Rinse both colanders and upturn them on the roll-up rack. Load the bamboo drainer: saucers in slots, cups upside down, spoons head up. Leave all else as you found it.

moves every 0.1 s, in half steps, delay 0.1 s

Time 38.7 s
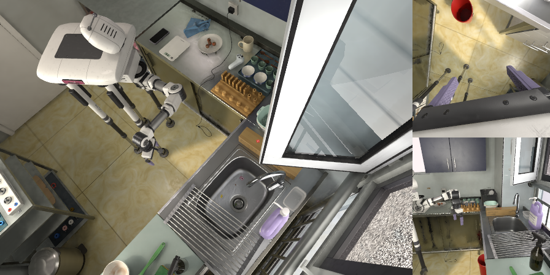C565 R387840378500600500486500401110e426800458

hold
R500496500
R500484500e500484500
R500468500e500468500
R500454500e500454500
R500444500e498450500
R500446500e498452500
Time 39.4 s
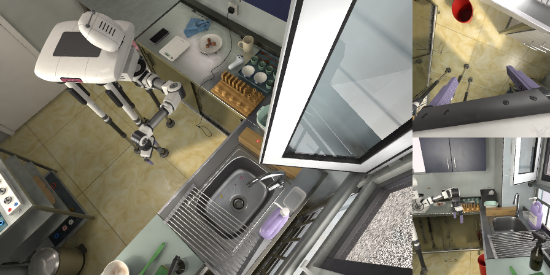C565 R387833378500600500486500401110e426792458

R500454500e500456500
R500458500e500456500
R500456500e500456500
R500458500e500458500
R500458500e500458500
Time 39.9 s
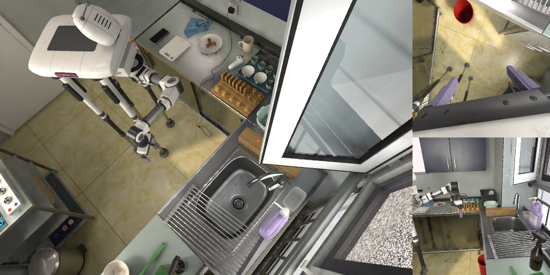C565 R387821378500600500486500401110e426781458

R500460500e500458500
R500460500e500460500
R500468500e502464500
Re504476499
R500496500
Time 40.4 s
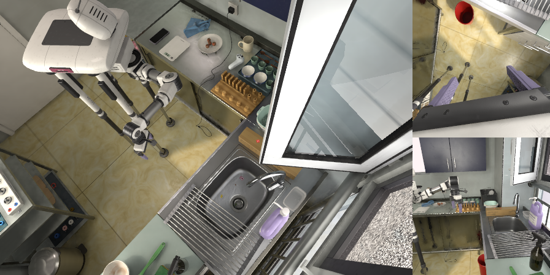C565 R387812378500600500486500401110e426772457

hold
hold
hold
hold
B502499499
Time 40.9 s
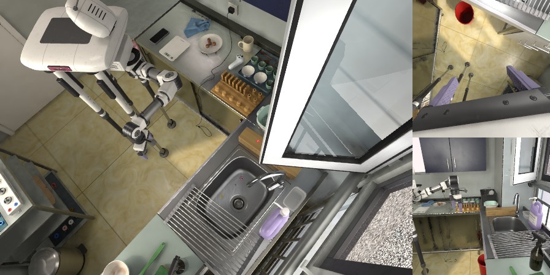C565 R387812378500600500486500401110e427772458

B508497493
B519492483
B531486473
B543481464
B552477456
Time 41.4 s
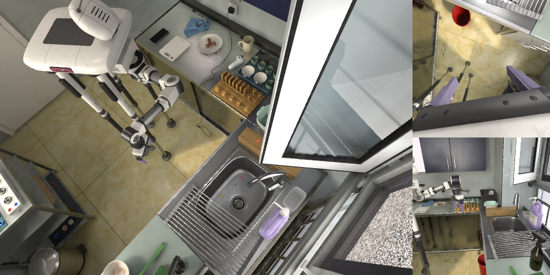C565 R388811369500600500481500402110e430772449

B558474450
B562471446
B563470444
B563470444
B560472447
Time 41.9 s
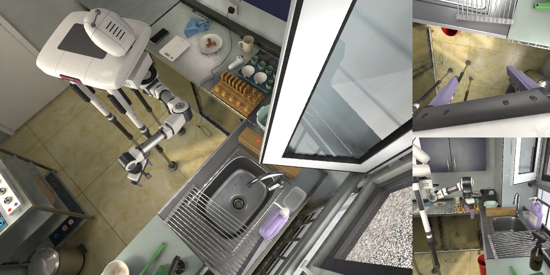C565 R387812336500600500464500407110e442772409

B556474451
B549478458
B540482465
B529488475
B517493485
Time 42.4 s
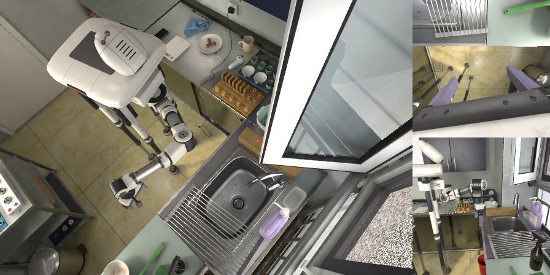C565 R381812308500600501449500414110e447772367

hold
hold
hold
hold
hold
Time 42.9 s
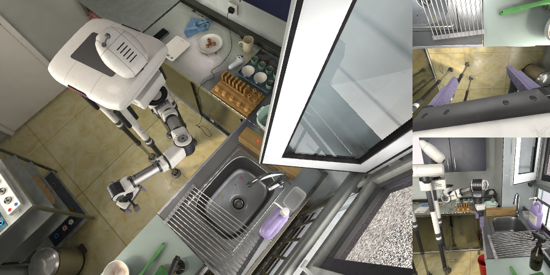C565 R380812307500600500449500414110e447772365

hold
hold
hold
hold
hold
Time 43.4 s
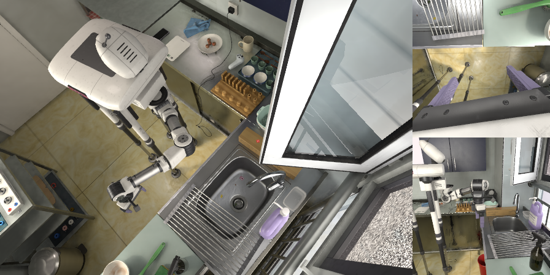C565 R380812307500600500449500414110e447772365

hold
hold
hold
hold
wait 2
R498486511503508518460
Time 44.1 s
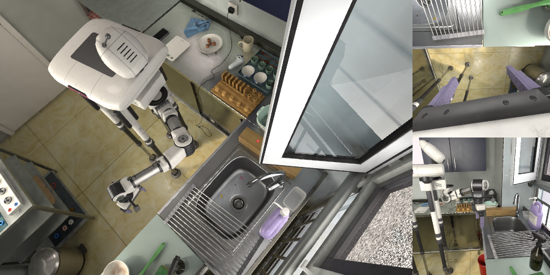C565 R380812307500600500449500414110e447772364

R493468525504520537460
R484446540503530561460
R475426552503538578500
R472404558502540591500e563598527
R476390563499540596460e546608521
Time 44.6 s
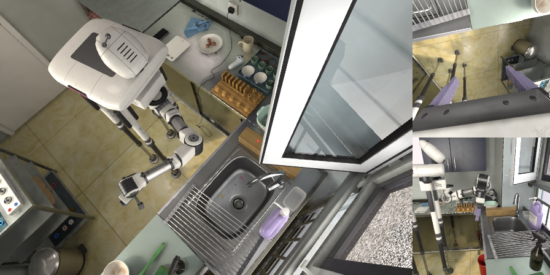C565 R376800315457590507436475427092e461787370

R486378564494534599460e533614519
R496370561491530599500e519616516
R514364559490524597500
R527362557489520596500
R544362552490512595500
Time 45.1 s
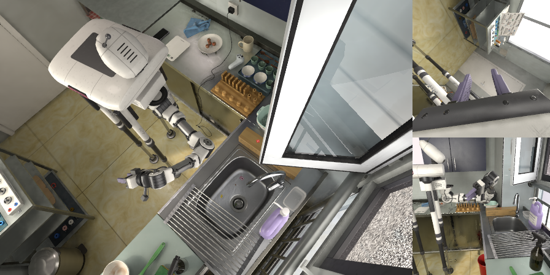C565 R375768330407532520462425446044e465814374

R561366550489508593500
R581372546489504593500e446610499
R593378542489500593500e419610488
R608390537492496591500e408600486
R620400536494492589500e403584487
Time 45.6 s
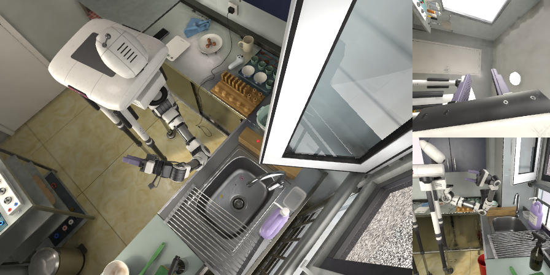C565 R391739341409466523521413455044e455835374

R636414534496488588500e400572487
R644428531497486587500e394558484
R651446528499486586500e390544482
R657460530501484585500e389528480
R661480529503484585500e395520483
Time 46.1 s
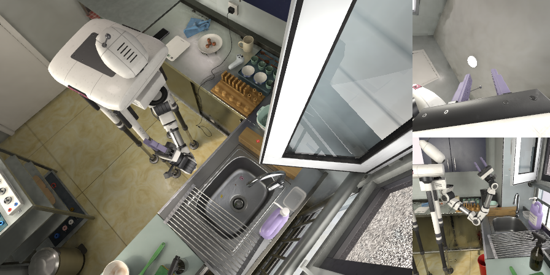C565 R425718349453414518578449464044e432851370

R664496529505484584500e399506480
R664514529507484583500e407496482
R663528530508482582500e415484479
R660548530509484584500
R654564532511486582500
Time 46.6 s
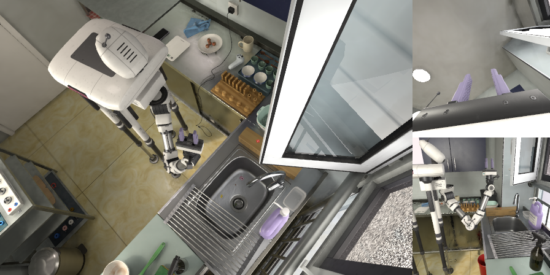C565 R465718357517402511597514478044e410852366

R647582532511488582500
R639596535510490581500
R628610533508494582500
R615622532508496582500e436408467
R602636531507498583500
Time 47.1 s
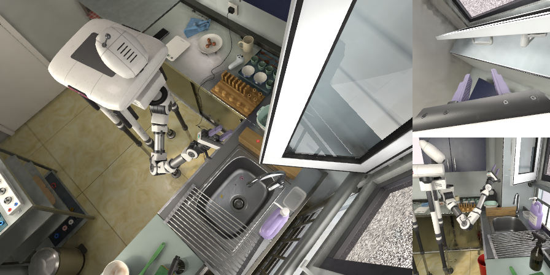C565 R501739366574433508567574492044e392840359

R591646529506500581500
R576654522501504582500
R560660517497508583500
R546664510491512582500e502376479
R533664502486514581500
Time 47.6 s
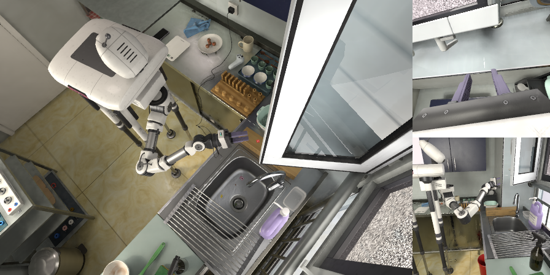C565 R524779373600503504497600494044e384809351

R522664487478518581500
R512658472472520578500
R508650455459522575500
R507636437449524570500
R515614416436522562500
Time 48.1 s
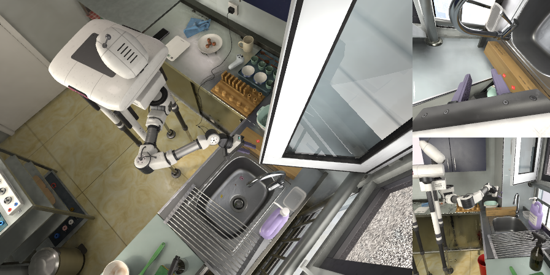C565 R529815368580558484440578481044e396788350

R526592404429520552500
R539566405430514539500
R547548416438508526500
R545544432459502514500
R540548445477500506500e556518510
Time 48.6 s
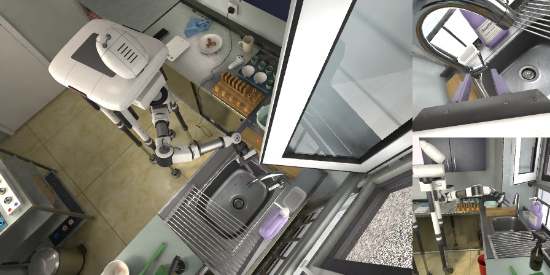C565 R536837346548562438413530462044e425776355

R532550458e538520505
R527544469e526524502
R515530482
hold
R501502502
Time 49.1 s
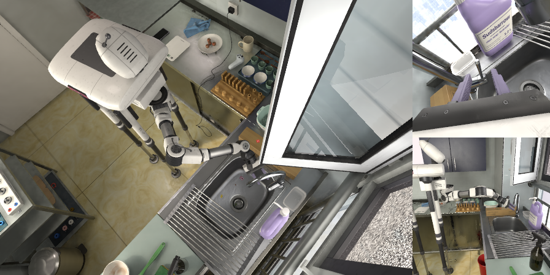C565 R543847336546557432412523459044e434781356

hold
hold
hold
hold
R513498481500500500496
R526500464
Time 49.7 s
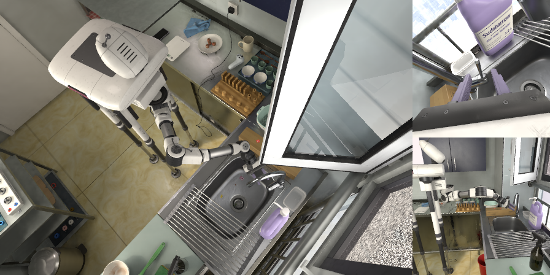C565 R543848336547557432412524459044e434781356

R534506454
R532514456500500500506
R529518461
R521520471
R513512484
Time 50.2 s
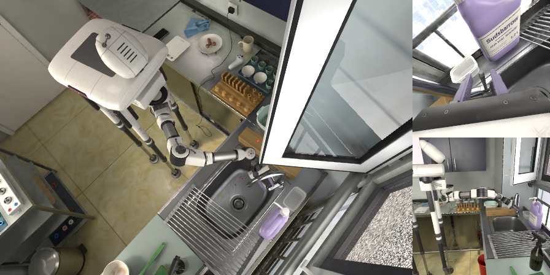C565 R551850326546557432412523460040e439786357

hold
R499500498
R498500501500500500460
hold
hold
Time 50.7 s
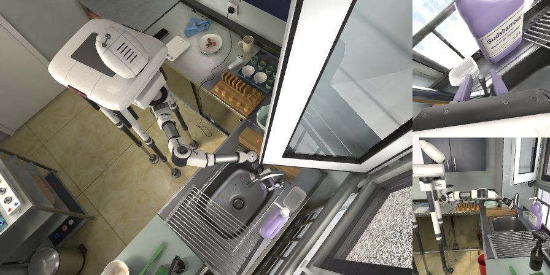C565 R552852324546557432412523459040e440786357

hold
hold
hold
hold
hold
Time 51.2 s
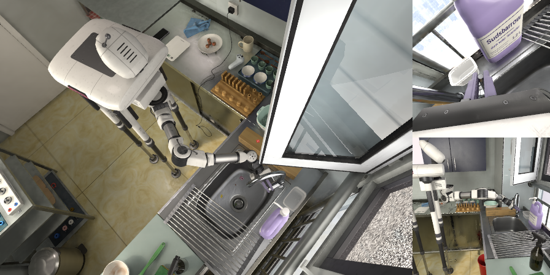C565 R551851324546557432412523460012e440786357

R500500503500498500500
R493498517499494498500
R485498535497488500500
R480502548498484501500
R478508549498482504500
R478516549499484506500
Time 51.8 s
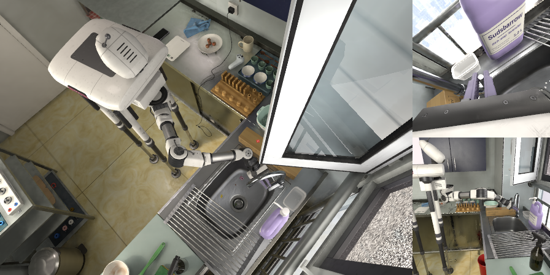C565 R548851331553555435416524451012e434785355

R479522546497484507500
R480526545499486508500
R485528537499486508500
R491520526
R496512512499496506500
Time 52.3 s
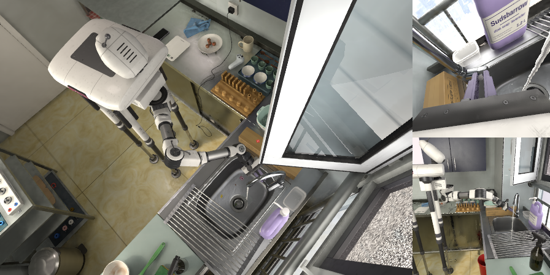C565 R543855340557555439420520443012e431784354

hold
hold
hold
hold
hold
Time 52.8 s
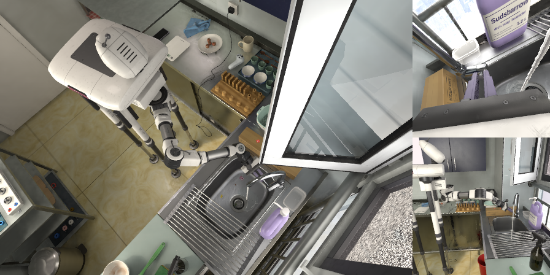C565 R543856341557555439421519442012e431784354

hold
hold
hold
hold
hold
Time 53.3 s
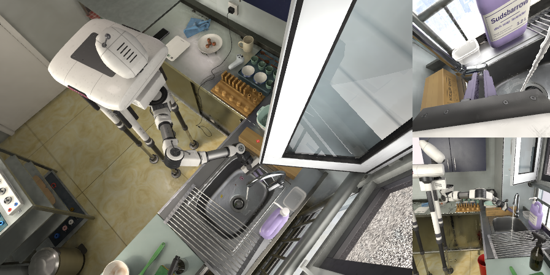C565 R543856341557555439421519442012e431784354

hold
R500500500500500500500
hold
hold
hold
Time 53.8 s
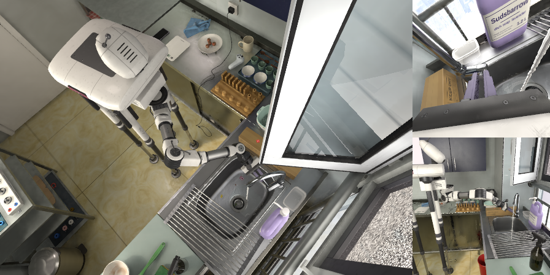C565 R543856341557555439421519442012e431784354

R500500500500500500528
hold
hold
hold
hold
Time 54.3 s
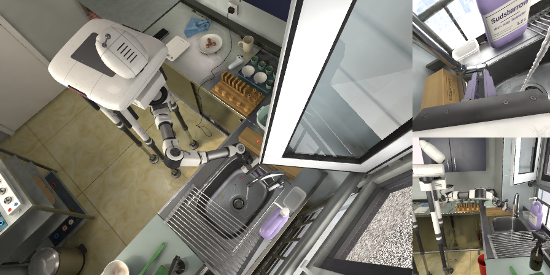C565 R543856341557555439421519442022e431784354

hold
hold
hold
R495494506501500502500
R480480524
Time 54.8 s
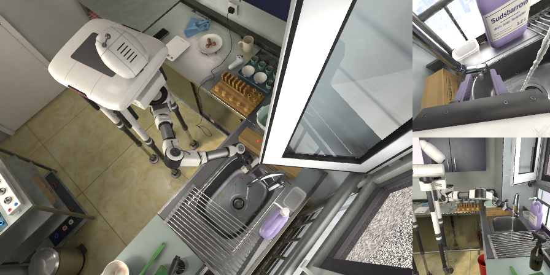C565 R543856341557555439421519442040e431784354

R465464544501500502494
R452454560
R451452573507504500500
R462460600519512496504
R479470620530520494500
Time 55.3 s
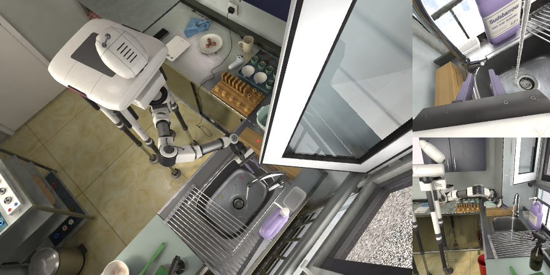C565 R533846355556558441420521444034e426776354

R495478633536524492500
R504482631539528493500
R509486632541530493500
R514490632540532494500
R517492629540534494500
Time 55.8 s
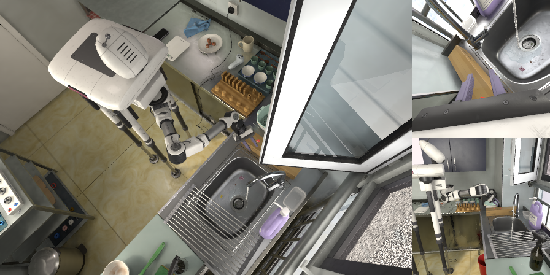C565 R533841390547573451412541477034e441779359

R519494628539536497500
R520496630539536497500
R522498629538538498500
R523502628536540499500
R525504627534540500500
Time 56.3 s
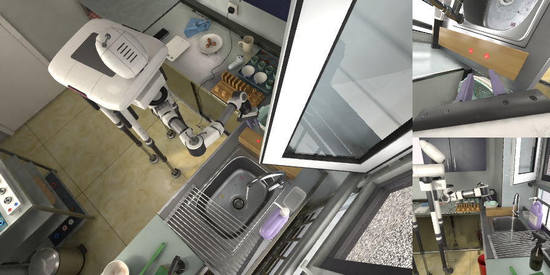C565 R538840422535587464412544521034e463786372

R526510628534540503500
R528514624534542503500e574542578
R529524619531542505500
R526534601525538504500
R525542571518528502500
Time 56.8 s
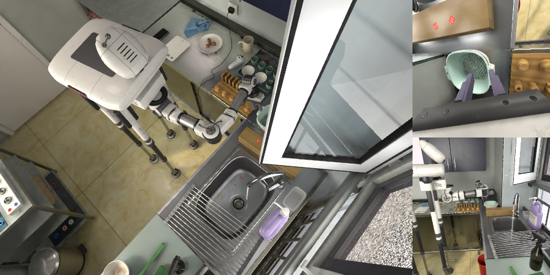C565 R544844450522595478424531557034e478793387

R516538537511516502500
R509524513506506501500
hold
hold
hold
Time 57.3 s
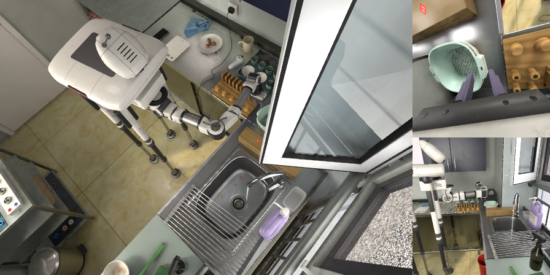C565 R547850457518597482430526567034e483798395

hold
hold
hold
hold
hold
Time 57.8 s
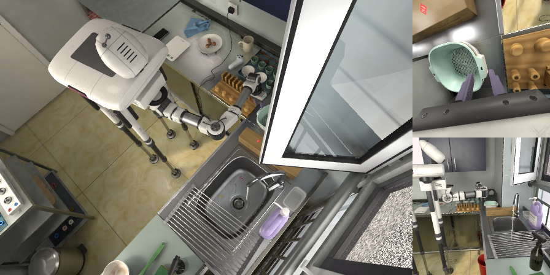C565 R547850457518597482430526567034e483798395

hold
R508524497500496500500
R513548494500494500500
R514558492
R510544493
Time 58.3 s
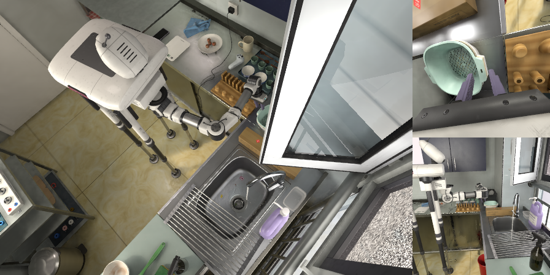C565 R549856456519597483428526565034e483801395

R505526497500498500500
hold
hold
R500498500502500499466
hold
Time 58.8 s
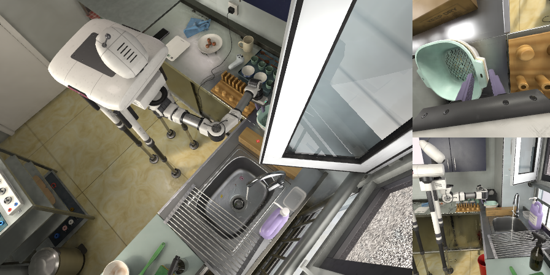C565 R550861456519597483428526564034e483803395

hold
hold
hold
hold
hold
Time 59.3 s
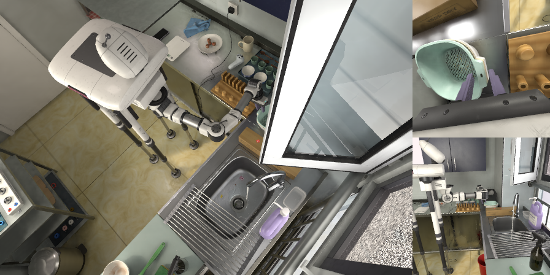C565 R550861456519597483428525564034e482803394

hold
hold
hold
R500496500
R500474500
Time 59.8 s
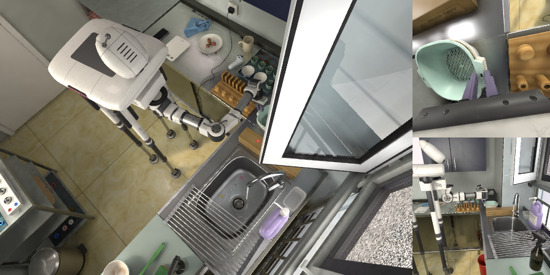C565 R550861456519597483428526564016e482803394

R500448500
R500426500
R500422500
R500426500e501466504
R500438500e501472504
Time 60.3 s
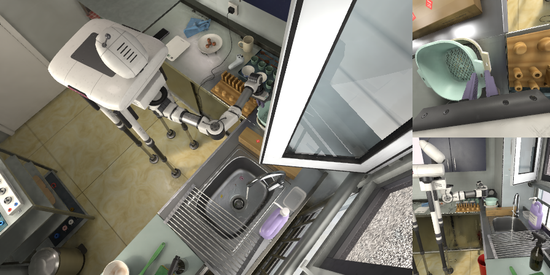C565 R550844456519597483428525564016e483795395

R500462500e503488505
Re501492502
hold
R500504500
hold
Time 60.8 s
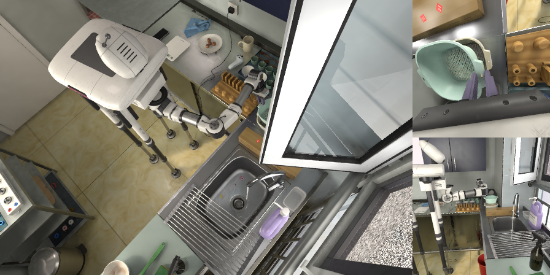C565 R550840456519597483428525564016e483793395

hold
hold
R500500500
hold
hold
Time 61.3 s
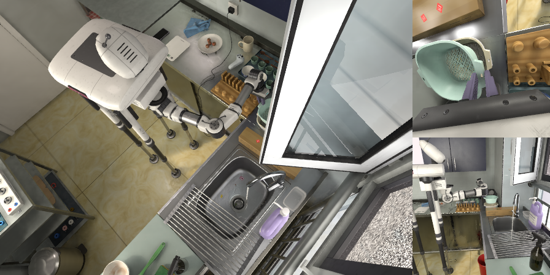C565 R550839456519597483428525564016e483793395

R475498486
R447496466
R425494435e446480423
R415494410498502501500e425470406
R415496391
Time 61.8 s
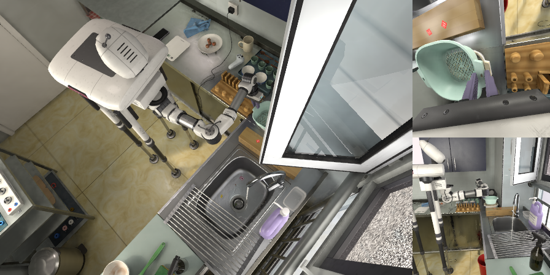C565 R537838445520596483428526564016e473790381

R417498385
R424498380
R427500378
R431500377
R435500375e375516436
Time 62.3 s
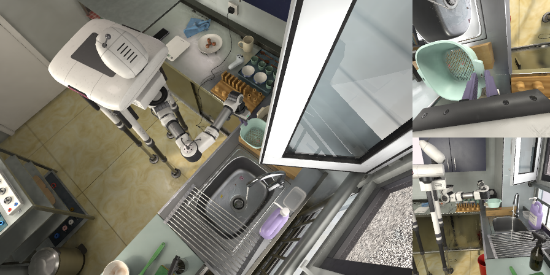C565 R518838415520597483428526564016e445790359

R438500373
R441500370
R445500372
R448498370500502500500
R455500368e394518488
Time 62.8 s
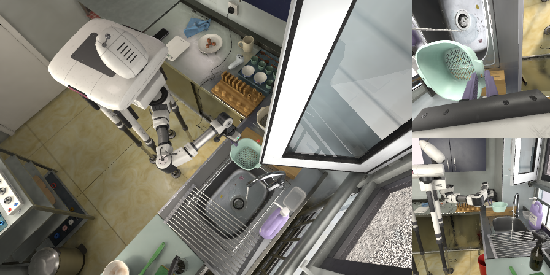C565 R504838383520597483428526565016e414794349

R459500365e406518495
R470502370498502501500e431516499
R483500378
R500500402
R514498432
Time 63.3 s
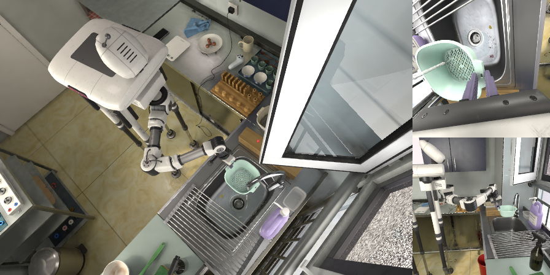C565 R497838355519597483429525566016e399797349

R520500469
R520500493
R521500502
R523498501
R524498496
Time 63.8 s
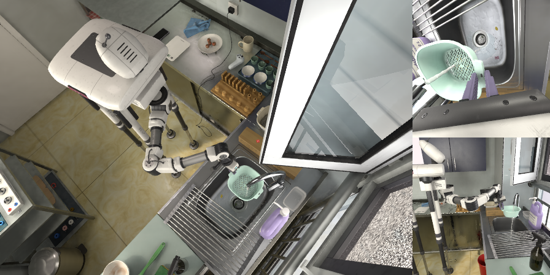C565 R502838349519597482429526566016e402797349

R525498490
R523500484
R521500481
R516500477
R511498478
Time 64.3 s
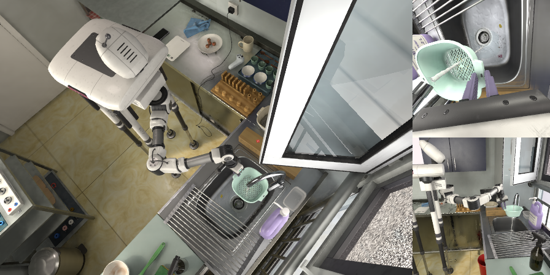C565 R507838345519597483429526566016e407796349

R504500478
R500500478
R493500480
R489498484
R483498490
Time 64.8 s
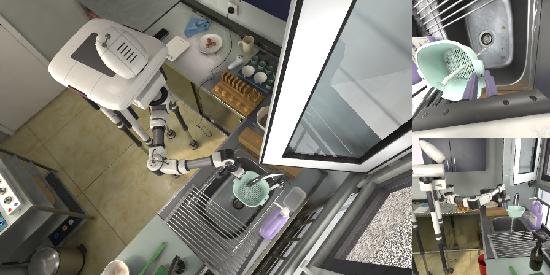C565 R507838340519597483429526566016e407796349

R481500497
R480500502
R477500506
R476500512
R477500516
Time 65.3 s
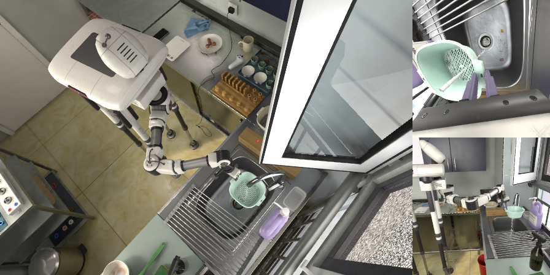C565 R503838340519597482429526566016e403796349

R479500519
R483500521
R489500522
R493498522
R500498522
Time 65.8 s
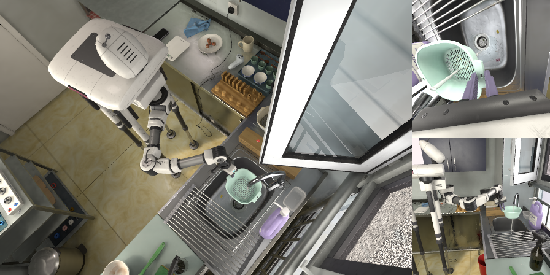C565 R498838346519597482429526566016e398796349

R505500518
R513500515
R517500510
R521500505
R522500500
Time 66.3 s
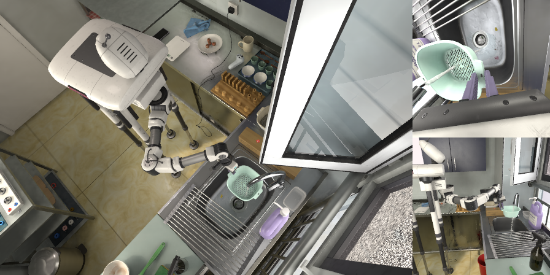C565 R501838349519597482429526566016e401796349

R523500494
R524500488
R523500484
R521500481
R516498477
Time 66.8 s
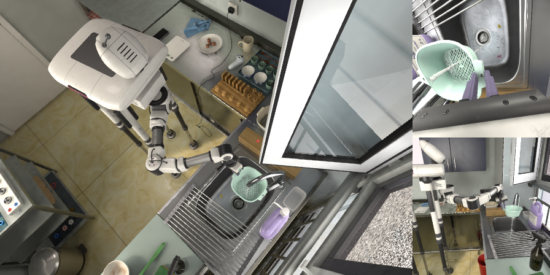C565 R507838346519597483429526566016e407795349

R511498478e507508500
R506500477
R500500478
R493500480
R489498484
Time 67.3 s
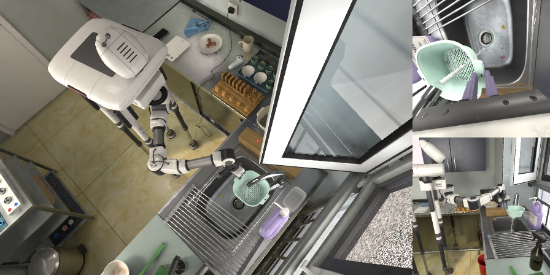C565 R508838341519597483429526566016e408796349

R483500490
R481500497
R480500502
R477498506
R476500512
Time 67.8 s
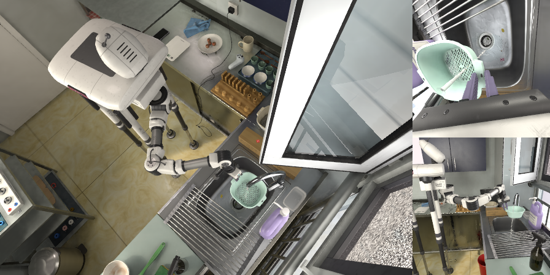C565 R504838339519597482429526566016e404797349

R477500516
R479500519
R483500521
R489500522
R494500523
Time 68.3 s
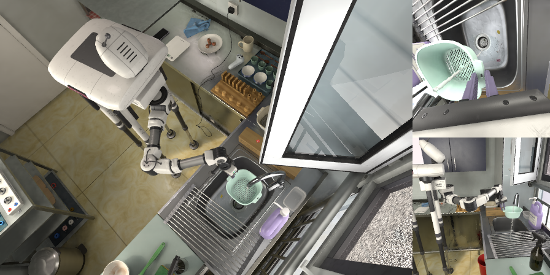C565 R498838344519597482429526566016e398797349

R500500522
R504500519
hold
hold
hold
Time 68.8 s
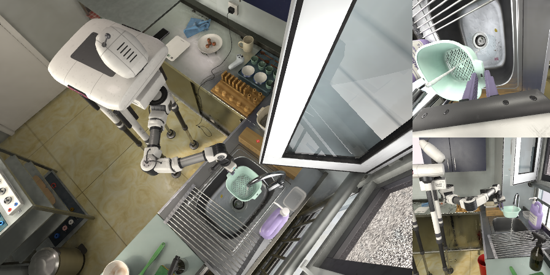C565 R499838348519597482429526566016e399796349

hold
hold
hold
hold
hold
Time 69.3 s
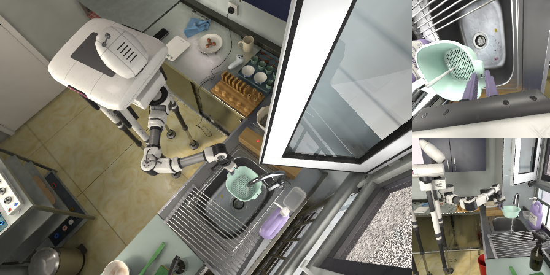C565 R499838348519597482429526566016e399796349

hold
hold
hold
R508498504
R515498507
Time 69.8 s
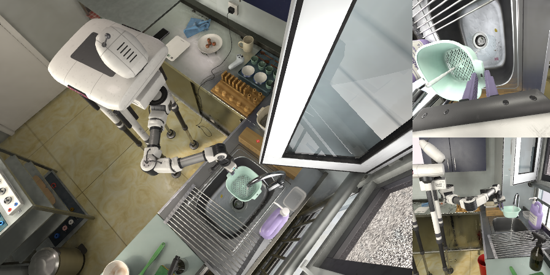C565 R499838348519597482429526566016e399796349

R521500505
R523500498
R524500493
R525500490
R523500484
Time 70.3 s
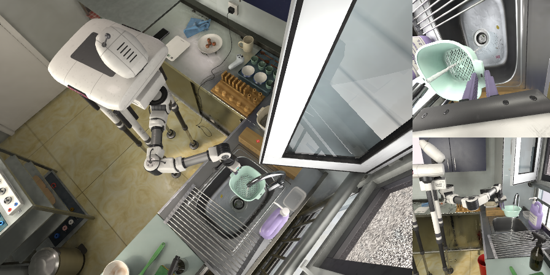C565 R504838348519597483429526566016e404796349

R521498481
R514498478
R511500478
R506500477
R501500477
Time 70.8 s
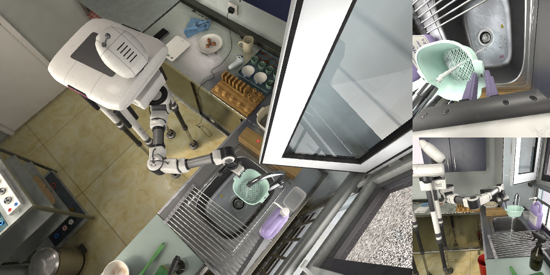C565 R508838343519597483429526566016e408795349

R495500482
R489500484
R483500490
R479498495
R477498502
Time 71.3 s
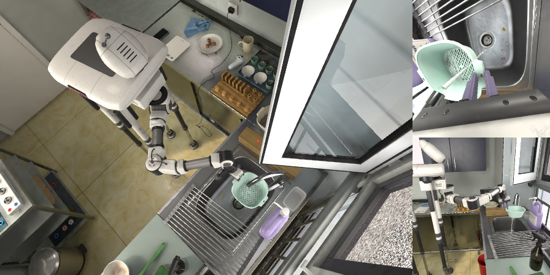C565 R506838339519597482429526566016e406796349

R476500507
R476500512
R479500515
R481500518e483508497
R484500523
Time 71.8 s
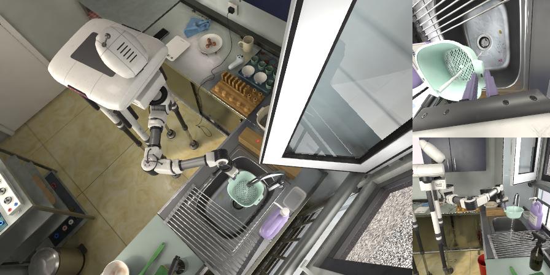C565 R500838341519597482429526566016e400796349

R489500522
R493500522
R500500522
R504500519
hold
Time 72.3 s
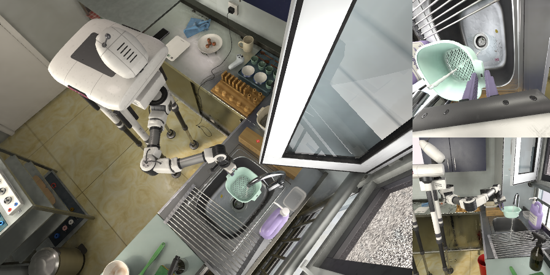C565 R498838347519597482429526566016e398797349

R501500504
hold
hold
hold
hold
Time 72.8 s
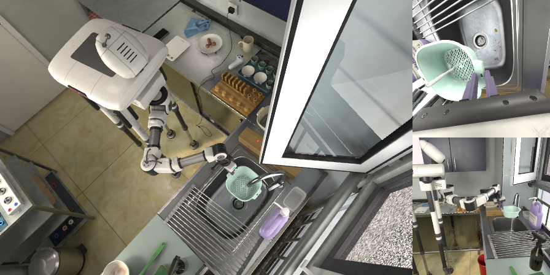C565 R499838348519597482429526566016e399797349

hold
hold
hold
hold
hold
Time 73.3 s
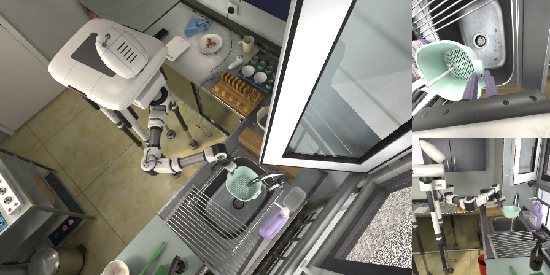C565 R499838348519597482429526566016e399797349

hold
hold
hold
hold
hold
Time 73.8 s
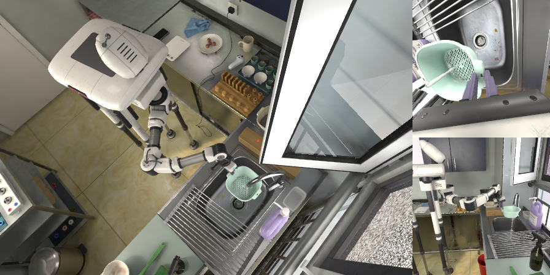C565 R499838348519597482429526566016e399797349

hold
hold
R473498485499504496500
R444496468499510491500
R424492443501524480500
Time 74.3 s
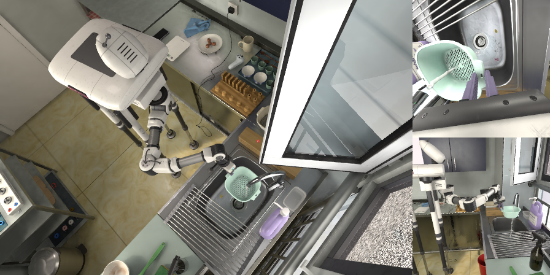C565 R494838345521596481432528567016e392798349

R421490426502538472500
R431490412505548462500e392556531
R445488407507552454500
R460486408511556449500
R469484407516556445500
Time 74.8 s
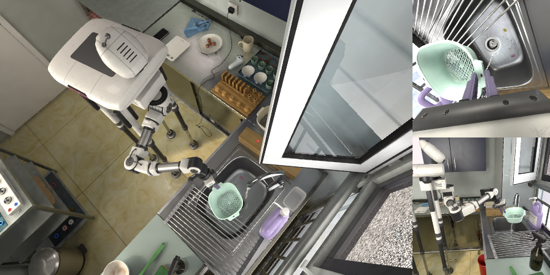C565 R479835326540588474469539587016e372808355

R479484407520556442500
R485484408524554440500
R494482411527552437500
R499482415530548435500
R504484414535544432500
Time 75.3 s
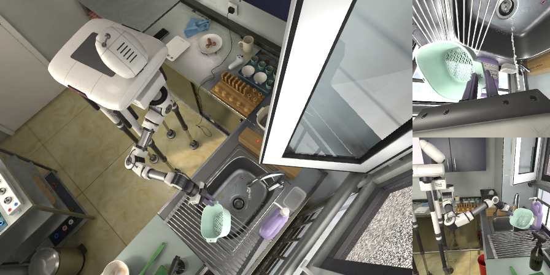C565 R475831302569563464534515593016e364831365

R508484417538540429500
R513484420543536429500
R517486423545530428500
R522486424549524427500
R526488426551520426500
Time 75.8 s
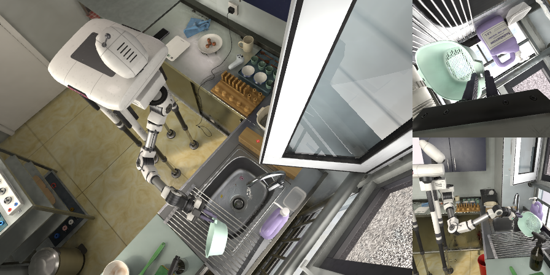C565 R478827281587529460550453573016e374847368

R531490429553514426500
R535494434553508426500
R539496437555500425500
R543502439553494426500
R544514445551490433500
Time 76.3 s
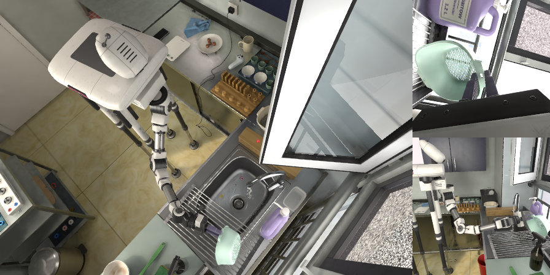C565 R486827264591491461506407535016e395852367

R542526456543488443500
R532536473530490459500
R521542485517492476500
R510542493506496488500
R503534498502498496515
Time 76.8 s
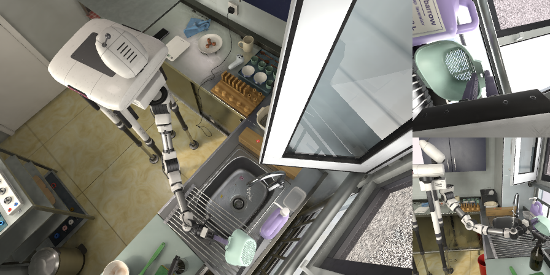C565 R492836257588471463473404511016e411849364

R500520500500500500506
hold
hold
hold
hold
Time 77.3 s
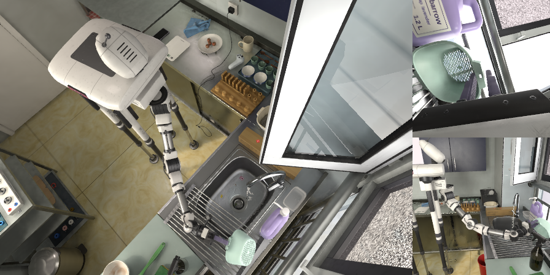C565 R492839257588471463473404511022e412849364

hold
R497502502501500504500
R491506504503500508500
R486512505506500513500
R483518507507500517500
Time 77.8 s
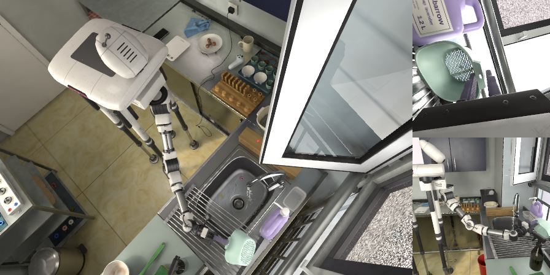C565 R491840258590476463478403509022e409851365

R480524509509500520500
R474530511510502522500
R471534511510500525500
R469540512511500526500
R472544512512498528500
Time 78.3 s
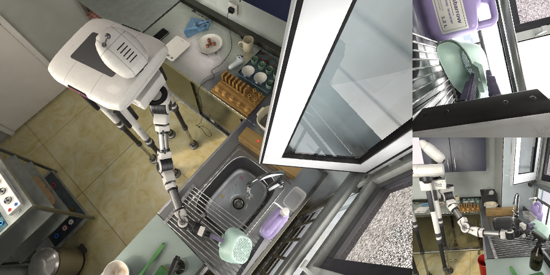C565 R486846260592495461495400502022e400853367

R472548512512500528500
R474548511511500529500
R474550511511500529500
R475550510511498529500
R475552510512498528500
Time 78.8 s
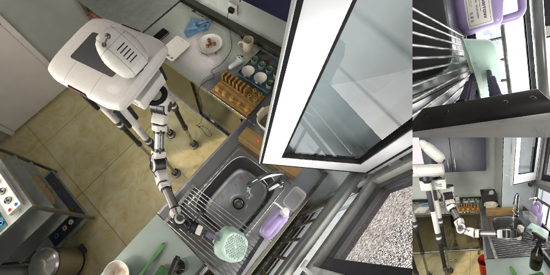C565 R478860264590524462522403491025e388851367

R477550509511500526500
R477550509511500526500
R481542508509500523500
R483536507508500519500
R489530505506500515500
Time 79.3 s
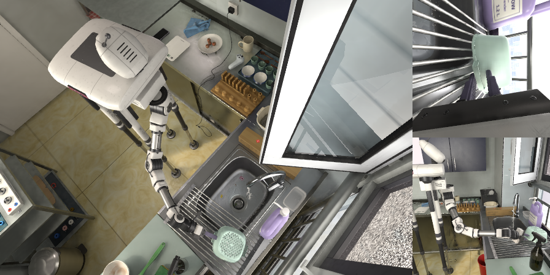C565 R473870266583543465540410484022e384849366

R492524503506500515500
R495518503509500520500
R494512502512500528500
R492508503513500532500
R489506505515500536500
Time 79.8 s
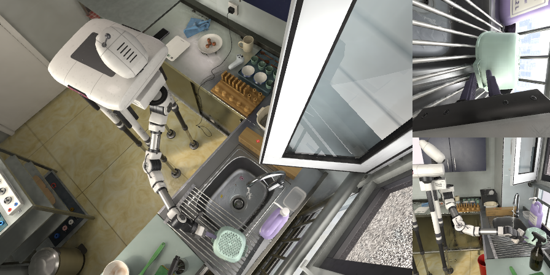C565 R471875266574560469555420477022e383843363

R485506506516500537500
R485500506515500536500
R479484508509500523500e504470485
R475468510
R481472508501500502500
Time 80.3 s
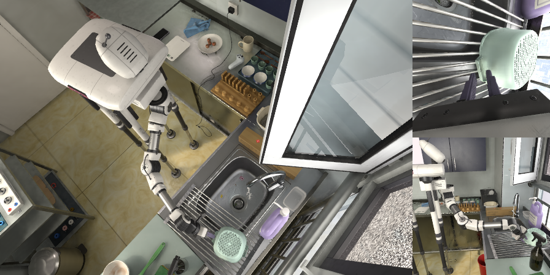C565 R466873268556580477574440469022e384832357

hold
hold
R502500499
hold
hold
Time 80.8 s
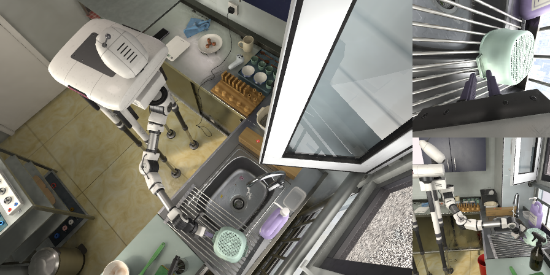C565 R466871269555580477574440469022e383831357

hold
hold
R491468504
R482436513500500500512
R476416536495494503500
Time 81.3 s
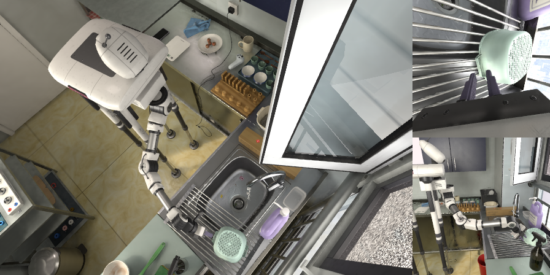C565 R464865270555580477574440469022e380829357

R480426565492486506500
R500446595485476510500
R521466617481466515500
R539482629477460519500
R545484627477458519500
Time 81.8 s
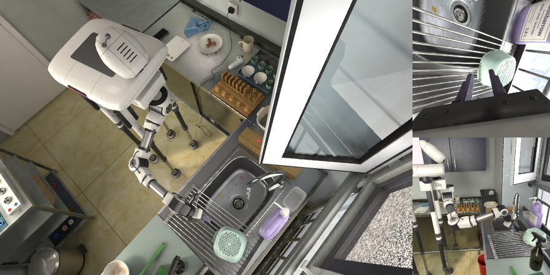C565 R464853290553582477582444490034e369827361

R548488625477458519500
R550488624477456519500
R552490624478456520500
R554490623479456519500
R555492620479456519500
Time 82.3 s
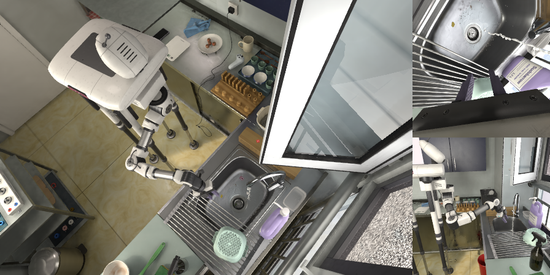C565 R476849321547585477586461532034e365824361

R555490620478454518500
R555490620479454519500
R555490620481454518500
R556492619481454518500
R556494619483454517500
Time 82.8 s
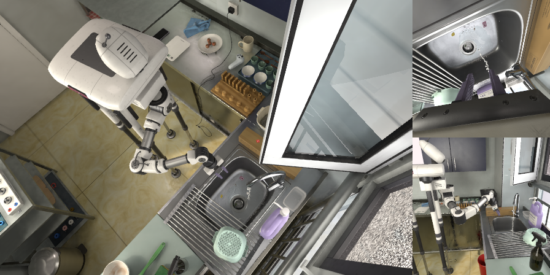C565 R491847353541589479568486572034e380813353

R558494618483454517500
R558494618483454517500
R558494618482454520500
R557496616484454519500
R558496615484454519500
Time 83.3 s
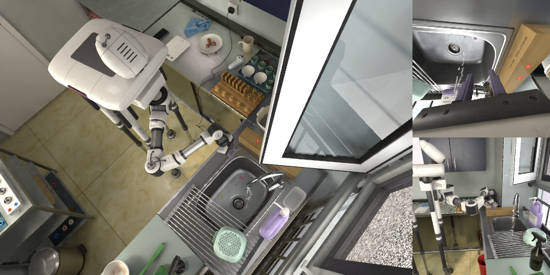C565 R506845383535591480535507593034e408802349

R558496615484452516500
R561496616484452516500e635472530
R561498616485452518500
R561500616488452518500
R561500616487452516500
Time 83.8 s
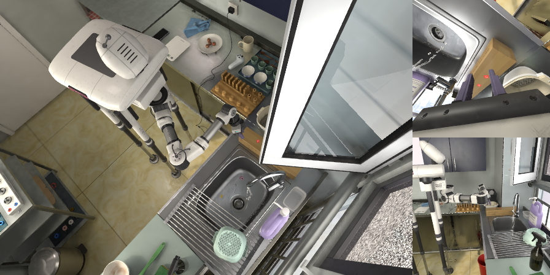C565 R519845409530594480497521598034e436795355

R561502616487452516500
R561504616487452516500
R563508615490450517500
R563510612491450516500
R563514607490452514500
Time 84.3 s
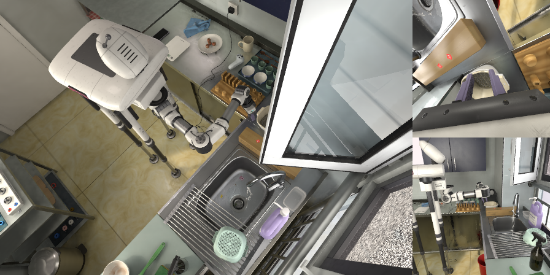C565 R537846441522596482450527582034e470790378

R559520598492456513500
R550528575494466509500
R536532545497478507500
R519522521498488504500
R506510505
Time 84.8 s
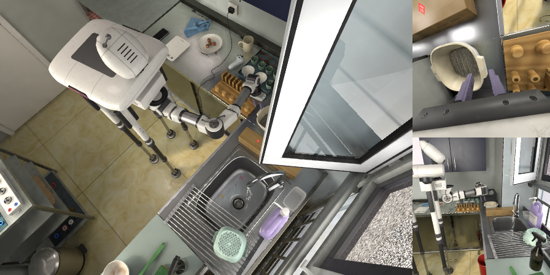C565 R547853458518597483428525564034e483792395

hold
hold
hold
hold
hold
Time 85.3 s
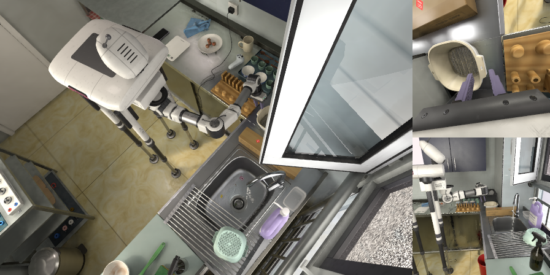C565 R547853457519597483428526564034e483792395

hold
hold
hold
hold
R508524497
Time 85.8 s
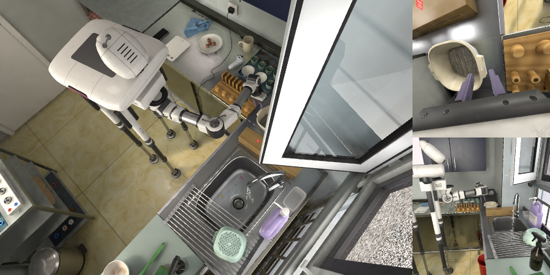C565 R547853457519597483428526564034e482792395

R513548494500502500500
R514558492e504538502
R510546493
R507526495
hold
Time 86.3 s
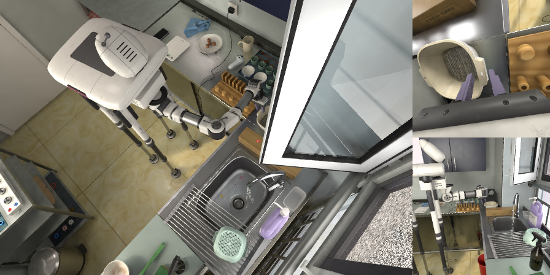C565 R550863456518597482428525565034e483798395

hold
R500500500502500499466
hold
R500500500500500500500
hold
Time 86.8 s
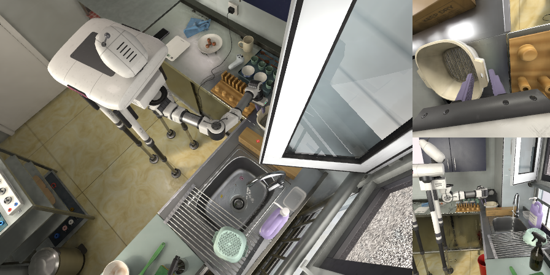C565 R550864456519597483428525565034e483799395

hold
hold
R500496500
R500474500
R500446500
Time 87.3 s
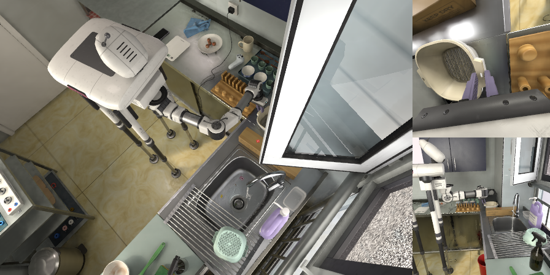C565 R550863456519597483428526565017e483798395

R498426501
R498420501
R500426500
R502438499
R500462500
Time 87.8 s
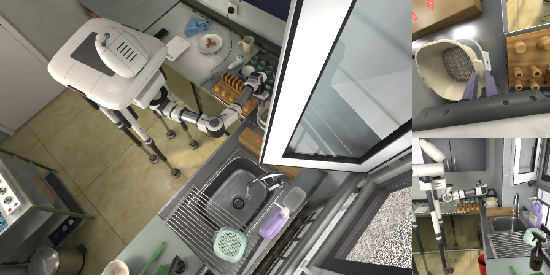C565 R550844456519597483428525565017e482789395

hold
hold
hold
hold
hold
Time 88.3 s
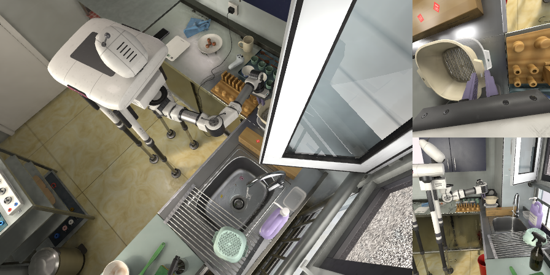C565 R550842456519597483428525565017e482788395

hold
hold
hold
hold
hold
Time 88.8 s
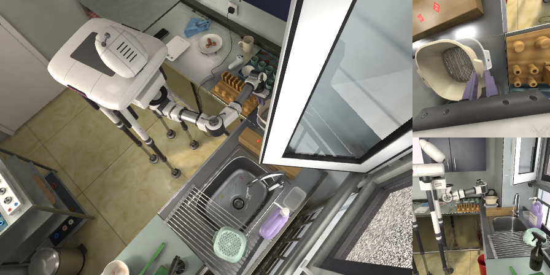C565 R550842456519597483428525565017e482788395

hold
R474496484
R449494465
R425492435
R415494410
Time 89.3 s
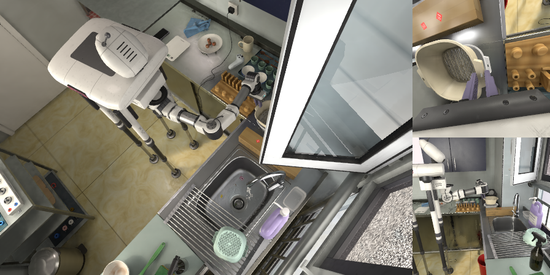C565 R543841452519597483428526565017e480787391

R415494391
R417494385
R422494381e394506411
R427496378
R432496374
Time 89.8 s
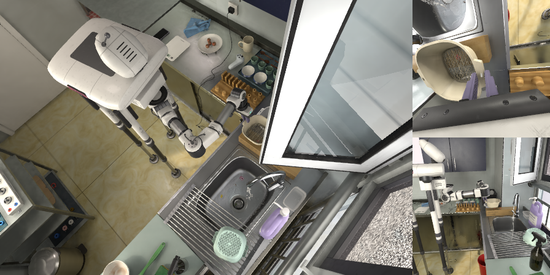C565 R522840422520597483428526565017e451787363

R434498373
R436496374
R441496373
R444496371498502501500e376514469
R447498368
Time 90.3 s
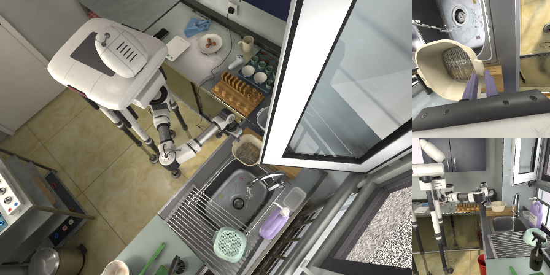C565 R507839393519597483428526565017e425788352

R453498367
R461496367
R470496370
R483496378
R500498402
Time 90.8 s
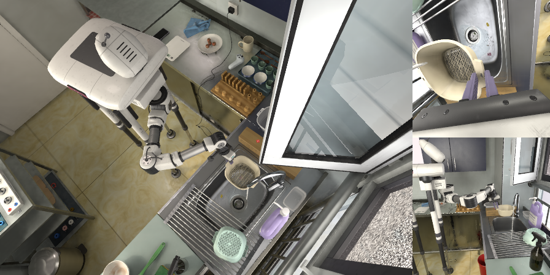C565 R497838360519597483429525565017e400791349

R512500430
R520500469
R520500493
R521498505
R522500500
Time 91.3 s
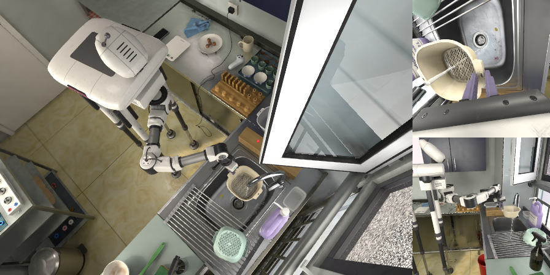C565 R501838349519597483429526565017e400791349

R525500494
R525500490
R523498484
R519500482
R516500477
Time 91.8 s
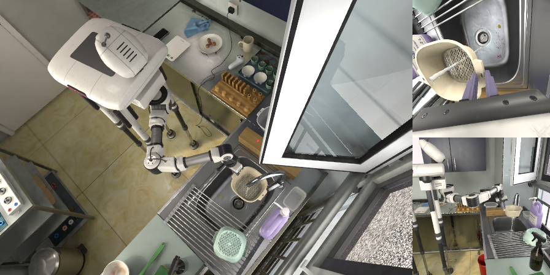C565 R506838346519597483429525565017e405791349

R511500478
R506498477e504508499
R500498478
R493500480
R489500484
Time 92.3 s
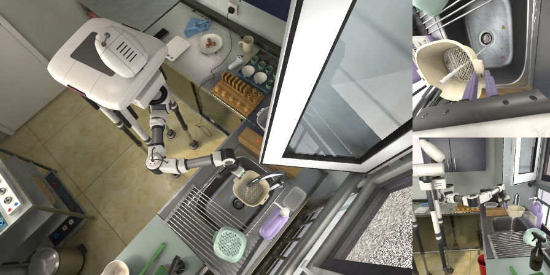C565 R508838340519597483429526565017e407792349

R483500490
R481500497
R477500502
R477500506
R476500512
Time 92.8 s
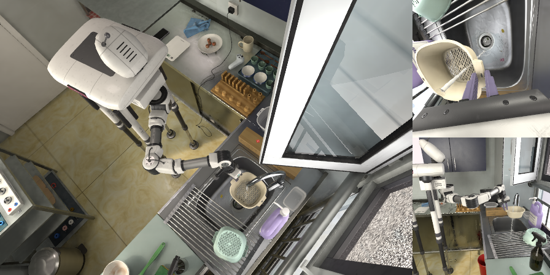C565 R503838339519597482429526565017e402792349

R477500516
R479500519
R484498523
R489498522
R494500523
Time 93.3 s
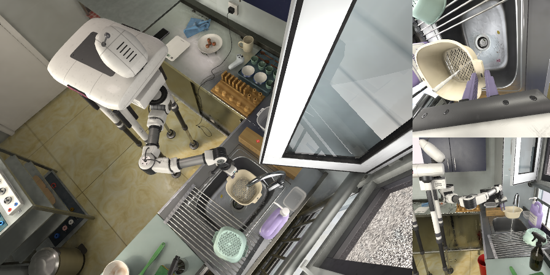C565 R498838344519597482429526565017e398792349

R500500522
R505500518
R512500514
R517500510
R521500505
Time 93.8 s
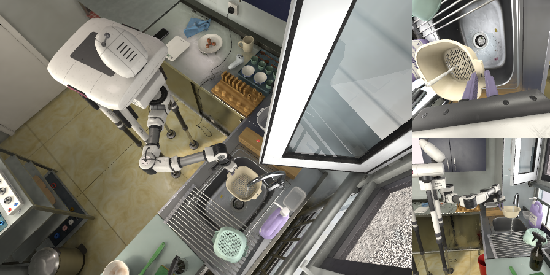C565 R500838348519597482429526565017e400791349

R522500500
R524500493
R524500488
R523500484
R519500482
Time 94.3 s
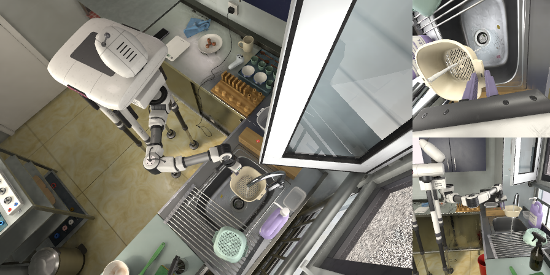C565 R505838347519597483429525565017e404791349

R516498477
R511498478
R506498477
R500500478
R493500480
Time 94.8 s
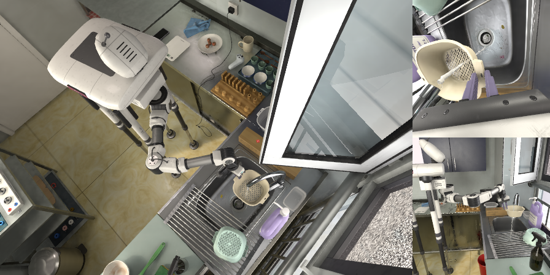C565 R508838342519597483429526565017e407791349

R490500485
R485500489
R481500497
R477500502
R475500506
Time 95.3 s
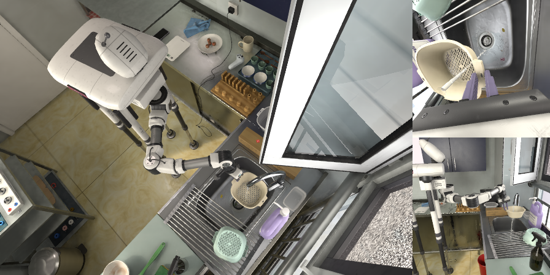C565 R505838339519597482429526565017e404791349

R476500512
R477500516
R482498520
R483498521
R489500522e493508500
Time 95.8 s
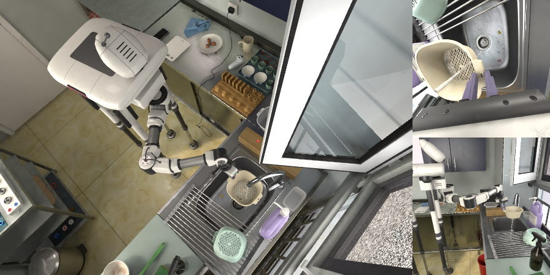C565 R499838343519597482429526565017e398791349

R494500523e497510500
R500500522e500502500
R505498518
R504500512
hold
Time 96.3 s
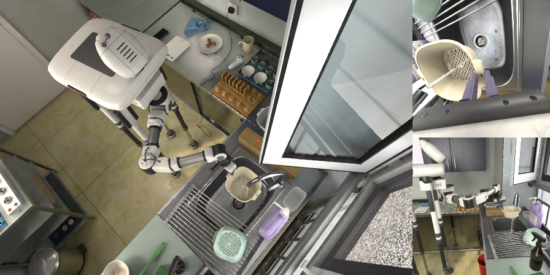C565 R499838348519597482429526565017e398792349

hold
hold
hold
hold
hold
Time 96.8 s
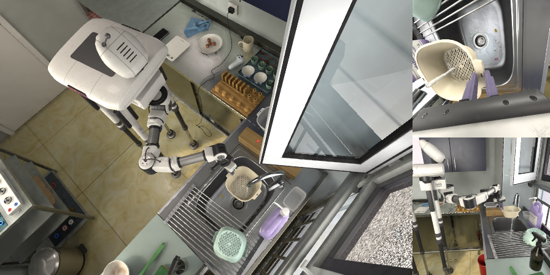C565 R499838348519597482429526565017e398792349

hold
hold
hold
hold
R507500503
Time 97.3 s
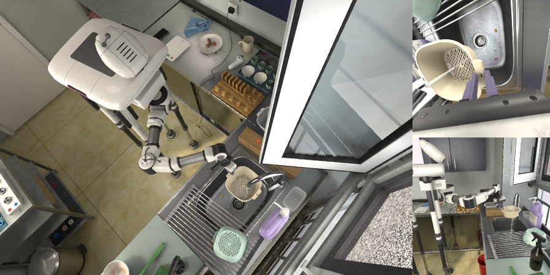C565 R499838348519597482429526565017e398792349

R515500507
R521500505
R523500498
R524498493
R524498488
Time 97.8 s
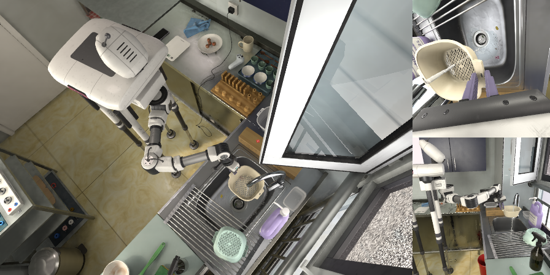C565 R503838348519597483429525565017e403791349

R523500484
R521500481
R516500477
R510500476
R506500477
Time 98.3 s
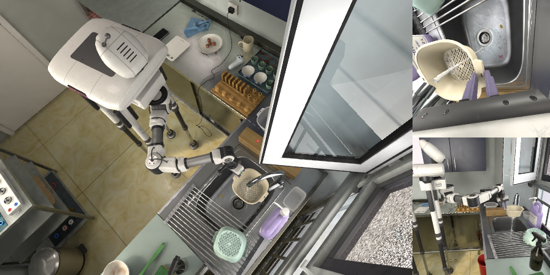C565 R508838343519597483429525565017e407791349

R500500478
R495498482
R489498484
R483498490
R481500497
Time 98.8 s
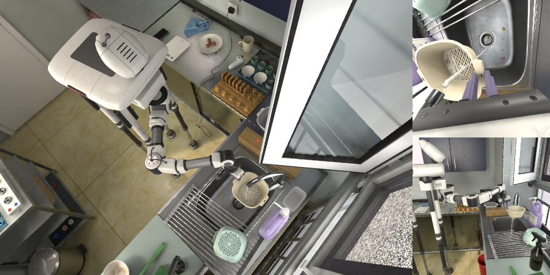C565 R507838339519597483429526565017e406791349

R477500502
R476500504
R476500512
R477500516
R480500521
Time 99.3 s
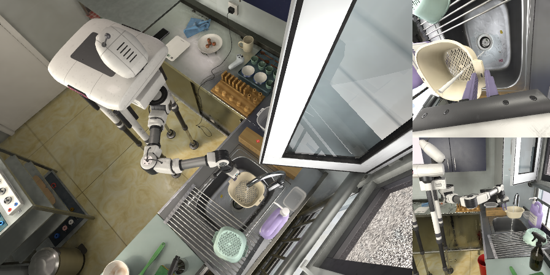C565 R501838341519597482429526565017e400792349

R483500521
R489500522
R494500523
R500500522
R505500518
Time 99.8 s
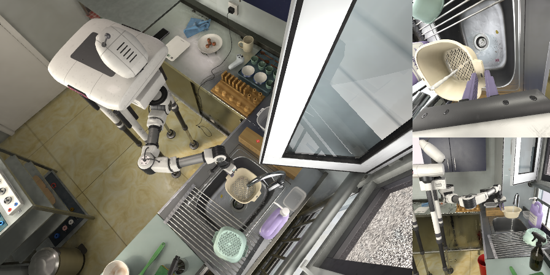C565 R498838346519597482429526565017e397791349

R512500514
R515500511
R521498505
R520498501
R516500499
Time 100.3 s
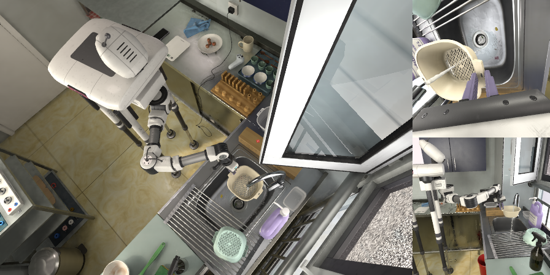C565 R502838348519597483429526565017e402791349

hold
hold
hold
hold
hold
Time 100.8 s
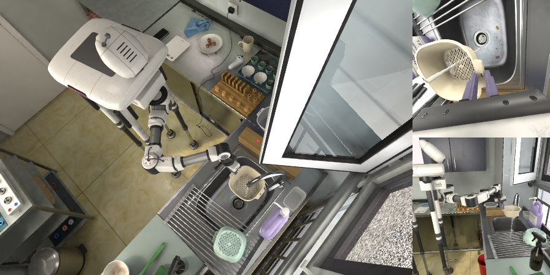C565 R503838348519597482429526565017e402791349

hold
hold
hold
hold
hold
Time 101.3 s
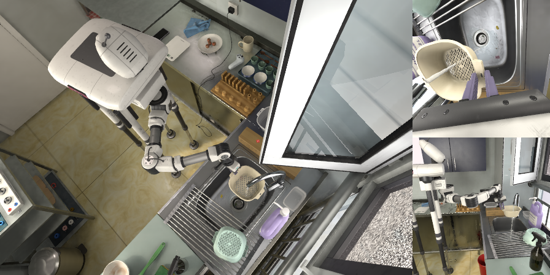C565 R503838348519597482429526565017e402791349

hold
hold
hold
hold
hold
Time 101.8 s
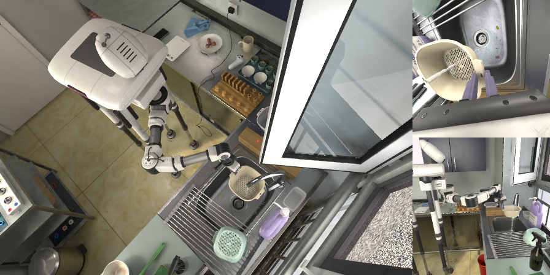C565 R503838348519597482429526565017e402791349

hold
hold
hold
hold
hold
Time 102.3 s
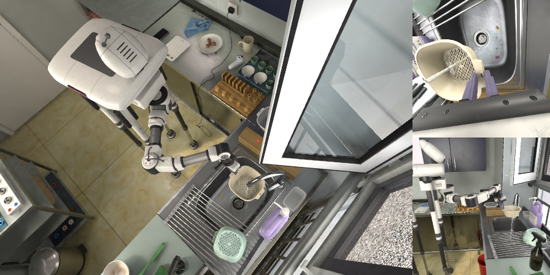C565 R503838348519597482429526565017e402791349

hold
hold
hold
R474498484499504496500e468512500
R447496466499512491500
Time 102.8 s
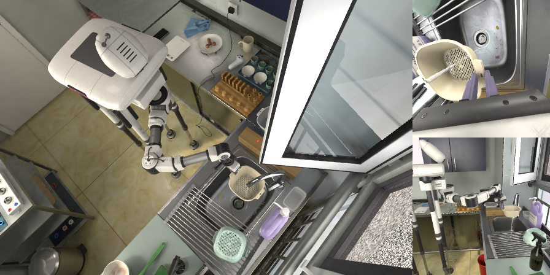C565 R503838348519597482429526565017e402791349

R431494439501524480500
R432490423502536472500
R440488410505546462500
R450486411506552457500
R458486412511554449500
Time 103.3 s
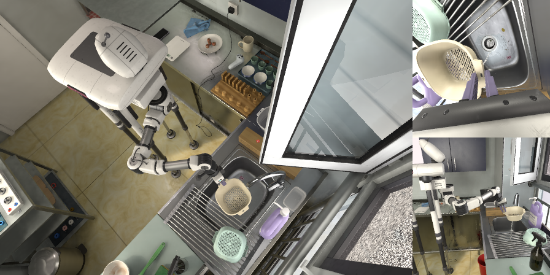C565 R487836331534591477457537582017e381798352

R463486416514556446500
R466484419519556443500
R466484424522554441500e453594540
R465484429527550437500
R467484435532548434500
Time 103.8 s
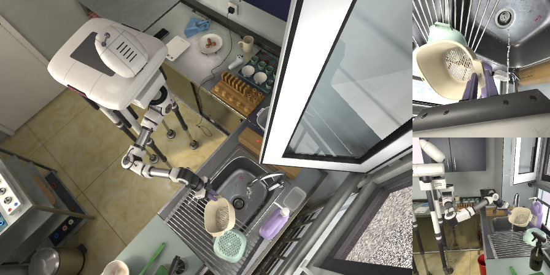C565 R477832309563570466523525594017e362822363

R466482441535546432500
R463484447540542428500
R461484454545536428500
R459486458548530425500
R456486465551526426500
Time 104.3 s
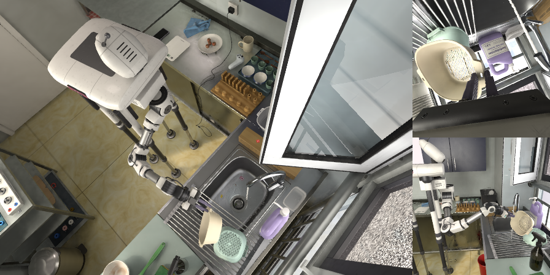C565 R467828296584537460552466578017e360846376

R455488473552520425500
R451490483554512423500
R448496488557506424500
R443500496557500424500
R442506504555494428500
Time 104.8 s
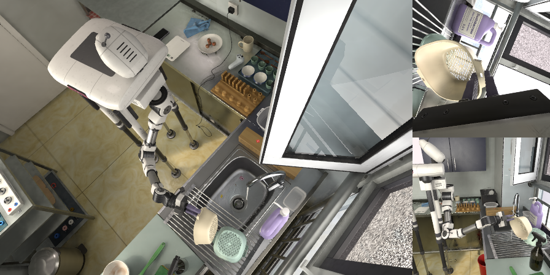C565 R455826292592497460516411542017e368865391

R445516512549488434500
R450528515542486444500
R464540515527490462500
R480546509515494480500
R493542505
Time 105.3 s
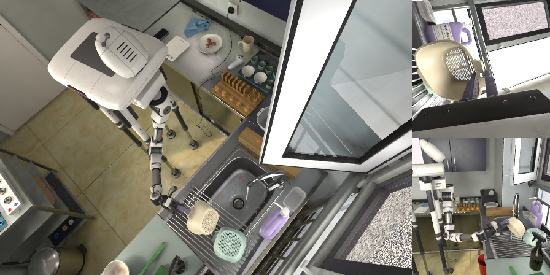C565 R444834295588471463474404512017e376876402

R498536501502498499515
R501522502500498500505
hold
hold
hold
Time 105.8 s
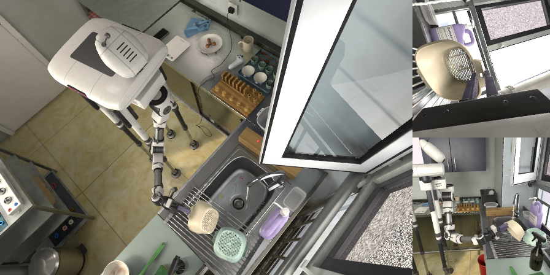C565 R444839295588471463473404511022e378877403

hold
R500500500
R496502501501502504500
R491506504504502509500
R486510505506500513500
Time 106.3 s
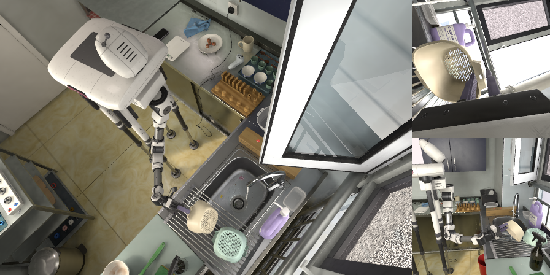C565 R443839295589473463475404511022e378877403

R483516507507500517500
R479524508507500520500
R474530511509500523500
R471536511512500524500
R470540513511500526500
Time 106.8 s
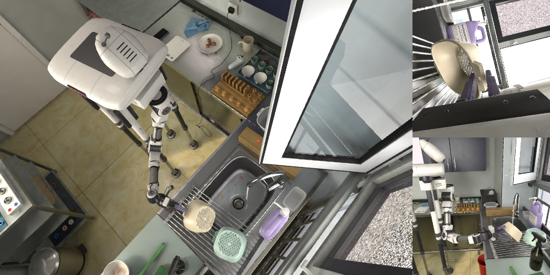C565 R438844297592490461491401504022e373876406

R472544512512500528500
R474548511513498530500
R474548511513498530500e490496502
R474550511511500529500e504502502
R475550510511500529500e509504503
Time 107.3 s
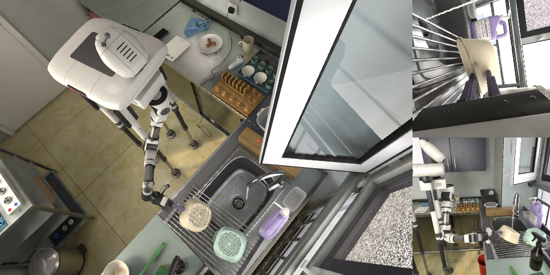C565 R430857301591519462517402493023e368875408

R477552509512500528500
R477550509511500526500e499500498
R477548509511500526500e497500500
R481542508509500523500
R485536506509500520500e499498498
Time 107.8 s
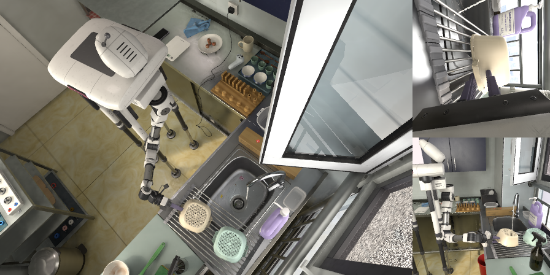C565 R425869303584541465538409484022e368875408

R489530505507500517500e500500497
R492524503506500515500
R494518502508500519500
R492512503511500526500e488484479
R491508504514500534500e484476470
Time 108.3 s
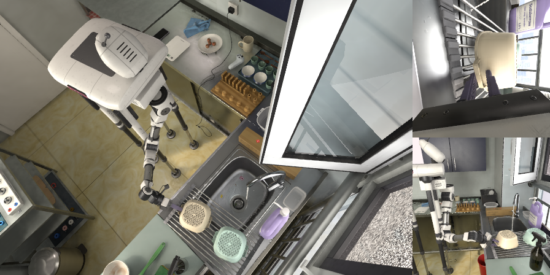C565 R423875304577555468550416479022e367875407

R491506504515500536500
R489506505516500537500
R485502506514500534500
R480482509509500523500
R476466512
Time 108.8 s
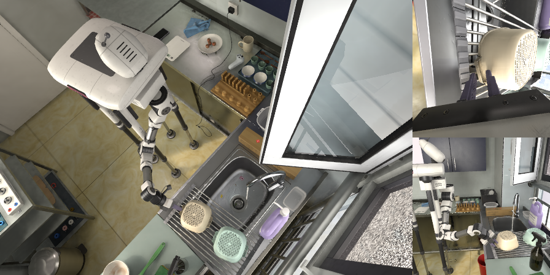C565 R419875305556579476573439469022e361866398

R481472508
R492488503
hold
hold
hold
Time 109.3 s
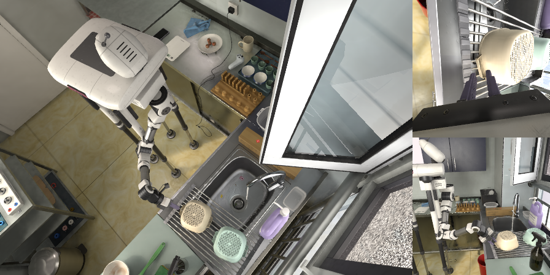C565 R417871306555580476574440469022e360865397

R491468504
R484436509498498501518
R490410521491490504500
R510408532482478505500
R537426540466460511500
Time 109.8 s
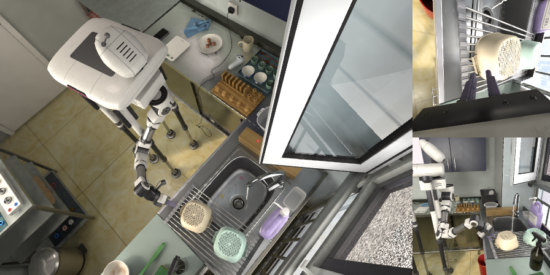C565 R415858309555580476576440475025e356861395

R562452544455446516500
R580472544448438519500
R582478540446438521500
R582482538444438522500
R582484538446438523500
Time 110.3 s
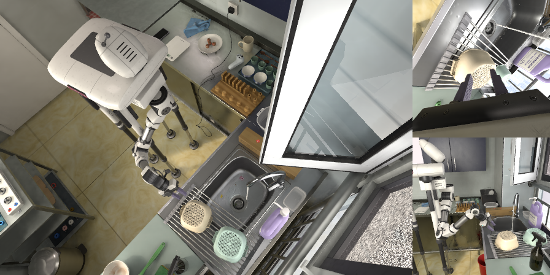C565 R434847320556577469581458542040e356859393

R582486538444438524500
R582488538442438526500
R583490535443438527500
R583492535445440529500
R582492533445442529500
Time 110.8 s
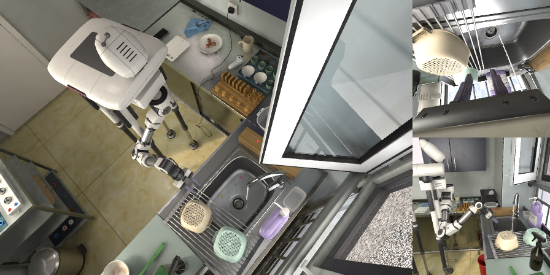C565 R452845329557574463553502585040e356856389

R583494535443442530500
R584494534444442532500
R584496534442442533500
R585496531442444533500
R585498531444444534500
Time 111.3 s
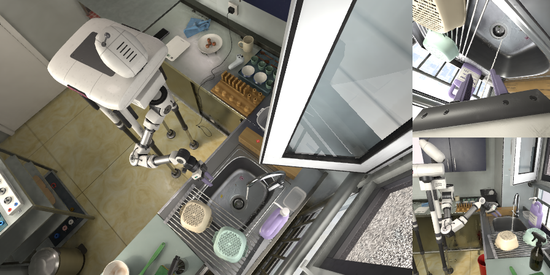C565 R475843337557569455494558581040e361843373

R585498531443446537500
R584498529443446537500
R585498528443446537500
R584500527444448539500
R586502525444450542500
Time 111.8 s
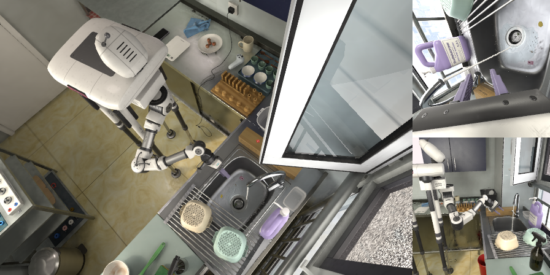C565 R495843344558564450447576537040e372828360

R586502525444450542500
R589504523444452542500
R588506521445452543500
R591510519445454543500
R592512514446456542500e611434495
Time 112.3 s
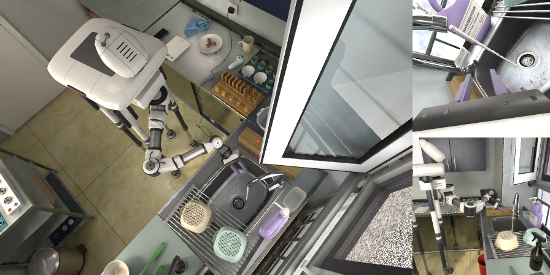C565 R519844350557559443418548468040e403802349

R590522500455462536500e604452506
R585530485465472530500e590474510
R569538466481484518500e566502510
R554544458493494507500e542518507
R538542456
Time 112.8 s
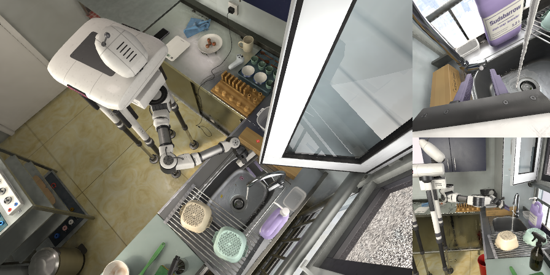C565 R538851347557556440421518442040e421796350

R530534467502500499460
R517518479
R506508491
hold
hold
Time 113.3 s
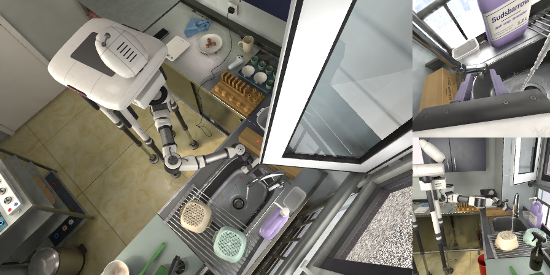C565 R543857341557556440421518442031e426800351

hold
hold
hold
hold
hold
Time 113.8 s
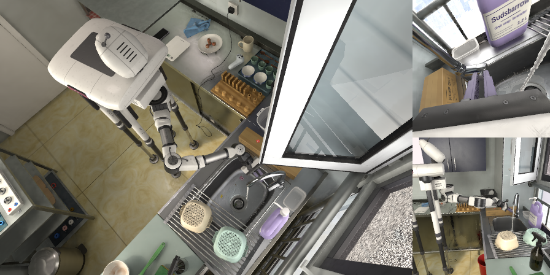C565 R543857341557556440421518442012e426800351

R506490488500504497500
R513482476502508496500
R518476463503512493500
R518480463502514496500
R519484460502516496500
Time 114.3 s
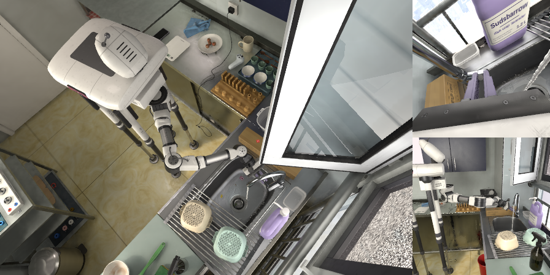C565 R545853336556556439419522446012e427800352

R520488459500516497500
R519494457499516498500
R519498457500514500500
R519502460500514503500
R516504464500512503500
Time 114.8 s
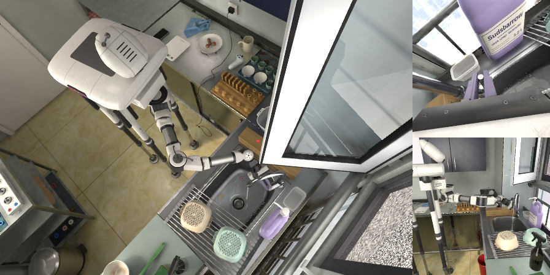C565 R550851327549557434413524456012e433800353

R510502476498508501500
R502500489498504501500
R503500491
hold
hold
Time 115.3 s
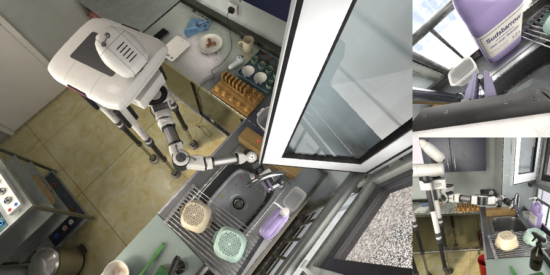C565 R551852324545558432411524461012e437800355

hold
R500502500500500500500
hold
hold
hold
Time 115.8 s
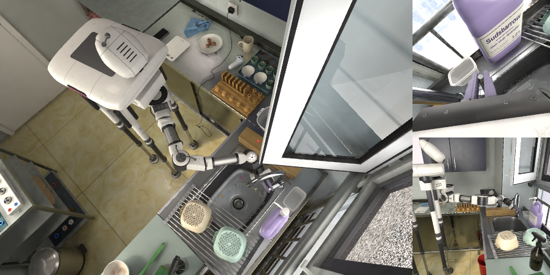C565 R551852324545558432411524461012e437800355

R500500500
hold
hold
hold
R500500500500500500528
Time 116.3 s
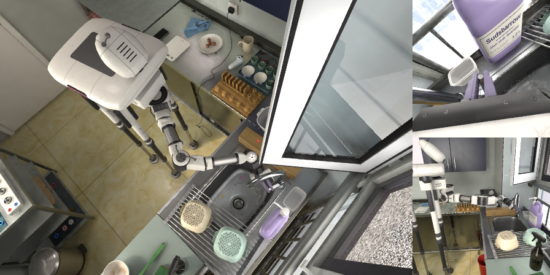C565 R551852324545558432411524461012e437800355

hold
hold
hold
hold
hold
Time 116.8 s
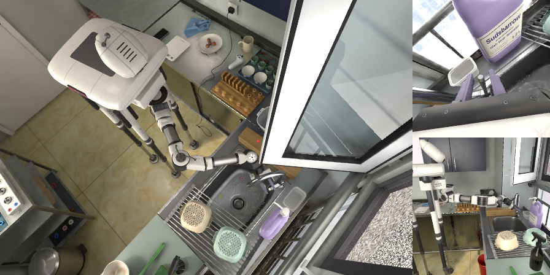C565 R551852324545558432411524461040e437800355

R496496505
R487480519498500501500
R473464538498500501540
R459454560498500501540
R447454578502500503540
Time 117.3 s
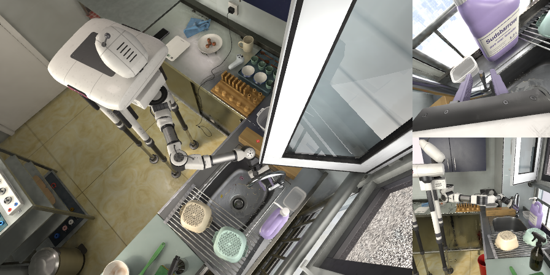C565 R547846331545557432411523460040e433796353

R441464604509500509540
R438476624514498517540
R438484636519498523540e502472503
R441484639521496527537e515478507
R443484642524496527500e523484508
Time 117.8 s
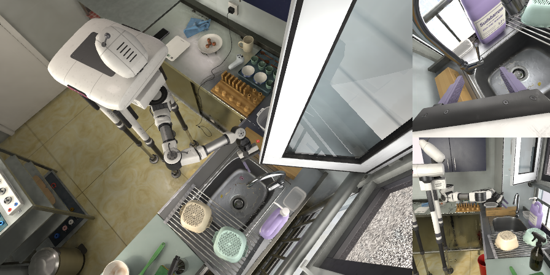C565 R532839361538571440409515460096e430788353

R445482641526494526500
R445478641527494528500
R445470638527494528500e540460523
R448458631526494526500e538444527
R451448619523494523500e531432530
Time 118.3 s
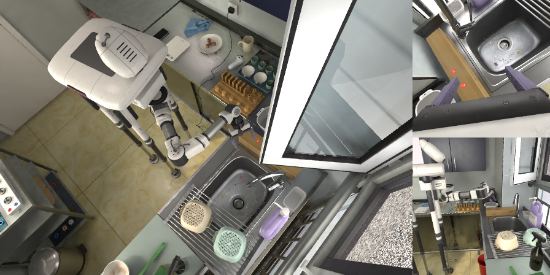C565 R518832395523588459410504457104e438780358

R461444588516496516500e519434528
R474450554510498510500e509448520
R487468524
hold
hold
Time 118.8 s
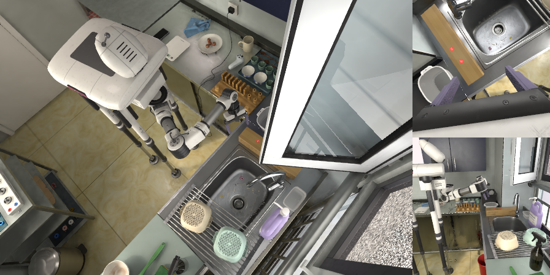C565 R512823408517593466410500456104e441770361

hold
hold
hold
B501499505
B502498514
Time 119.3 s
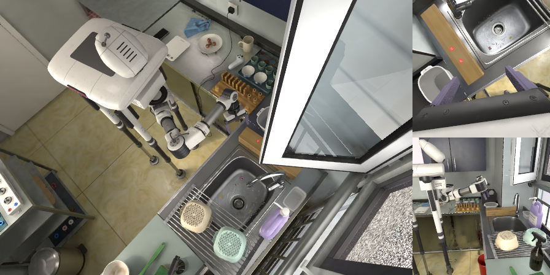C565 R512823408517593466410500456104e441770361

B503496525
R501500502 B504495535
B505493544
B506492552
B507491560
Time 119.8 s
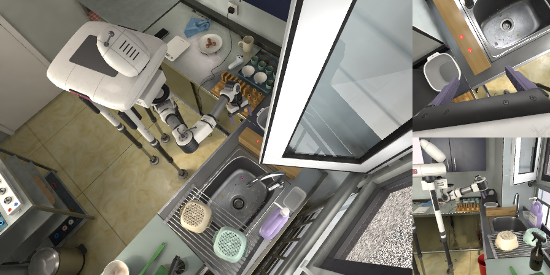C565 R520823425521593469417500444104e455770370

B508491567
B509490573
B510489578
B510488582
B510488584
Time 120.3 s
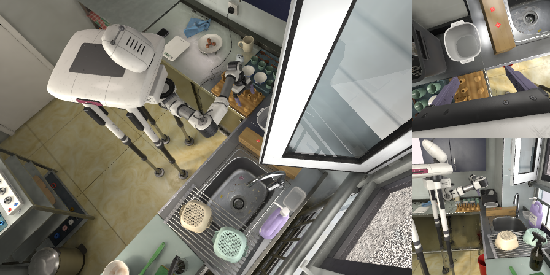C565 R527823463528593475434500425104e478770393

B510488585
B511488585
B511488584
B510488582
B509488578
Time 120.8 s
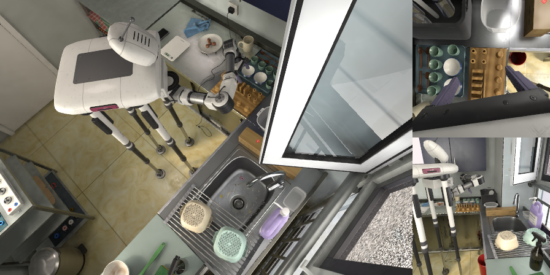C565 R524823506534593484458500409104e497770425

B509489573
B508490567
B507492561
B506493553
B506494544
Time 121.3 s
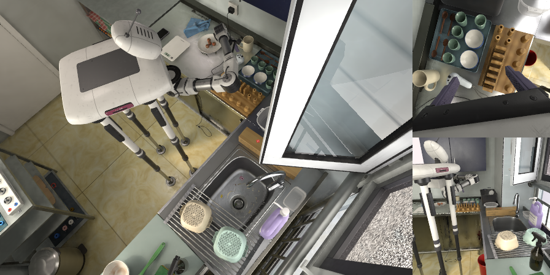C565 R513823535537593492478500402104e504770448

B504494534
B503496524
B501498514
hold
hold
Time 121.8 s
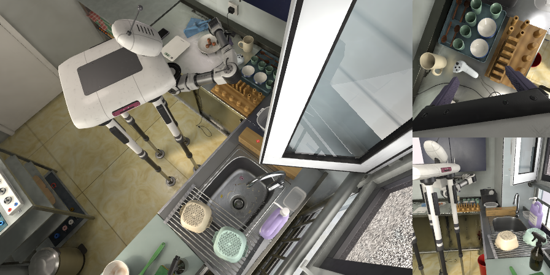C565 R507823548537593495488500401104e506770463

hold
R518488498499500491500
R540486497498500482500
R565522494496500473500
R578570492494500465500
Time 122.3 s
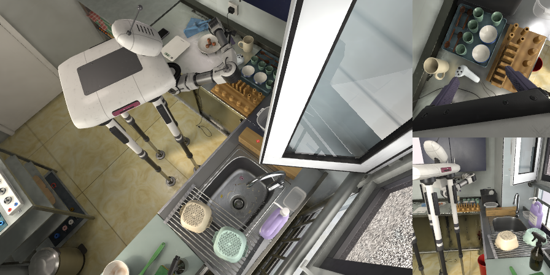C565 R514822547547588494487500401104e505768462

R578606492495500464500
R571618494496500466500
R561622494497500471500e519554523
R549620496499500476500e519566529
R531602497500500485500
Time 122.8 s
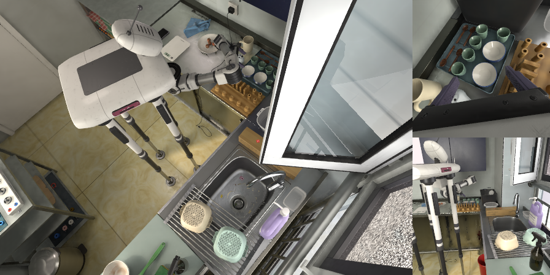C565 R531851545568572490486500401104e509779467

R516576498499500491500
R507540498
R502516501
hold
hold
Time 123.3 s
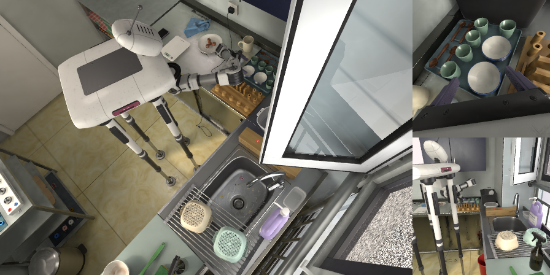C565 R533861545571569490486500401104e510784470

hold
hold
hold
R512520496
R524540494
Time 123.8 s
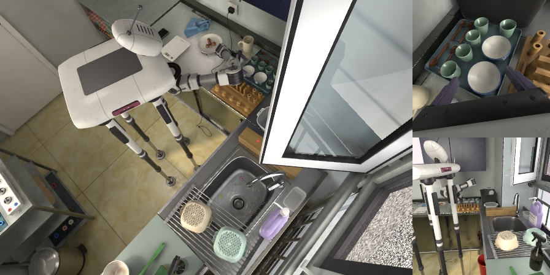C565 R534862545571569490486500401104e510785470

R524552494
R514546497
R505530498
hold
hold
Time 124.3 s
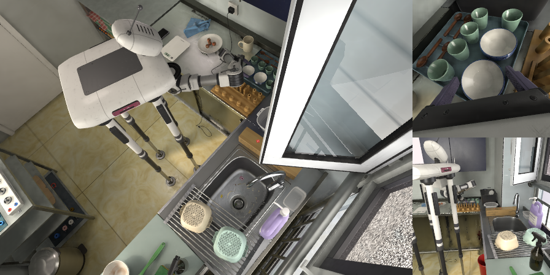C565 R537871544571569490486500401104e511790470

R498498499500500500481
hold
R500500500
hold
hold
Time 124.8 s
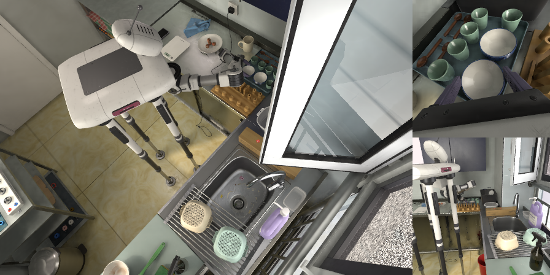C565 R537871544571569490486500401093e511790470

hold
R500498500
R500480500500500500490
R500460500
R500448500
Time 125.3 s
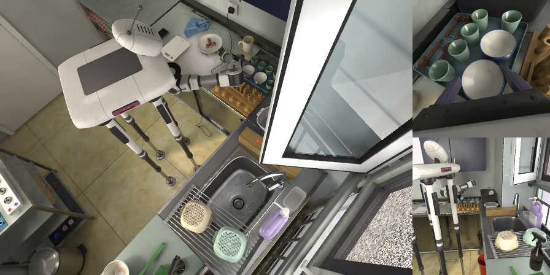C565 R537867544571569490486500401093e511787470

R500454500
R500470500
hold
hold
hold
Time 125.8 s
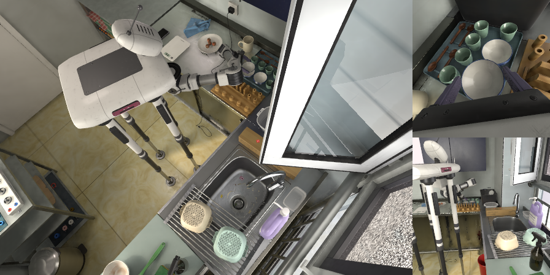C565 R537861544571570490486500401093e510783468

R498478493512500509500e495498464
R494460483523502522500
R489452463539506543500
R482460454550508559500
R476468447554512569500e449548336
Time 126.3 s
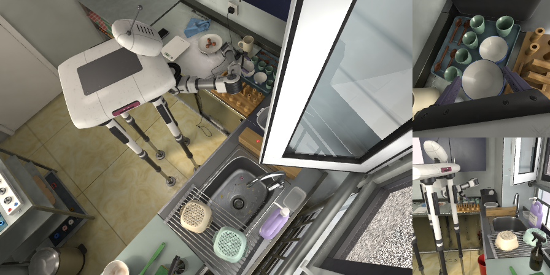C565 R535854539556583502482515403093e508782455

R474474447554514575500
R472478446551516583500
R469480447545516587500
R468482446539516591500
R465486447532514592500
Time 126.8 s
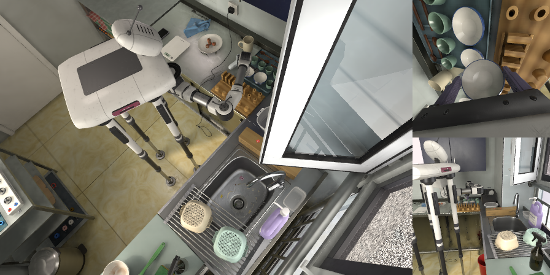C565 R528847526496592538452532418093e495797422

R460494450527510595500
R457500457520506592500
R456512474514502572500
R462520492506500550500
R477516499503500525500
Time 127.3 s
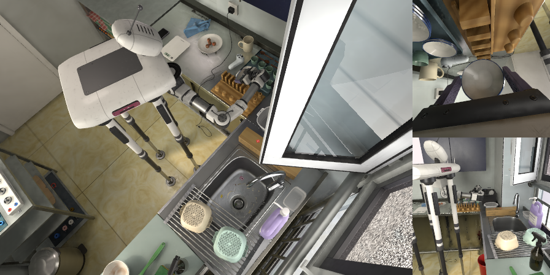C565 R518848516442559556433503426093e489818419

R489508500
hold
hold
R502500501499500502500
hold
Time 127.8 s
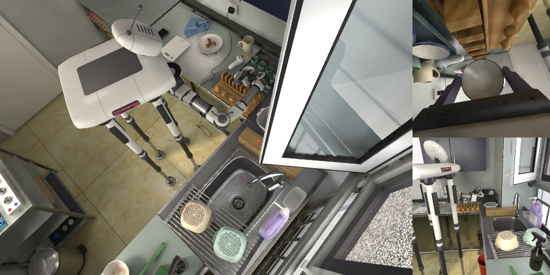C565 R517849516439556556432500426093e489820419

hold
hold
R477500521
R453502542
R435502560
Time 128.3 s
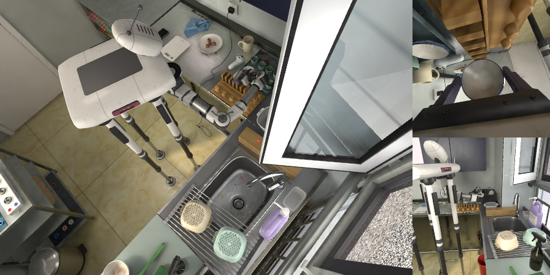C565 R514849518439556556433500426093e489820419

R432504563
R433512560
R443522551502498501500
R467538530
R487552512500500500500
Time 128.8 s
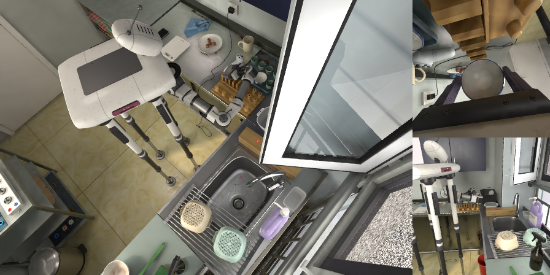C565 R499852533438556555433500426093e489824422

R500556500497502497500
R500550500494500493500
R500540500491500490500
R497534501488500487500
R497526501489500485500
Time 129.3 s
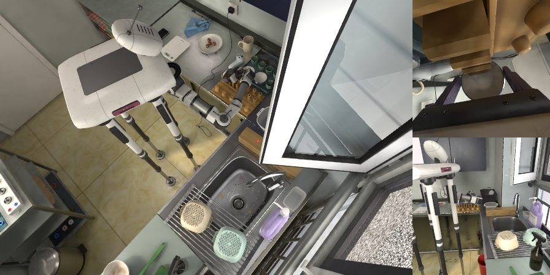C565 R498864533441561553433499426093e489828423

R497522501490500487500
R499514502494500493500
R500506500497500497500
hold
hold
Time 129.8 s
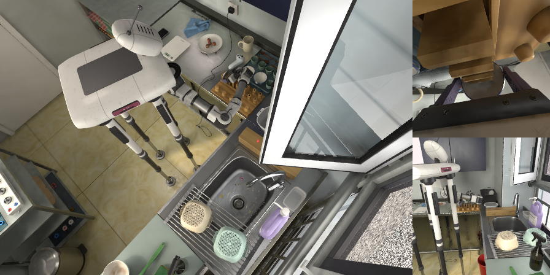C565 R497868534446568549433500426093e490825423

hold
R500500500500500500514
R500500500500500500511
hold
hold
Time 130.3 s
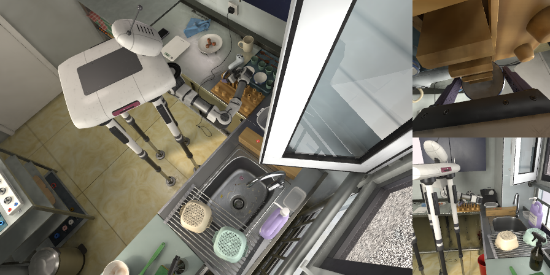C565 R497868534446568549433500426104e490825423

hold
hold
R503484497
R512458492
R518432488499500497500
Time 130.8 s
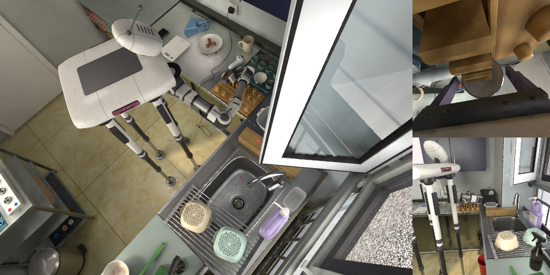C565 R498865533446569549433500426104e490823423

R522420487499498491500
R531428497496496473500
R546452514491492442500
R556476527484488421500
R562492529479484412500
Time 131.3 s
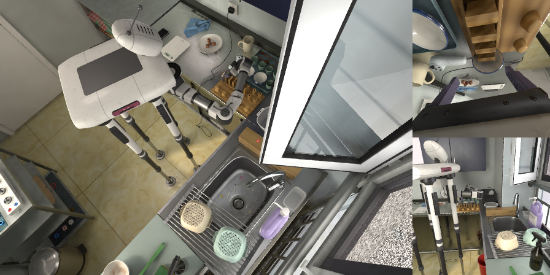C565 R507851534471586542440518422104e495805424

R562504527473482412500
R563510525466480413500
R563514525460480415500
R564516523455480418500
R562522523451482422500
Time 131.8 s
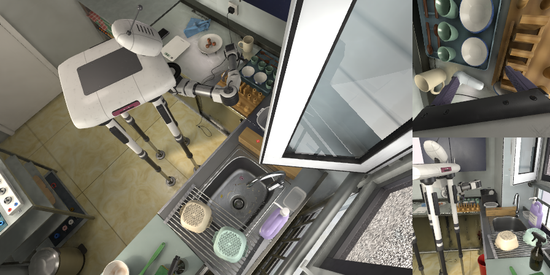C565 R523853540535593514473525407104e504780443

R558528521448486430500
R548534519454490443500
R533540513467494459500
R517534505479498477500
R507520498
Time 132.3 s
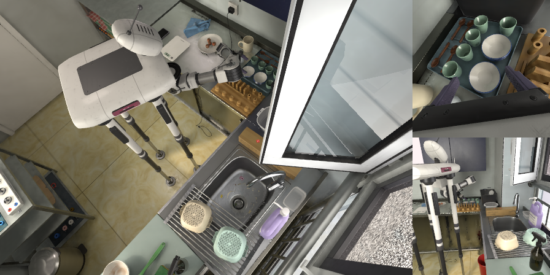C565 R533860545570571492487502401104e508776469

hold
R499502497500500500500
hold
hold
hold
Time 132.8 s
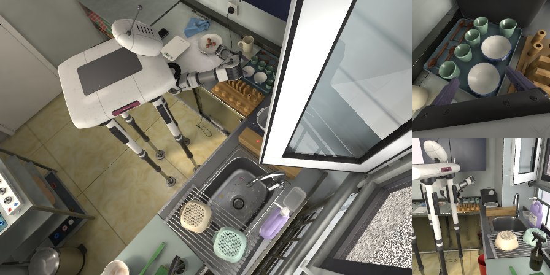C565 R533862545571569490487500401104e509777473

hold
R511524500
R520546497
R520558497
R512550498
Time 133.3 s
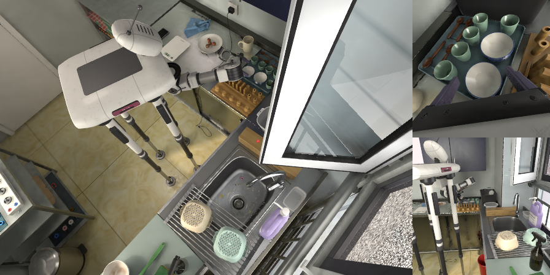C565 R536869544571570490486500401104e510782474

R504530500
hold
hold
R500498500500500500481
hold
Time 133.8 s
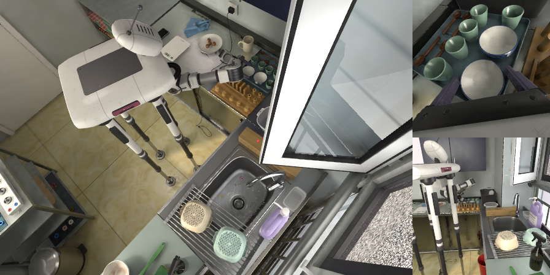C565 R537873544571569490487500401104e510784474

R500500500
hold
hold
hold
R500498500
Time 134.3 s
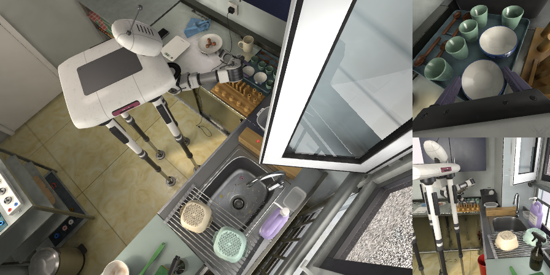C565 R537873544571569490486500401092e510784474

R500480500500500500490e498494493
R500460500
R500450500
R500454500
R500472500
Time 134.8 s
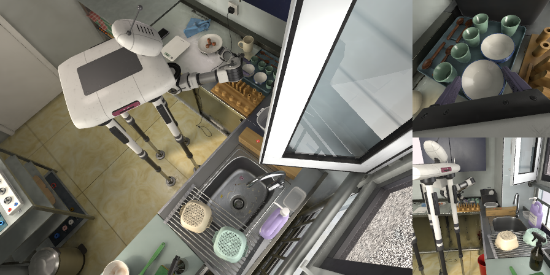C565 R537864544571569490487500401092e509779472

R500488500
hold
hold
hold
R493480497509500510500
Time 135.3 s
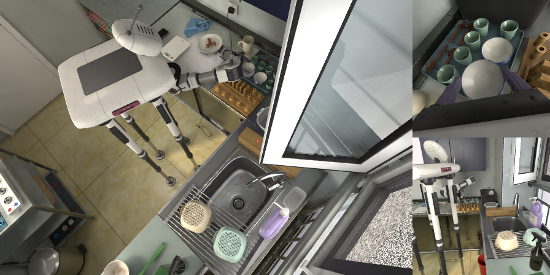C565 R537863544571569490486500401092e509778472

R483460493521502523500
R468450483538506541500
R455458478548508558500e473508358
R448466475554512571500e465538344
R443470475553514577500
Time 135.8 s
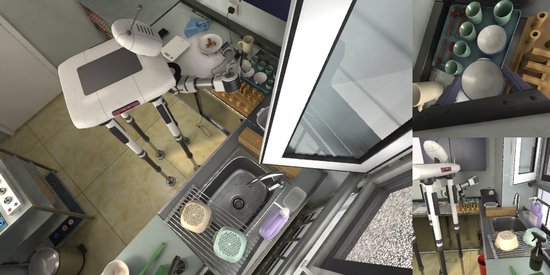C565 R530854541546588509479521404092e506775453

R441474475549516582500
R441476476546516585500
R439480474540516589500
R438484471532514592500
R439492469526512596500
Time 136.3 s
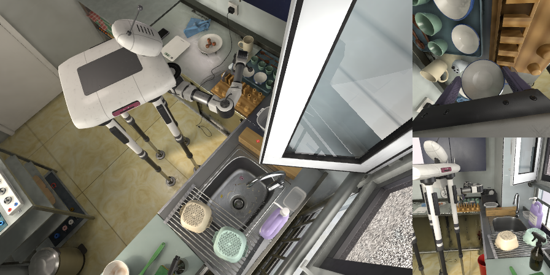C565 R515848534484589543447529421092e496794425

R443502471521508592500
R456524476514504574500
R472544484507500548500
R487556490501498524500
R495558496
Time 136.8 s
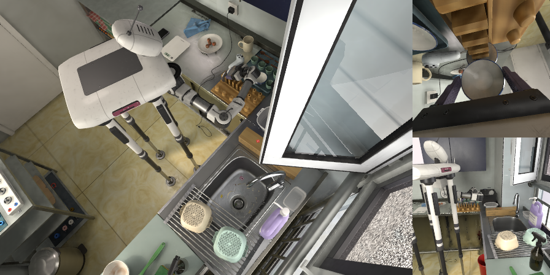C565 R505852528440558555433501426092e490817420

R498556499496500499500
R499550502494500493500
R500542500492500488500
R500532500490500487500
R498526499488500487500
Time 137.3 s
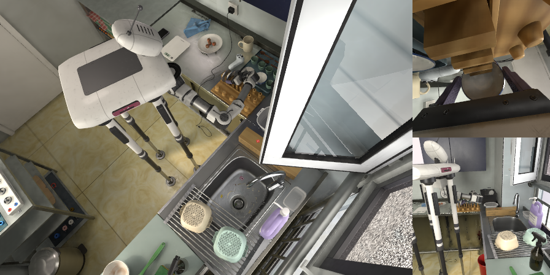C565 R504866528442563552433500425092e490822421

R499522502488500487500
R500516500
hold
hold
hold
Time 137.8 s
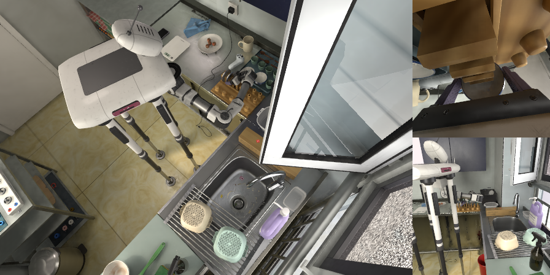C565 R503869529446569548433500426092e491820422

hold
R503498499499500497514
R503498499499500497512
hold
R503498499500500500500
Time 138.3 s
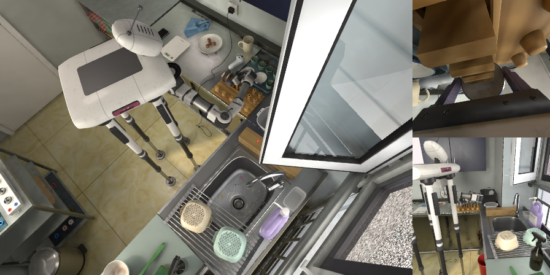C565 R503869529447569548433500426094e491820421

hold
R499500502
R503486499
R510460491
R518432488499500497500
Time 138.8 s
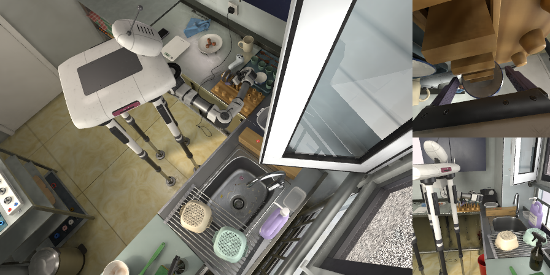C565 R504867528447569548433500426104e491820421

R520418488499498491500
R527428502497496471500
R538454519496490440500
R545480533489484418500
R549498539484480410500
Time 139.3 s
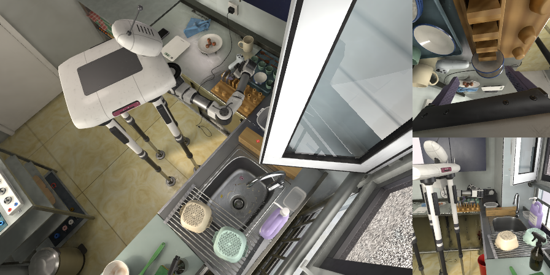C565 R511851529466583544439517422104e493807420

R552508538478480409500
R551514535471478411500
R551518533465478415500
R551520533457478418500
R549526533453480423500e542448633
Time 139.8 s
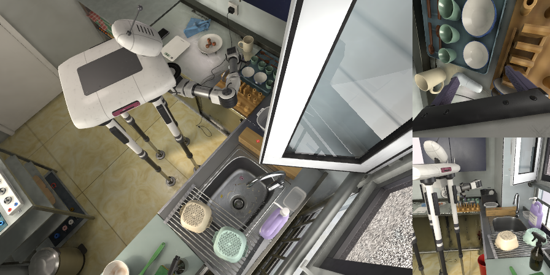C565 R525855539535592518479527406104e502780440

R546532531450482426500e539474651
R537538526455488439500
R526540517467492459500
R514534508481498477500
R506520500
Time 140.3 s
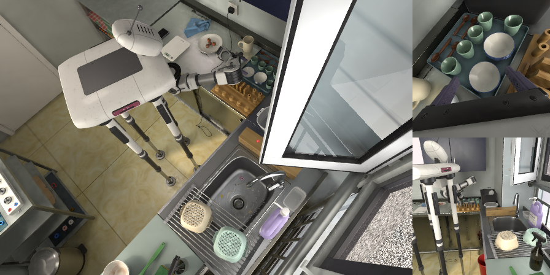C565 R533864544571571498496501400104e509778469

hold
hold
hold
hold
hold
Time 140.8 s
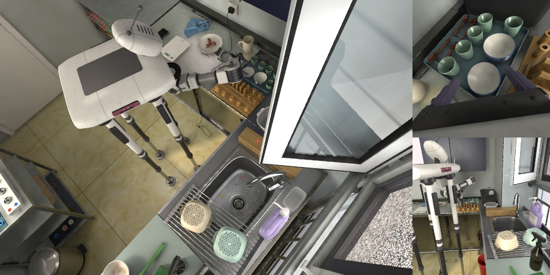C565 R533864544572570497495500400104e509779469

hold
R511524500
R520546497
R520556497
R514546497
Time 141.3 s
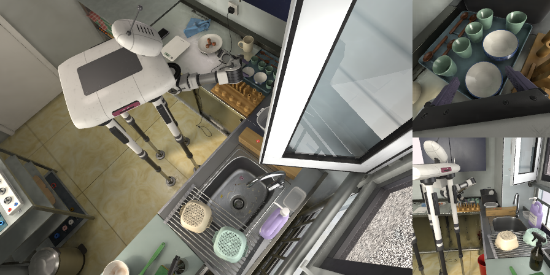C565 R536871544572570496495500400104e510783470

R506528500
R502512501
hold
R498500499500500500481
hold
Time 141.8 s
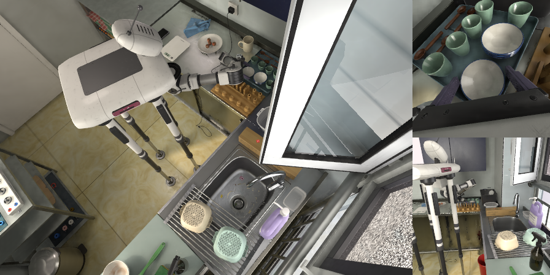C565 R537875544572570497495500400104e510786471

hold
hold
R500496500
R500480500
R500460500
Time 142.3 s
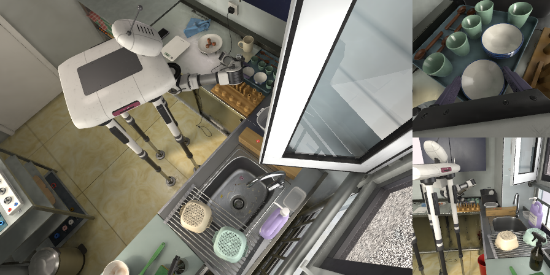C565 R537875544572570497495500400093e510785471

R502450501
R502454501
R500470500
hold
R500498500
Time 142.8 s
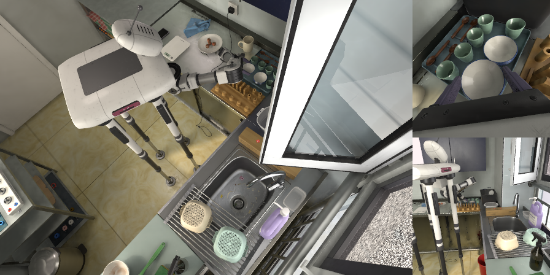C565 R537865544572570497495500400093e509779469

hold
hold
hold
R493478495510500508500
R487458490522500520500
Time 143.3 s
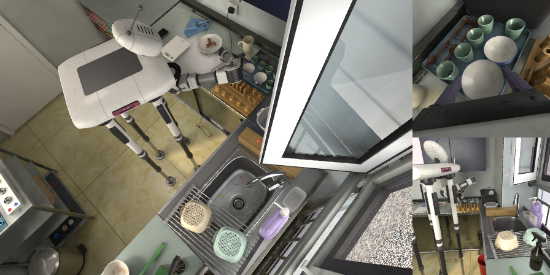C565 R537865544571570497495500400093e509779469

R477448478539504537500e474482376
R464454471551506555500e461506343
R458460466560510567500
R455464467559510573500
R453470466553512579500
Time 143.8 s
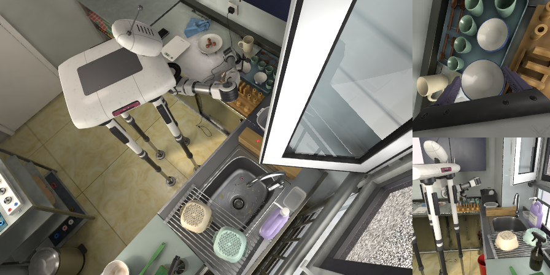C565 R528853537533590529479537409093e499780432

R453472466548514584500e448590398
R451476466543514588500e456612422
R450480463537510592500
R451490461530506594500
R453502460523504593500
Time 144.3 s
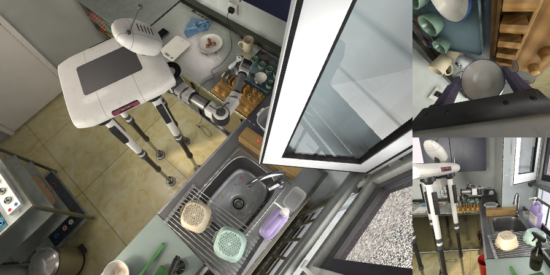C565 R517847529479580557444538426093e489799416

R463524468514502574500
R474544479508498550500
R487558490503498525500
R495560496
R499556497496500499500
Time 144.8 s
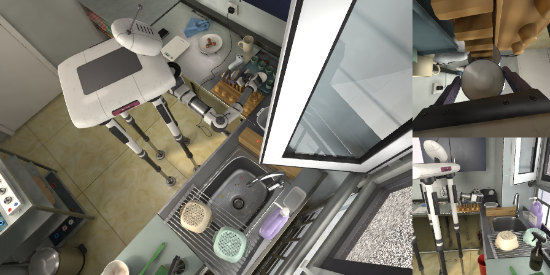C565 R511856523447556564431516429093e485818415

R498550499494500493500
R497542501491500490500
R499532502490500487490
R497526501488500487500
R497522501490500487500
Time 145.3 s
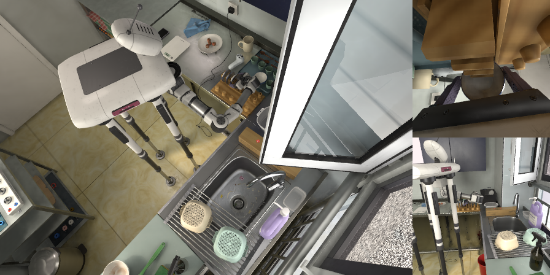C565 R510867523452565559432516428093e485820415

R497514501492500493500
hold
hold
hold
hold
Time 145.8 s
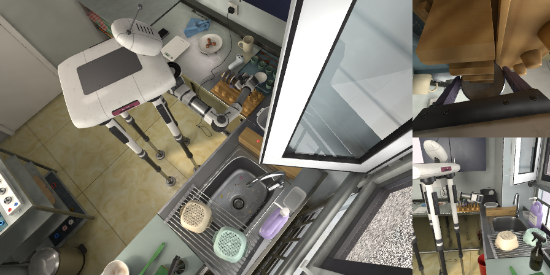C565 R510869523454568557433516428092e486818416

R500500500500500500514
R500500500500500500511
hold
hold
hold
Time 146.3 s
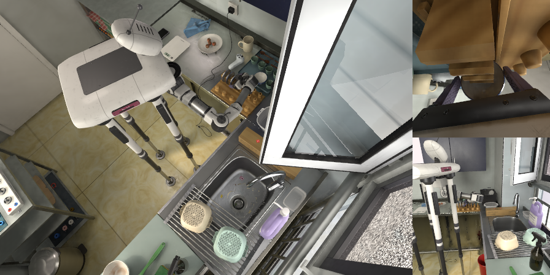C565 R510869523454568557433516428103e486819416

hold
R504486495
R509460488
R517432485499500497500
R521416485498500493500
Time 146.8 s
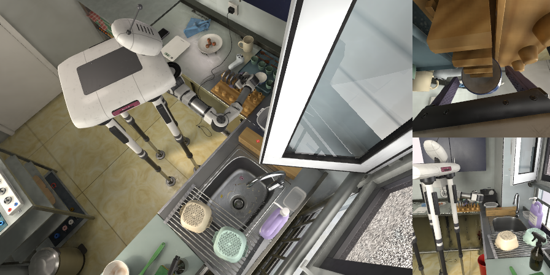C565 R511864522455568557433516428103e486817415

R533424494491498475500
R552444505479498449500e520400508
R569468517470494428500e526380521
R577486518465492419500
R579498518459492419500
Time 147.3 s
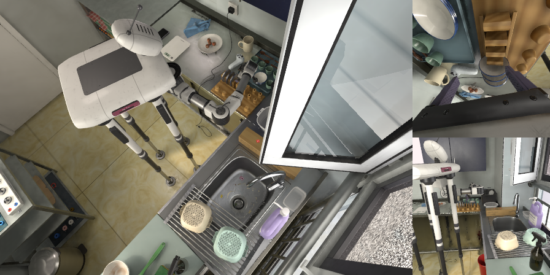C565 R523850522483588544443528423103e490797416

R580502517454492421500
R580508515450490424500
R579514512445490427500e543442603
R577520513443492432500e550484612
R572528514443494437500e551506626
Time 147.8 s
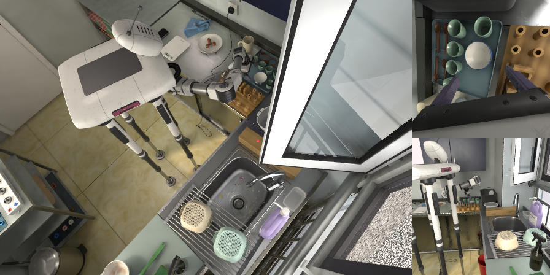C565 R543852526542590506468521408103e498772435

R558536510450496448500
R538542507465498464500
R521536502480500479500
R510522497
hold
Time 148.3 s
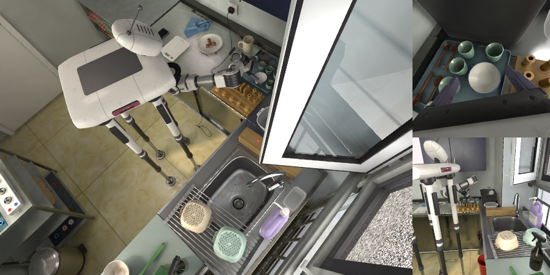C565 R554860528569570482474501403103e507775459

hold
hold
hold
hold
hold
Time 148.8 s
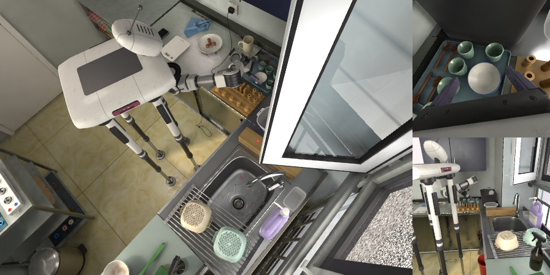C565 R554860528570569482474500403103e507776460

R510524497
R517546494
R518558492
R512550496
R505530498500500500500
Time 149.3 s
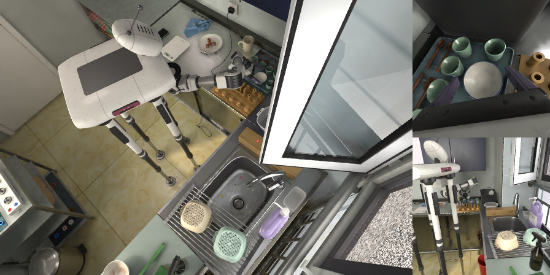C565 R557869527569570481474500403103e508780460

hold
R500500500
R500500500500500500481
hold
hold
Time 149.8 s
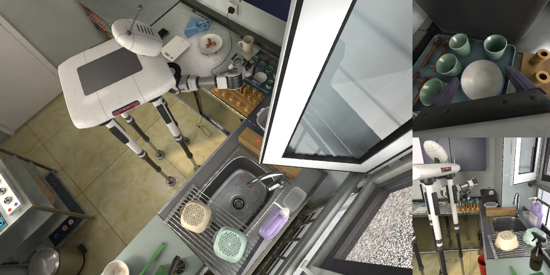C565 R557871527569569481474500403103e509783461

hold
hold
hold
R500496500
R500478500
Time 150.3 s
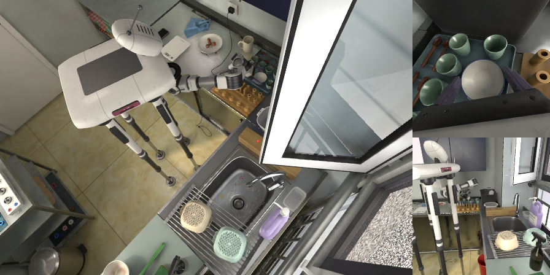C565 R557871527569569481474500403095e509783461

R500460500
R500450500
R500454500
R500470500
hold
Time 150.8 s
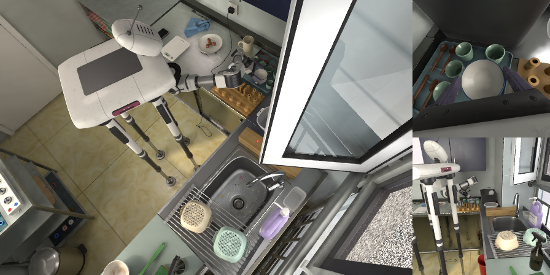C565 R557861527569570482474500403095e507776459

hold
hold
R492478499510500508500
R480458496523498518500
R461448491543498532500
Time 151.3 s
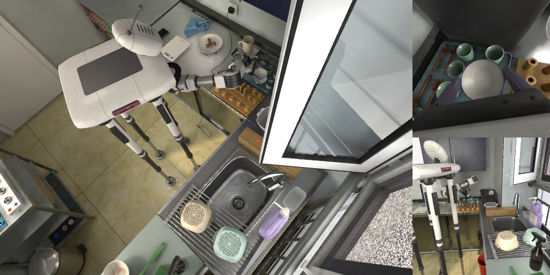C565 R555857527566574486474505404095e505773454

R445458487558498544500e451502362
R435464485566500556500e441528350
R430470487567500563500e439558360
R428474486565500569500e442582380
R428480486562500572500e447604401
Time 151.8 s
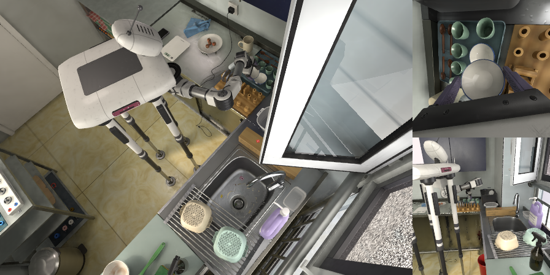C565 R541849524531591527465537414095e495777427

R427484484558500577500e457620425
R425488483554498582500e462628450
R426496481548496584500e468628472
R430508481541494581500e474620490
R446528485529494563500
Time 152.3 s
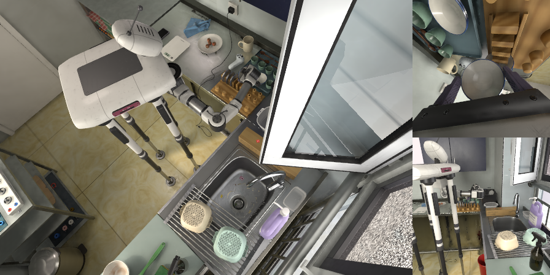C565 R522846518468567567436537433095e482811409

R463548490518494542500
R483560495509496521500
R494560498502498507500
R498556499496500499500
R498550499494500493500
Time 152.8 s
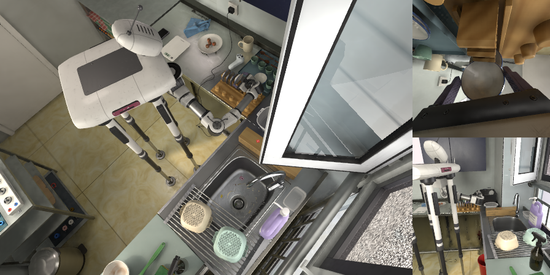C565 R517860517455554571431530434095e480824411

R499540502491500490500
R499532502490500487500
R497526501488500487500
R497522501490500487500
R500514500
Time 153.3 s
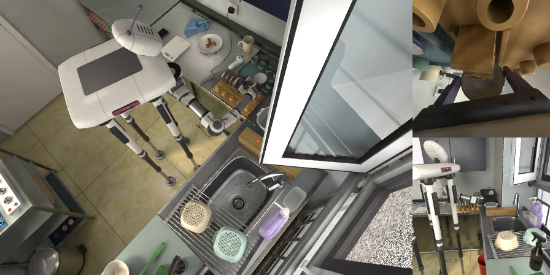C565 R516868518461564566434531431095e480823411

R500506500497500497500
hold
hold
hold
R500500500500500500514
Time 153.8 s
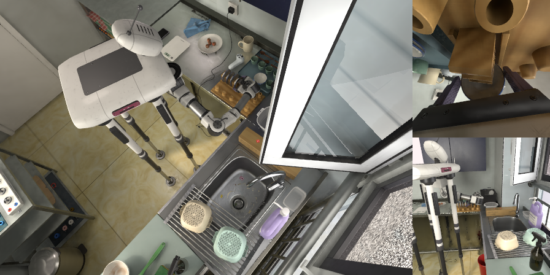C565 R516869518462565565435531431095e480822411

R500500500500500500509
hold
hold
hold
hold
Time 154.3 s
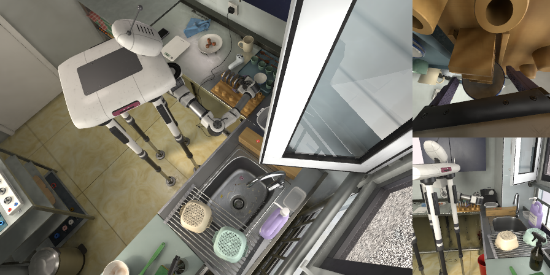C565 R516869518462565565435531431104e480822411

hold
hold
R502486494
R507460488
R514432482499500497500
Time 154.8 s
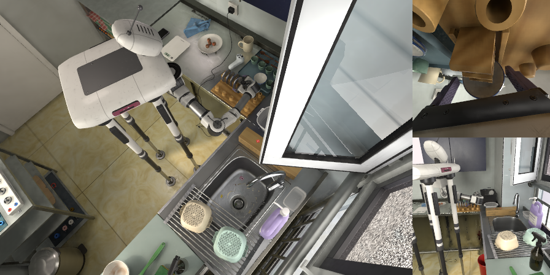C565 R517865517462565565435531431104e480821410

R517418483497500492500
R530426495491500475500
R547448512479500449500
R559472525470498428500
R565490530463498419500
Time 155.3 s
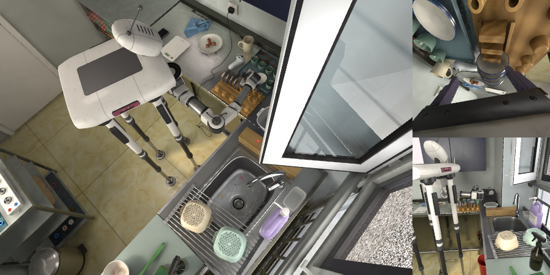C565 R525851516479579558443539428104e482808409

R566502528456496420500
R569508527451494422500
R568514525448494425500
R568520525442494430500
R564526523440496435500
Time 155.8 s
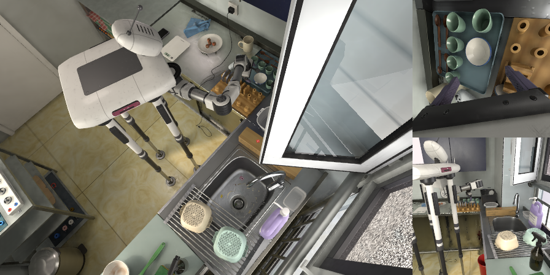C565 R543853523541589519476530408104e496777428

R562532523438498439500
R551536518448500451500
R533540513464500466500
R517536505479502483500
R507522498
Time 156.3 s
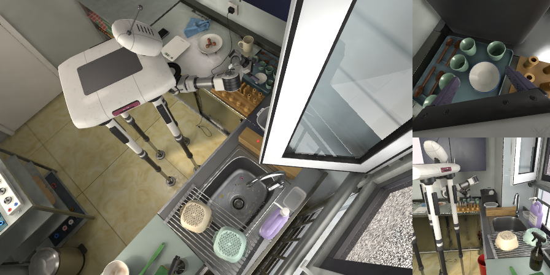C565 R553862528570570489483501402104e506776456

R503506499496500499500
hold
hold
hold
hold
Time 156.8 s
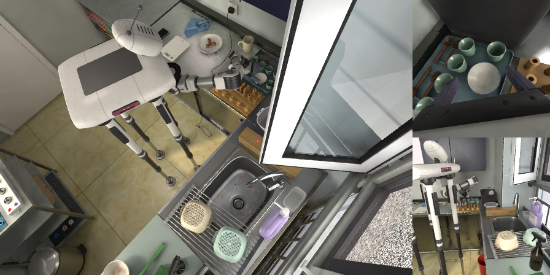C565 R554862528571570487483500402104e507777457

hold
R510524497
R521546495
R521558495
R514548497
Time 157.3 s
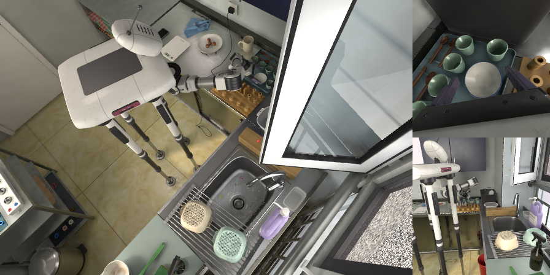C565 R557869527570570487482500402104e508781457

R504530500
hold
R500500500
R501498498500500500481
hold
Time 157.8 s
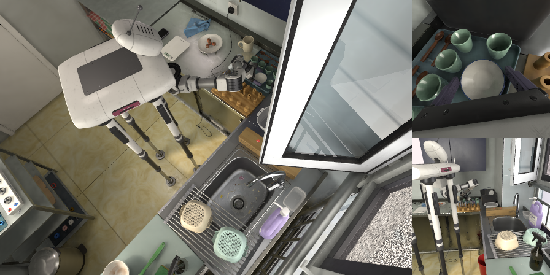C565 R557873527571570487483500402104e509784458

R500500500
hold
hold
hold
R500498500
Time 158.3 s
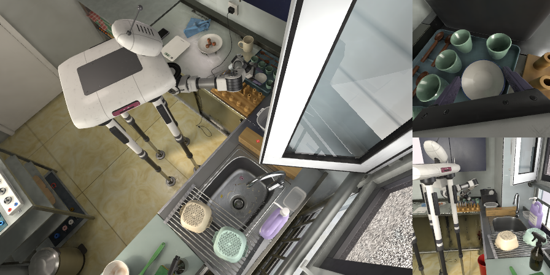C565 R557873527571570487482500402095e509784458

R500480500
R500460500
R500448500
R500452500
R500472500
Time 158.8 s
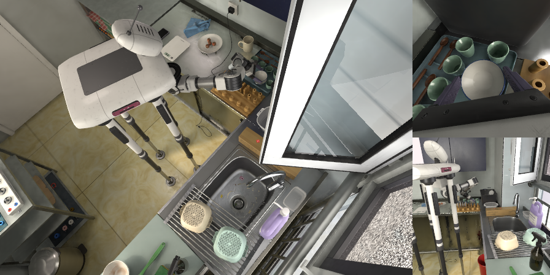C565 R557866527571570487483500402095e508779457

hold
R500500500
hold
hold
hold
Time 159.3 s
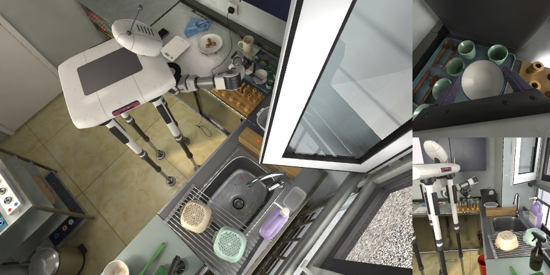C565 R557863527571570487483500402095e507777456

R493478497510500506500
R482458491524500516500e477480433
R467448485543500532500e459482387
R454454480557500546500e444496364
R446460479565500558500e435520356
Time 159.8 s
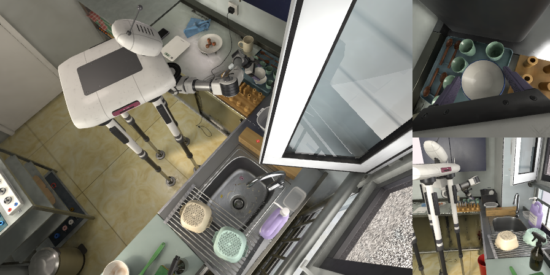C565 R551855524555583507480521404095e500774438

R442466477567502565500e433548366
R441472476564504571500e438578385
R439476476560504576500e447602410
R437478475554502580500
R438482473550500585500
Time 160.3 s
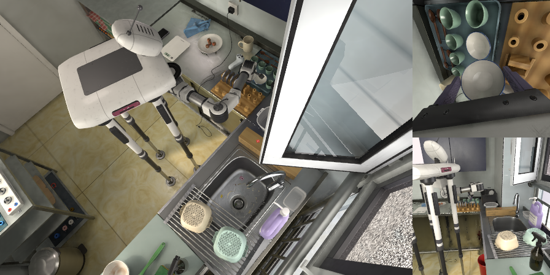C565 R538848519509587548458547422095e488787415

R436492470543496586500
R440504472538494584500
R453526477527494567500
R470546484516494545500
R484558491506496522500
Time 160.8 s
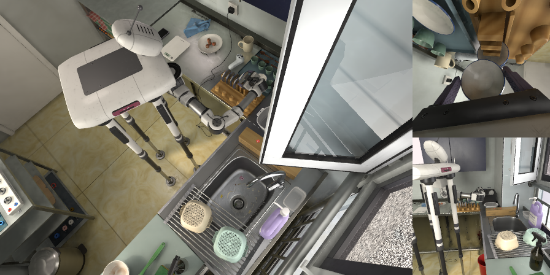C565 R525850512459557571432533434095e482813409

R494560498
R498556499496500499500
R499550502494500493500
R499540502491500490500
R499532502490500487500
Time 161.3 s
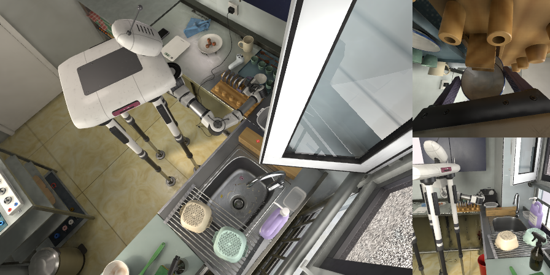C565 R523863512456556570432530433095e481822411

R497526501488500487500
R497522501488500487500
R498514499
hold
hold
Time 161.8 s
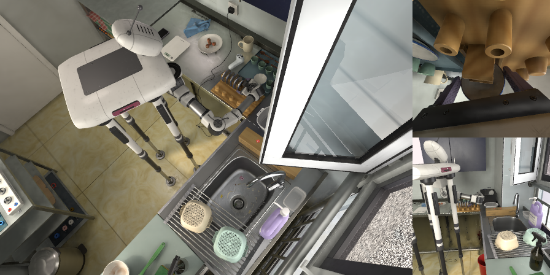C565 R523869512461565566435531431095e481820411

hold
hold
R503500499500500500514
R503500499500500500509
hold
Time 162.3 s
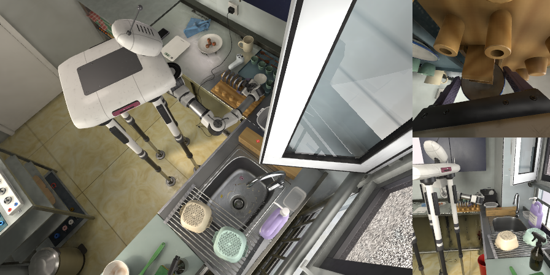C565 R523869512461564566434531431095e481820411

R500500500
hold
hold
R501486496
R507460488e503468493
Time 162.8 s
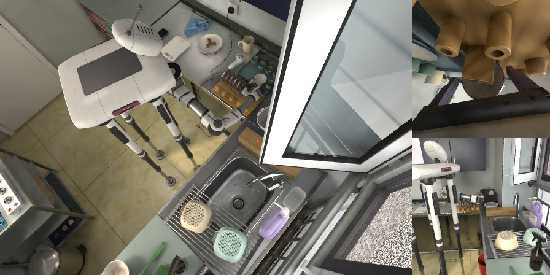C565 R523869512461565566435531431109e481820411

R514434482499500497500e501454487
R517418483497500492500
R526426500491500473500
R538450519481500445500
R549476534472498424500
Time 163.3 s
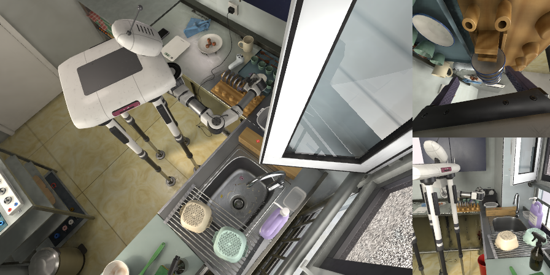C565 R529852510475575561441538429104e482805408

R555494539464496417500
R557506540459494419500
R556514537454494421500
R554518537448492425500e553402590
R553522534443492428500e562426615
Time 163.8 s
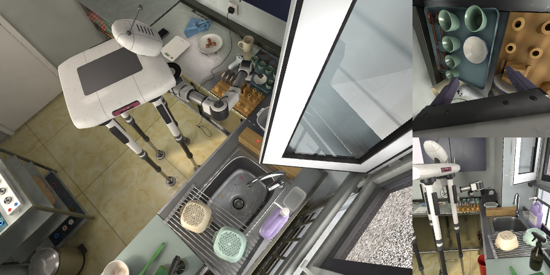C565 R542853520531591529473538411104e491779421

R553528534440494433500e568458632
R551534533440496440500
R543540528448500451500
R528542517462500466500
R514536508480500481500
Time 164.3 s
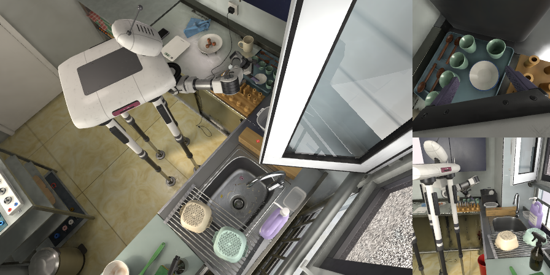C565 R553862527569572493487503401104e505775452

R506520502490500492500
hold
hold
R499502497
hold
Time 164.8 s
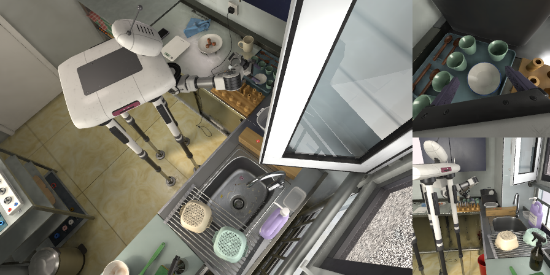C565 R554864528571569491487500401104e507777456

hold
hold
R512524498
R520544497
R520556497
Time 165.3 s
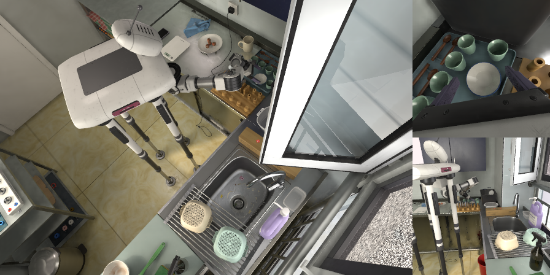C565 R556869527571570490487500401104e507780456

R512548498
R505528498
hold
hold
R500500500500500500481
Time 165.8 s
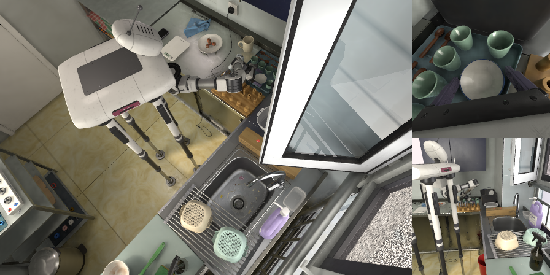C565 R557875527571570490487500401104e509784457

hold
hold
hold
hold
hold
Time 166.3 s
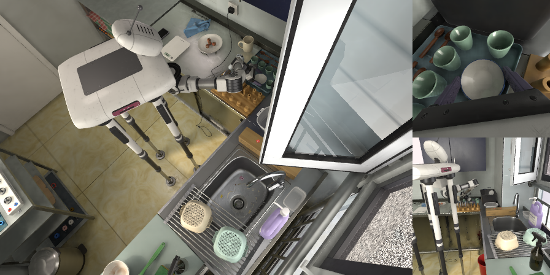C565 R557875527571570490487500401094e509784457

R500496500
R500478500
R500458500
R500450500
R500456500
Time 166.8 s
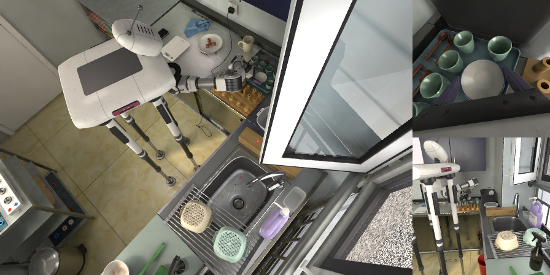C565 R557869527571570491487500401094e507780456

R500472500
hold
R500498500
hold
hold
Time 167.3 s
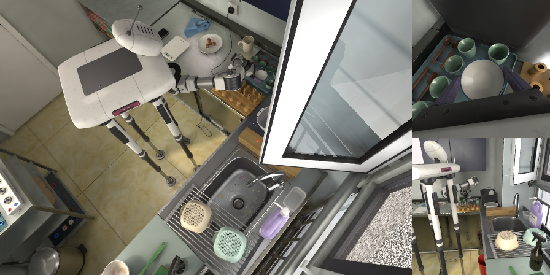C565 R557865527571570490487500401094e507777455

hold
hold
R499500502
hold
hold
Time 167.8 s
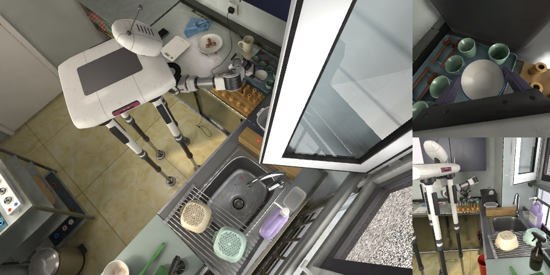C565 R557865527571570490487500401094e507777455

hold
R493478495510500506500
R487456490524500516500
R474446479542500534500
R464450473556500548500e440492360
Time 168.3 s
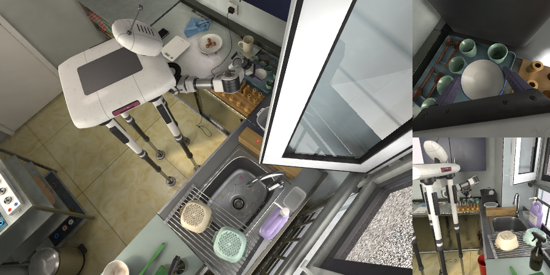C565 R555860526566575498487509401094e505775450

R455458467564502560500e430516352
R453464466565504564500e430544367
R453468466562506572500e440574390
R451472467558506577500
R449474465554504582500
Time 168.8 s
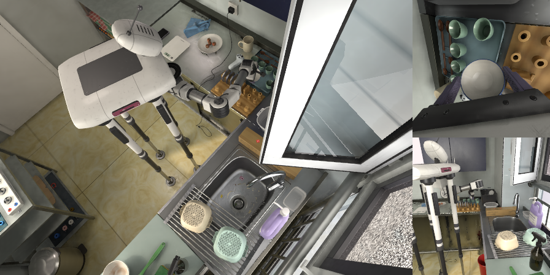C565 R543849517515588545463547420094e487785414

R448480464548502584500
R446488462543498588500
R449502460534496587500
R461524469525494568500
R474546479515494545500
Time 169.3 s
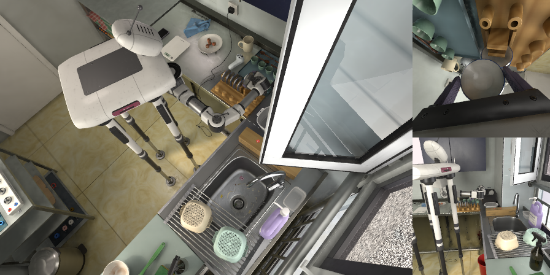C565 R531848507462560571433535434094e483809410

R487560490506496522500
R495560496
R498556499496500499500
R499550502494500493500
R499540502491500490500
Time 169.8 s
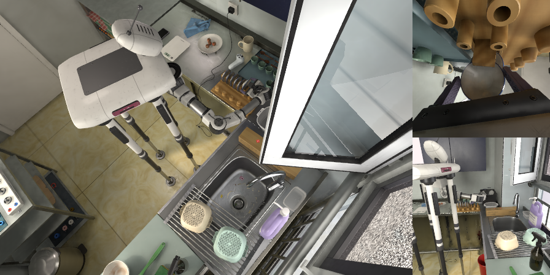C565 R529862506456555571432530433094e483818412

R497532501490500487500
R497526501488500487500
R498524499489500489500e503480497
R500514500492500493500e504486500
Re501492498
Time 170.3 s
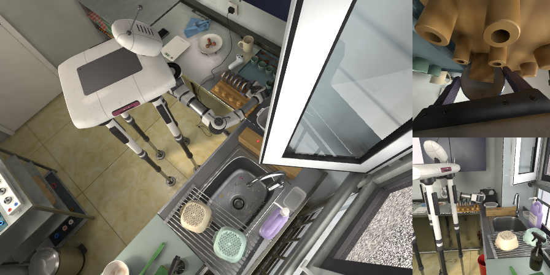C565 R529868507461564566435531431094e483817411

hold
hold
hold
R501500498500500500514
R501500498500500500510
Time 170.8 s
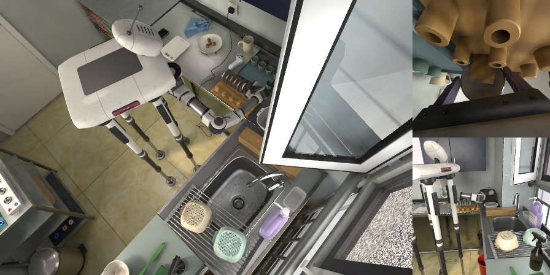C565 R529869507462565565435531431094e483816411

hold
hold
hold
hold
R501486496
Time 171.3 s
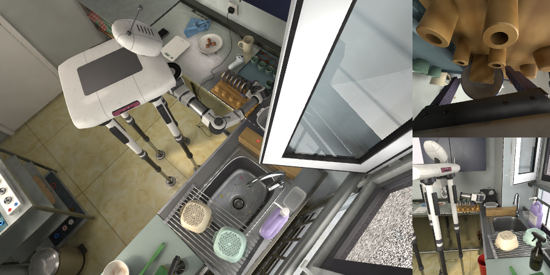C565 R529869507462565565435531431104e483816411

R507460488
R514434482496500499460
R517416483494500498460
R528422494478504489460
R546442510455508478500
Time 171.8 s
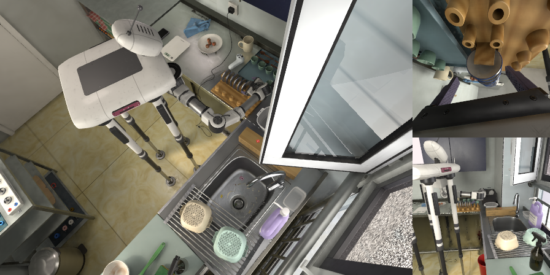C565 R532855503463568563435530430104e483809410

R560464522436512466463
R568482525427516460500e552350585
R571496522427518456500e547360605
R571502522428518454500e546394617
R571506522429518452500e548444622
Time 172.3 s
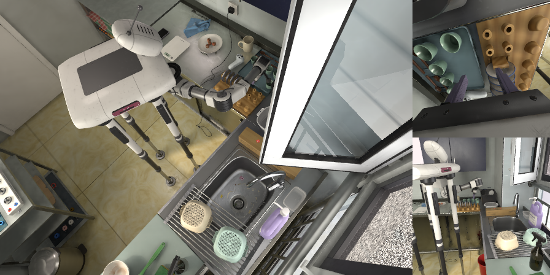C565 R547849508494598518432509427063e494777425

R573512522429520450500e552484628
R572520520432520449500e548498640
R567528520436518451500
R554534517448512458500
R536542512464508471500
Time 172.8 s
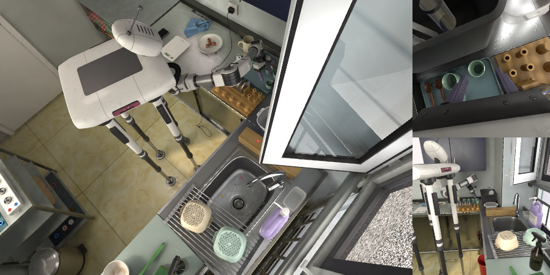C565 R564853514531586460422499437063e505770458

R520538504479504483500
hold
R501508498
hold
hold
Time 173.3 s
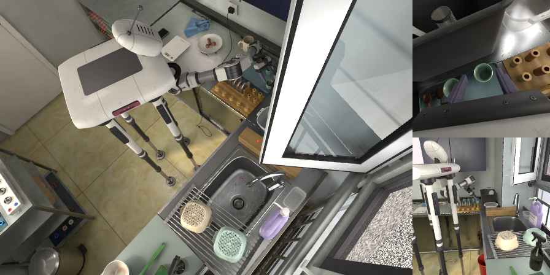C565 R568859515539577449421500439063e508775472

hold
hold
hold
R502522494
R506542491
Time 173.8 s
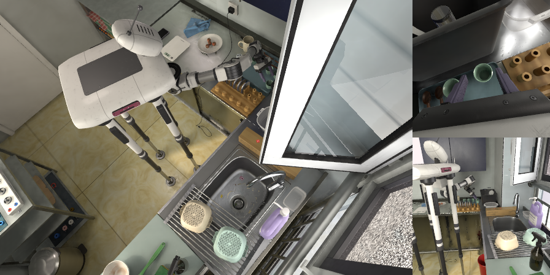C565 R568860515539577449421500439063e508776472

R507556488
R506554490
R504548491
R502538494
R501520498
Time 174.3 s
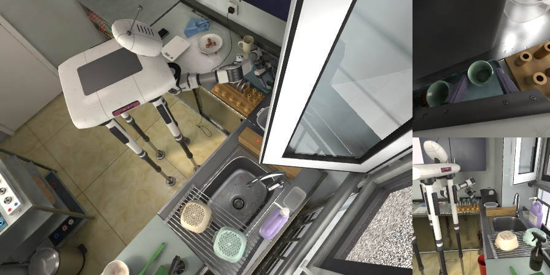C565 R569873512539577449421500439063e510783472

R500508500
hold
R500500500500500500485
hold
hold
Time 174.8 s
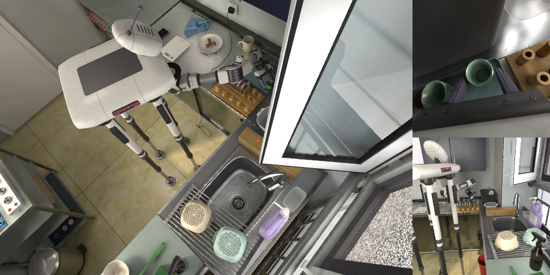C565 R569874512539577449421500439063e510784472

hold
hold
hold
R500496500500500500497
R500474500
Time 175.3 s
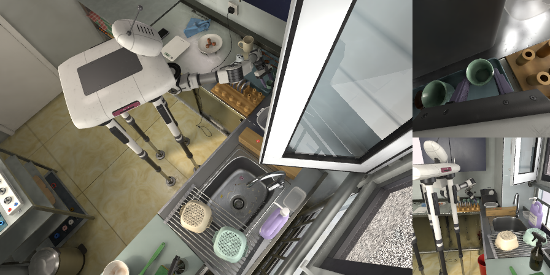C565 R569874512539577449421500439050e510784472

R500450500
R500436500
R500442500
R500464500
hold
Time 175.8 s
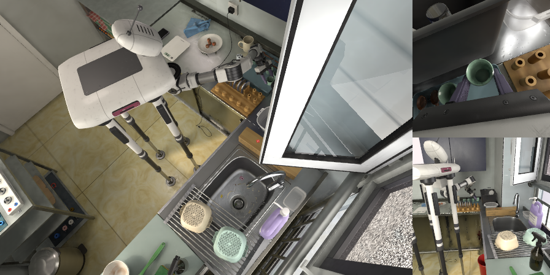C565 R569862512539577449421500439050e509777470

R500498500
hold
hold
R488476491506500507500
R473454481515500517500
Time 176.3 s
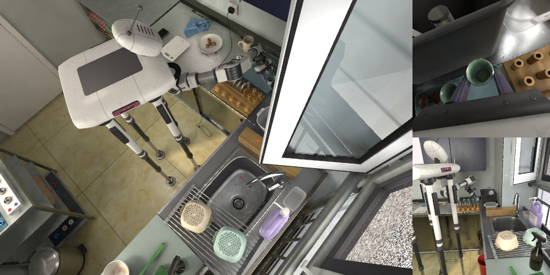C565 R569861512539577449421500439050e508776470

R448446462529498531500e474460397
R426458449541496544500e467492356
R413472437548494552500e457518337
R407482435551494555500e448534344
R405492436554494554500
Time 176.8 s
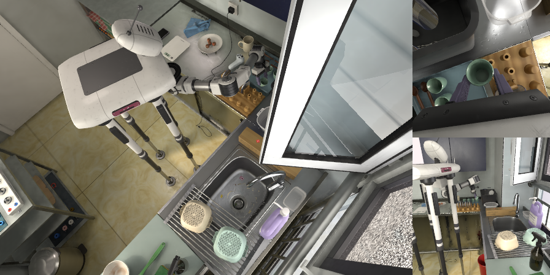C565 R551850499508598481425493435050e499773436

R404498438556494554500
R404506438557494553500
R406512439557494551500
R409524442557494546500
R418536446554494543500
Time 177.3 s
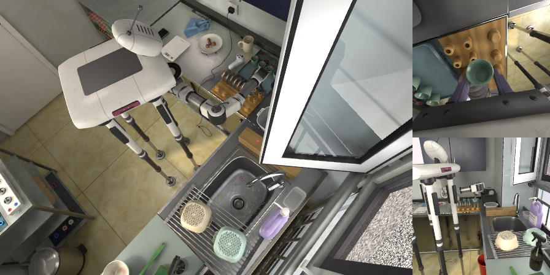C565 R530851486470593523431495428050e485787412

R440546461539496531500
R465550475524498520500
R482534491
hold
hold
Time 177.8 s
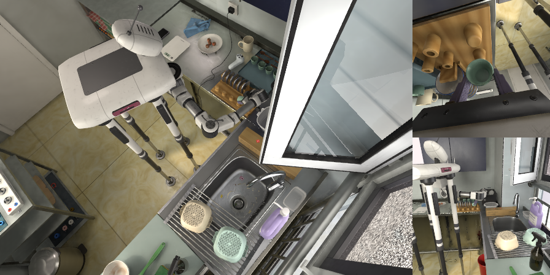C565 R519860479452577543433500426050e474806401

R501498498500500500500
hold
hold
hold
R501520498
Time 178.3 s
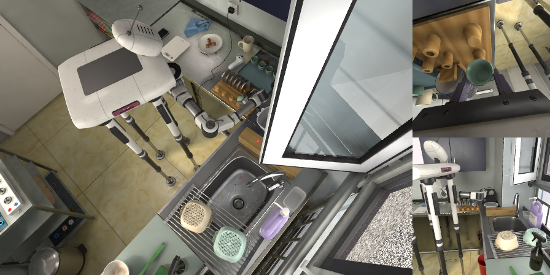C565 R519860478452577543433500426050e474806401

R502540494
R508544486
R516532481
R521526478
R521524480500500500500
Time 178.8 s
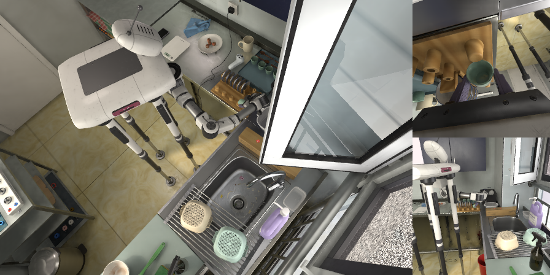C565 R521868475452577543433500426051e474810402

R521526480
R520528482
R513532490
R504530495
R501520498
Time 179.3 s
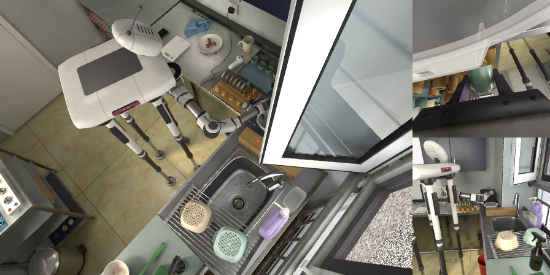C565 R525875472452576543433500426050e475813404

hold
hold
R500500500
hold
hold
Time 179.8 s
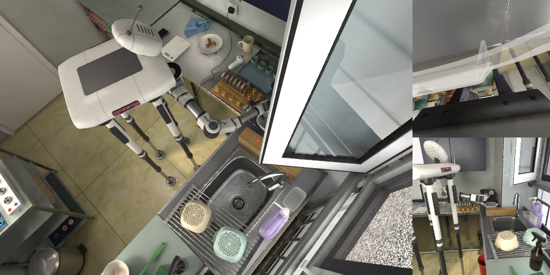C565 R526876472452576543433500426049e475814404

hold
R500500500500500500513
hold
hold
hold
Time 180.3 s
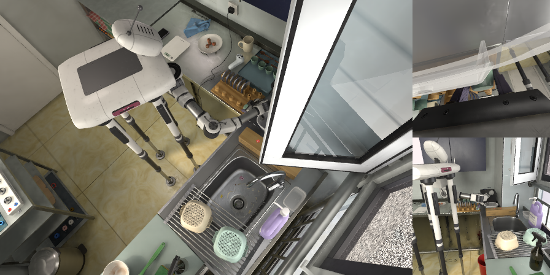C565 R526876472452576543433500426050e475814404

hold
hold
R500498500
R503476499
R509448495
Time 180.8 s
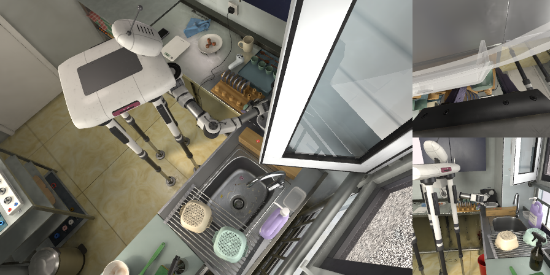C565 R526876472452576543433500426062e475814404

R513422494499500497500
R516410498497500497500
R526414527490500487500
R540428563480498475500
R549450595470498462500
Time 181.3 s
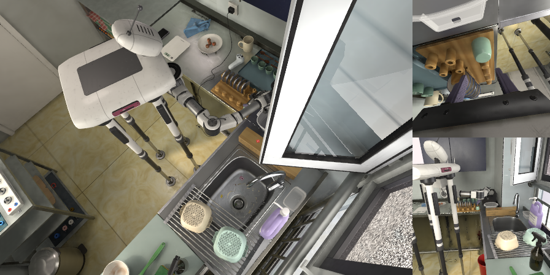C565 R531855476459583537433501426062e479801405

R554466603466498456500
R557478606466498454500
R559486605466498454500
R559492605464498456500
R559496607464498456500
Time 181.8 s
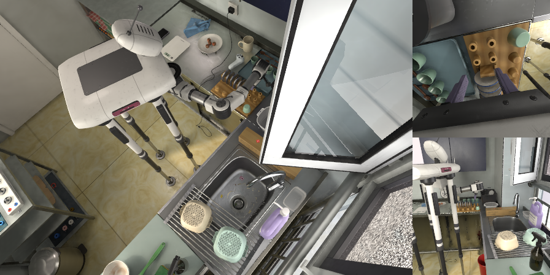C565 R544850500490599512435503424062e492786420

R559498607464496456500
R559502605464496456500
R561506606462498455500
R559512605462498455500
R556520602464498456500
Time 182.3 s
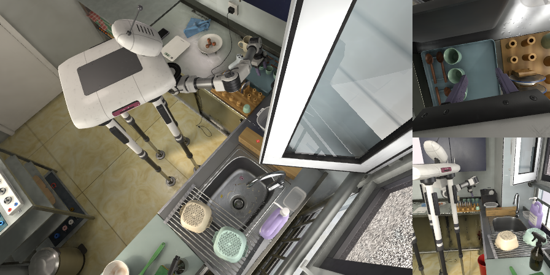C565 R558850526527594480438502422062e506775453

R553530594467498459500
R540540574474498468500
R526546547482500480500
R514536519489500489500
hold
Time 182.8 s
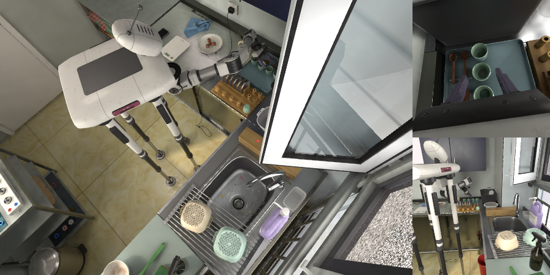C565 R568859545550577461439500421062e509782489

hold
hold
hold
hold
hold
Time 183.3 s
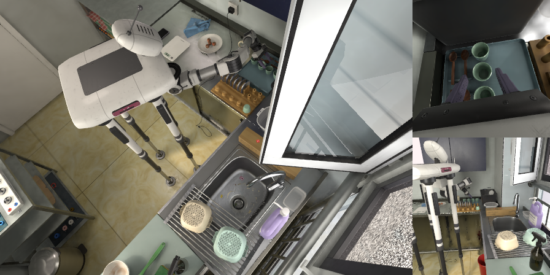C565 R568860545551576461439500421062e509782489

hold
hold
hold
R501502498
hold
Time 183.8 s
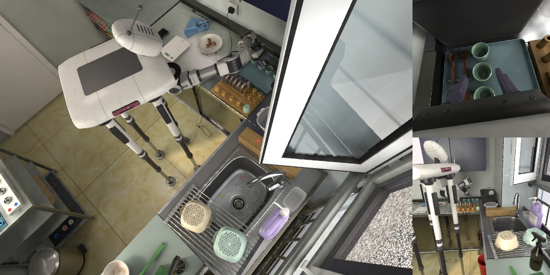C565 R568860545551576461439500421062e509782489

hold
hold
R509520495
R514540491
R519554486
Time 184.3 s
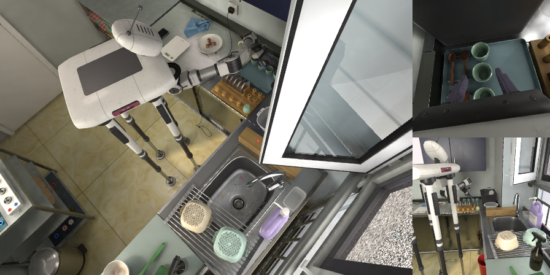C565 R570864544551576460439499421062e509785489

R515550489
R510546491
R506536496
R503522499
R500508500
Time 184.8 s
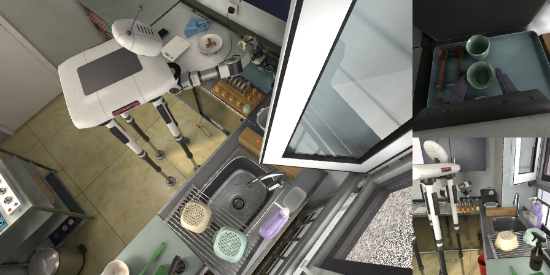C565 R572874542551576460439499421062e510790490

hold
R500500500500500500485
hold
hold
hold
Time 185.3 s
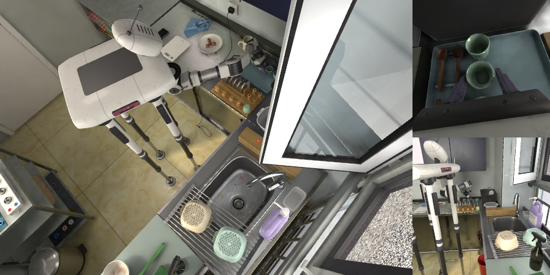C565 R572874542551576460439500421057e510791490

hold
hold
R500496500
R500474500
R500450500
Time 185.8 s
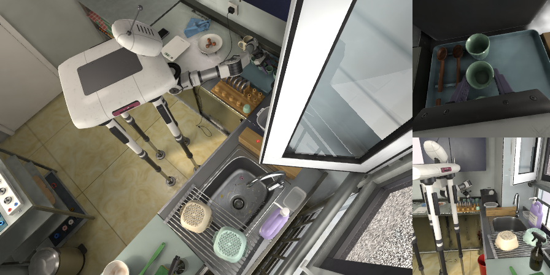C565 R572873542551576460439500421051e510790489

R500436500
R498442499
R500464500
R500486500
hold
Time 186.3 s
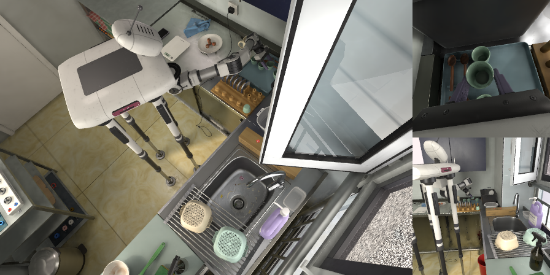C565 R572862542551577461439500421051e509784488

hold
hold
R491472494505500504500
R479444483509500510500
R455426461518502520500
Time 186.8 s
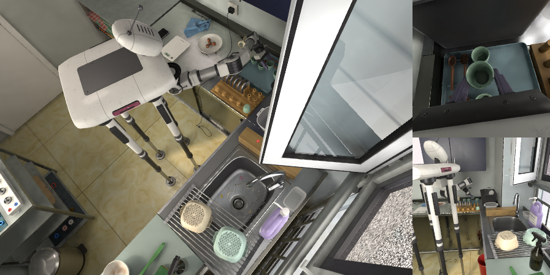C565 R571858542550578462439500421051e509782487

R432434443529502531500
R417448428534502539500
R408464423536502544500
R404478423537504547500
R402488422539504548500
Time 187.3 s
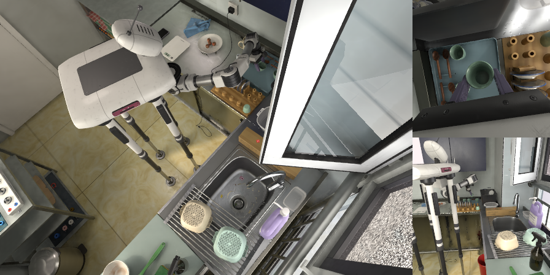C565 R550844524520597487437503422051e503771450

R400496422539504548500
R401500420539502548500
R400508422539502548500
R402514422538502550500
R402526422537502549500
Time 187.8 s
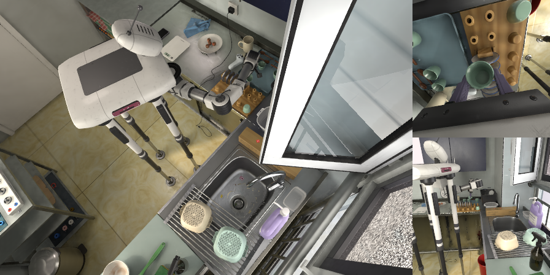C565 R526845505481596520434503425051e489784417

R405536424535502546500
R415556432532502543500
R430570444526502536500
R456578463516500524500
R480572479508500512500
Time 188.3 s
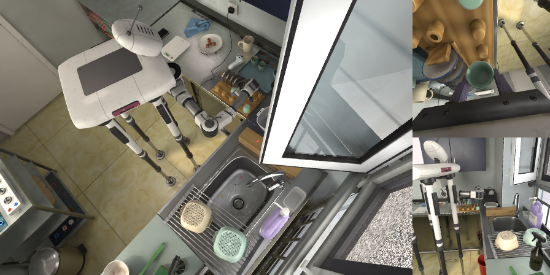C565 R508857490455579542433500426051e474802401

R501560487
R514546486
R523534481
R524526477
R525532475
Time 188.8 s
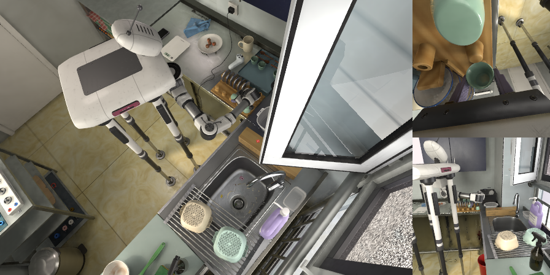C565 R510869485452576543433500426052e471812401

R523530481
R513532488
R507532494
R503522497
hold
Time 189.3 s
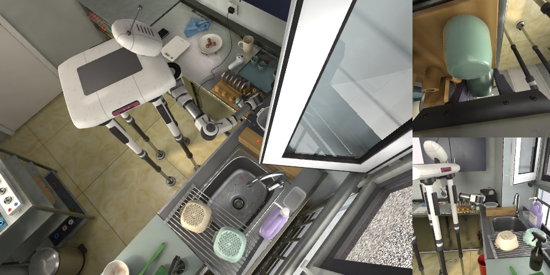C565 R513876483452576544433500426051e472815402

hold
hold
R500500500500500500500
hold
hold
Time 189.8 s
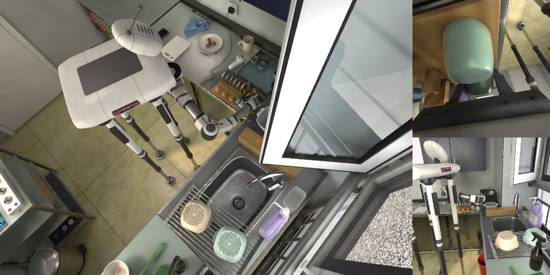C565 R513877483452576544433500426051e472815402

hold
R500498500500500500514
R500498500500500500512
hold
R500500500
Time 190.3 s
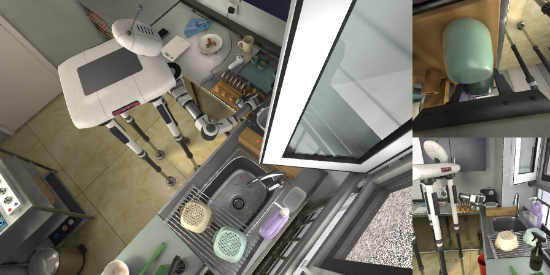C565 R513877483452576544433500426052e472815402

hold
hold
hold
R504480495498500499500
R508452490
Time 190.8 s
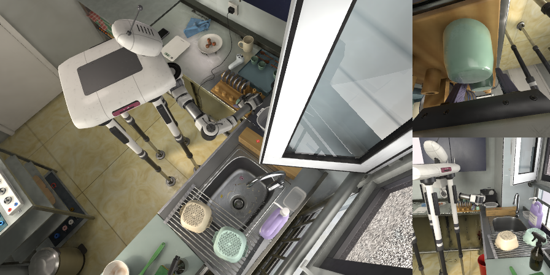C565 R513876483452576543433500426063e472815402

R513424488
R514412491501500498500
R533414513497498486500
R555426539491494468500
R574444562488490454500
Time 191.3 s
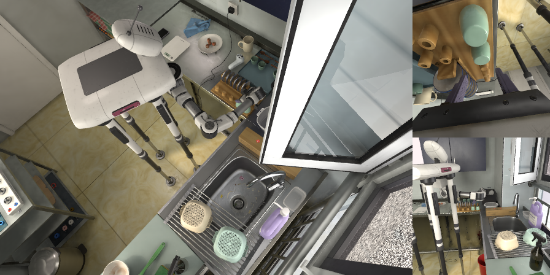C565 R519858483457580542434503425063e473806401

R584462570485488447500
R592476573484486444500
R595484574480486442500
R595490574477484444500
R595494574475484443500
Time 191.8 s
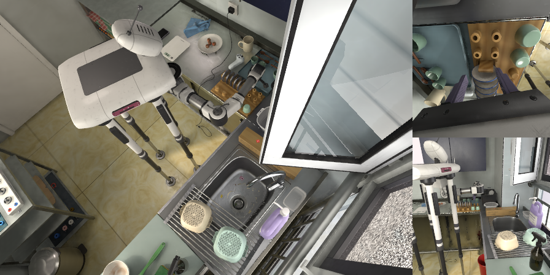C565 R540850500494597525448519417063e486793413

R596500573473484444500
R596502573470486445500
R594508572467486448500
R594512572464486449500
R589522568465486452500
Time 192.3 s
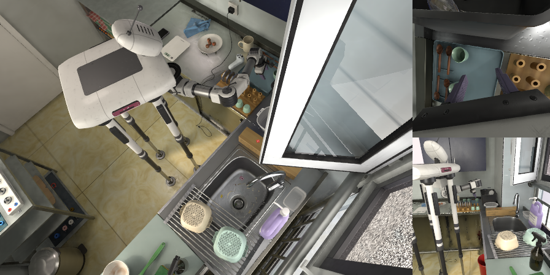C565 R566850521540592500470513406063e503781441

R584530566466488454500
R564542549473492466500
R543546532481496477500
R521538513489498489500
hold
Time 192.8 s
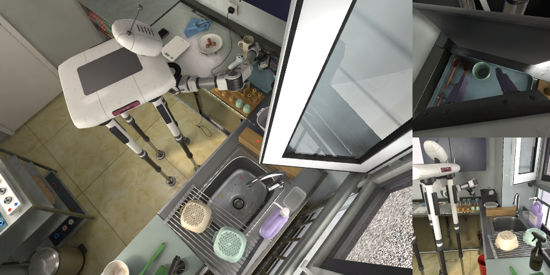C565 R580859532562578487478501403063e509783460

R501506498499500497500
hold
hold
hold
hold
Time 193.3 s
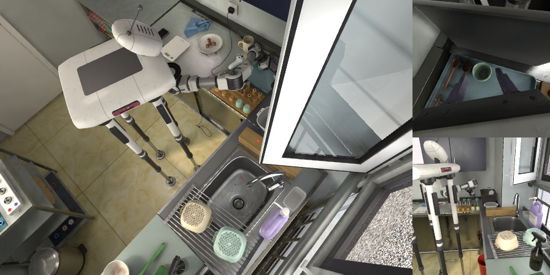C565 R580860532563576486478500402063e509785462

R507520498
R516540498
R519554495
R517550496
R512544498
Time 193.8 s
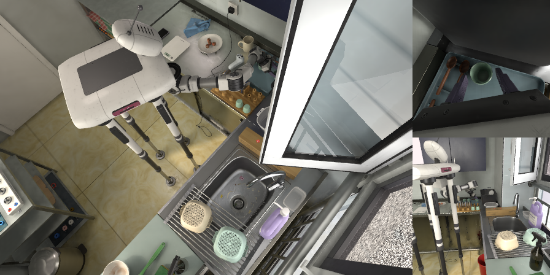C565 R583869531563577486478500403063e510790463

R504536500
R503522499
hold
hold
R498500499500500500485
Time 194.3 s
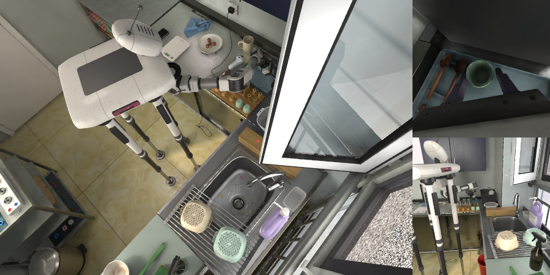C565 R584874531563576486478500402063e511793464

hold
hold
hold
hold
hold
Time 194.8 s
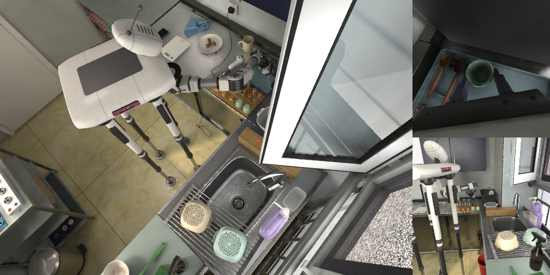C565 R584874531563576486478500402050e511793464

R500496500
R500474500
R500450500
R502436501
R500442500
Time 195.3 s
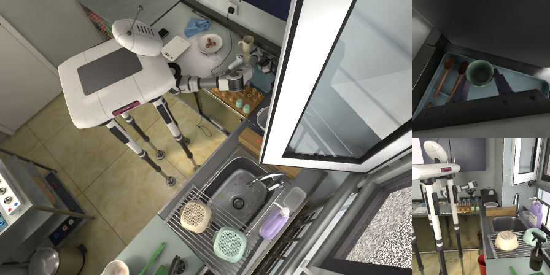C565 R584866531563576486478500402050e510789463

R500462500
hold
hold
hold
R491474496503500503500
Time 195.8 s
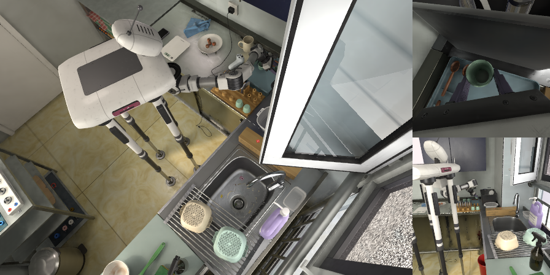C565 R584861531563577486478500402050e510786462

R475446492507502509500
R447430481518504520500
R419436472525508529500e474470414
R398450464530510538500e468482401
R388464462532512543500
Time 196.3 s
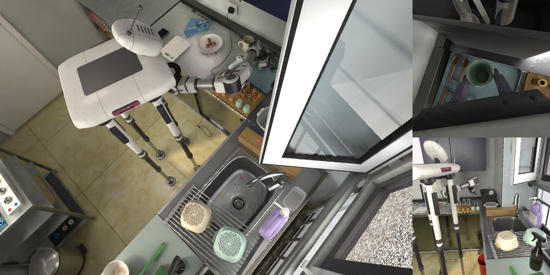C565 R569847526547588496473511404050e505778447

R383476460534514546500
R380484461531514547500
R378492460529514550500
R378498460527514552500
R379504458527514552500
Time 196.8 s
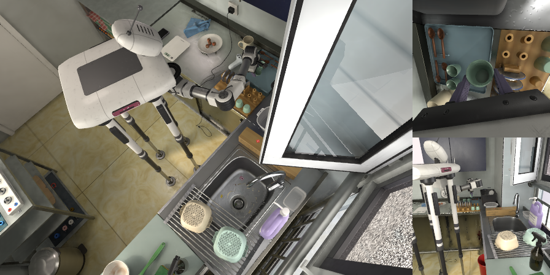C565 R540843516511598518455521413050e494782424

R377508458524514553500
R377514458522514554500
R378520460519514555500
R382532462517512554500
R388542462513510553500
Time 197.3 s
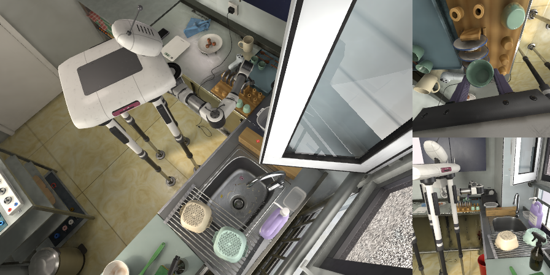C565 R513846507476591535439513422050e483793409

R404560466512508546500
R427574473508506535500
R457576483505504521500
R485566490
R506552490
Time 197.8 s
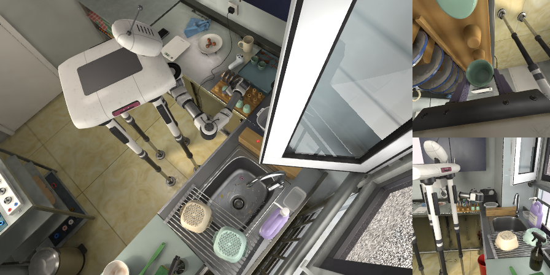C565 R495863500453577543433500426050e471811400

R517538485499500502500
R521528478
R523524479
R523526479
R520528482
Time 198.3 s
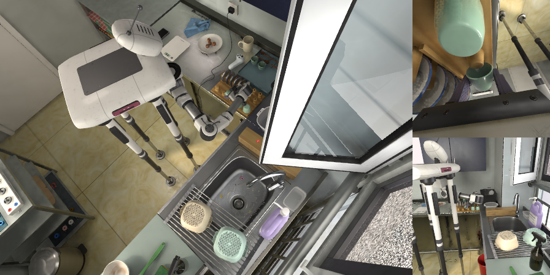C565 R499870496452576543433500426051e470814401

R511532487
R504530495
R501522498
hold
hold
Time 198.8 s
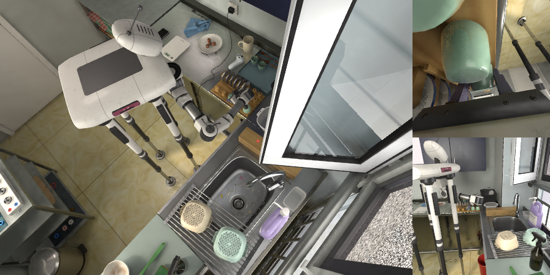C565 R501877494452576543433500426050e470817401

hold
hold
hold
R499498502
hold
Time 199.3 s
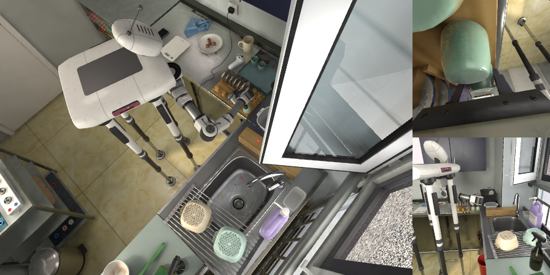C565 R501877494452577543433500426050e470817401

hold
hold
R500500500500500500513
hold
hold
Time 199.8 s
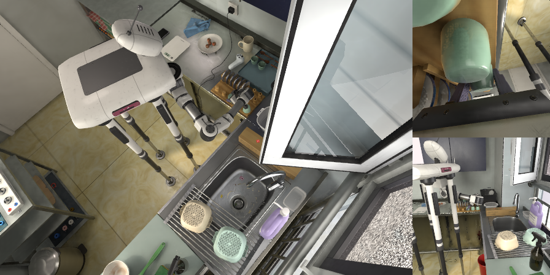C565 R501877494452577543433500426051e470817401

hold
hold
hold
R503484499
R507458494
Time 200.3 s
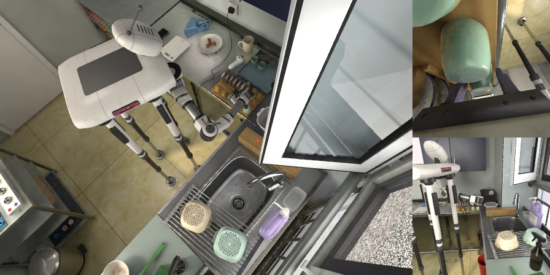C565 R501876494452577543433500426063e470817401

R512430492
R513414490
R518406509497500492500
R526404536493498480500
R537416569487494467500
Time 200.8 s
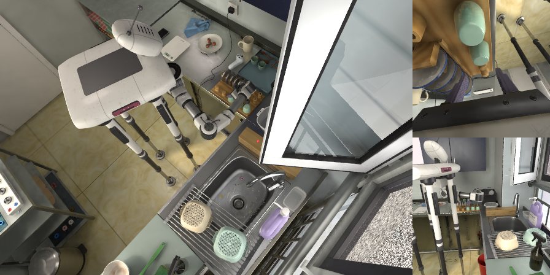C565 R504857494455579542433501426063e471808400

R545436587482492458500
R550456597479492455500e579410577
R554470601478492453500
R556480604476492452500
R557486605474492451500
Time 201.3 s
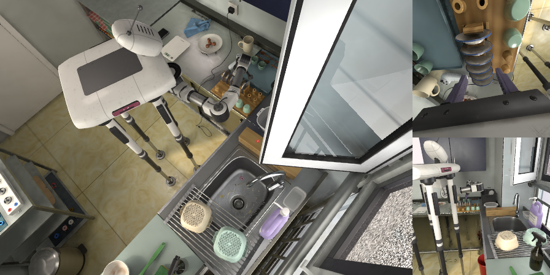C565 R517844519489597522442512420063e492783421

R558492603472490450500
R558498603470490451500
R558504603469490453500
R558510603469490453500e538482659
R557518600467492453500e531512661
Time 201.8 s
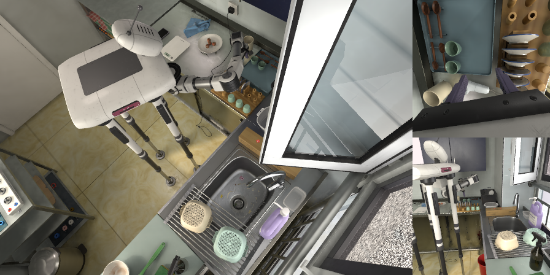C565 R531843545528596498454511412063e505770458

R555528599466492454500e519522664
R551540593467494459500
R546554580471494465500
R535562559476496473500
R523562535485498483500
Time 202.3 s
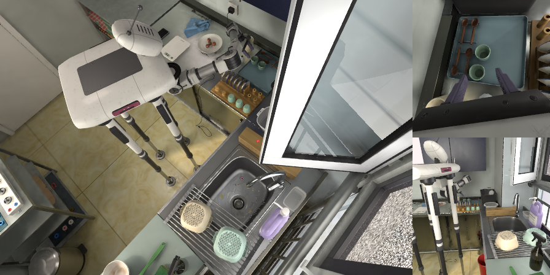C565 R542854567556580477461501408063e506777495

R512546513
R504526501
hold
R501502498498498499500
hold
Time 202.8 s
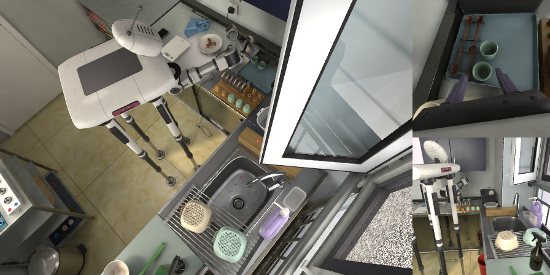C565 R544860569559577475461500408063e506781499

hold
hold
hold
R508520497
R513540494
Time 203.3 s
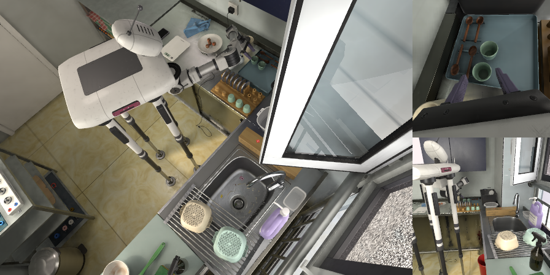C565 R544860569559577475462500408063e506781499

R518554492
R516552493
R510544496
R504536500
R503520499
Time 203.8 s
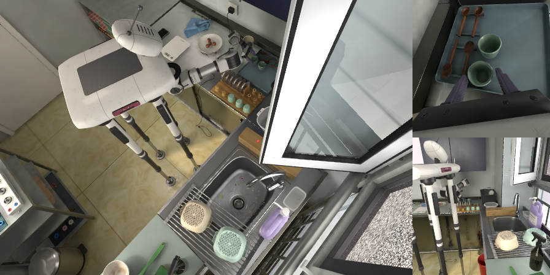C565 R548872567559577475462499408063e507789500

hold
R500500500
R500500500500500500485
hold
hold
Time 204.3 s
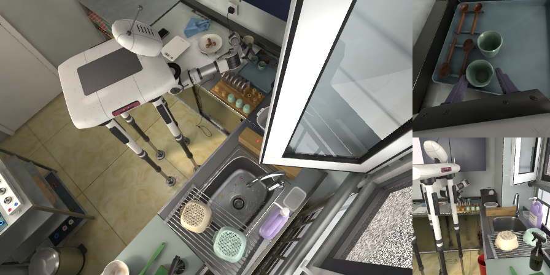C565 R548873567559577475462499408063e507789501

hold
hold
hold
hold
hold
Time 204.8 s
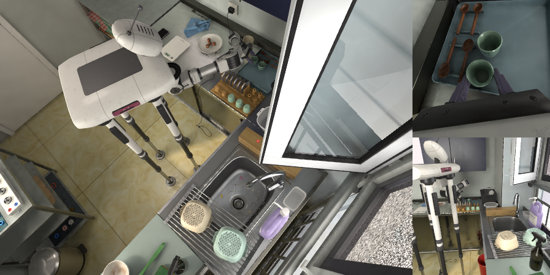C565 R548873567559577475462499408051e507789500

R500496500
R500474500502500501496
R500450500
R500436500
R498442499
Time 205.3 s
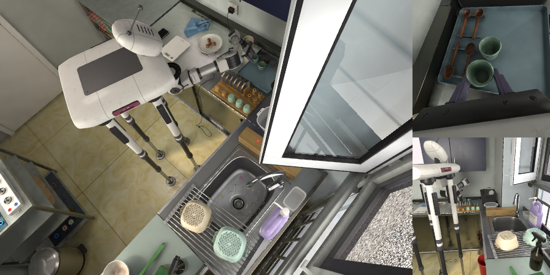C565 R548865567559577476462500408051e507784499

R499464502
R500486500
hold
hold
R492472493503502503500
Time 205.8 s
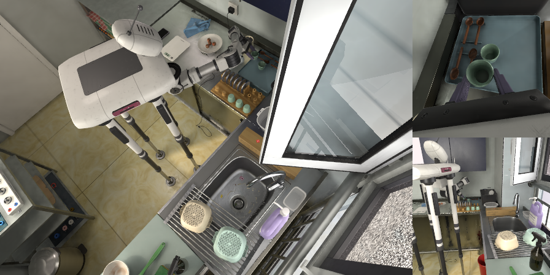C565 R547861567559577476462500408051e507782498

R480444481507502509500
R455426461520504521500
R433434441528506533500e508462378
R417450426533508541500
R408466423535508546500
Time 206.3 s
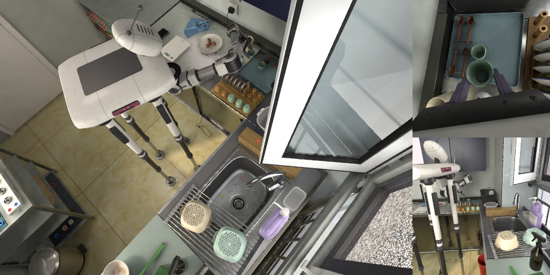C565 R535846557542590489458508410051e508773475

R402480420537510549500
R401488420536512551500
R401496418533512552500
R400502417532510554500
R400510417530510555500
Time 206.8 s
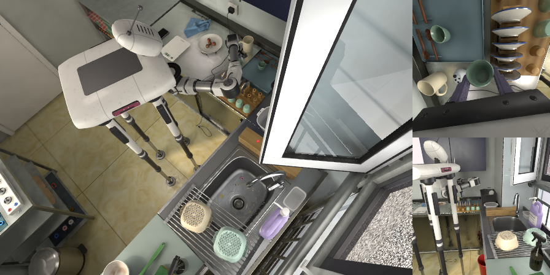C565 R514843539506599513446514417051e504777445

R401514418530510555500
R403524420528510554500
R404534421526508553500
R412554429521506551500
R427570439517506543500
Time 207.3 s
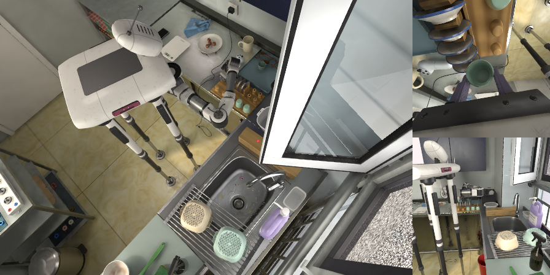C565 R490848518466587537435507424051e487799413

R453578462510504528500
R478574479505502515500
R501560487
R513548484
R521534480
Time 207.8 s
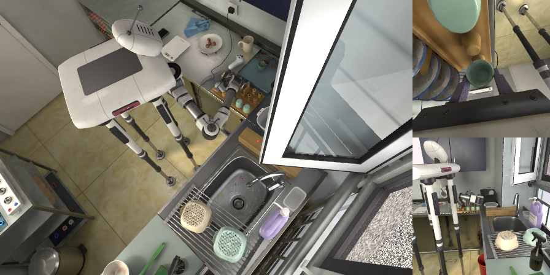C565 R483866511452576543433500426051e473817403

R524528477
R523526479
R523528481
R515532489
R507532494
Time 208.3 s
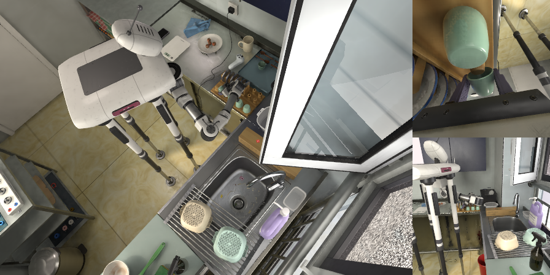C565 R488874506452576543433500426051e471820402

R503522499
R503510497
hold
hold
R501500498
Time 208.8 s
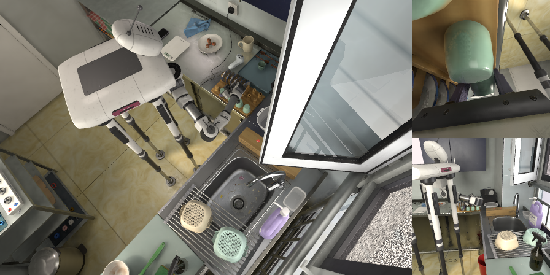C565 R488877506452576544433500426051e470822403

R500500500500500500500
hold
hold
hold
hold
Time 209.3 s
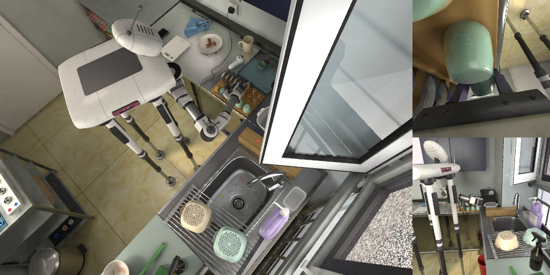C565 R488877506452576544433500426051e470822403

hold
hold
hold
R500500500500500500514
R500500500500500500512
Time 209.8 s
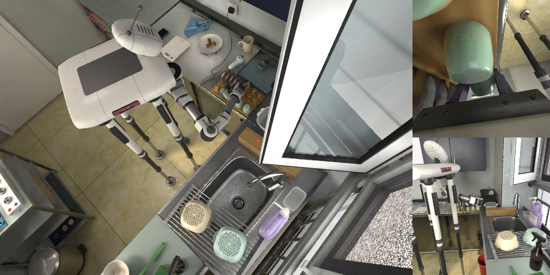C565 R488877506452576544433500426051e470822403

hold
hold
hold
hold
R501494498
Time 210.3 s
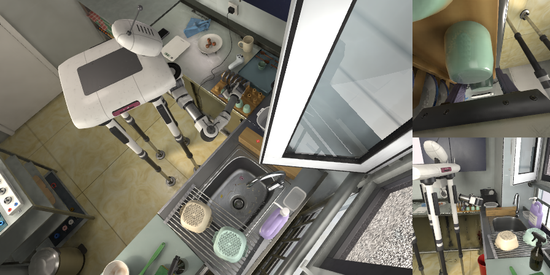C565 R488877506452576544433500426063e470822403

R507466494498500499500
R510436491
R514410491499500497500
R520400497498498493500
R541400523495496479500
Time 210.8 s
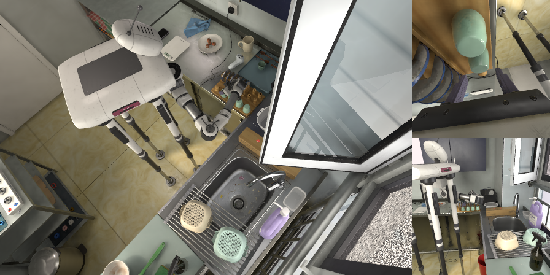C565 R491860504454578543433501426063e472813401

R561410548491492464500
R581432567487490452500
R592452573484486444500
R596468577482484441500
R600478578479484440500
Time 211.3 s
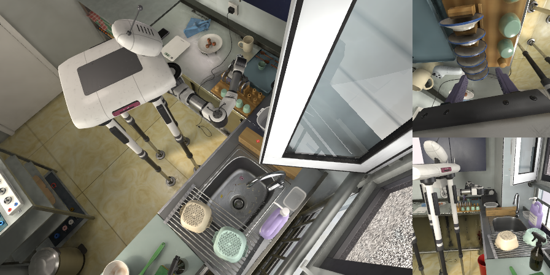C565 R510844519485595529444516419063e490793417

R600488578476484441500
R602496579472484441500
R603504577469484443500
R603510577466484444500
R599520576466486445500
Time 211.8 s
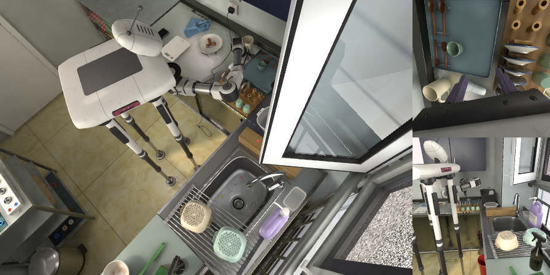C565 R535844539530595506466517408063e504776447

R596530573464486449500
R586548564466488454500
R574562553470490462500
R547566534478494474500
R526558517488498487500
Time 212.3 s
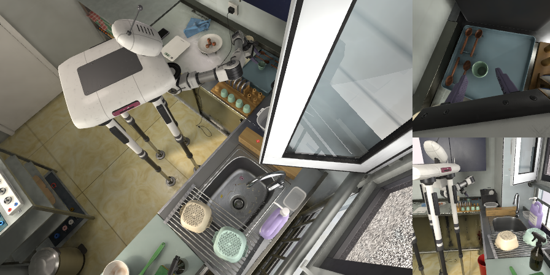C565 R554853554559580488477502403063e509776473

R509538504496500494500
hold
hold
hold
hold
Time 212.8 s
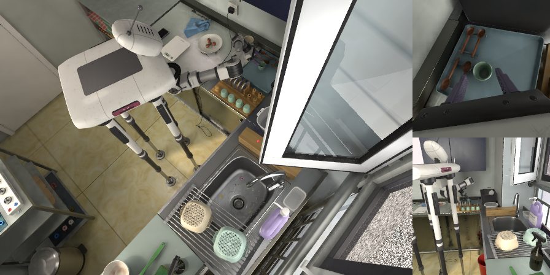C565 R555860555563577486478500402063e509781479

hold
hold
hold
hold
R503500499
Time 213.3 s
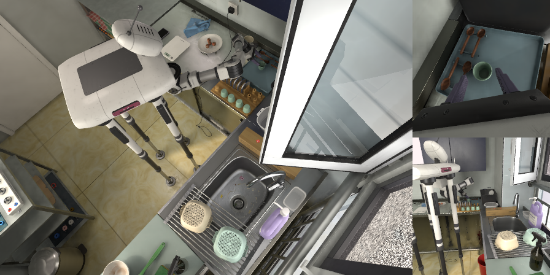C565 R555860555563577486478500402063e509781479

hold
hold
hold
R508520497
R517540494
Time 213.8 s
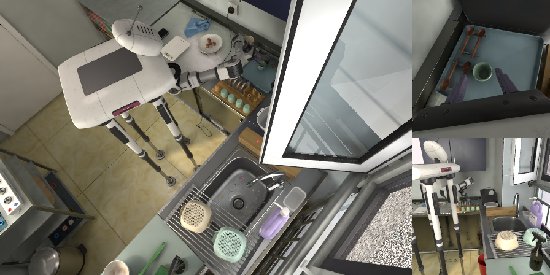C565 R556860555563577486478500402063e509781479

R522554494
R519552495
R512544496
R505536498
R502522501
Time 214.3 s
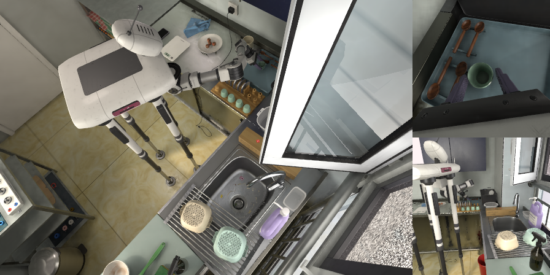C565 R560872553563577486478500403063e510788480

hold
hold
R500498500500500500485
hold
hold
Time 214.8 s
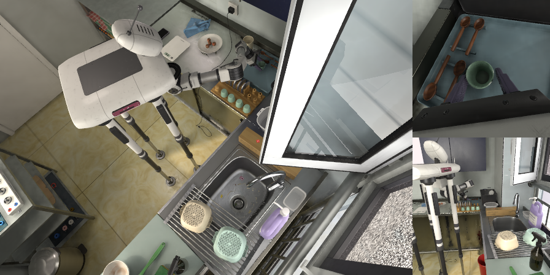C565 R560874553563577486478500402063e511789481

hold
R500496500
R500474500
R500450500500500500496
R498436499
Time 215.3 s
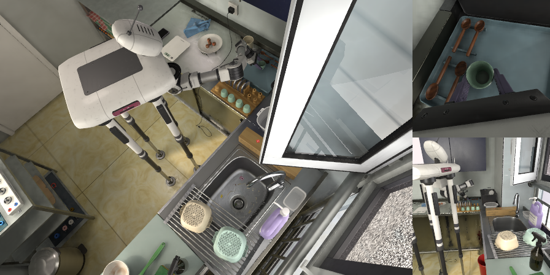C565 R560869553562577486478500402051e510786480

R498442499
R500464500
hold
hold
hold
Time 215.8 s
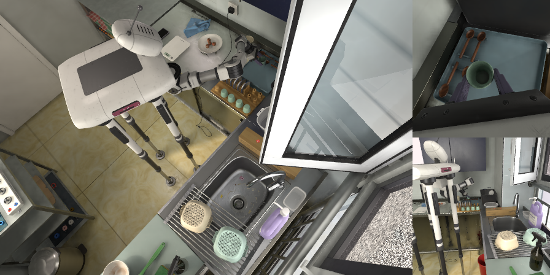C565 R560861553562577486478500402051e510782479

hold
R491472496503500503500e498490482
R476446490507502509500
R445430480516504519500
R417436471525508529500
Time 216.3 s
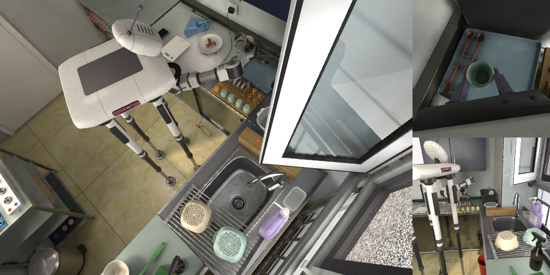C565 R555853552557581489477504403051e509777472

R396450465531510536500
R388464462532512543500
R382476462531514547500
R380484461530514549500
R378492460530514549500e477544401
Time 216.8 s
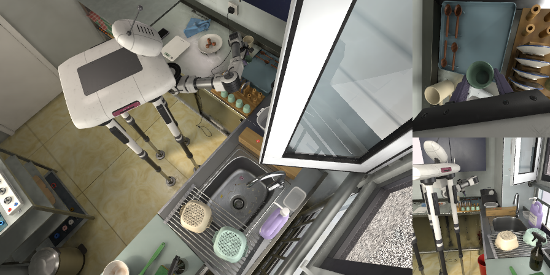C565 R530844543530595507465518408051e505775452

R376498459528514550500
R376504459525514551500
R376508459522514552500
R378514460522514554500
R378520460519514555500
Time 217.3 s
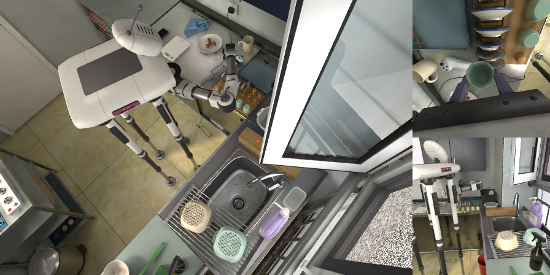C565 R500844533492596527446519418051e498787429

R380532461516512556500
R386542461515510553500
R403560468512508546500
R424572474508506535500
R455574484505504521500
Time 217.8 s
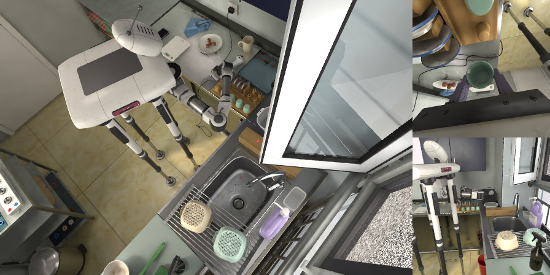C565 R473854524457580542434503425051e485808411

R483566489
R507550488
R517538483
R523528479
R523526479
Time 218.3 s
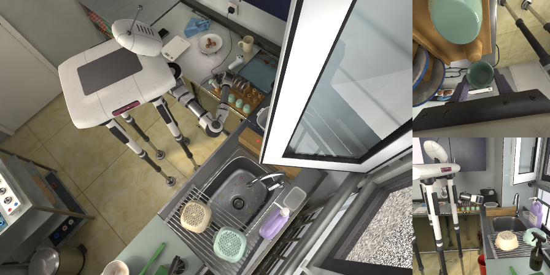C565 R472867520452576544433501426052e477819407

R527536476496500499504
R522532483
R513530488
R507530494
R503522497
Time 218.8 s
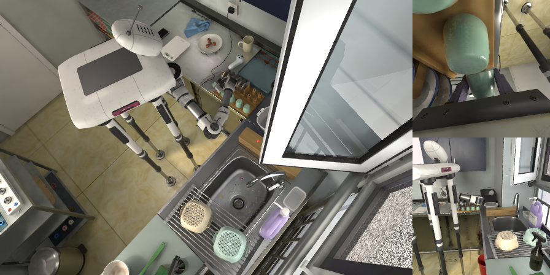C565 R476875517452576543433500426052e475821406

hold
hold
hold
hold
hold
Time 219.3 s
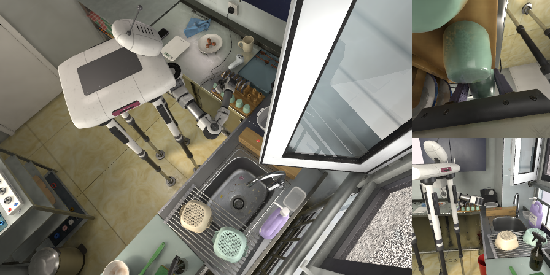C565 R476877517452576543433500426051e475822406

R500500500500500500500
hold
hold
hold
R500500500500500500515
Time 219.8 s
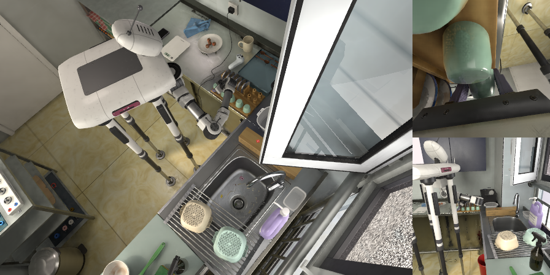C565 R476877517452576543433500426051e475822406

R500500500500500500511
hold
hold
hold
hold
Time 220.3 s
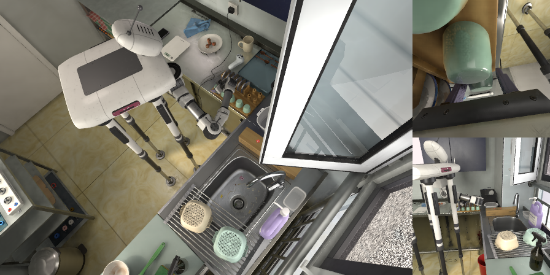C565 R476877517452576543433500426062e475822406

R503488497
R507462492
R513434490498500499460
R514412491497502501460
R522406498493510506471
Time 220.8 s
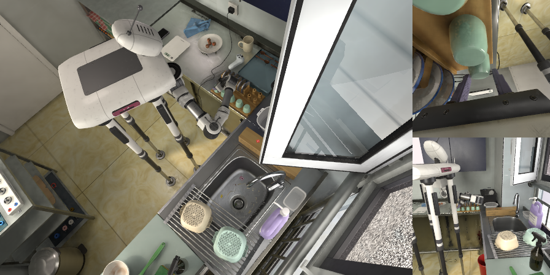C565 R478868515453577543433500426041e475818405

R539410516486528514500
R557422531476546523500
R569442543469558529500
R575460545466564532500
R578474546466568532500
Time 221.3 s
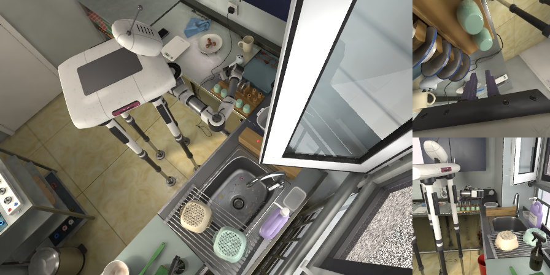C565 R492848522455577544413472459019e486800412

R578482546468568532500
R578488546468568532500
R578492546468568532500
R580496547468568532500
R580500549470568533500
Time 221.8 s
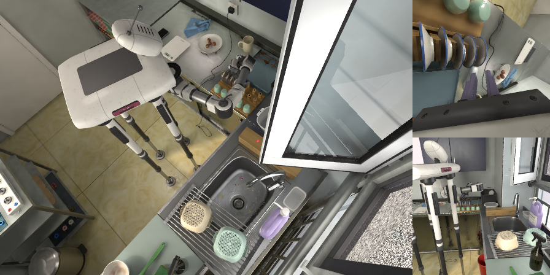C565 R511845534459578547420444523019e496788425

R580502549470568533500
R578506546471570534500
R578510546471570534500
R580512547473568535500
R580514549473568535500
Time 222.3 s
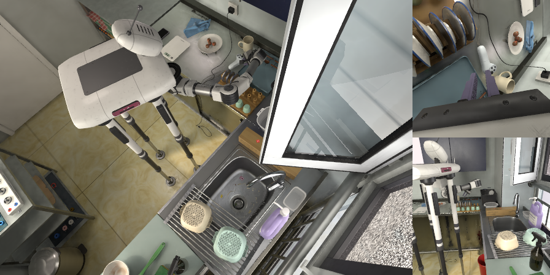C565 R531846546464579550469439573019e504782442

R580520549473568535500
R577524550475568535500
R577530550477566536500
R577536550478566534500
R575544549479562532500
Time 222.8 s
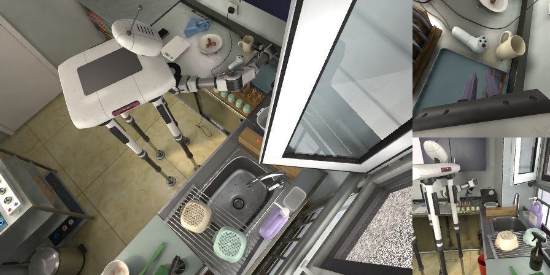C565 R551853558468579552533458584019e510785463

R567554548482554529500
R554558543486544525500
R535558531490528515500
R520546519495516507500
R508528507
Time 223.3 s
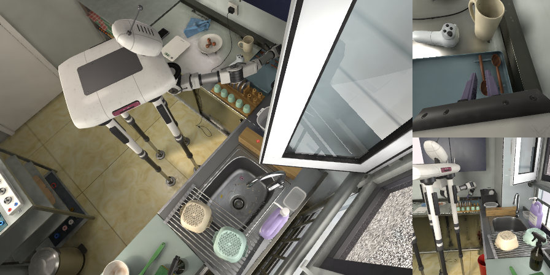C565 R562865567470579553565476572019e511794480

hold
R500502500
hold
hold
hold
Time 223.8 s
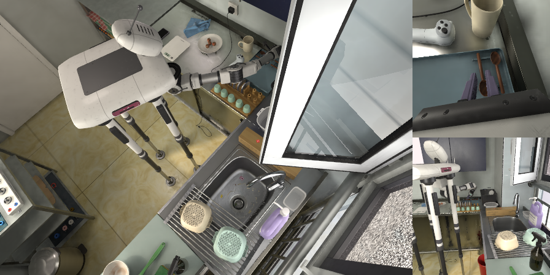C565 R563867568471579554566476571019e511797482

hold
R499522508
R498544516
R494552521
R494542519
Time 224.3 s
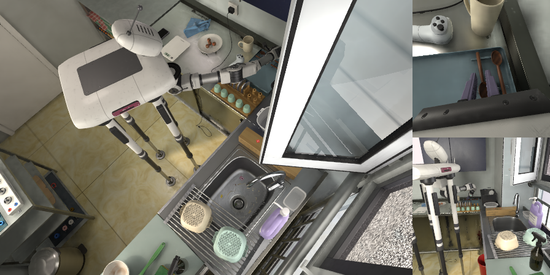C565 R563872570471579554566476571019e511800484

R495524513
hold
hold
R500502500500500500480
hold
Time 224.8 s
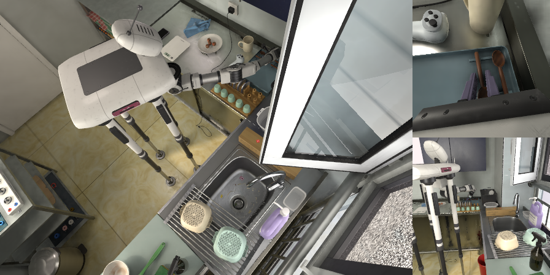C565 R562876572471579554566476571019e510804487

hold
hold
hold
hold
R500500500
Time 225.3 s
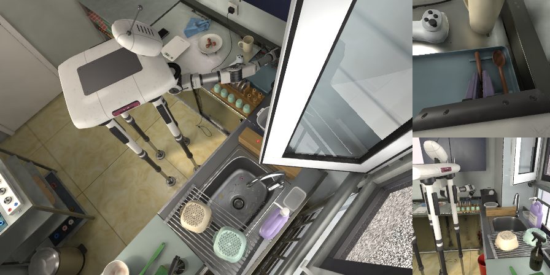C565 R562877572471579554566476571008e510804487

hold
R500490500
R500472500
R500458500
R500456500
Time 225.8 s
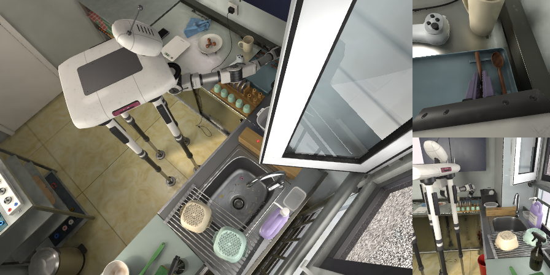C565 R562873572471579554566476571008e510802487

R500468500
R500484500
R500496500
hold
hold
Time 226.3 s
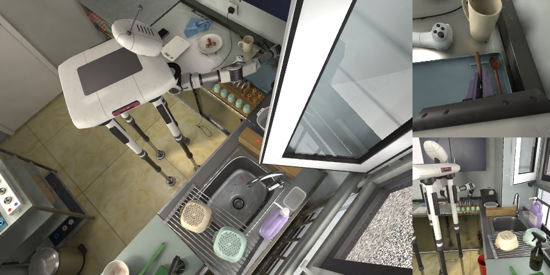C565 R562868572471579554566476571008e511798485

R488478493502494494500
R475456481507488488500e501442442
R470436456515478474500e499426400
R470436434520470465500
R473438421521464457500
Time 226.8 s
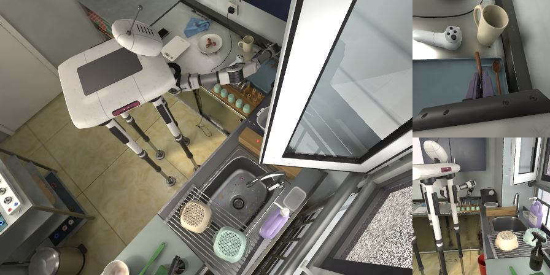C565 R557859566476579556554463576008e511789475

R477444418523460453500
R479448416523458449500
R482454415521458446500
R482458415518458443500
R479462416517458442500
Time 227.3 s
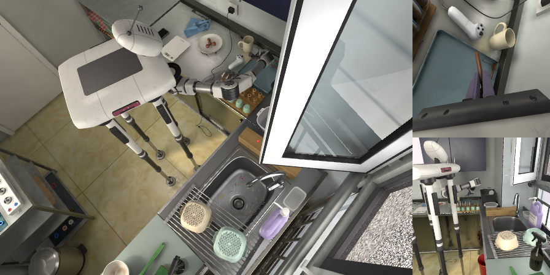C565 R552845544491575566498434575008e501779437

R477464418515460439500
R476468419514460439500
R475474421511460435500
R475478423509460435500
R470486424506460431500
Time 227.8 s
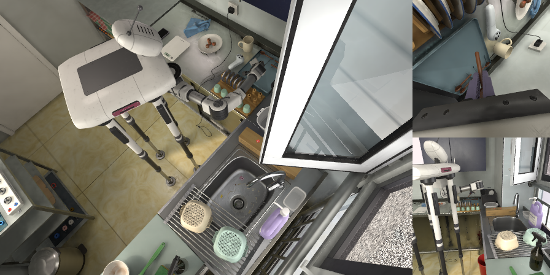C565 R546837525506569572444442560008e488782416

R468494423504462431500
R464508423501464432500
R462524422499468437500
R465540430499474448500
R470550441498482462500
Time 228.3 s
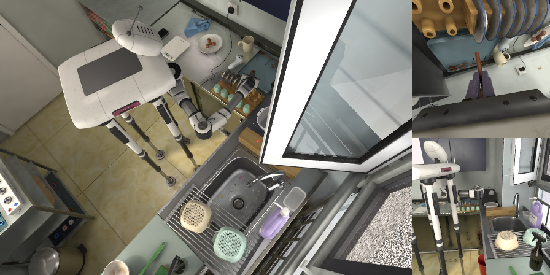C565 R537840504522559578407490534008e461801394

R477552454498490478500
R485546468497496490500
R492530482499498497500
hold
hold
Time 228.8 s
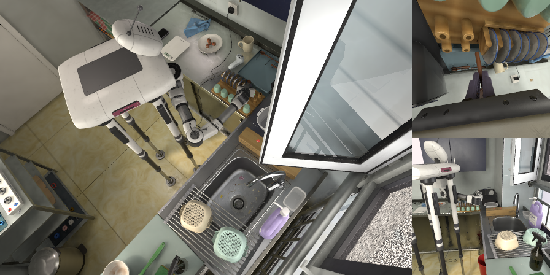C565 R533849497524557578404500529008e452810390

hold
hold
hold
hold
R522504511
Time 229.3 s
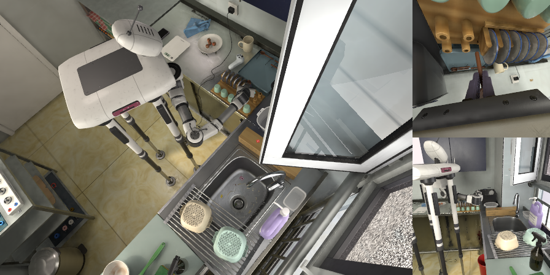C565 R533849497524557578404500529008e452810391

R541508521
R554516526
R549522524
R531528514
R511530504
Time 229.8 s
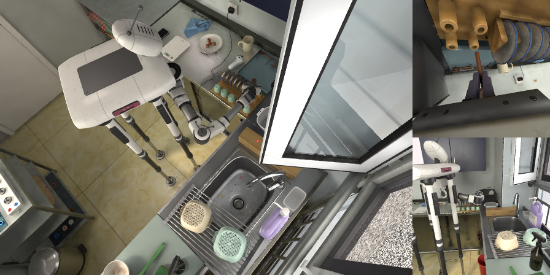C565 R543852502524557578404499529008e461812395

R503528499
R498522499
hold
R500504500
R500500500
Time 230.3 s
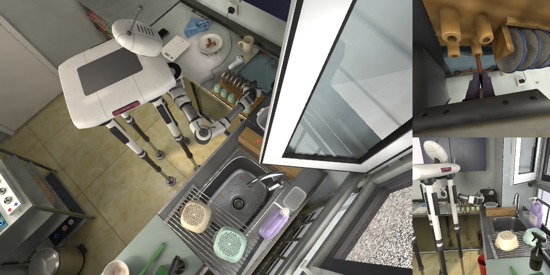C565 R544858502524557578404500530008e462815396

hold
hold
R500512500
R500524500
R500532500
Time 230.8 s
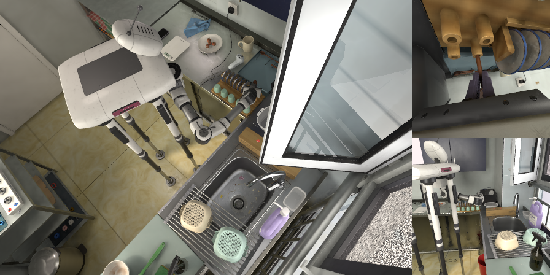C565 R544859502524558578404500529008e462816396

R500528500
R500518500
hold
hold
hold
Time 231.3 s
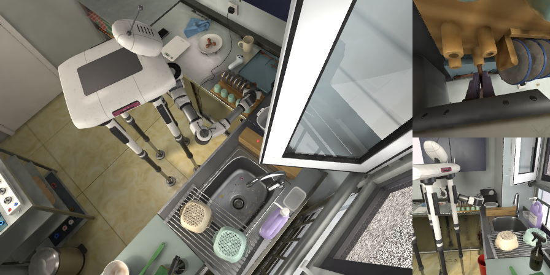C565 R544864502524557578404500530008e462819397

R500500500500500500516
hold
hold
hold
hold
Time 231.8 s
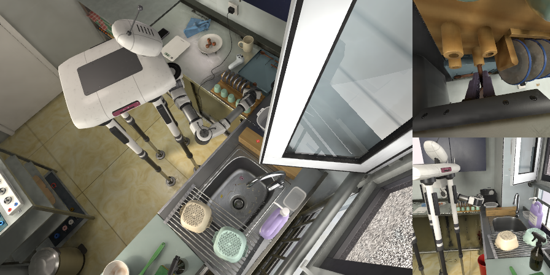C565 R544864502524557578404500530016e462819397

hold
R496488488500500500496
R491470468
R491438458495500496500
R495408464487496490506
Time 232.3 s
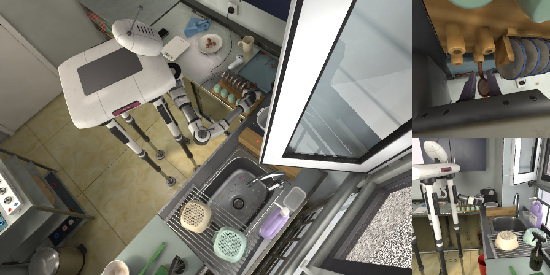C565 R543858497525558578405501530020e458816394

R506398491475492481500
R519412527461486474500
R529438561452482470500
R534458582448478469500
R535476591449476471500
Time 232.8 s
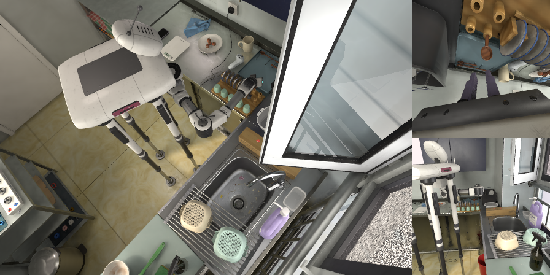C565 R547839505531575559405529513020e472785401

R534486598449476476500
R533496601450476480500
R529502606452476481500e593466629
R526508607453476483500e587490638
R526514607455476489500e575490648
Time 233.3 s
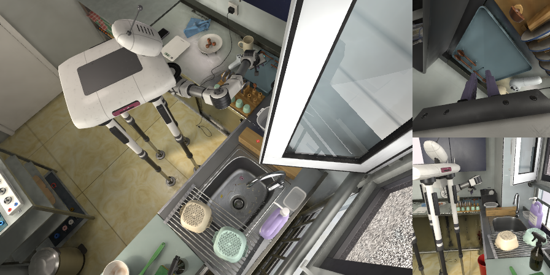C565 R555838531535588531413543477020e496771432

R528520608454476490500e561486660
R526524609455476493500
R525532611457476494500
R526538609460478497500
R527548605461478500500
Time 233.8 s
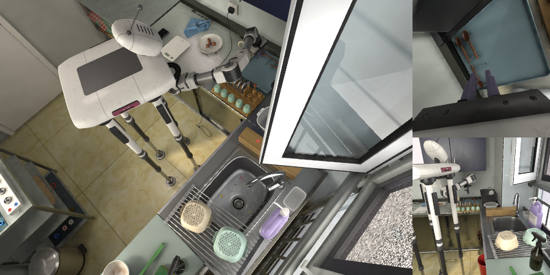C565 R562845558537593504423533445020e507772473

R528558604463480500500
R529568589468482500500
R528574569474486500500
R529572542482490502500
R525566519491494501500
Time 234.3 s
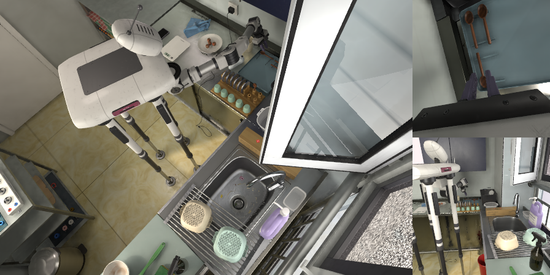C565 R568858578536592486431516429020e505785505

R520548504496496500500
R512526498
R503508499
hold
hold
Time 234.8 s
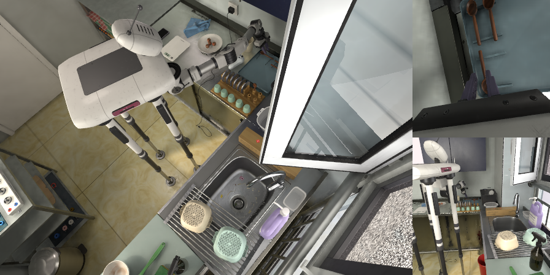C565 R571866579536592484433514427020e502793513

hold
hold
hold
R506526496500502500500
R511552489500504500500
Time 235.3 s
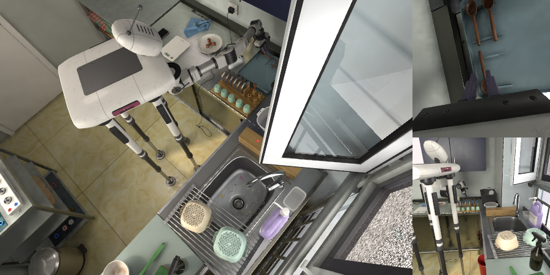C565 R571866579536592484433514427020e503793513

R513564488500504500500
R513550488
R509528493500502500500
hold
hold
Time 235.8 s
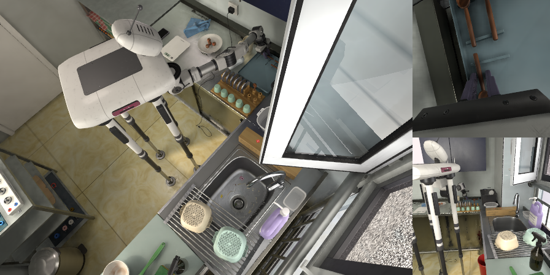C565 R573878576536592483431513429020e502801515

R500502500500500500480
hold
hold
hold
hold
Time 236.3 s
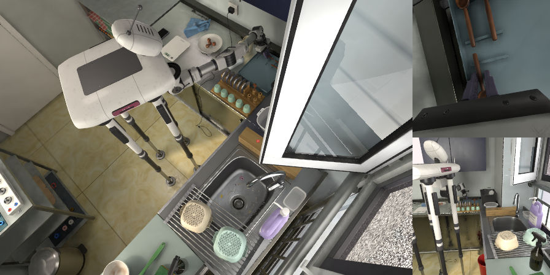C565 R573878576535592483431513429009e502801515

hold
R502498501
R501482503
R499466502
R500456500
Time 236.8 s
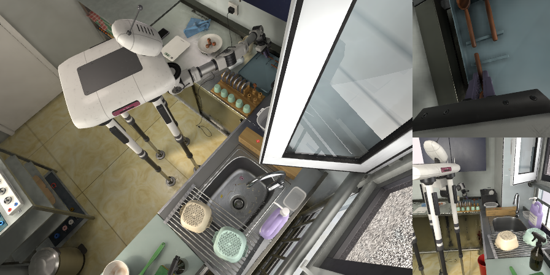C565 R573875577536592483431514429009e502799515

R499460497
R501476498
R500490500
hold
hold
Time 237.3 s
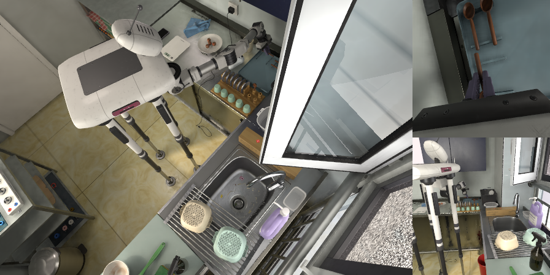C565 R573869576536592483431514429009e502796513

hold
R497474490505504498500
R496446477511508494500
R491424451522518487500
R485426429532526485500
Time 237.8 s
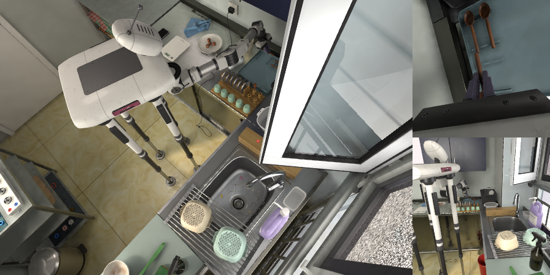C565 R573862574538591486429519432009e505791508

R482438411542534482500
R478448403545536484500
R477458401549536485500
R475464400550534488500e481474337
R475472400551534490500e474506333
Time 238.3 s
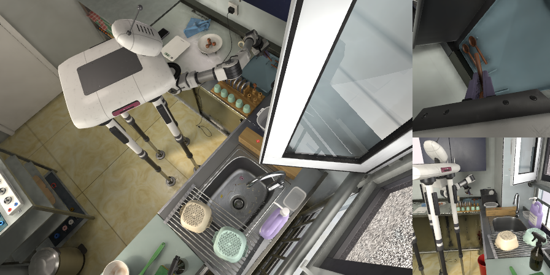C565 R567847549552585509419552472009e506771463

R476474398553534491500e462520334
R479476397556532494500
R476480398557530497500
R474486397556528499500
R474488397556528499500
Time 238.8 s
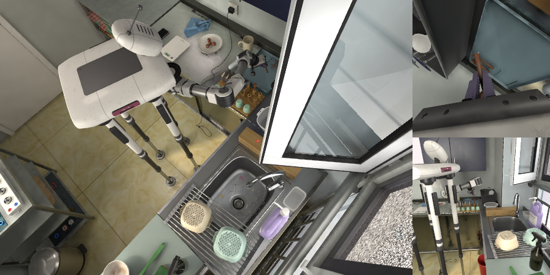C565 R562842526561574529421558517009e497776430

R475492395558526501500
R475494395559522504500
R474498393558520506500
R474502393557518508500e362578415
R474510393556516510500e359556431
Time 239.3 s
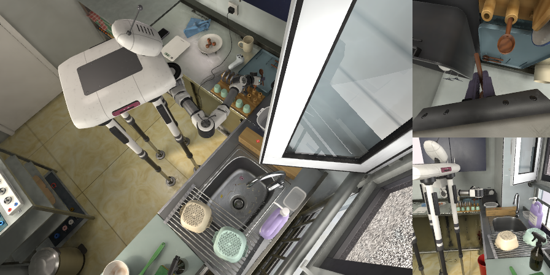C565 R555840499567556548427537558009e469797398

R474518393554512511500
R473528399547510512500
R478536409539508511500
R483540429526506506500
R490536449514504503500
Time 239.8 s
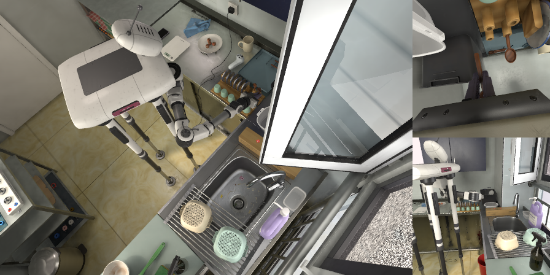C565 R549846475568539562432503573009e441798386

R495522474
R499508491
hold
hold
hold
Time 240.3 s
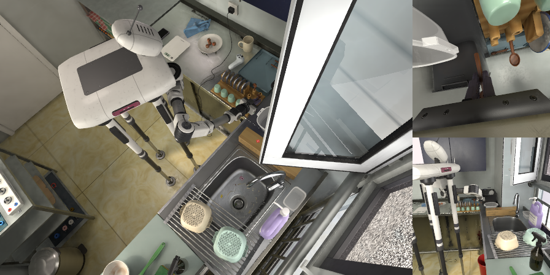C565 R548850470568538562433500574009e443783388

hold
hold
R504504523
R509508547
R512508563e481684494
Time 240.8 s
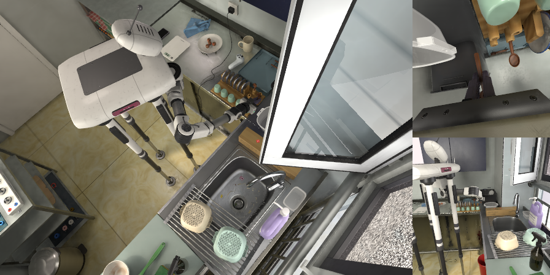C565 R549851474568538563432500574009e440798386

R517506567e508654518
R519506576e527626530
R520510581
R516516569
R508528544
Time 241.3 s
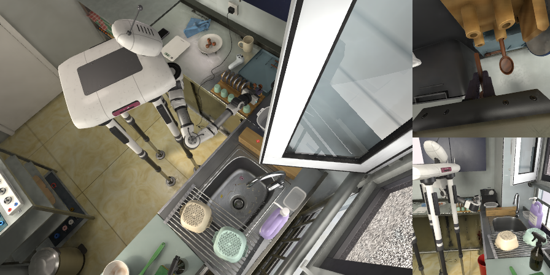C565 R553853492568538562433500574009e446830394

R503534519
R500532504
R500522500
R500518500
R500518500
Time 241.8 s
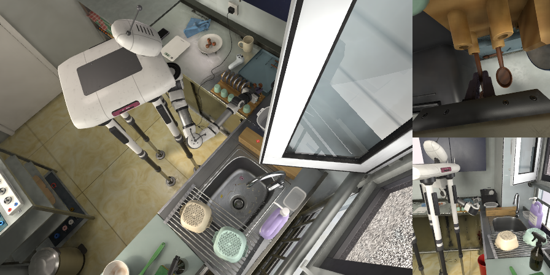C565 R553857494569536563433500574009e446836396

hold
hold
hold
R500512500
R500508500
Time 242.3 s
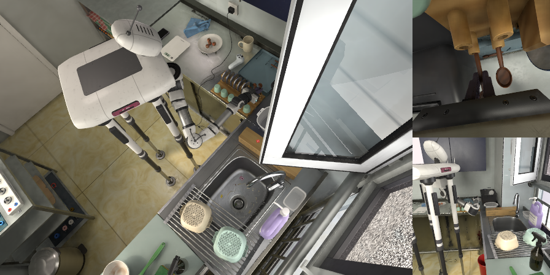C565 R553857494569536563433501574009e446836397

R500506500
R500506500
R500506500499500502500
hold
hold
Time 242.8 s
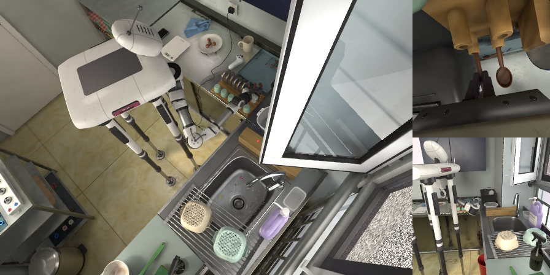C565 R553857494569537562433500574009e446836396

hold
hold
hold
hold
R499508502
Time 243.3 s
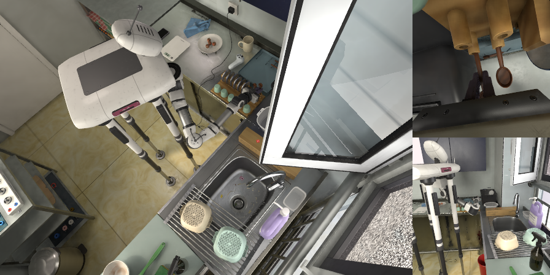C565 R553857494569537562433500574009e446836396

R502506501
R503506499
R501506498
R499506497
hold
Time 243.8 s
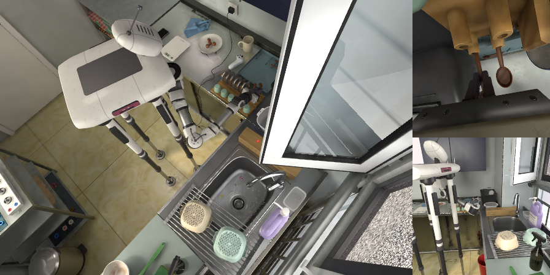C565 R553857494569537563433500574009e446836396

hold
R496506499
hold
R497506501
R499506502
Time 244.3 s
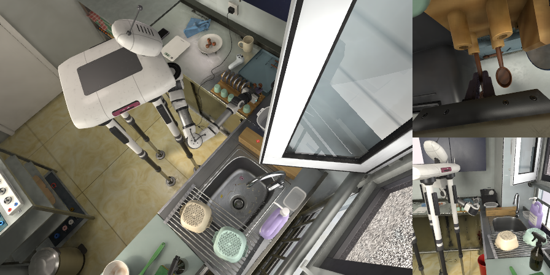C565 R553857494569536562433500574009e446836396

R500506504
hold
R503506503
R505506504
hold
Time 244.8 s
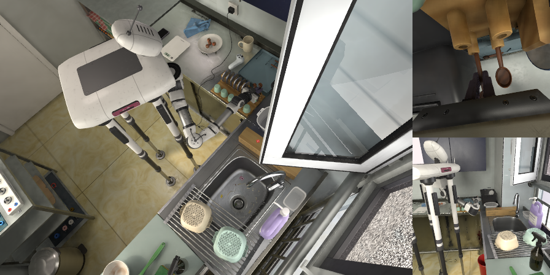C565 R553857495569537562433500574009e446836397

R504506500
R503506497
R504506495
R502506494
R503506493
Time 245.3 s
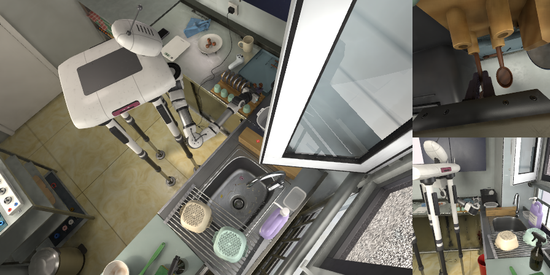C565 R554857495569537563433500574009e447836396

R499506491
R498506493
R498500499
R499500502
R501502503
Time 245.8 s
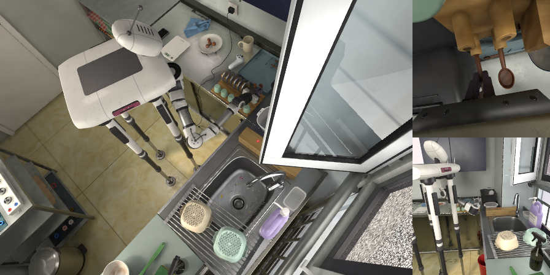C565 R554858494569538562433500574009e447835396

R501506503
R500506500499500502500
R498506499
R500504500
R500506500
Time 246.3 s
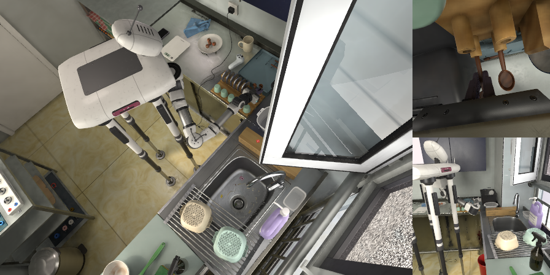C565 R554859494568538562433500574009e447835396

R500506500499498502500
R500506500
R500506500
R500506500
R500506500
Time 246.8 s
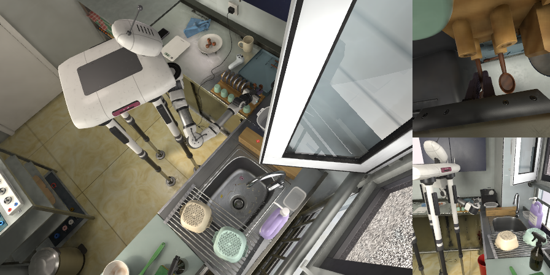C565 R554861494567539563432499573009e447835396

R500506500499500502500
R500506500
R498506499
R498506499
R498506499499500502500
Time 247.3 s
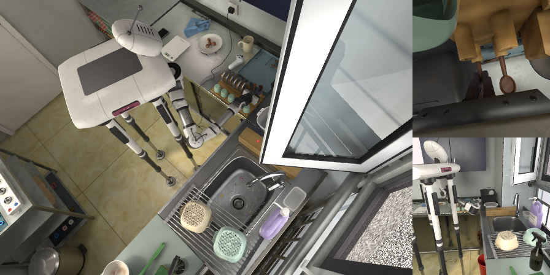C565 R554862494567539563432499573009e447835396

R500506500
hold
R498504499
R498504499
R500504500
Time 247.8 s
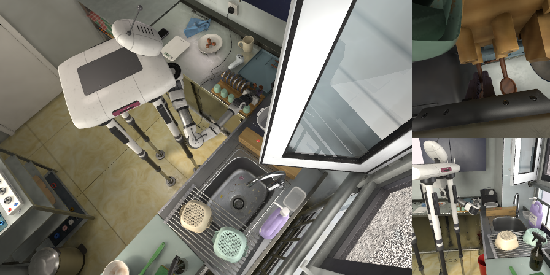C565 R554863494567540563432499573009e447835397

R500504500
R500504500
hold
R500504500
R500504500
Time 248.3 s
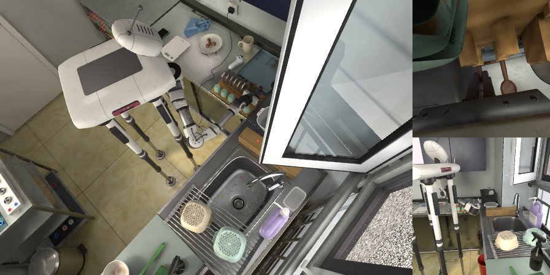C565 R554864494567540562432499573009e448836397

R500506500
R498506499
R498506499
R500506500
R500506500
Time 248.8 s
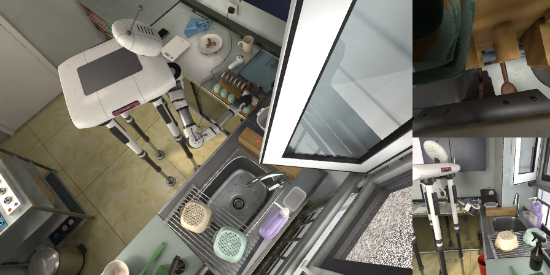C565 R554865494567540562432499573009e447836397

hold
R498504499
R499506497499500502500
hold
R500506500
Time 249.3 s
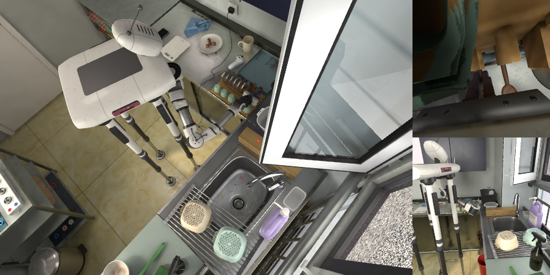C565 R554867494567540562432499573009e447837397

hold
R498504499
R498504499
R500506500
R500506500
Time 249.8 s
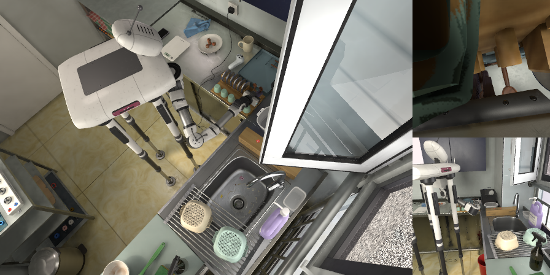C565 R554867494567540562432499573009e447837397

R500508500
hold
hold
hold
R500506500500500500500
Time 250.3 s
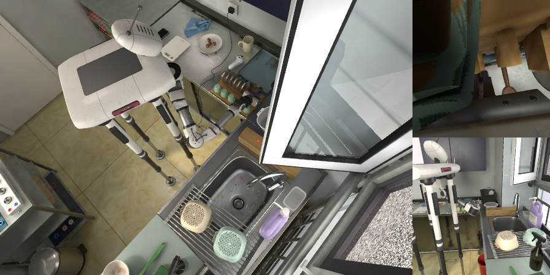C565 R554867494567540563432499573009e447837397

hold
R500502500
hold
hold
hold
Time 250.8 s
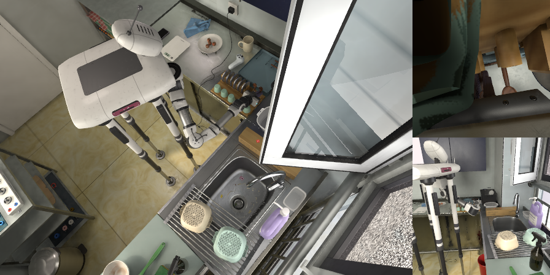C565 R554867494567540563432499573009e447837397

hold
R500502500500500500515
hold
hold
hold
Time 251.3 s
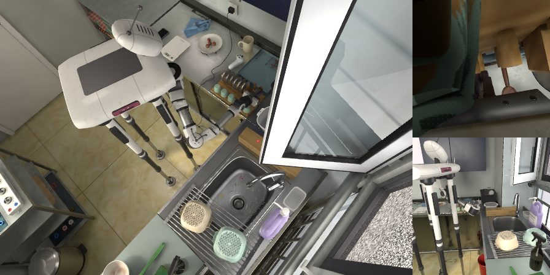C565 R554867494567539563432499573011e447838397

hold
hold
R497496497499500502496
R480478481
R464452466501500503500
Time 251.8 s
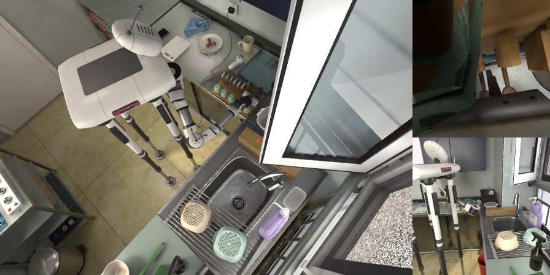C565 R553866493567540563432499573024e446836396

R464412466503504508506
R483384484504508517500e502426473
R515386521508512529500e558436495
R545408554510518539500e611448523
R565436580512524546500e643462551
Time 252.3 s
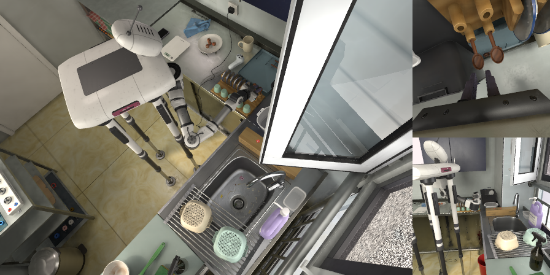C565 R550844491565547560438486577020e446823391

R572456591512528546500e651462571
R573474598510530545500
R570488601509534547500
R566500604509536547500
R562510604508540546500
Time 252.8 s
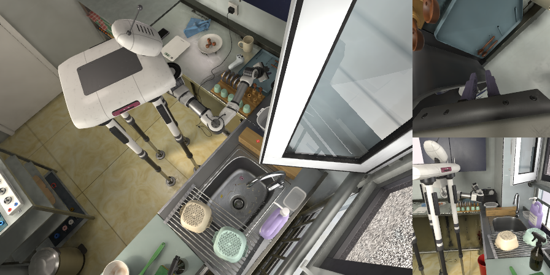C565 R569836517554569549475457587020e487812415

R556520604506542543500
R549528604506544543500
R546538602505546543500
R540550600503548542500
R533566595499550540500
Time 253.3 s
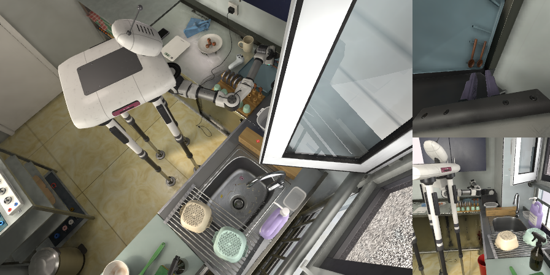C565 R581843543539585535526453584020e507807449

R531576585499550536500
R530586566497544529500
R532590545498534521500
R532582521497522512500
R530564505498512506500
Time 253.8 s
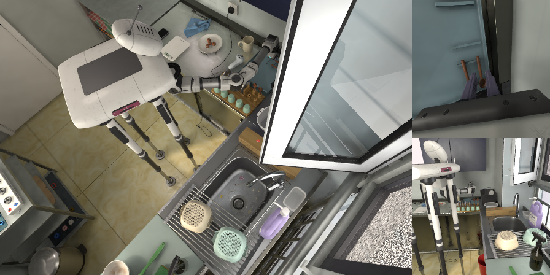C565 R587861559527594523561465571020e511809476

R520536497
hold
hold
hold
R501502498
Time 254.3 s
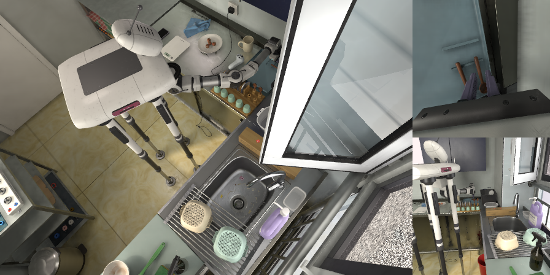C565 R590867559526594521564466569020e510811483

hold
hold
R500504500
R504520500
R509540499
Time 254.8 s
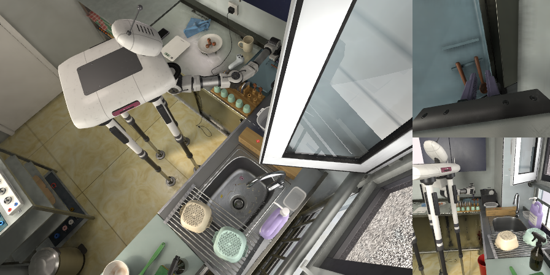C565 R590868559527594521564466569020e510811483

R511546500
R510540502500500500480
R506524502
hold
R502500501
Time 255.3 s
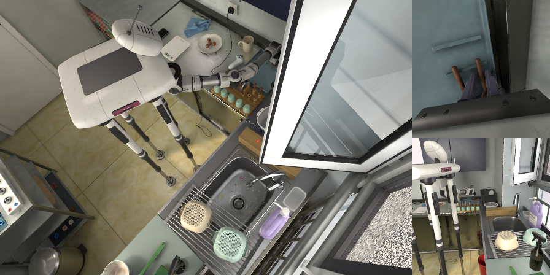C565 R592877559526594521564466569019e509815487

hold
hold
R497496501
R489478506
R473462513
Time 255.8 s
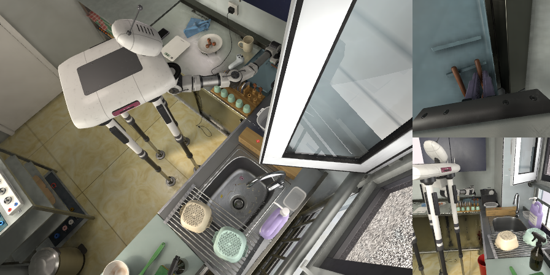C565 R592877559527594521564466569009e509815487

R447466531
R423486543
R408500552
R409502550
R409504550
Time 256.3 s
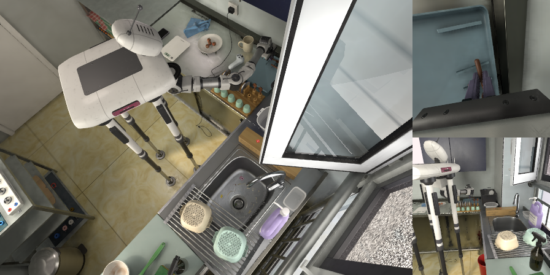C565 R574871569527594521564466569009e510814480

R418508545
R442522533
R472530517500498500515
R490526504500498500511
hold
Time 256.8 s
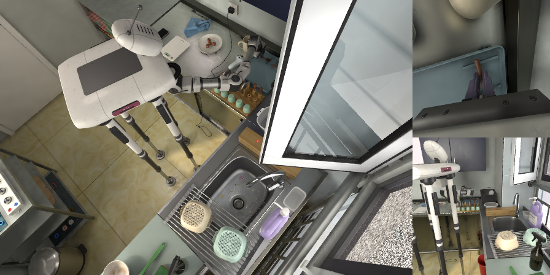C565 R561876576527594521563466570009e509817481

hold
hold
hold
R502498501501500503500
R503480499505498509500
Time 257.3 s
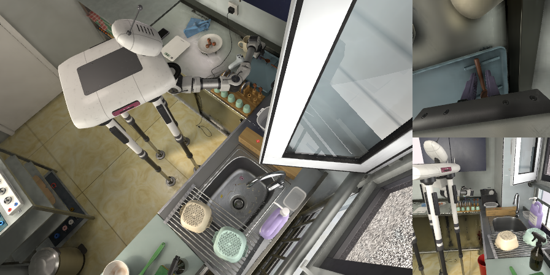C565 R561876576526594522563466569020e509817481

R504464495510494517500
R509464488520490530500
R511480483529486542500
R514490480532482549500
R514488482532482549500
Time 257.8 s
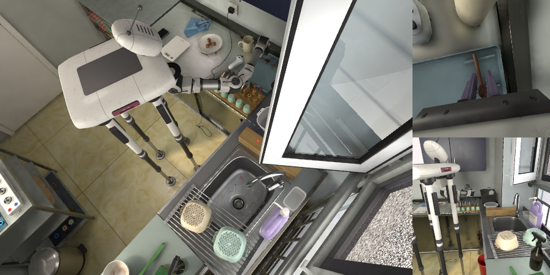C565 R564870573498592540565471570020e509819479

R510488485530484544500
R510490487525488536500
R505494493515492521500
R501496498505496509500
hold
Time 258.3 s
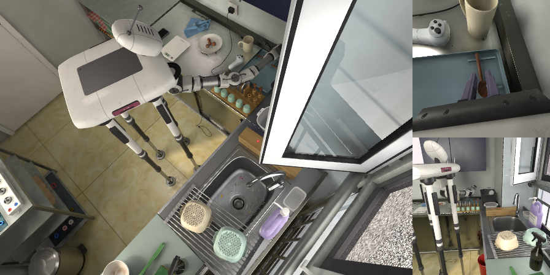C565 R565868571471579553566476572020e508819488

hold
hold
hold
hold
R499522504500502500500
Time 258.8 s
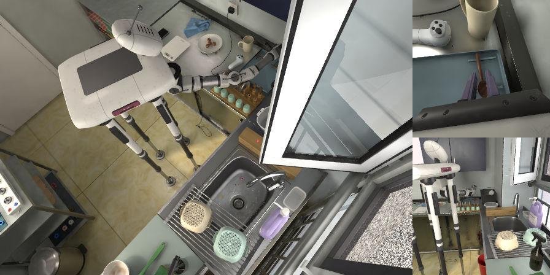C565 R565868571471580553565476572020e508819488

R496542509500504500500
R494550515
R493540517500502500500
R496522511
R499510504
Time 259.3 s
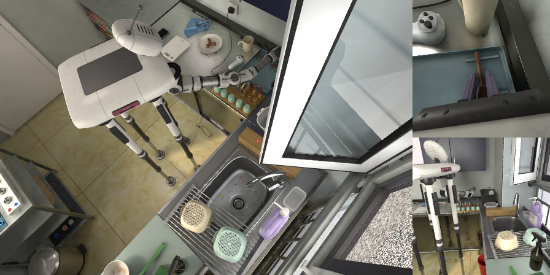C565 R564877574472579554567476570020e506822491

R500502500
R500502500500500500480
hold
hold
hold
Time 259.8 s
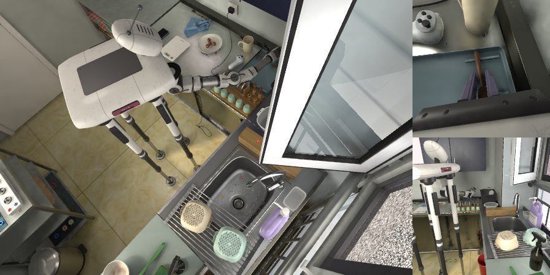C565 R564877574472579554567476570020e506822491

hold
hold
R500498500
R500482500
R500464500
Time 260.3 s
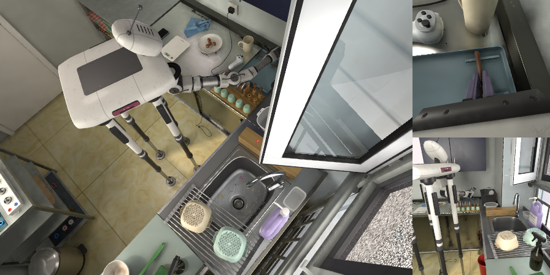C565 R564877574472579554567476570008e506822491

R500454500
R500460500
R500476500
hold
hold
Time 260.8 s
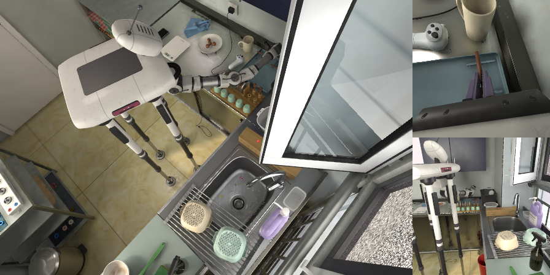C565 R564868574472580554567476570008e508819488

hold
R484474498501498496500
R467448487504496491500
R459426458507488481500
R462420429513482473500
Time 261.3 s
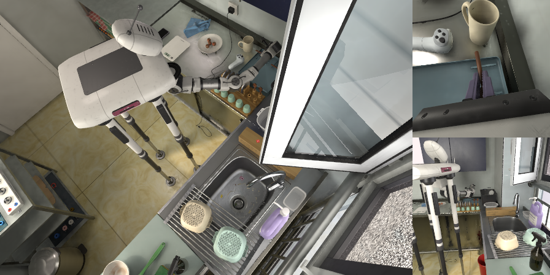C565 R560862572475580554564472571008e508820482

R470424406515476463500
R477434396514472458500e474520371
R481444391514470454500
R483450392513470451500
R483456392511468446500
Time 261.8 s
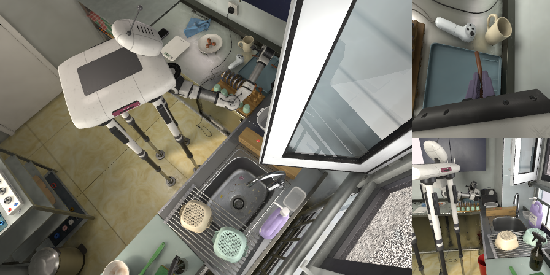C565 R553845548491579560534446577008e504824450

R482460394508466443500
R479466397505466439500
R477470401504466437500
R473476405501466434500
R466482411496464429500
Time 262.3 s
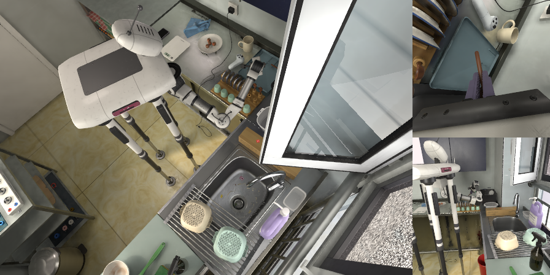C565 R548835520516574565474439575008e485832420

R459492419492466428500
R455502424488468428500
R447518432485470429500
R442532440482472432500
R442548451484478444500
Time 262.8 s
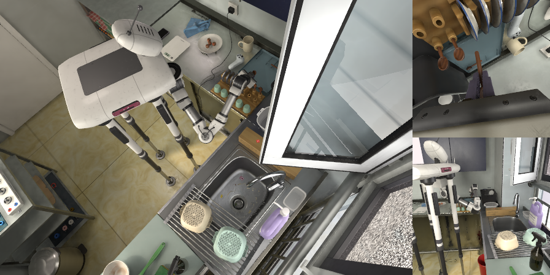C565 R537836503540564566431474567008e464842408

R450558459486484460500e376572504
R464560466492490477500
R477552471496496490500
R488532482497498497500
hold
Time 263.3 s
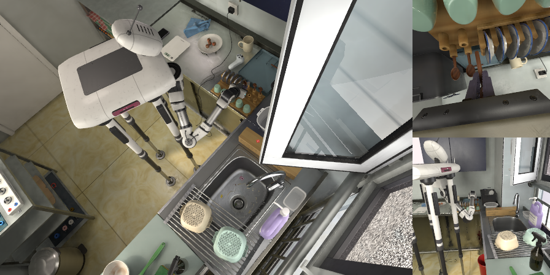C565 R527849494550557565421499561008e435858409

R500502500
hold
hold
hold
hold
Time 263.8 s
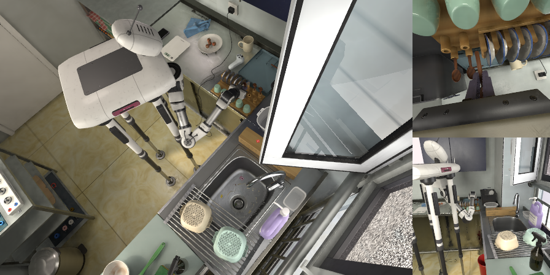C565 R527850494549558565420500561008e434859409

R526506493
R548514487
R546526488
R522536494
R505534498
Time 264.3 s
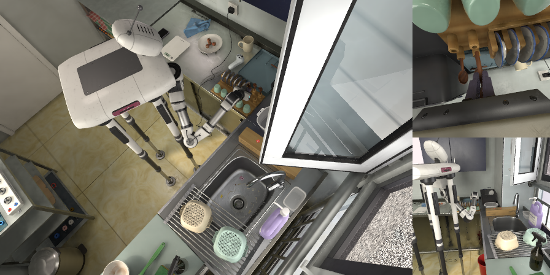C565 R534853492549558565420500560008e437858409

R500526500
R500516500
hold
hold
hold
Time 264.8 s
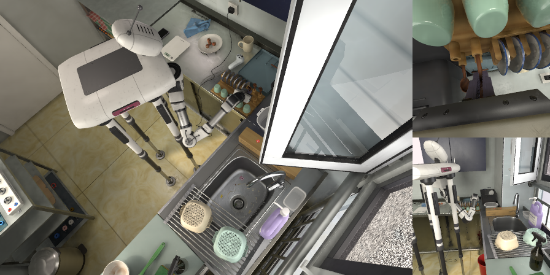C565 R535858492549558565420500561008e435860410

hold
R500512500
R500524500
R500530500
R500526500
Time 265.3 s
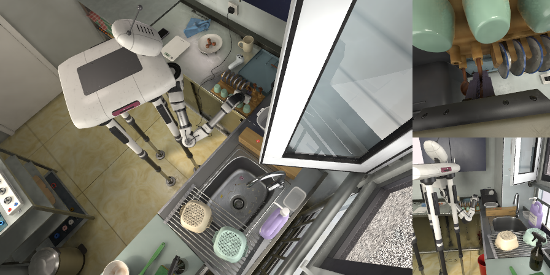C565 R535861492549558565420500561008e434861411

R498518499
hold
hold
hold
R500500500500500500516
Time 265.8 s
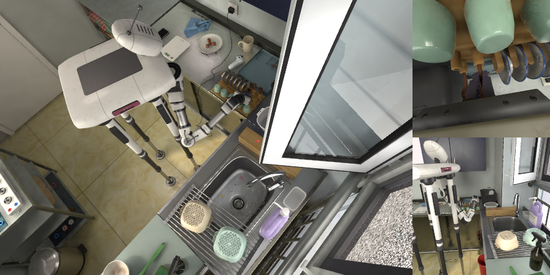C565 R535864492550557565420500561008e432862412

hold
hold
hold
hold
hold
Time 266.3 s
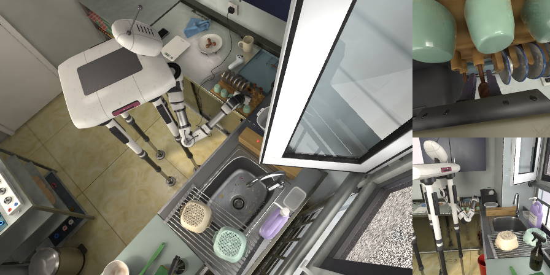C565 R535864492550557565421500561024e432862412

R493488491500500500496
R480468475e485492488
R478438463500506506500e497476475
R488410465500512517506
R511408487502522533500
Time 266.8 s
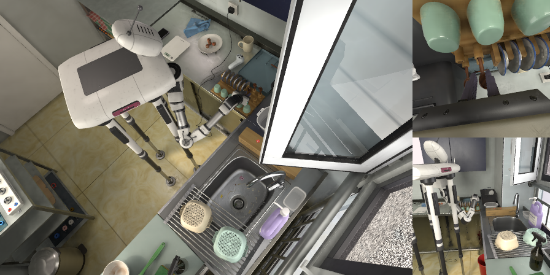C565 R531853486549560563423496564020e433857407

R540430518503534546500
R561458546503544553500
R569480564501550552500
R568494572500552549500
R567506580499552545500
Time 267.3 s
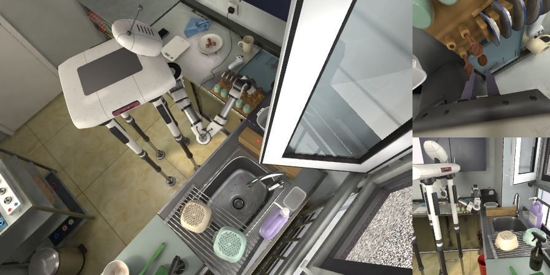C565 R545842496540578548459469586020e468837408

R566512584499550540500
R564520588496550537500
R563522590495552535500
R561526591494552532500
R560532593493550527500
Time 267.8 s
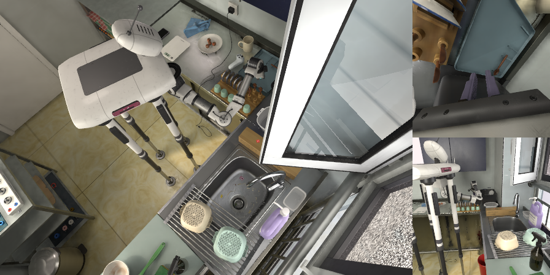C565 R561847519528591530510466594020e496825431

R559536595492548525500
R559540596490548524500
R559544595491548522500
R556550591491546518500
R557556583490542513500
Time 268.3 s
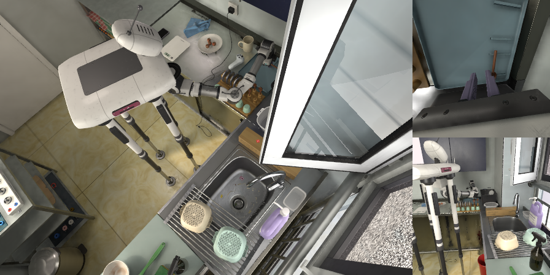C565 R574855540518597515549478584020e508818459

R550558565492532510500
R541556538495522507500
R529542514497512503500
hold
hold
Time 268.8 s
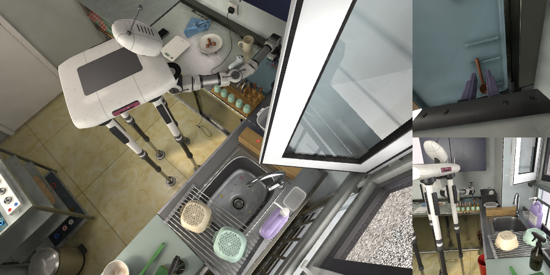C565 R583867553512599506567487573020e509813489

hold
hold
hold
hold
hold
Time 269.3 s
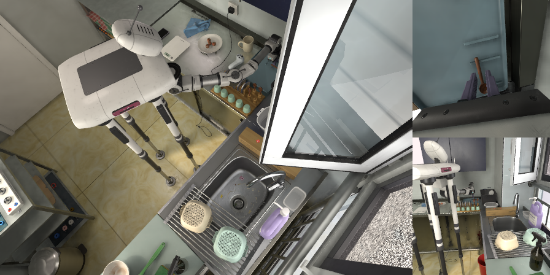C565 R583867552513599506567487573020e509814488

R506528496
R509554493
R509566493
R508554497500498500480
R504532500
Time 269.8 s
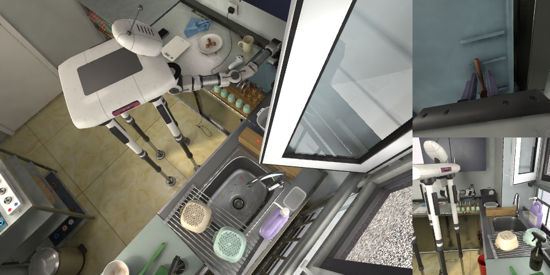C565 R585878551512599506567487573020e508817490

R503514499
hold
hold
hold
R499506502
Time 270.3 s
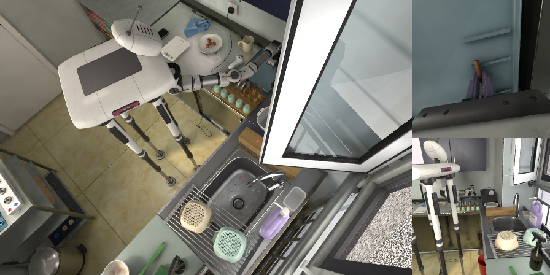C565 R585879551512599506566487574009e508818491

R492488510
R479470522
R459468544
R441482561
R430498573500500500500
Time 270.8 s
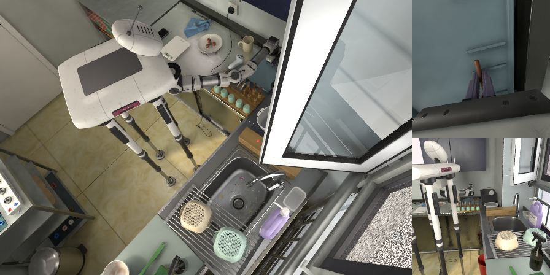C565 R580874557513599506566487574009e508817489

R427502574
R429502571
R435506567
R456520547
R478532523500502500514
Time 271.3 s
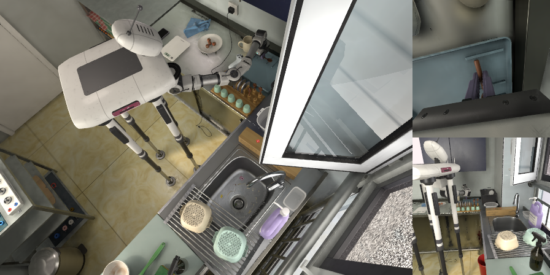C565 R562876575513599506566487574009e506820495

R495526507502502501511
hold
hold
hold
hold
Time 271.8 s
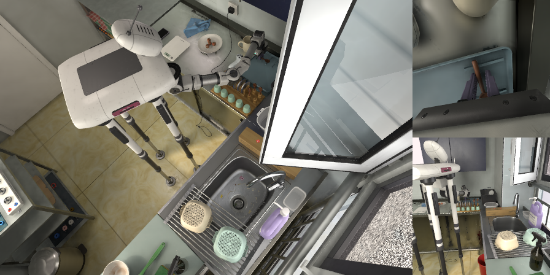C565 R561878576513599507567486573020e506821496

R501502498
R501484496507498505500
R505464493515496512500e504500480
R509460488529492524500
R510472487541490533500
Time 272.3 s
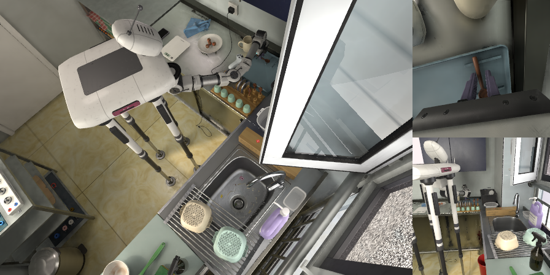C565 R562873575504599517566485573020e506822493

R516480483547488538500
R514480482549488539500
R511480483542490534500
R510482487535492527500
R505488493521496517500
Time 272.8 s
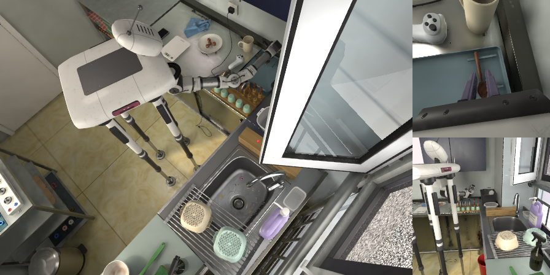C565 R565869571476584548565478572020e506824489

hold
R500500500502500501500
hold
hold
hold
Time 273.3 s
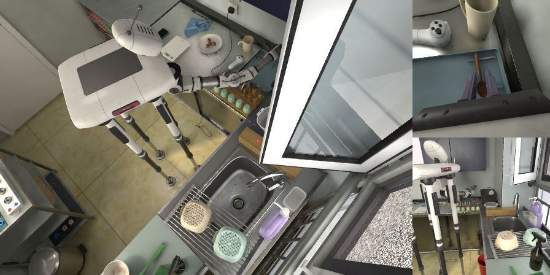C565 R565868571471579554566476571020e506823490

hold
R497522503
R493542508
R489550513
R490540515
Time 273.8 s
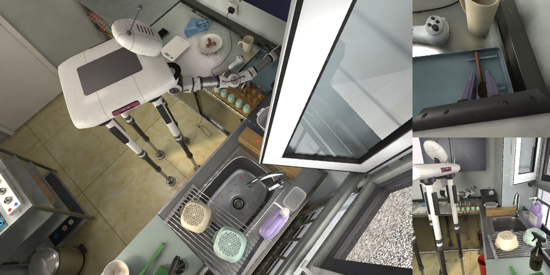C565 R564874572471579553566476571020e505826491

R494524510
hold
R500502500500502500500
R500502500500502500480
hold
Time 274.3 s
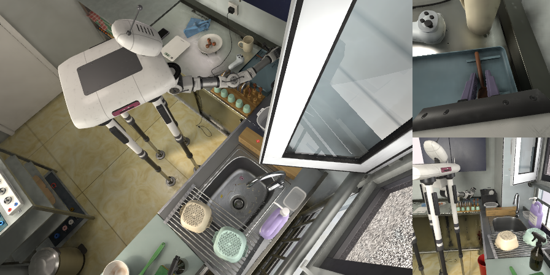C565 R563877573471579554566476571020e505827492

hold
hold
hold
hold
R502498501
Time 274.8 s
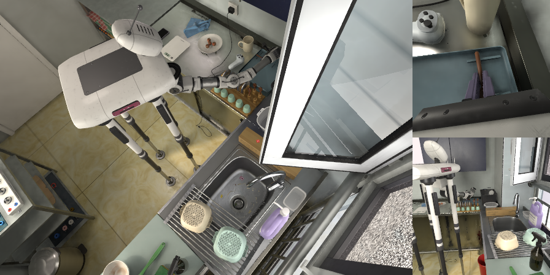C565 R563877573471579554566476571009e505827491

R500482500
R500464500
R501456498
R500460500
R499474502
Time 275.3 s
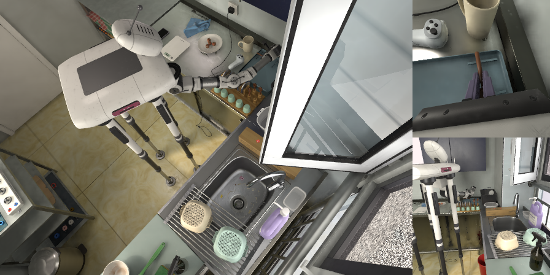C565 R563870573472579554566476571009e506825490

hold
hold
hold
R484476498501498498500
R467448491503494493500
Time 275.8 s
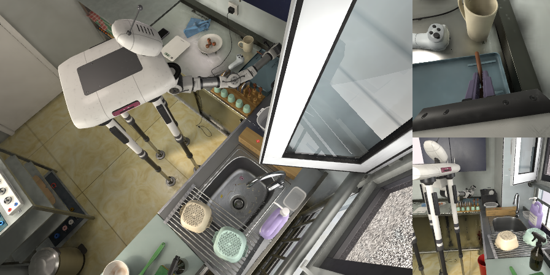C565 R563868573471579554566476571009e506824490

R460424465507488481500
R465416437512484470500e494534396
R476422413513478462500e486534389
R485430402513476456500e482528394
R495440395512474453500
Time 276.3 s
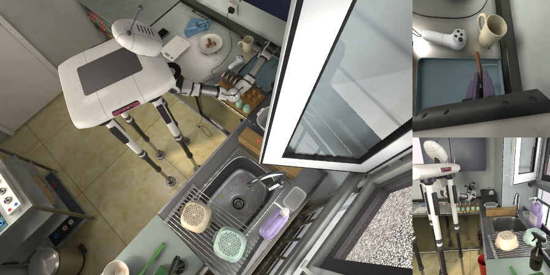C565 R555850560483580557549457575009e505831469

R499446390511472451500
R503454389507472449500
R506460388505472448500
R508464387502472447500
R509468385501472444500
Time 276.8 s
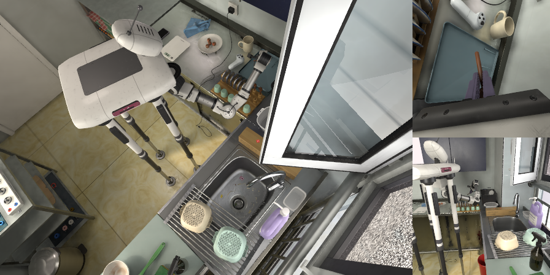C565 R555837533505578562508438578009e497836445

R508472387499472444500
R510476388495472442500e443528437
R510480388493474441500
R509488390489474442500
R508496389487476441500
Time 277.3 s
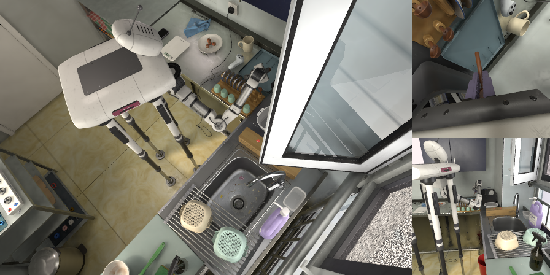C565 R558831502531571563455452576009e480843424

R506502388485476440500
R504516387484478442500
R500530390480480447500
R496546406483486457500
R492554422487490469500
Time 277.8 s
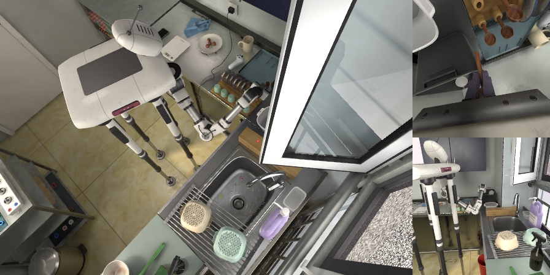C565 R559835477550561561429488570009e464852417

R492554443492494482500
R493546458495498491500
R495528479
R498512493
R500502500
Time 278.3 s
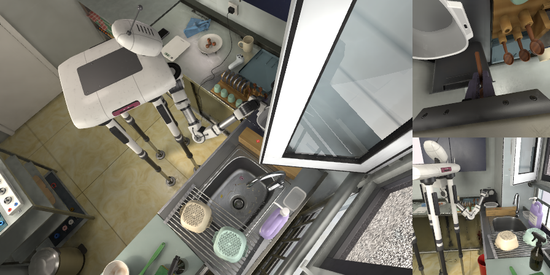C565 R557845466555558560426500568009e451862418

hold
hold
hold
hold
R486508520
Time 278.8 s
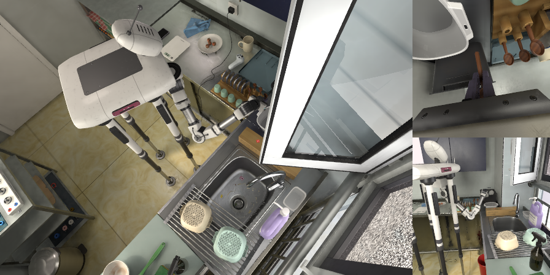C565 R557845466555558560426500568009e451862418

R469514541500498500500
R456520558
R456520558
R455524560
R459526555
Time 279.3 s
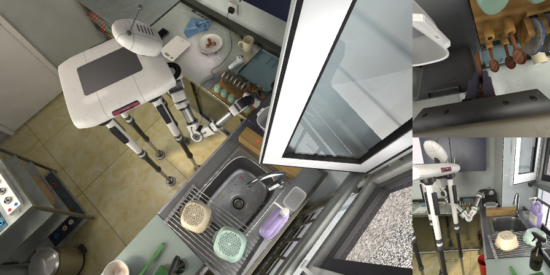C565 R549849477555558560426500567009e447868424

R471532536
R487536516
R497532503
R500524500
R500514500
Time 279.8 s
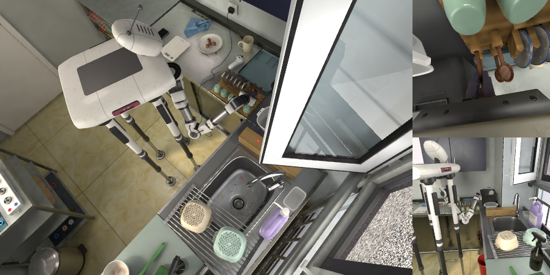C565 R544857483555558561426500567009e440876433

hold
hold
hold
hold
R500512500
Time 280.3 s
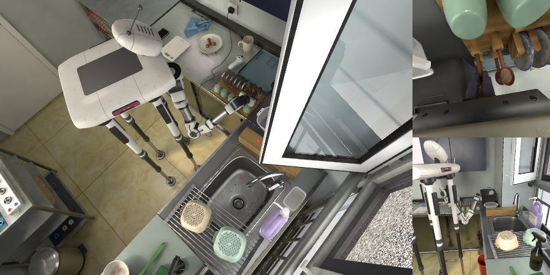C565 R544858483555558560426500567009e440876433

R500524500
R500532500
R500528500
R500518500
hold
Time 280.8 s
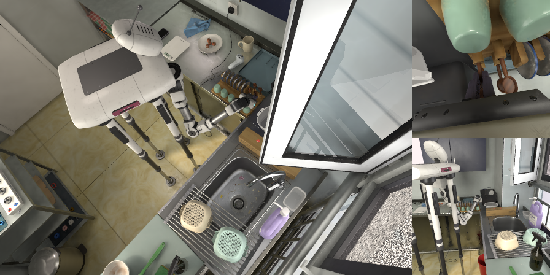C565 R544864483555558560426500567009e437879437

hold
hold
R500498500500500500515
hold
hold
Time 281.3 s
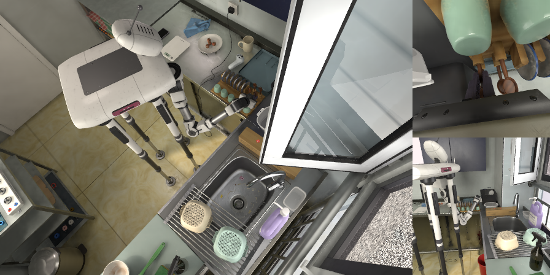C565 R544864483555558560426500567009e437879438

hold
hold
hold
R491490490500500500516
R477472476
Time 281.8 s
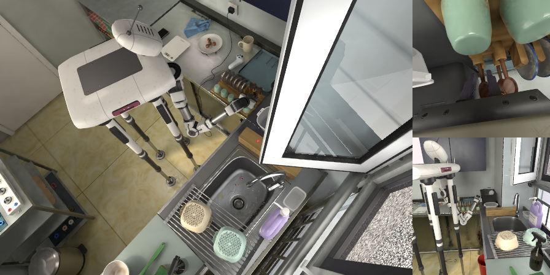C565 R544864483555558560426500567030e437879438

R466444461
R462420455
R460404454
R461400457
R464410462
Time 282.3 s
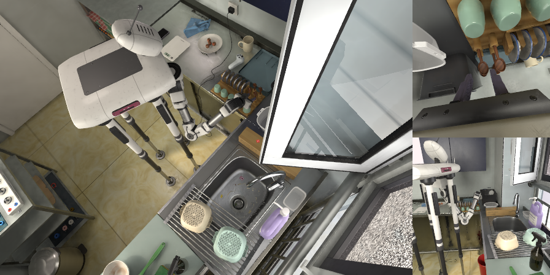C565 R534844472555558560426500567040e437872425

R471426469
R480452479
R491478490
hold
hold
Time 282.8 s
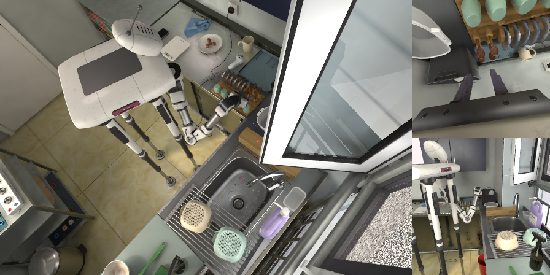C565 R529833468555558560426500567040e439866418

hold
hold
hold
hold
hold
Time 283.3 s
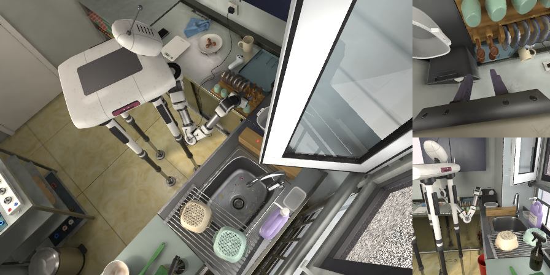C565 R530833468555558560426500567040e439866418

hold
hold
hold
hold
hold
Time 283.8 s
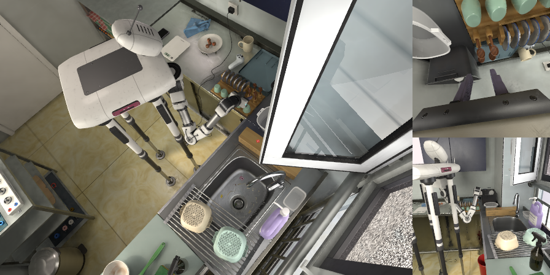C565 R530833468555558560426500567040e439866418

hold
hold
hold
hold
hold
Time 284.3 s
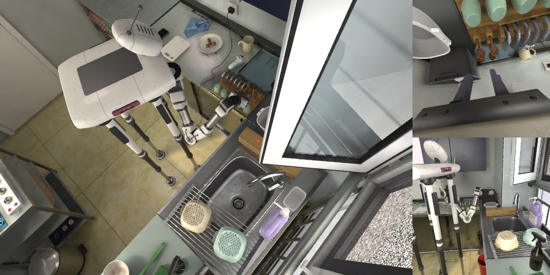C565 R530833468555558560426500567040e439866418

done
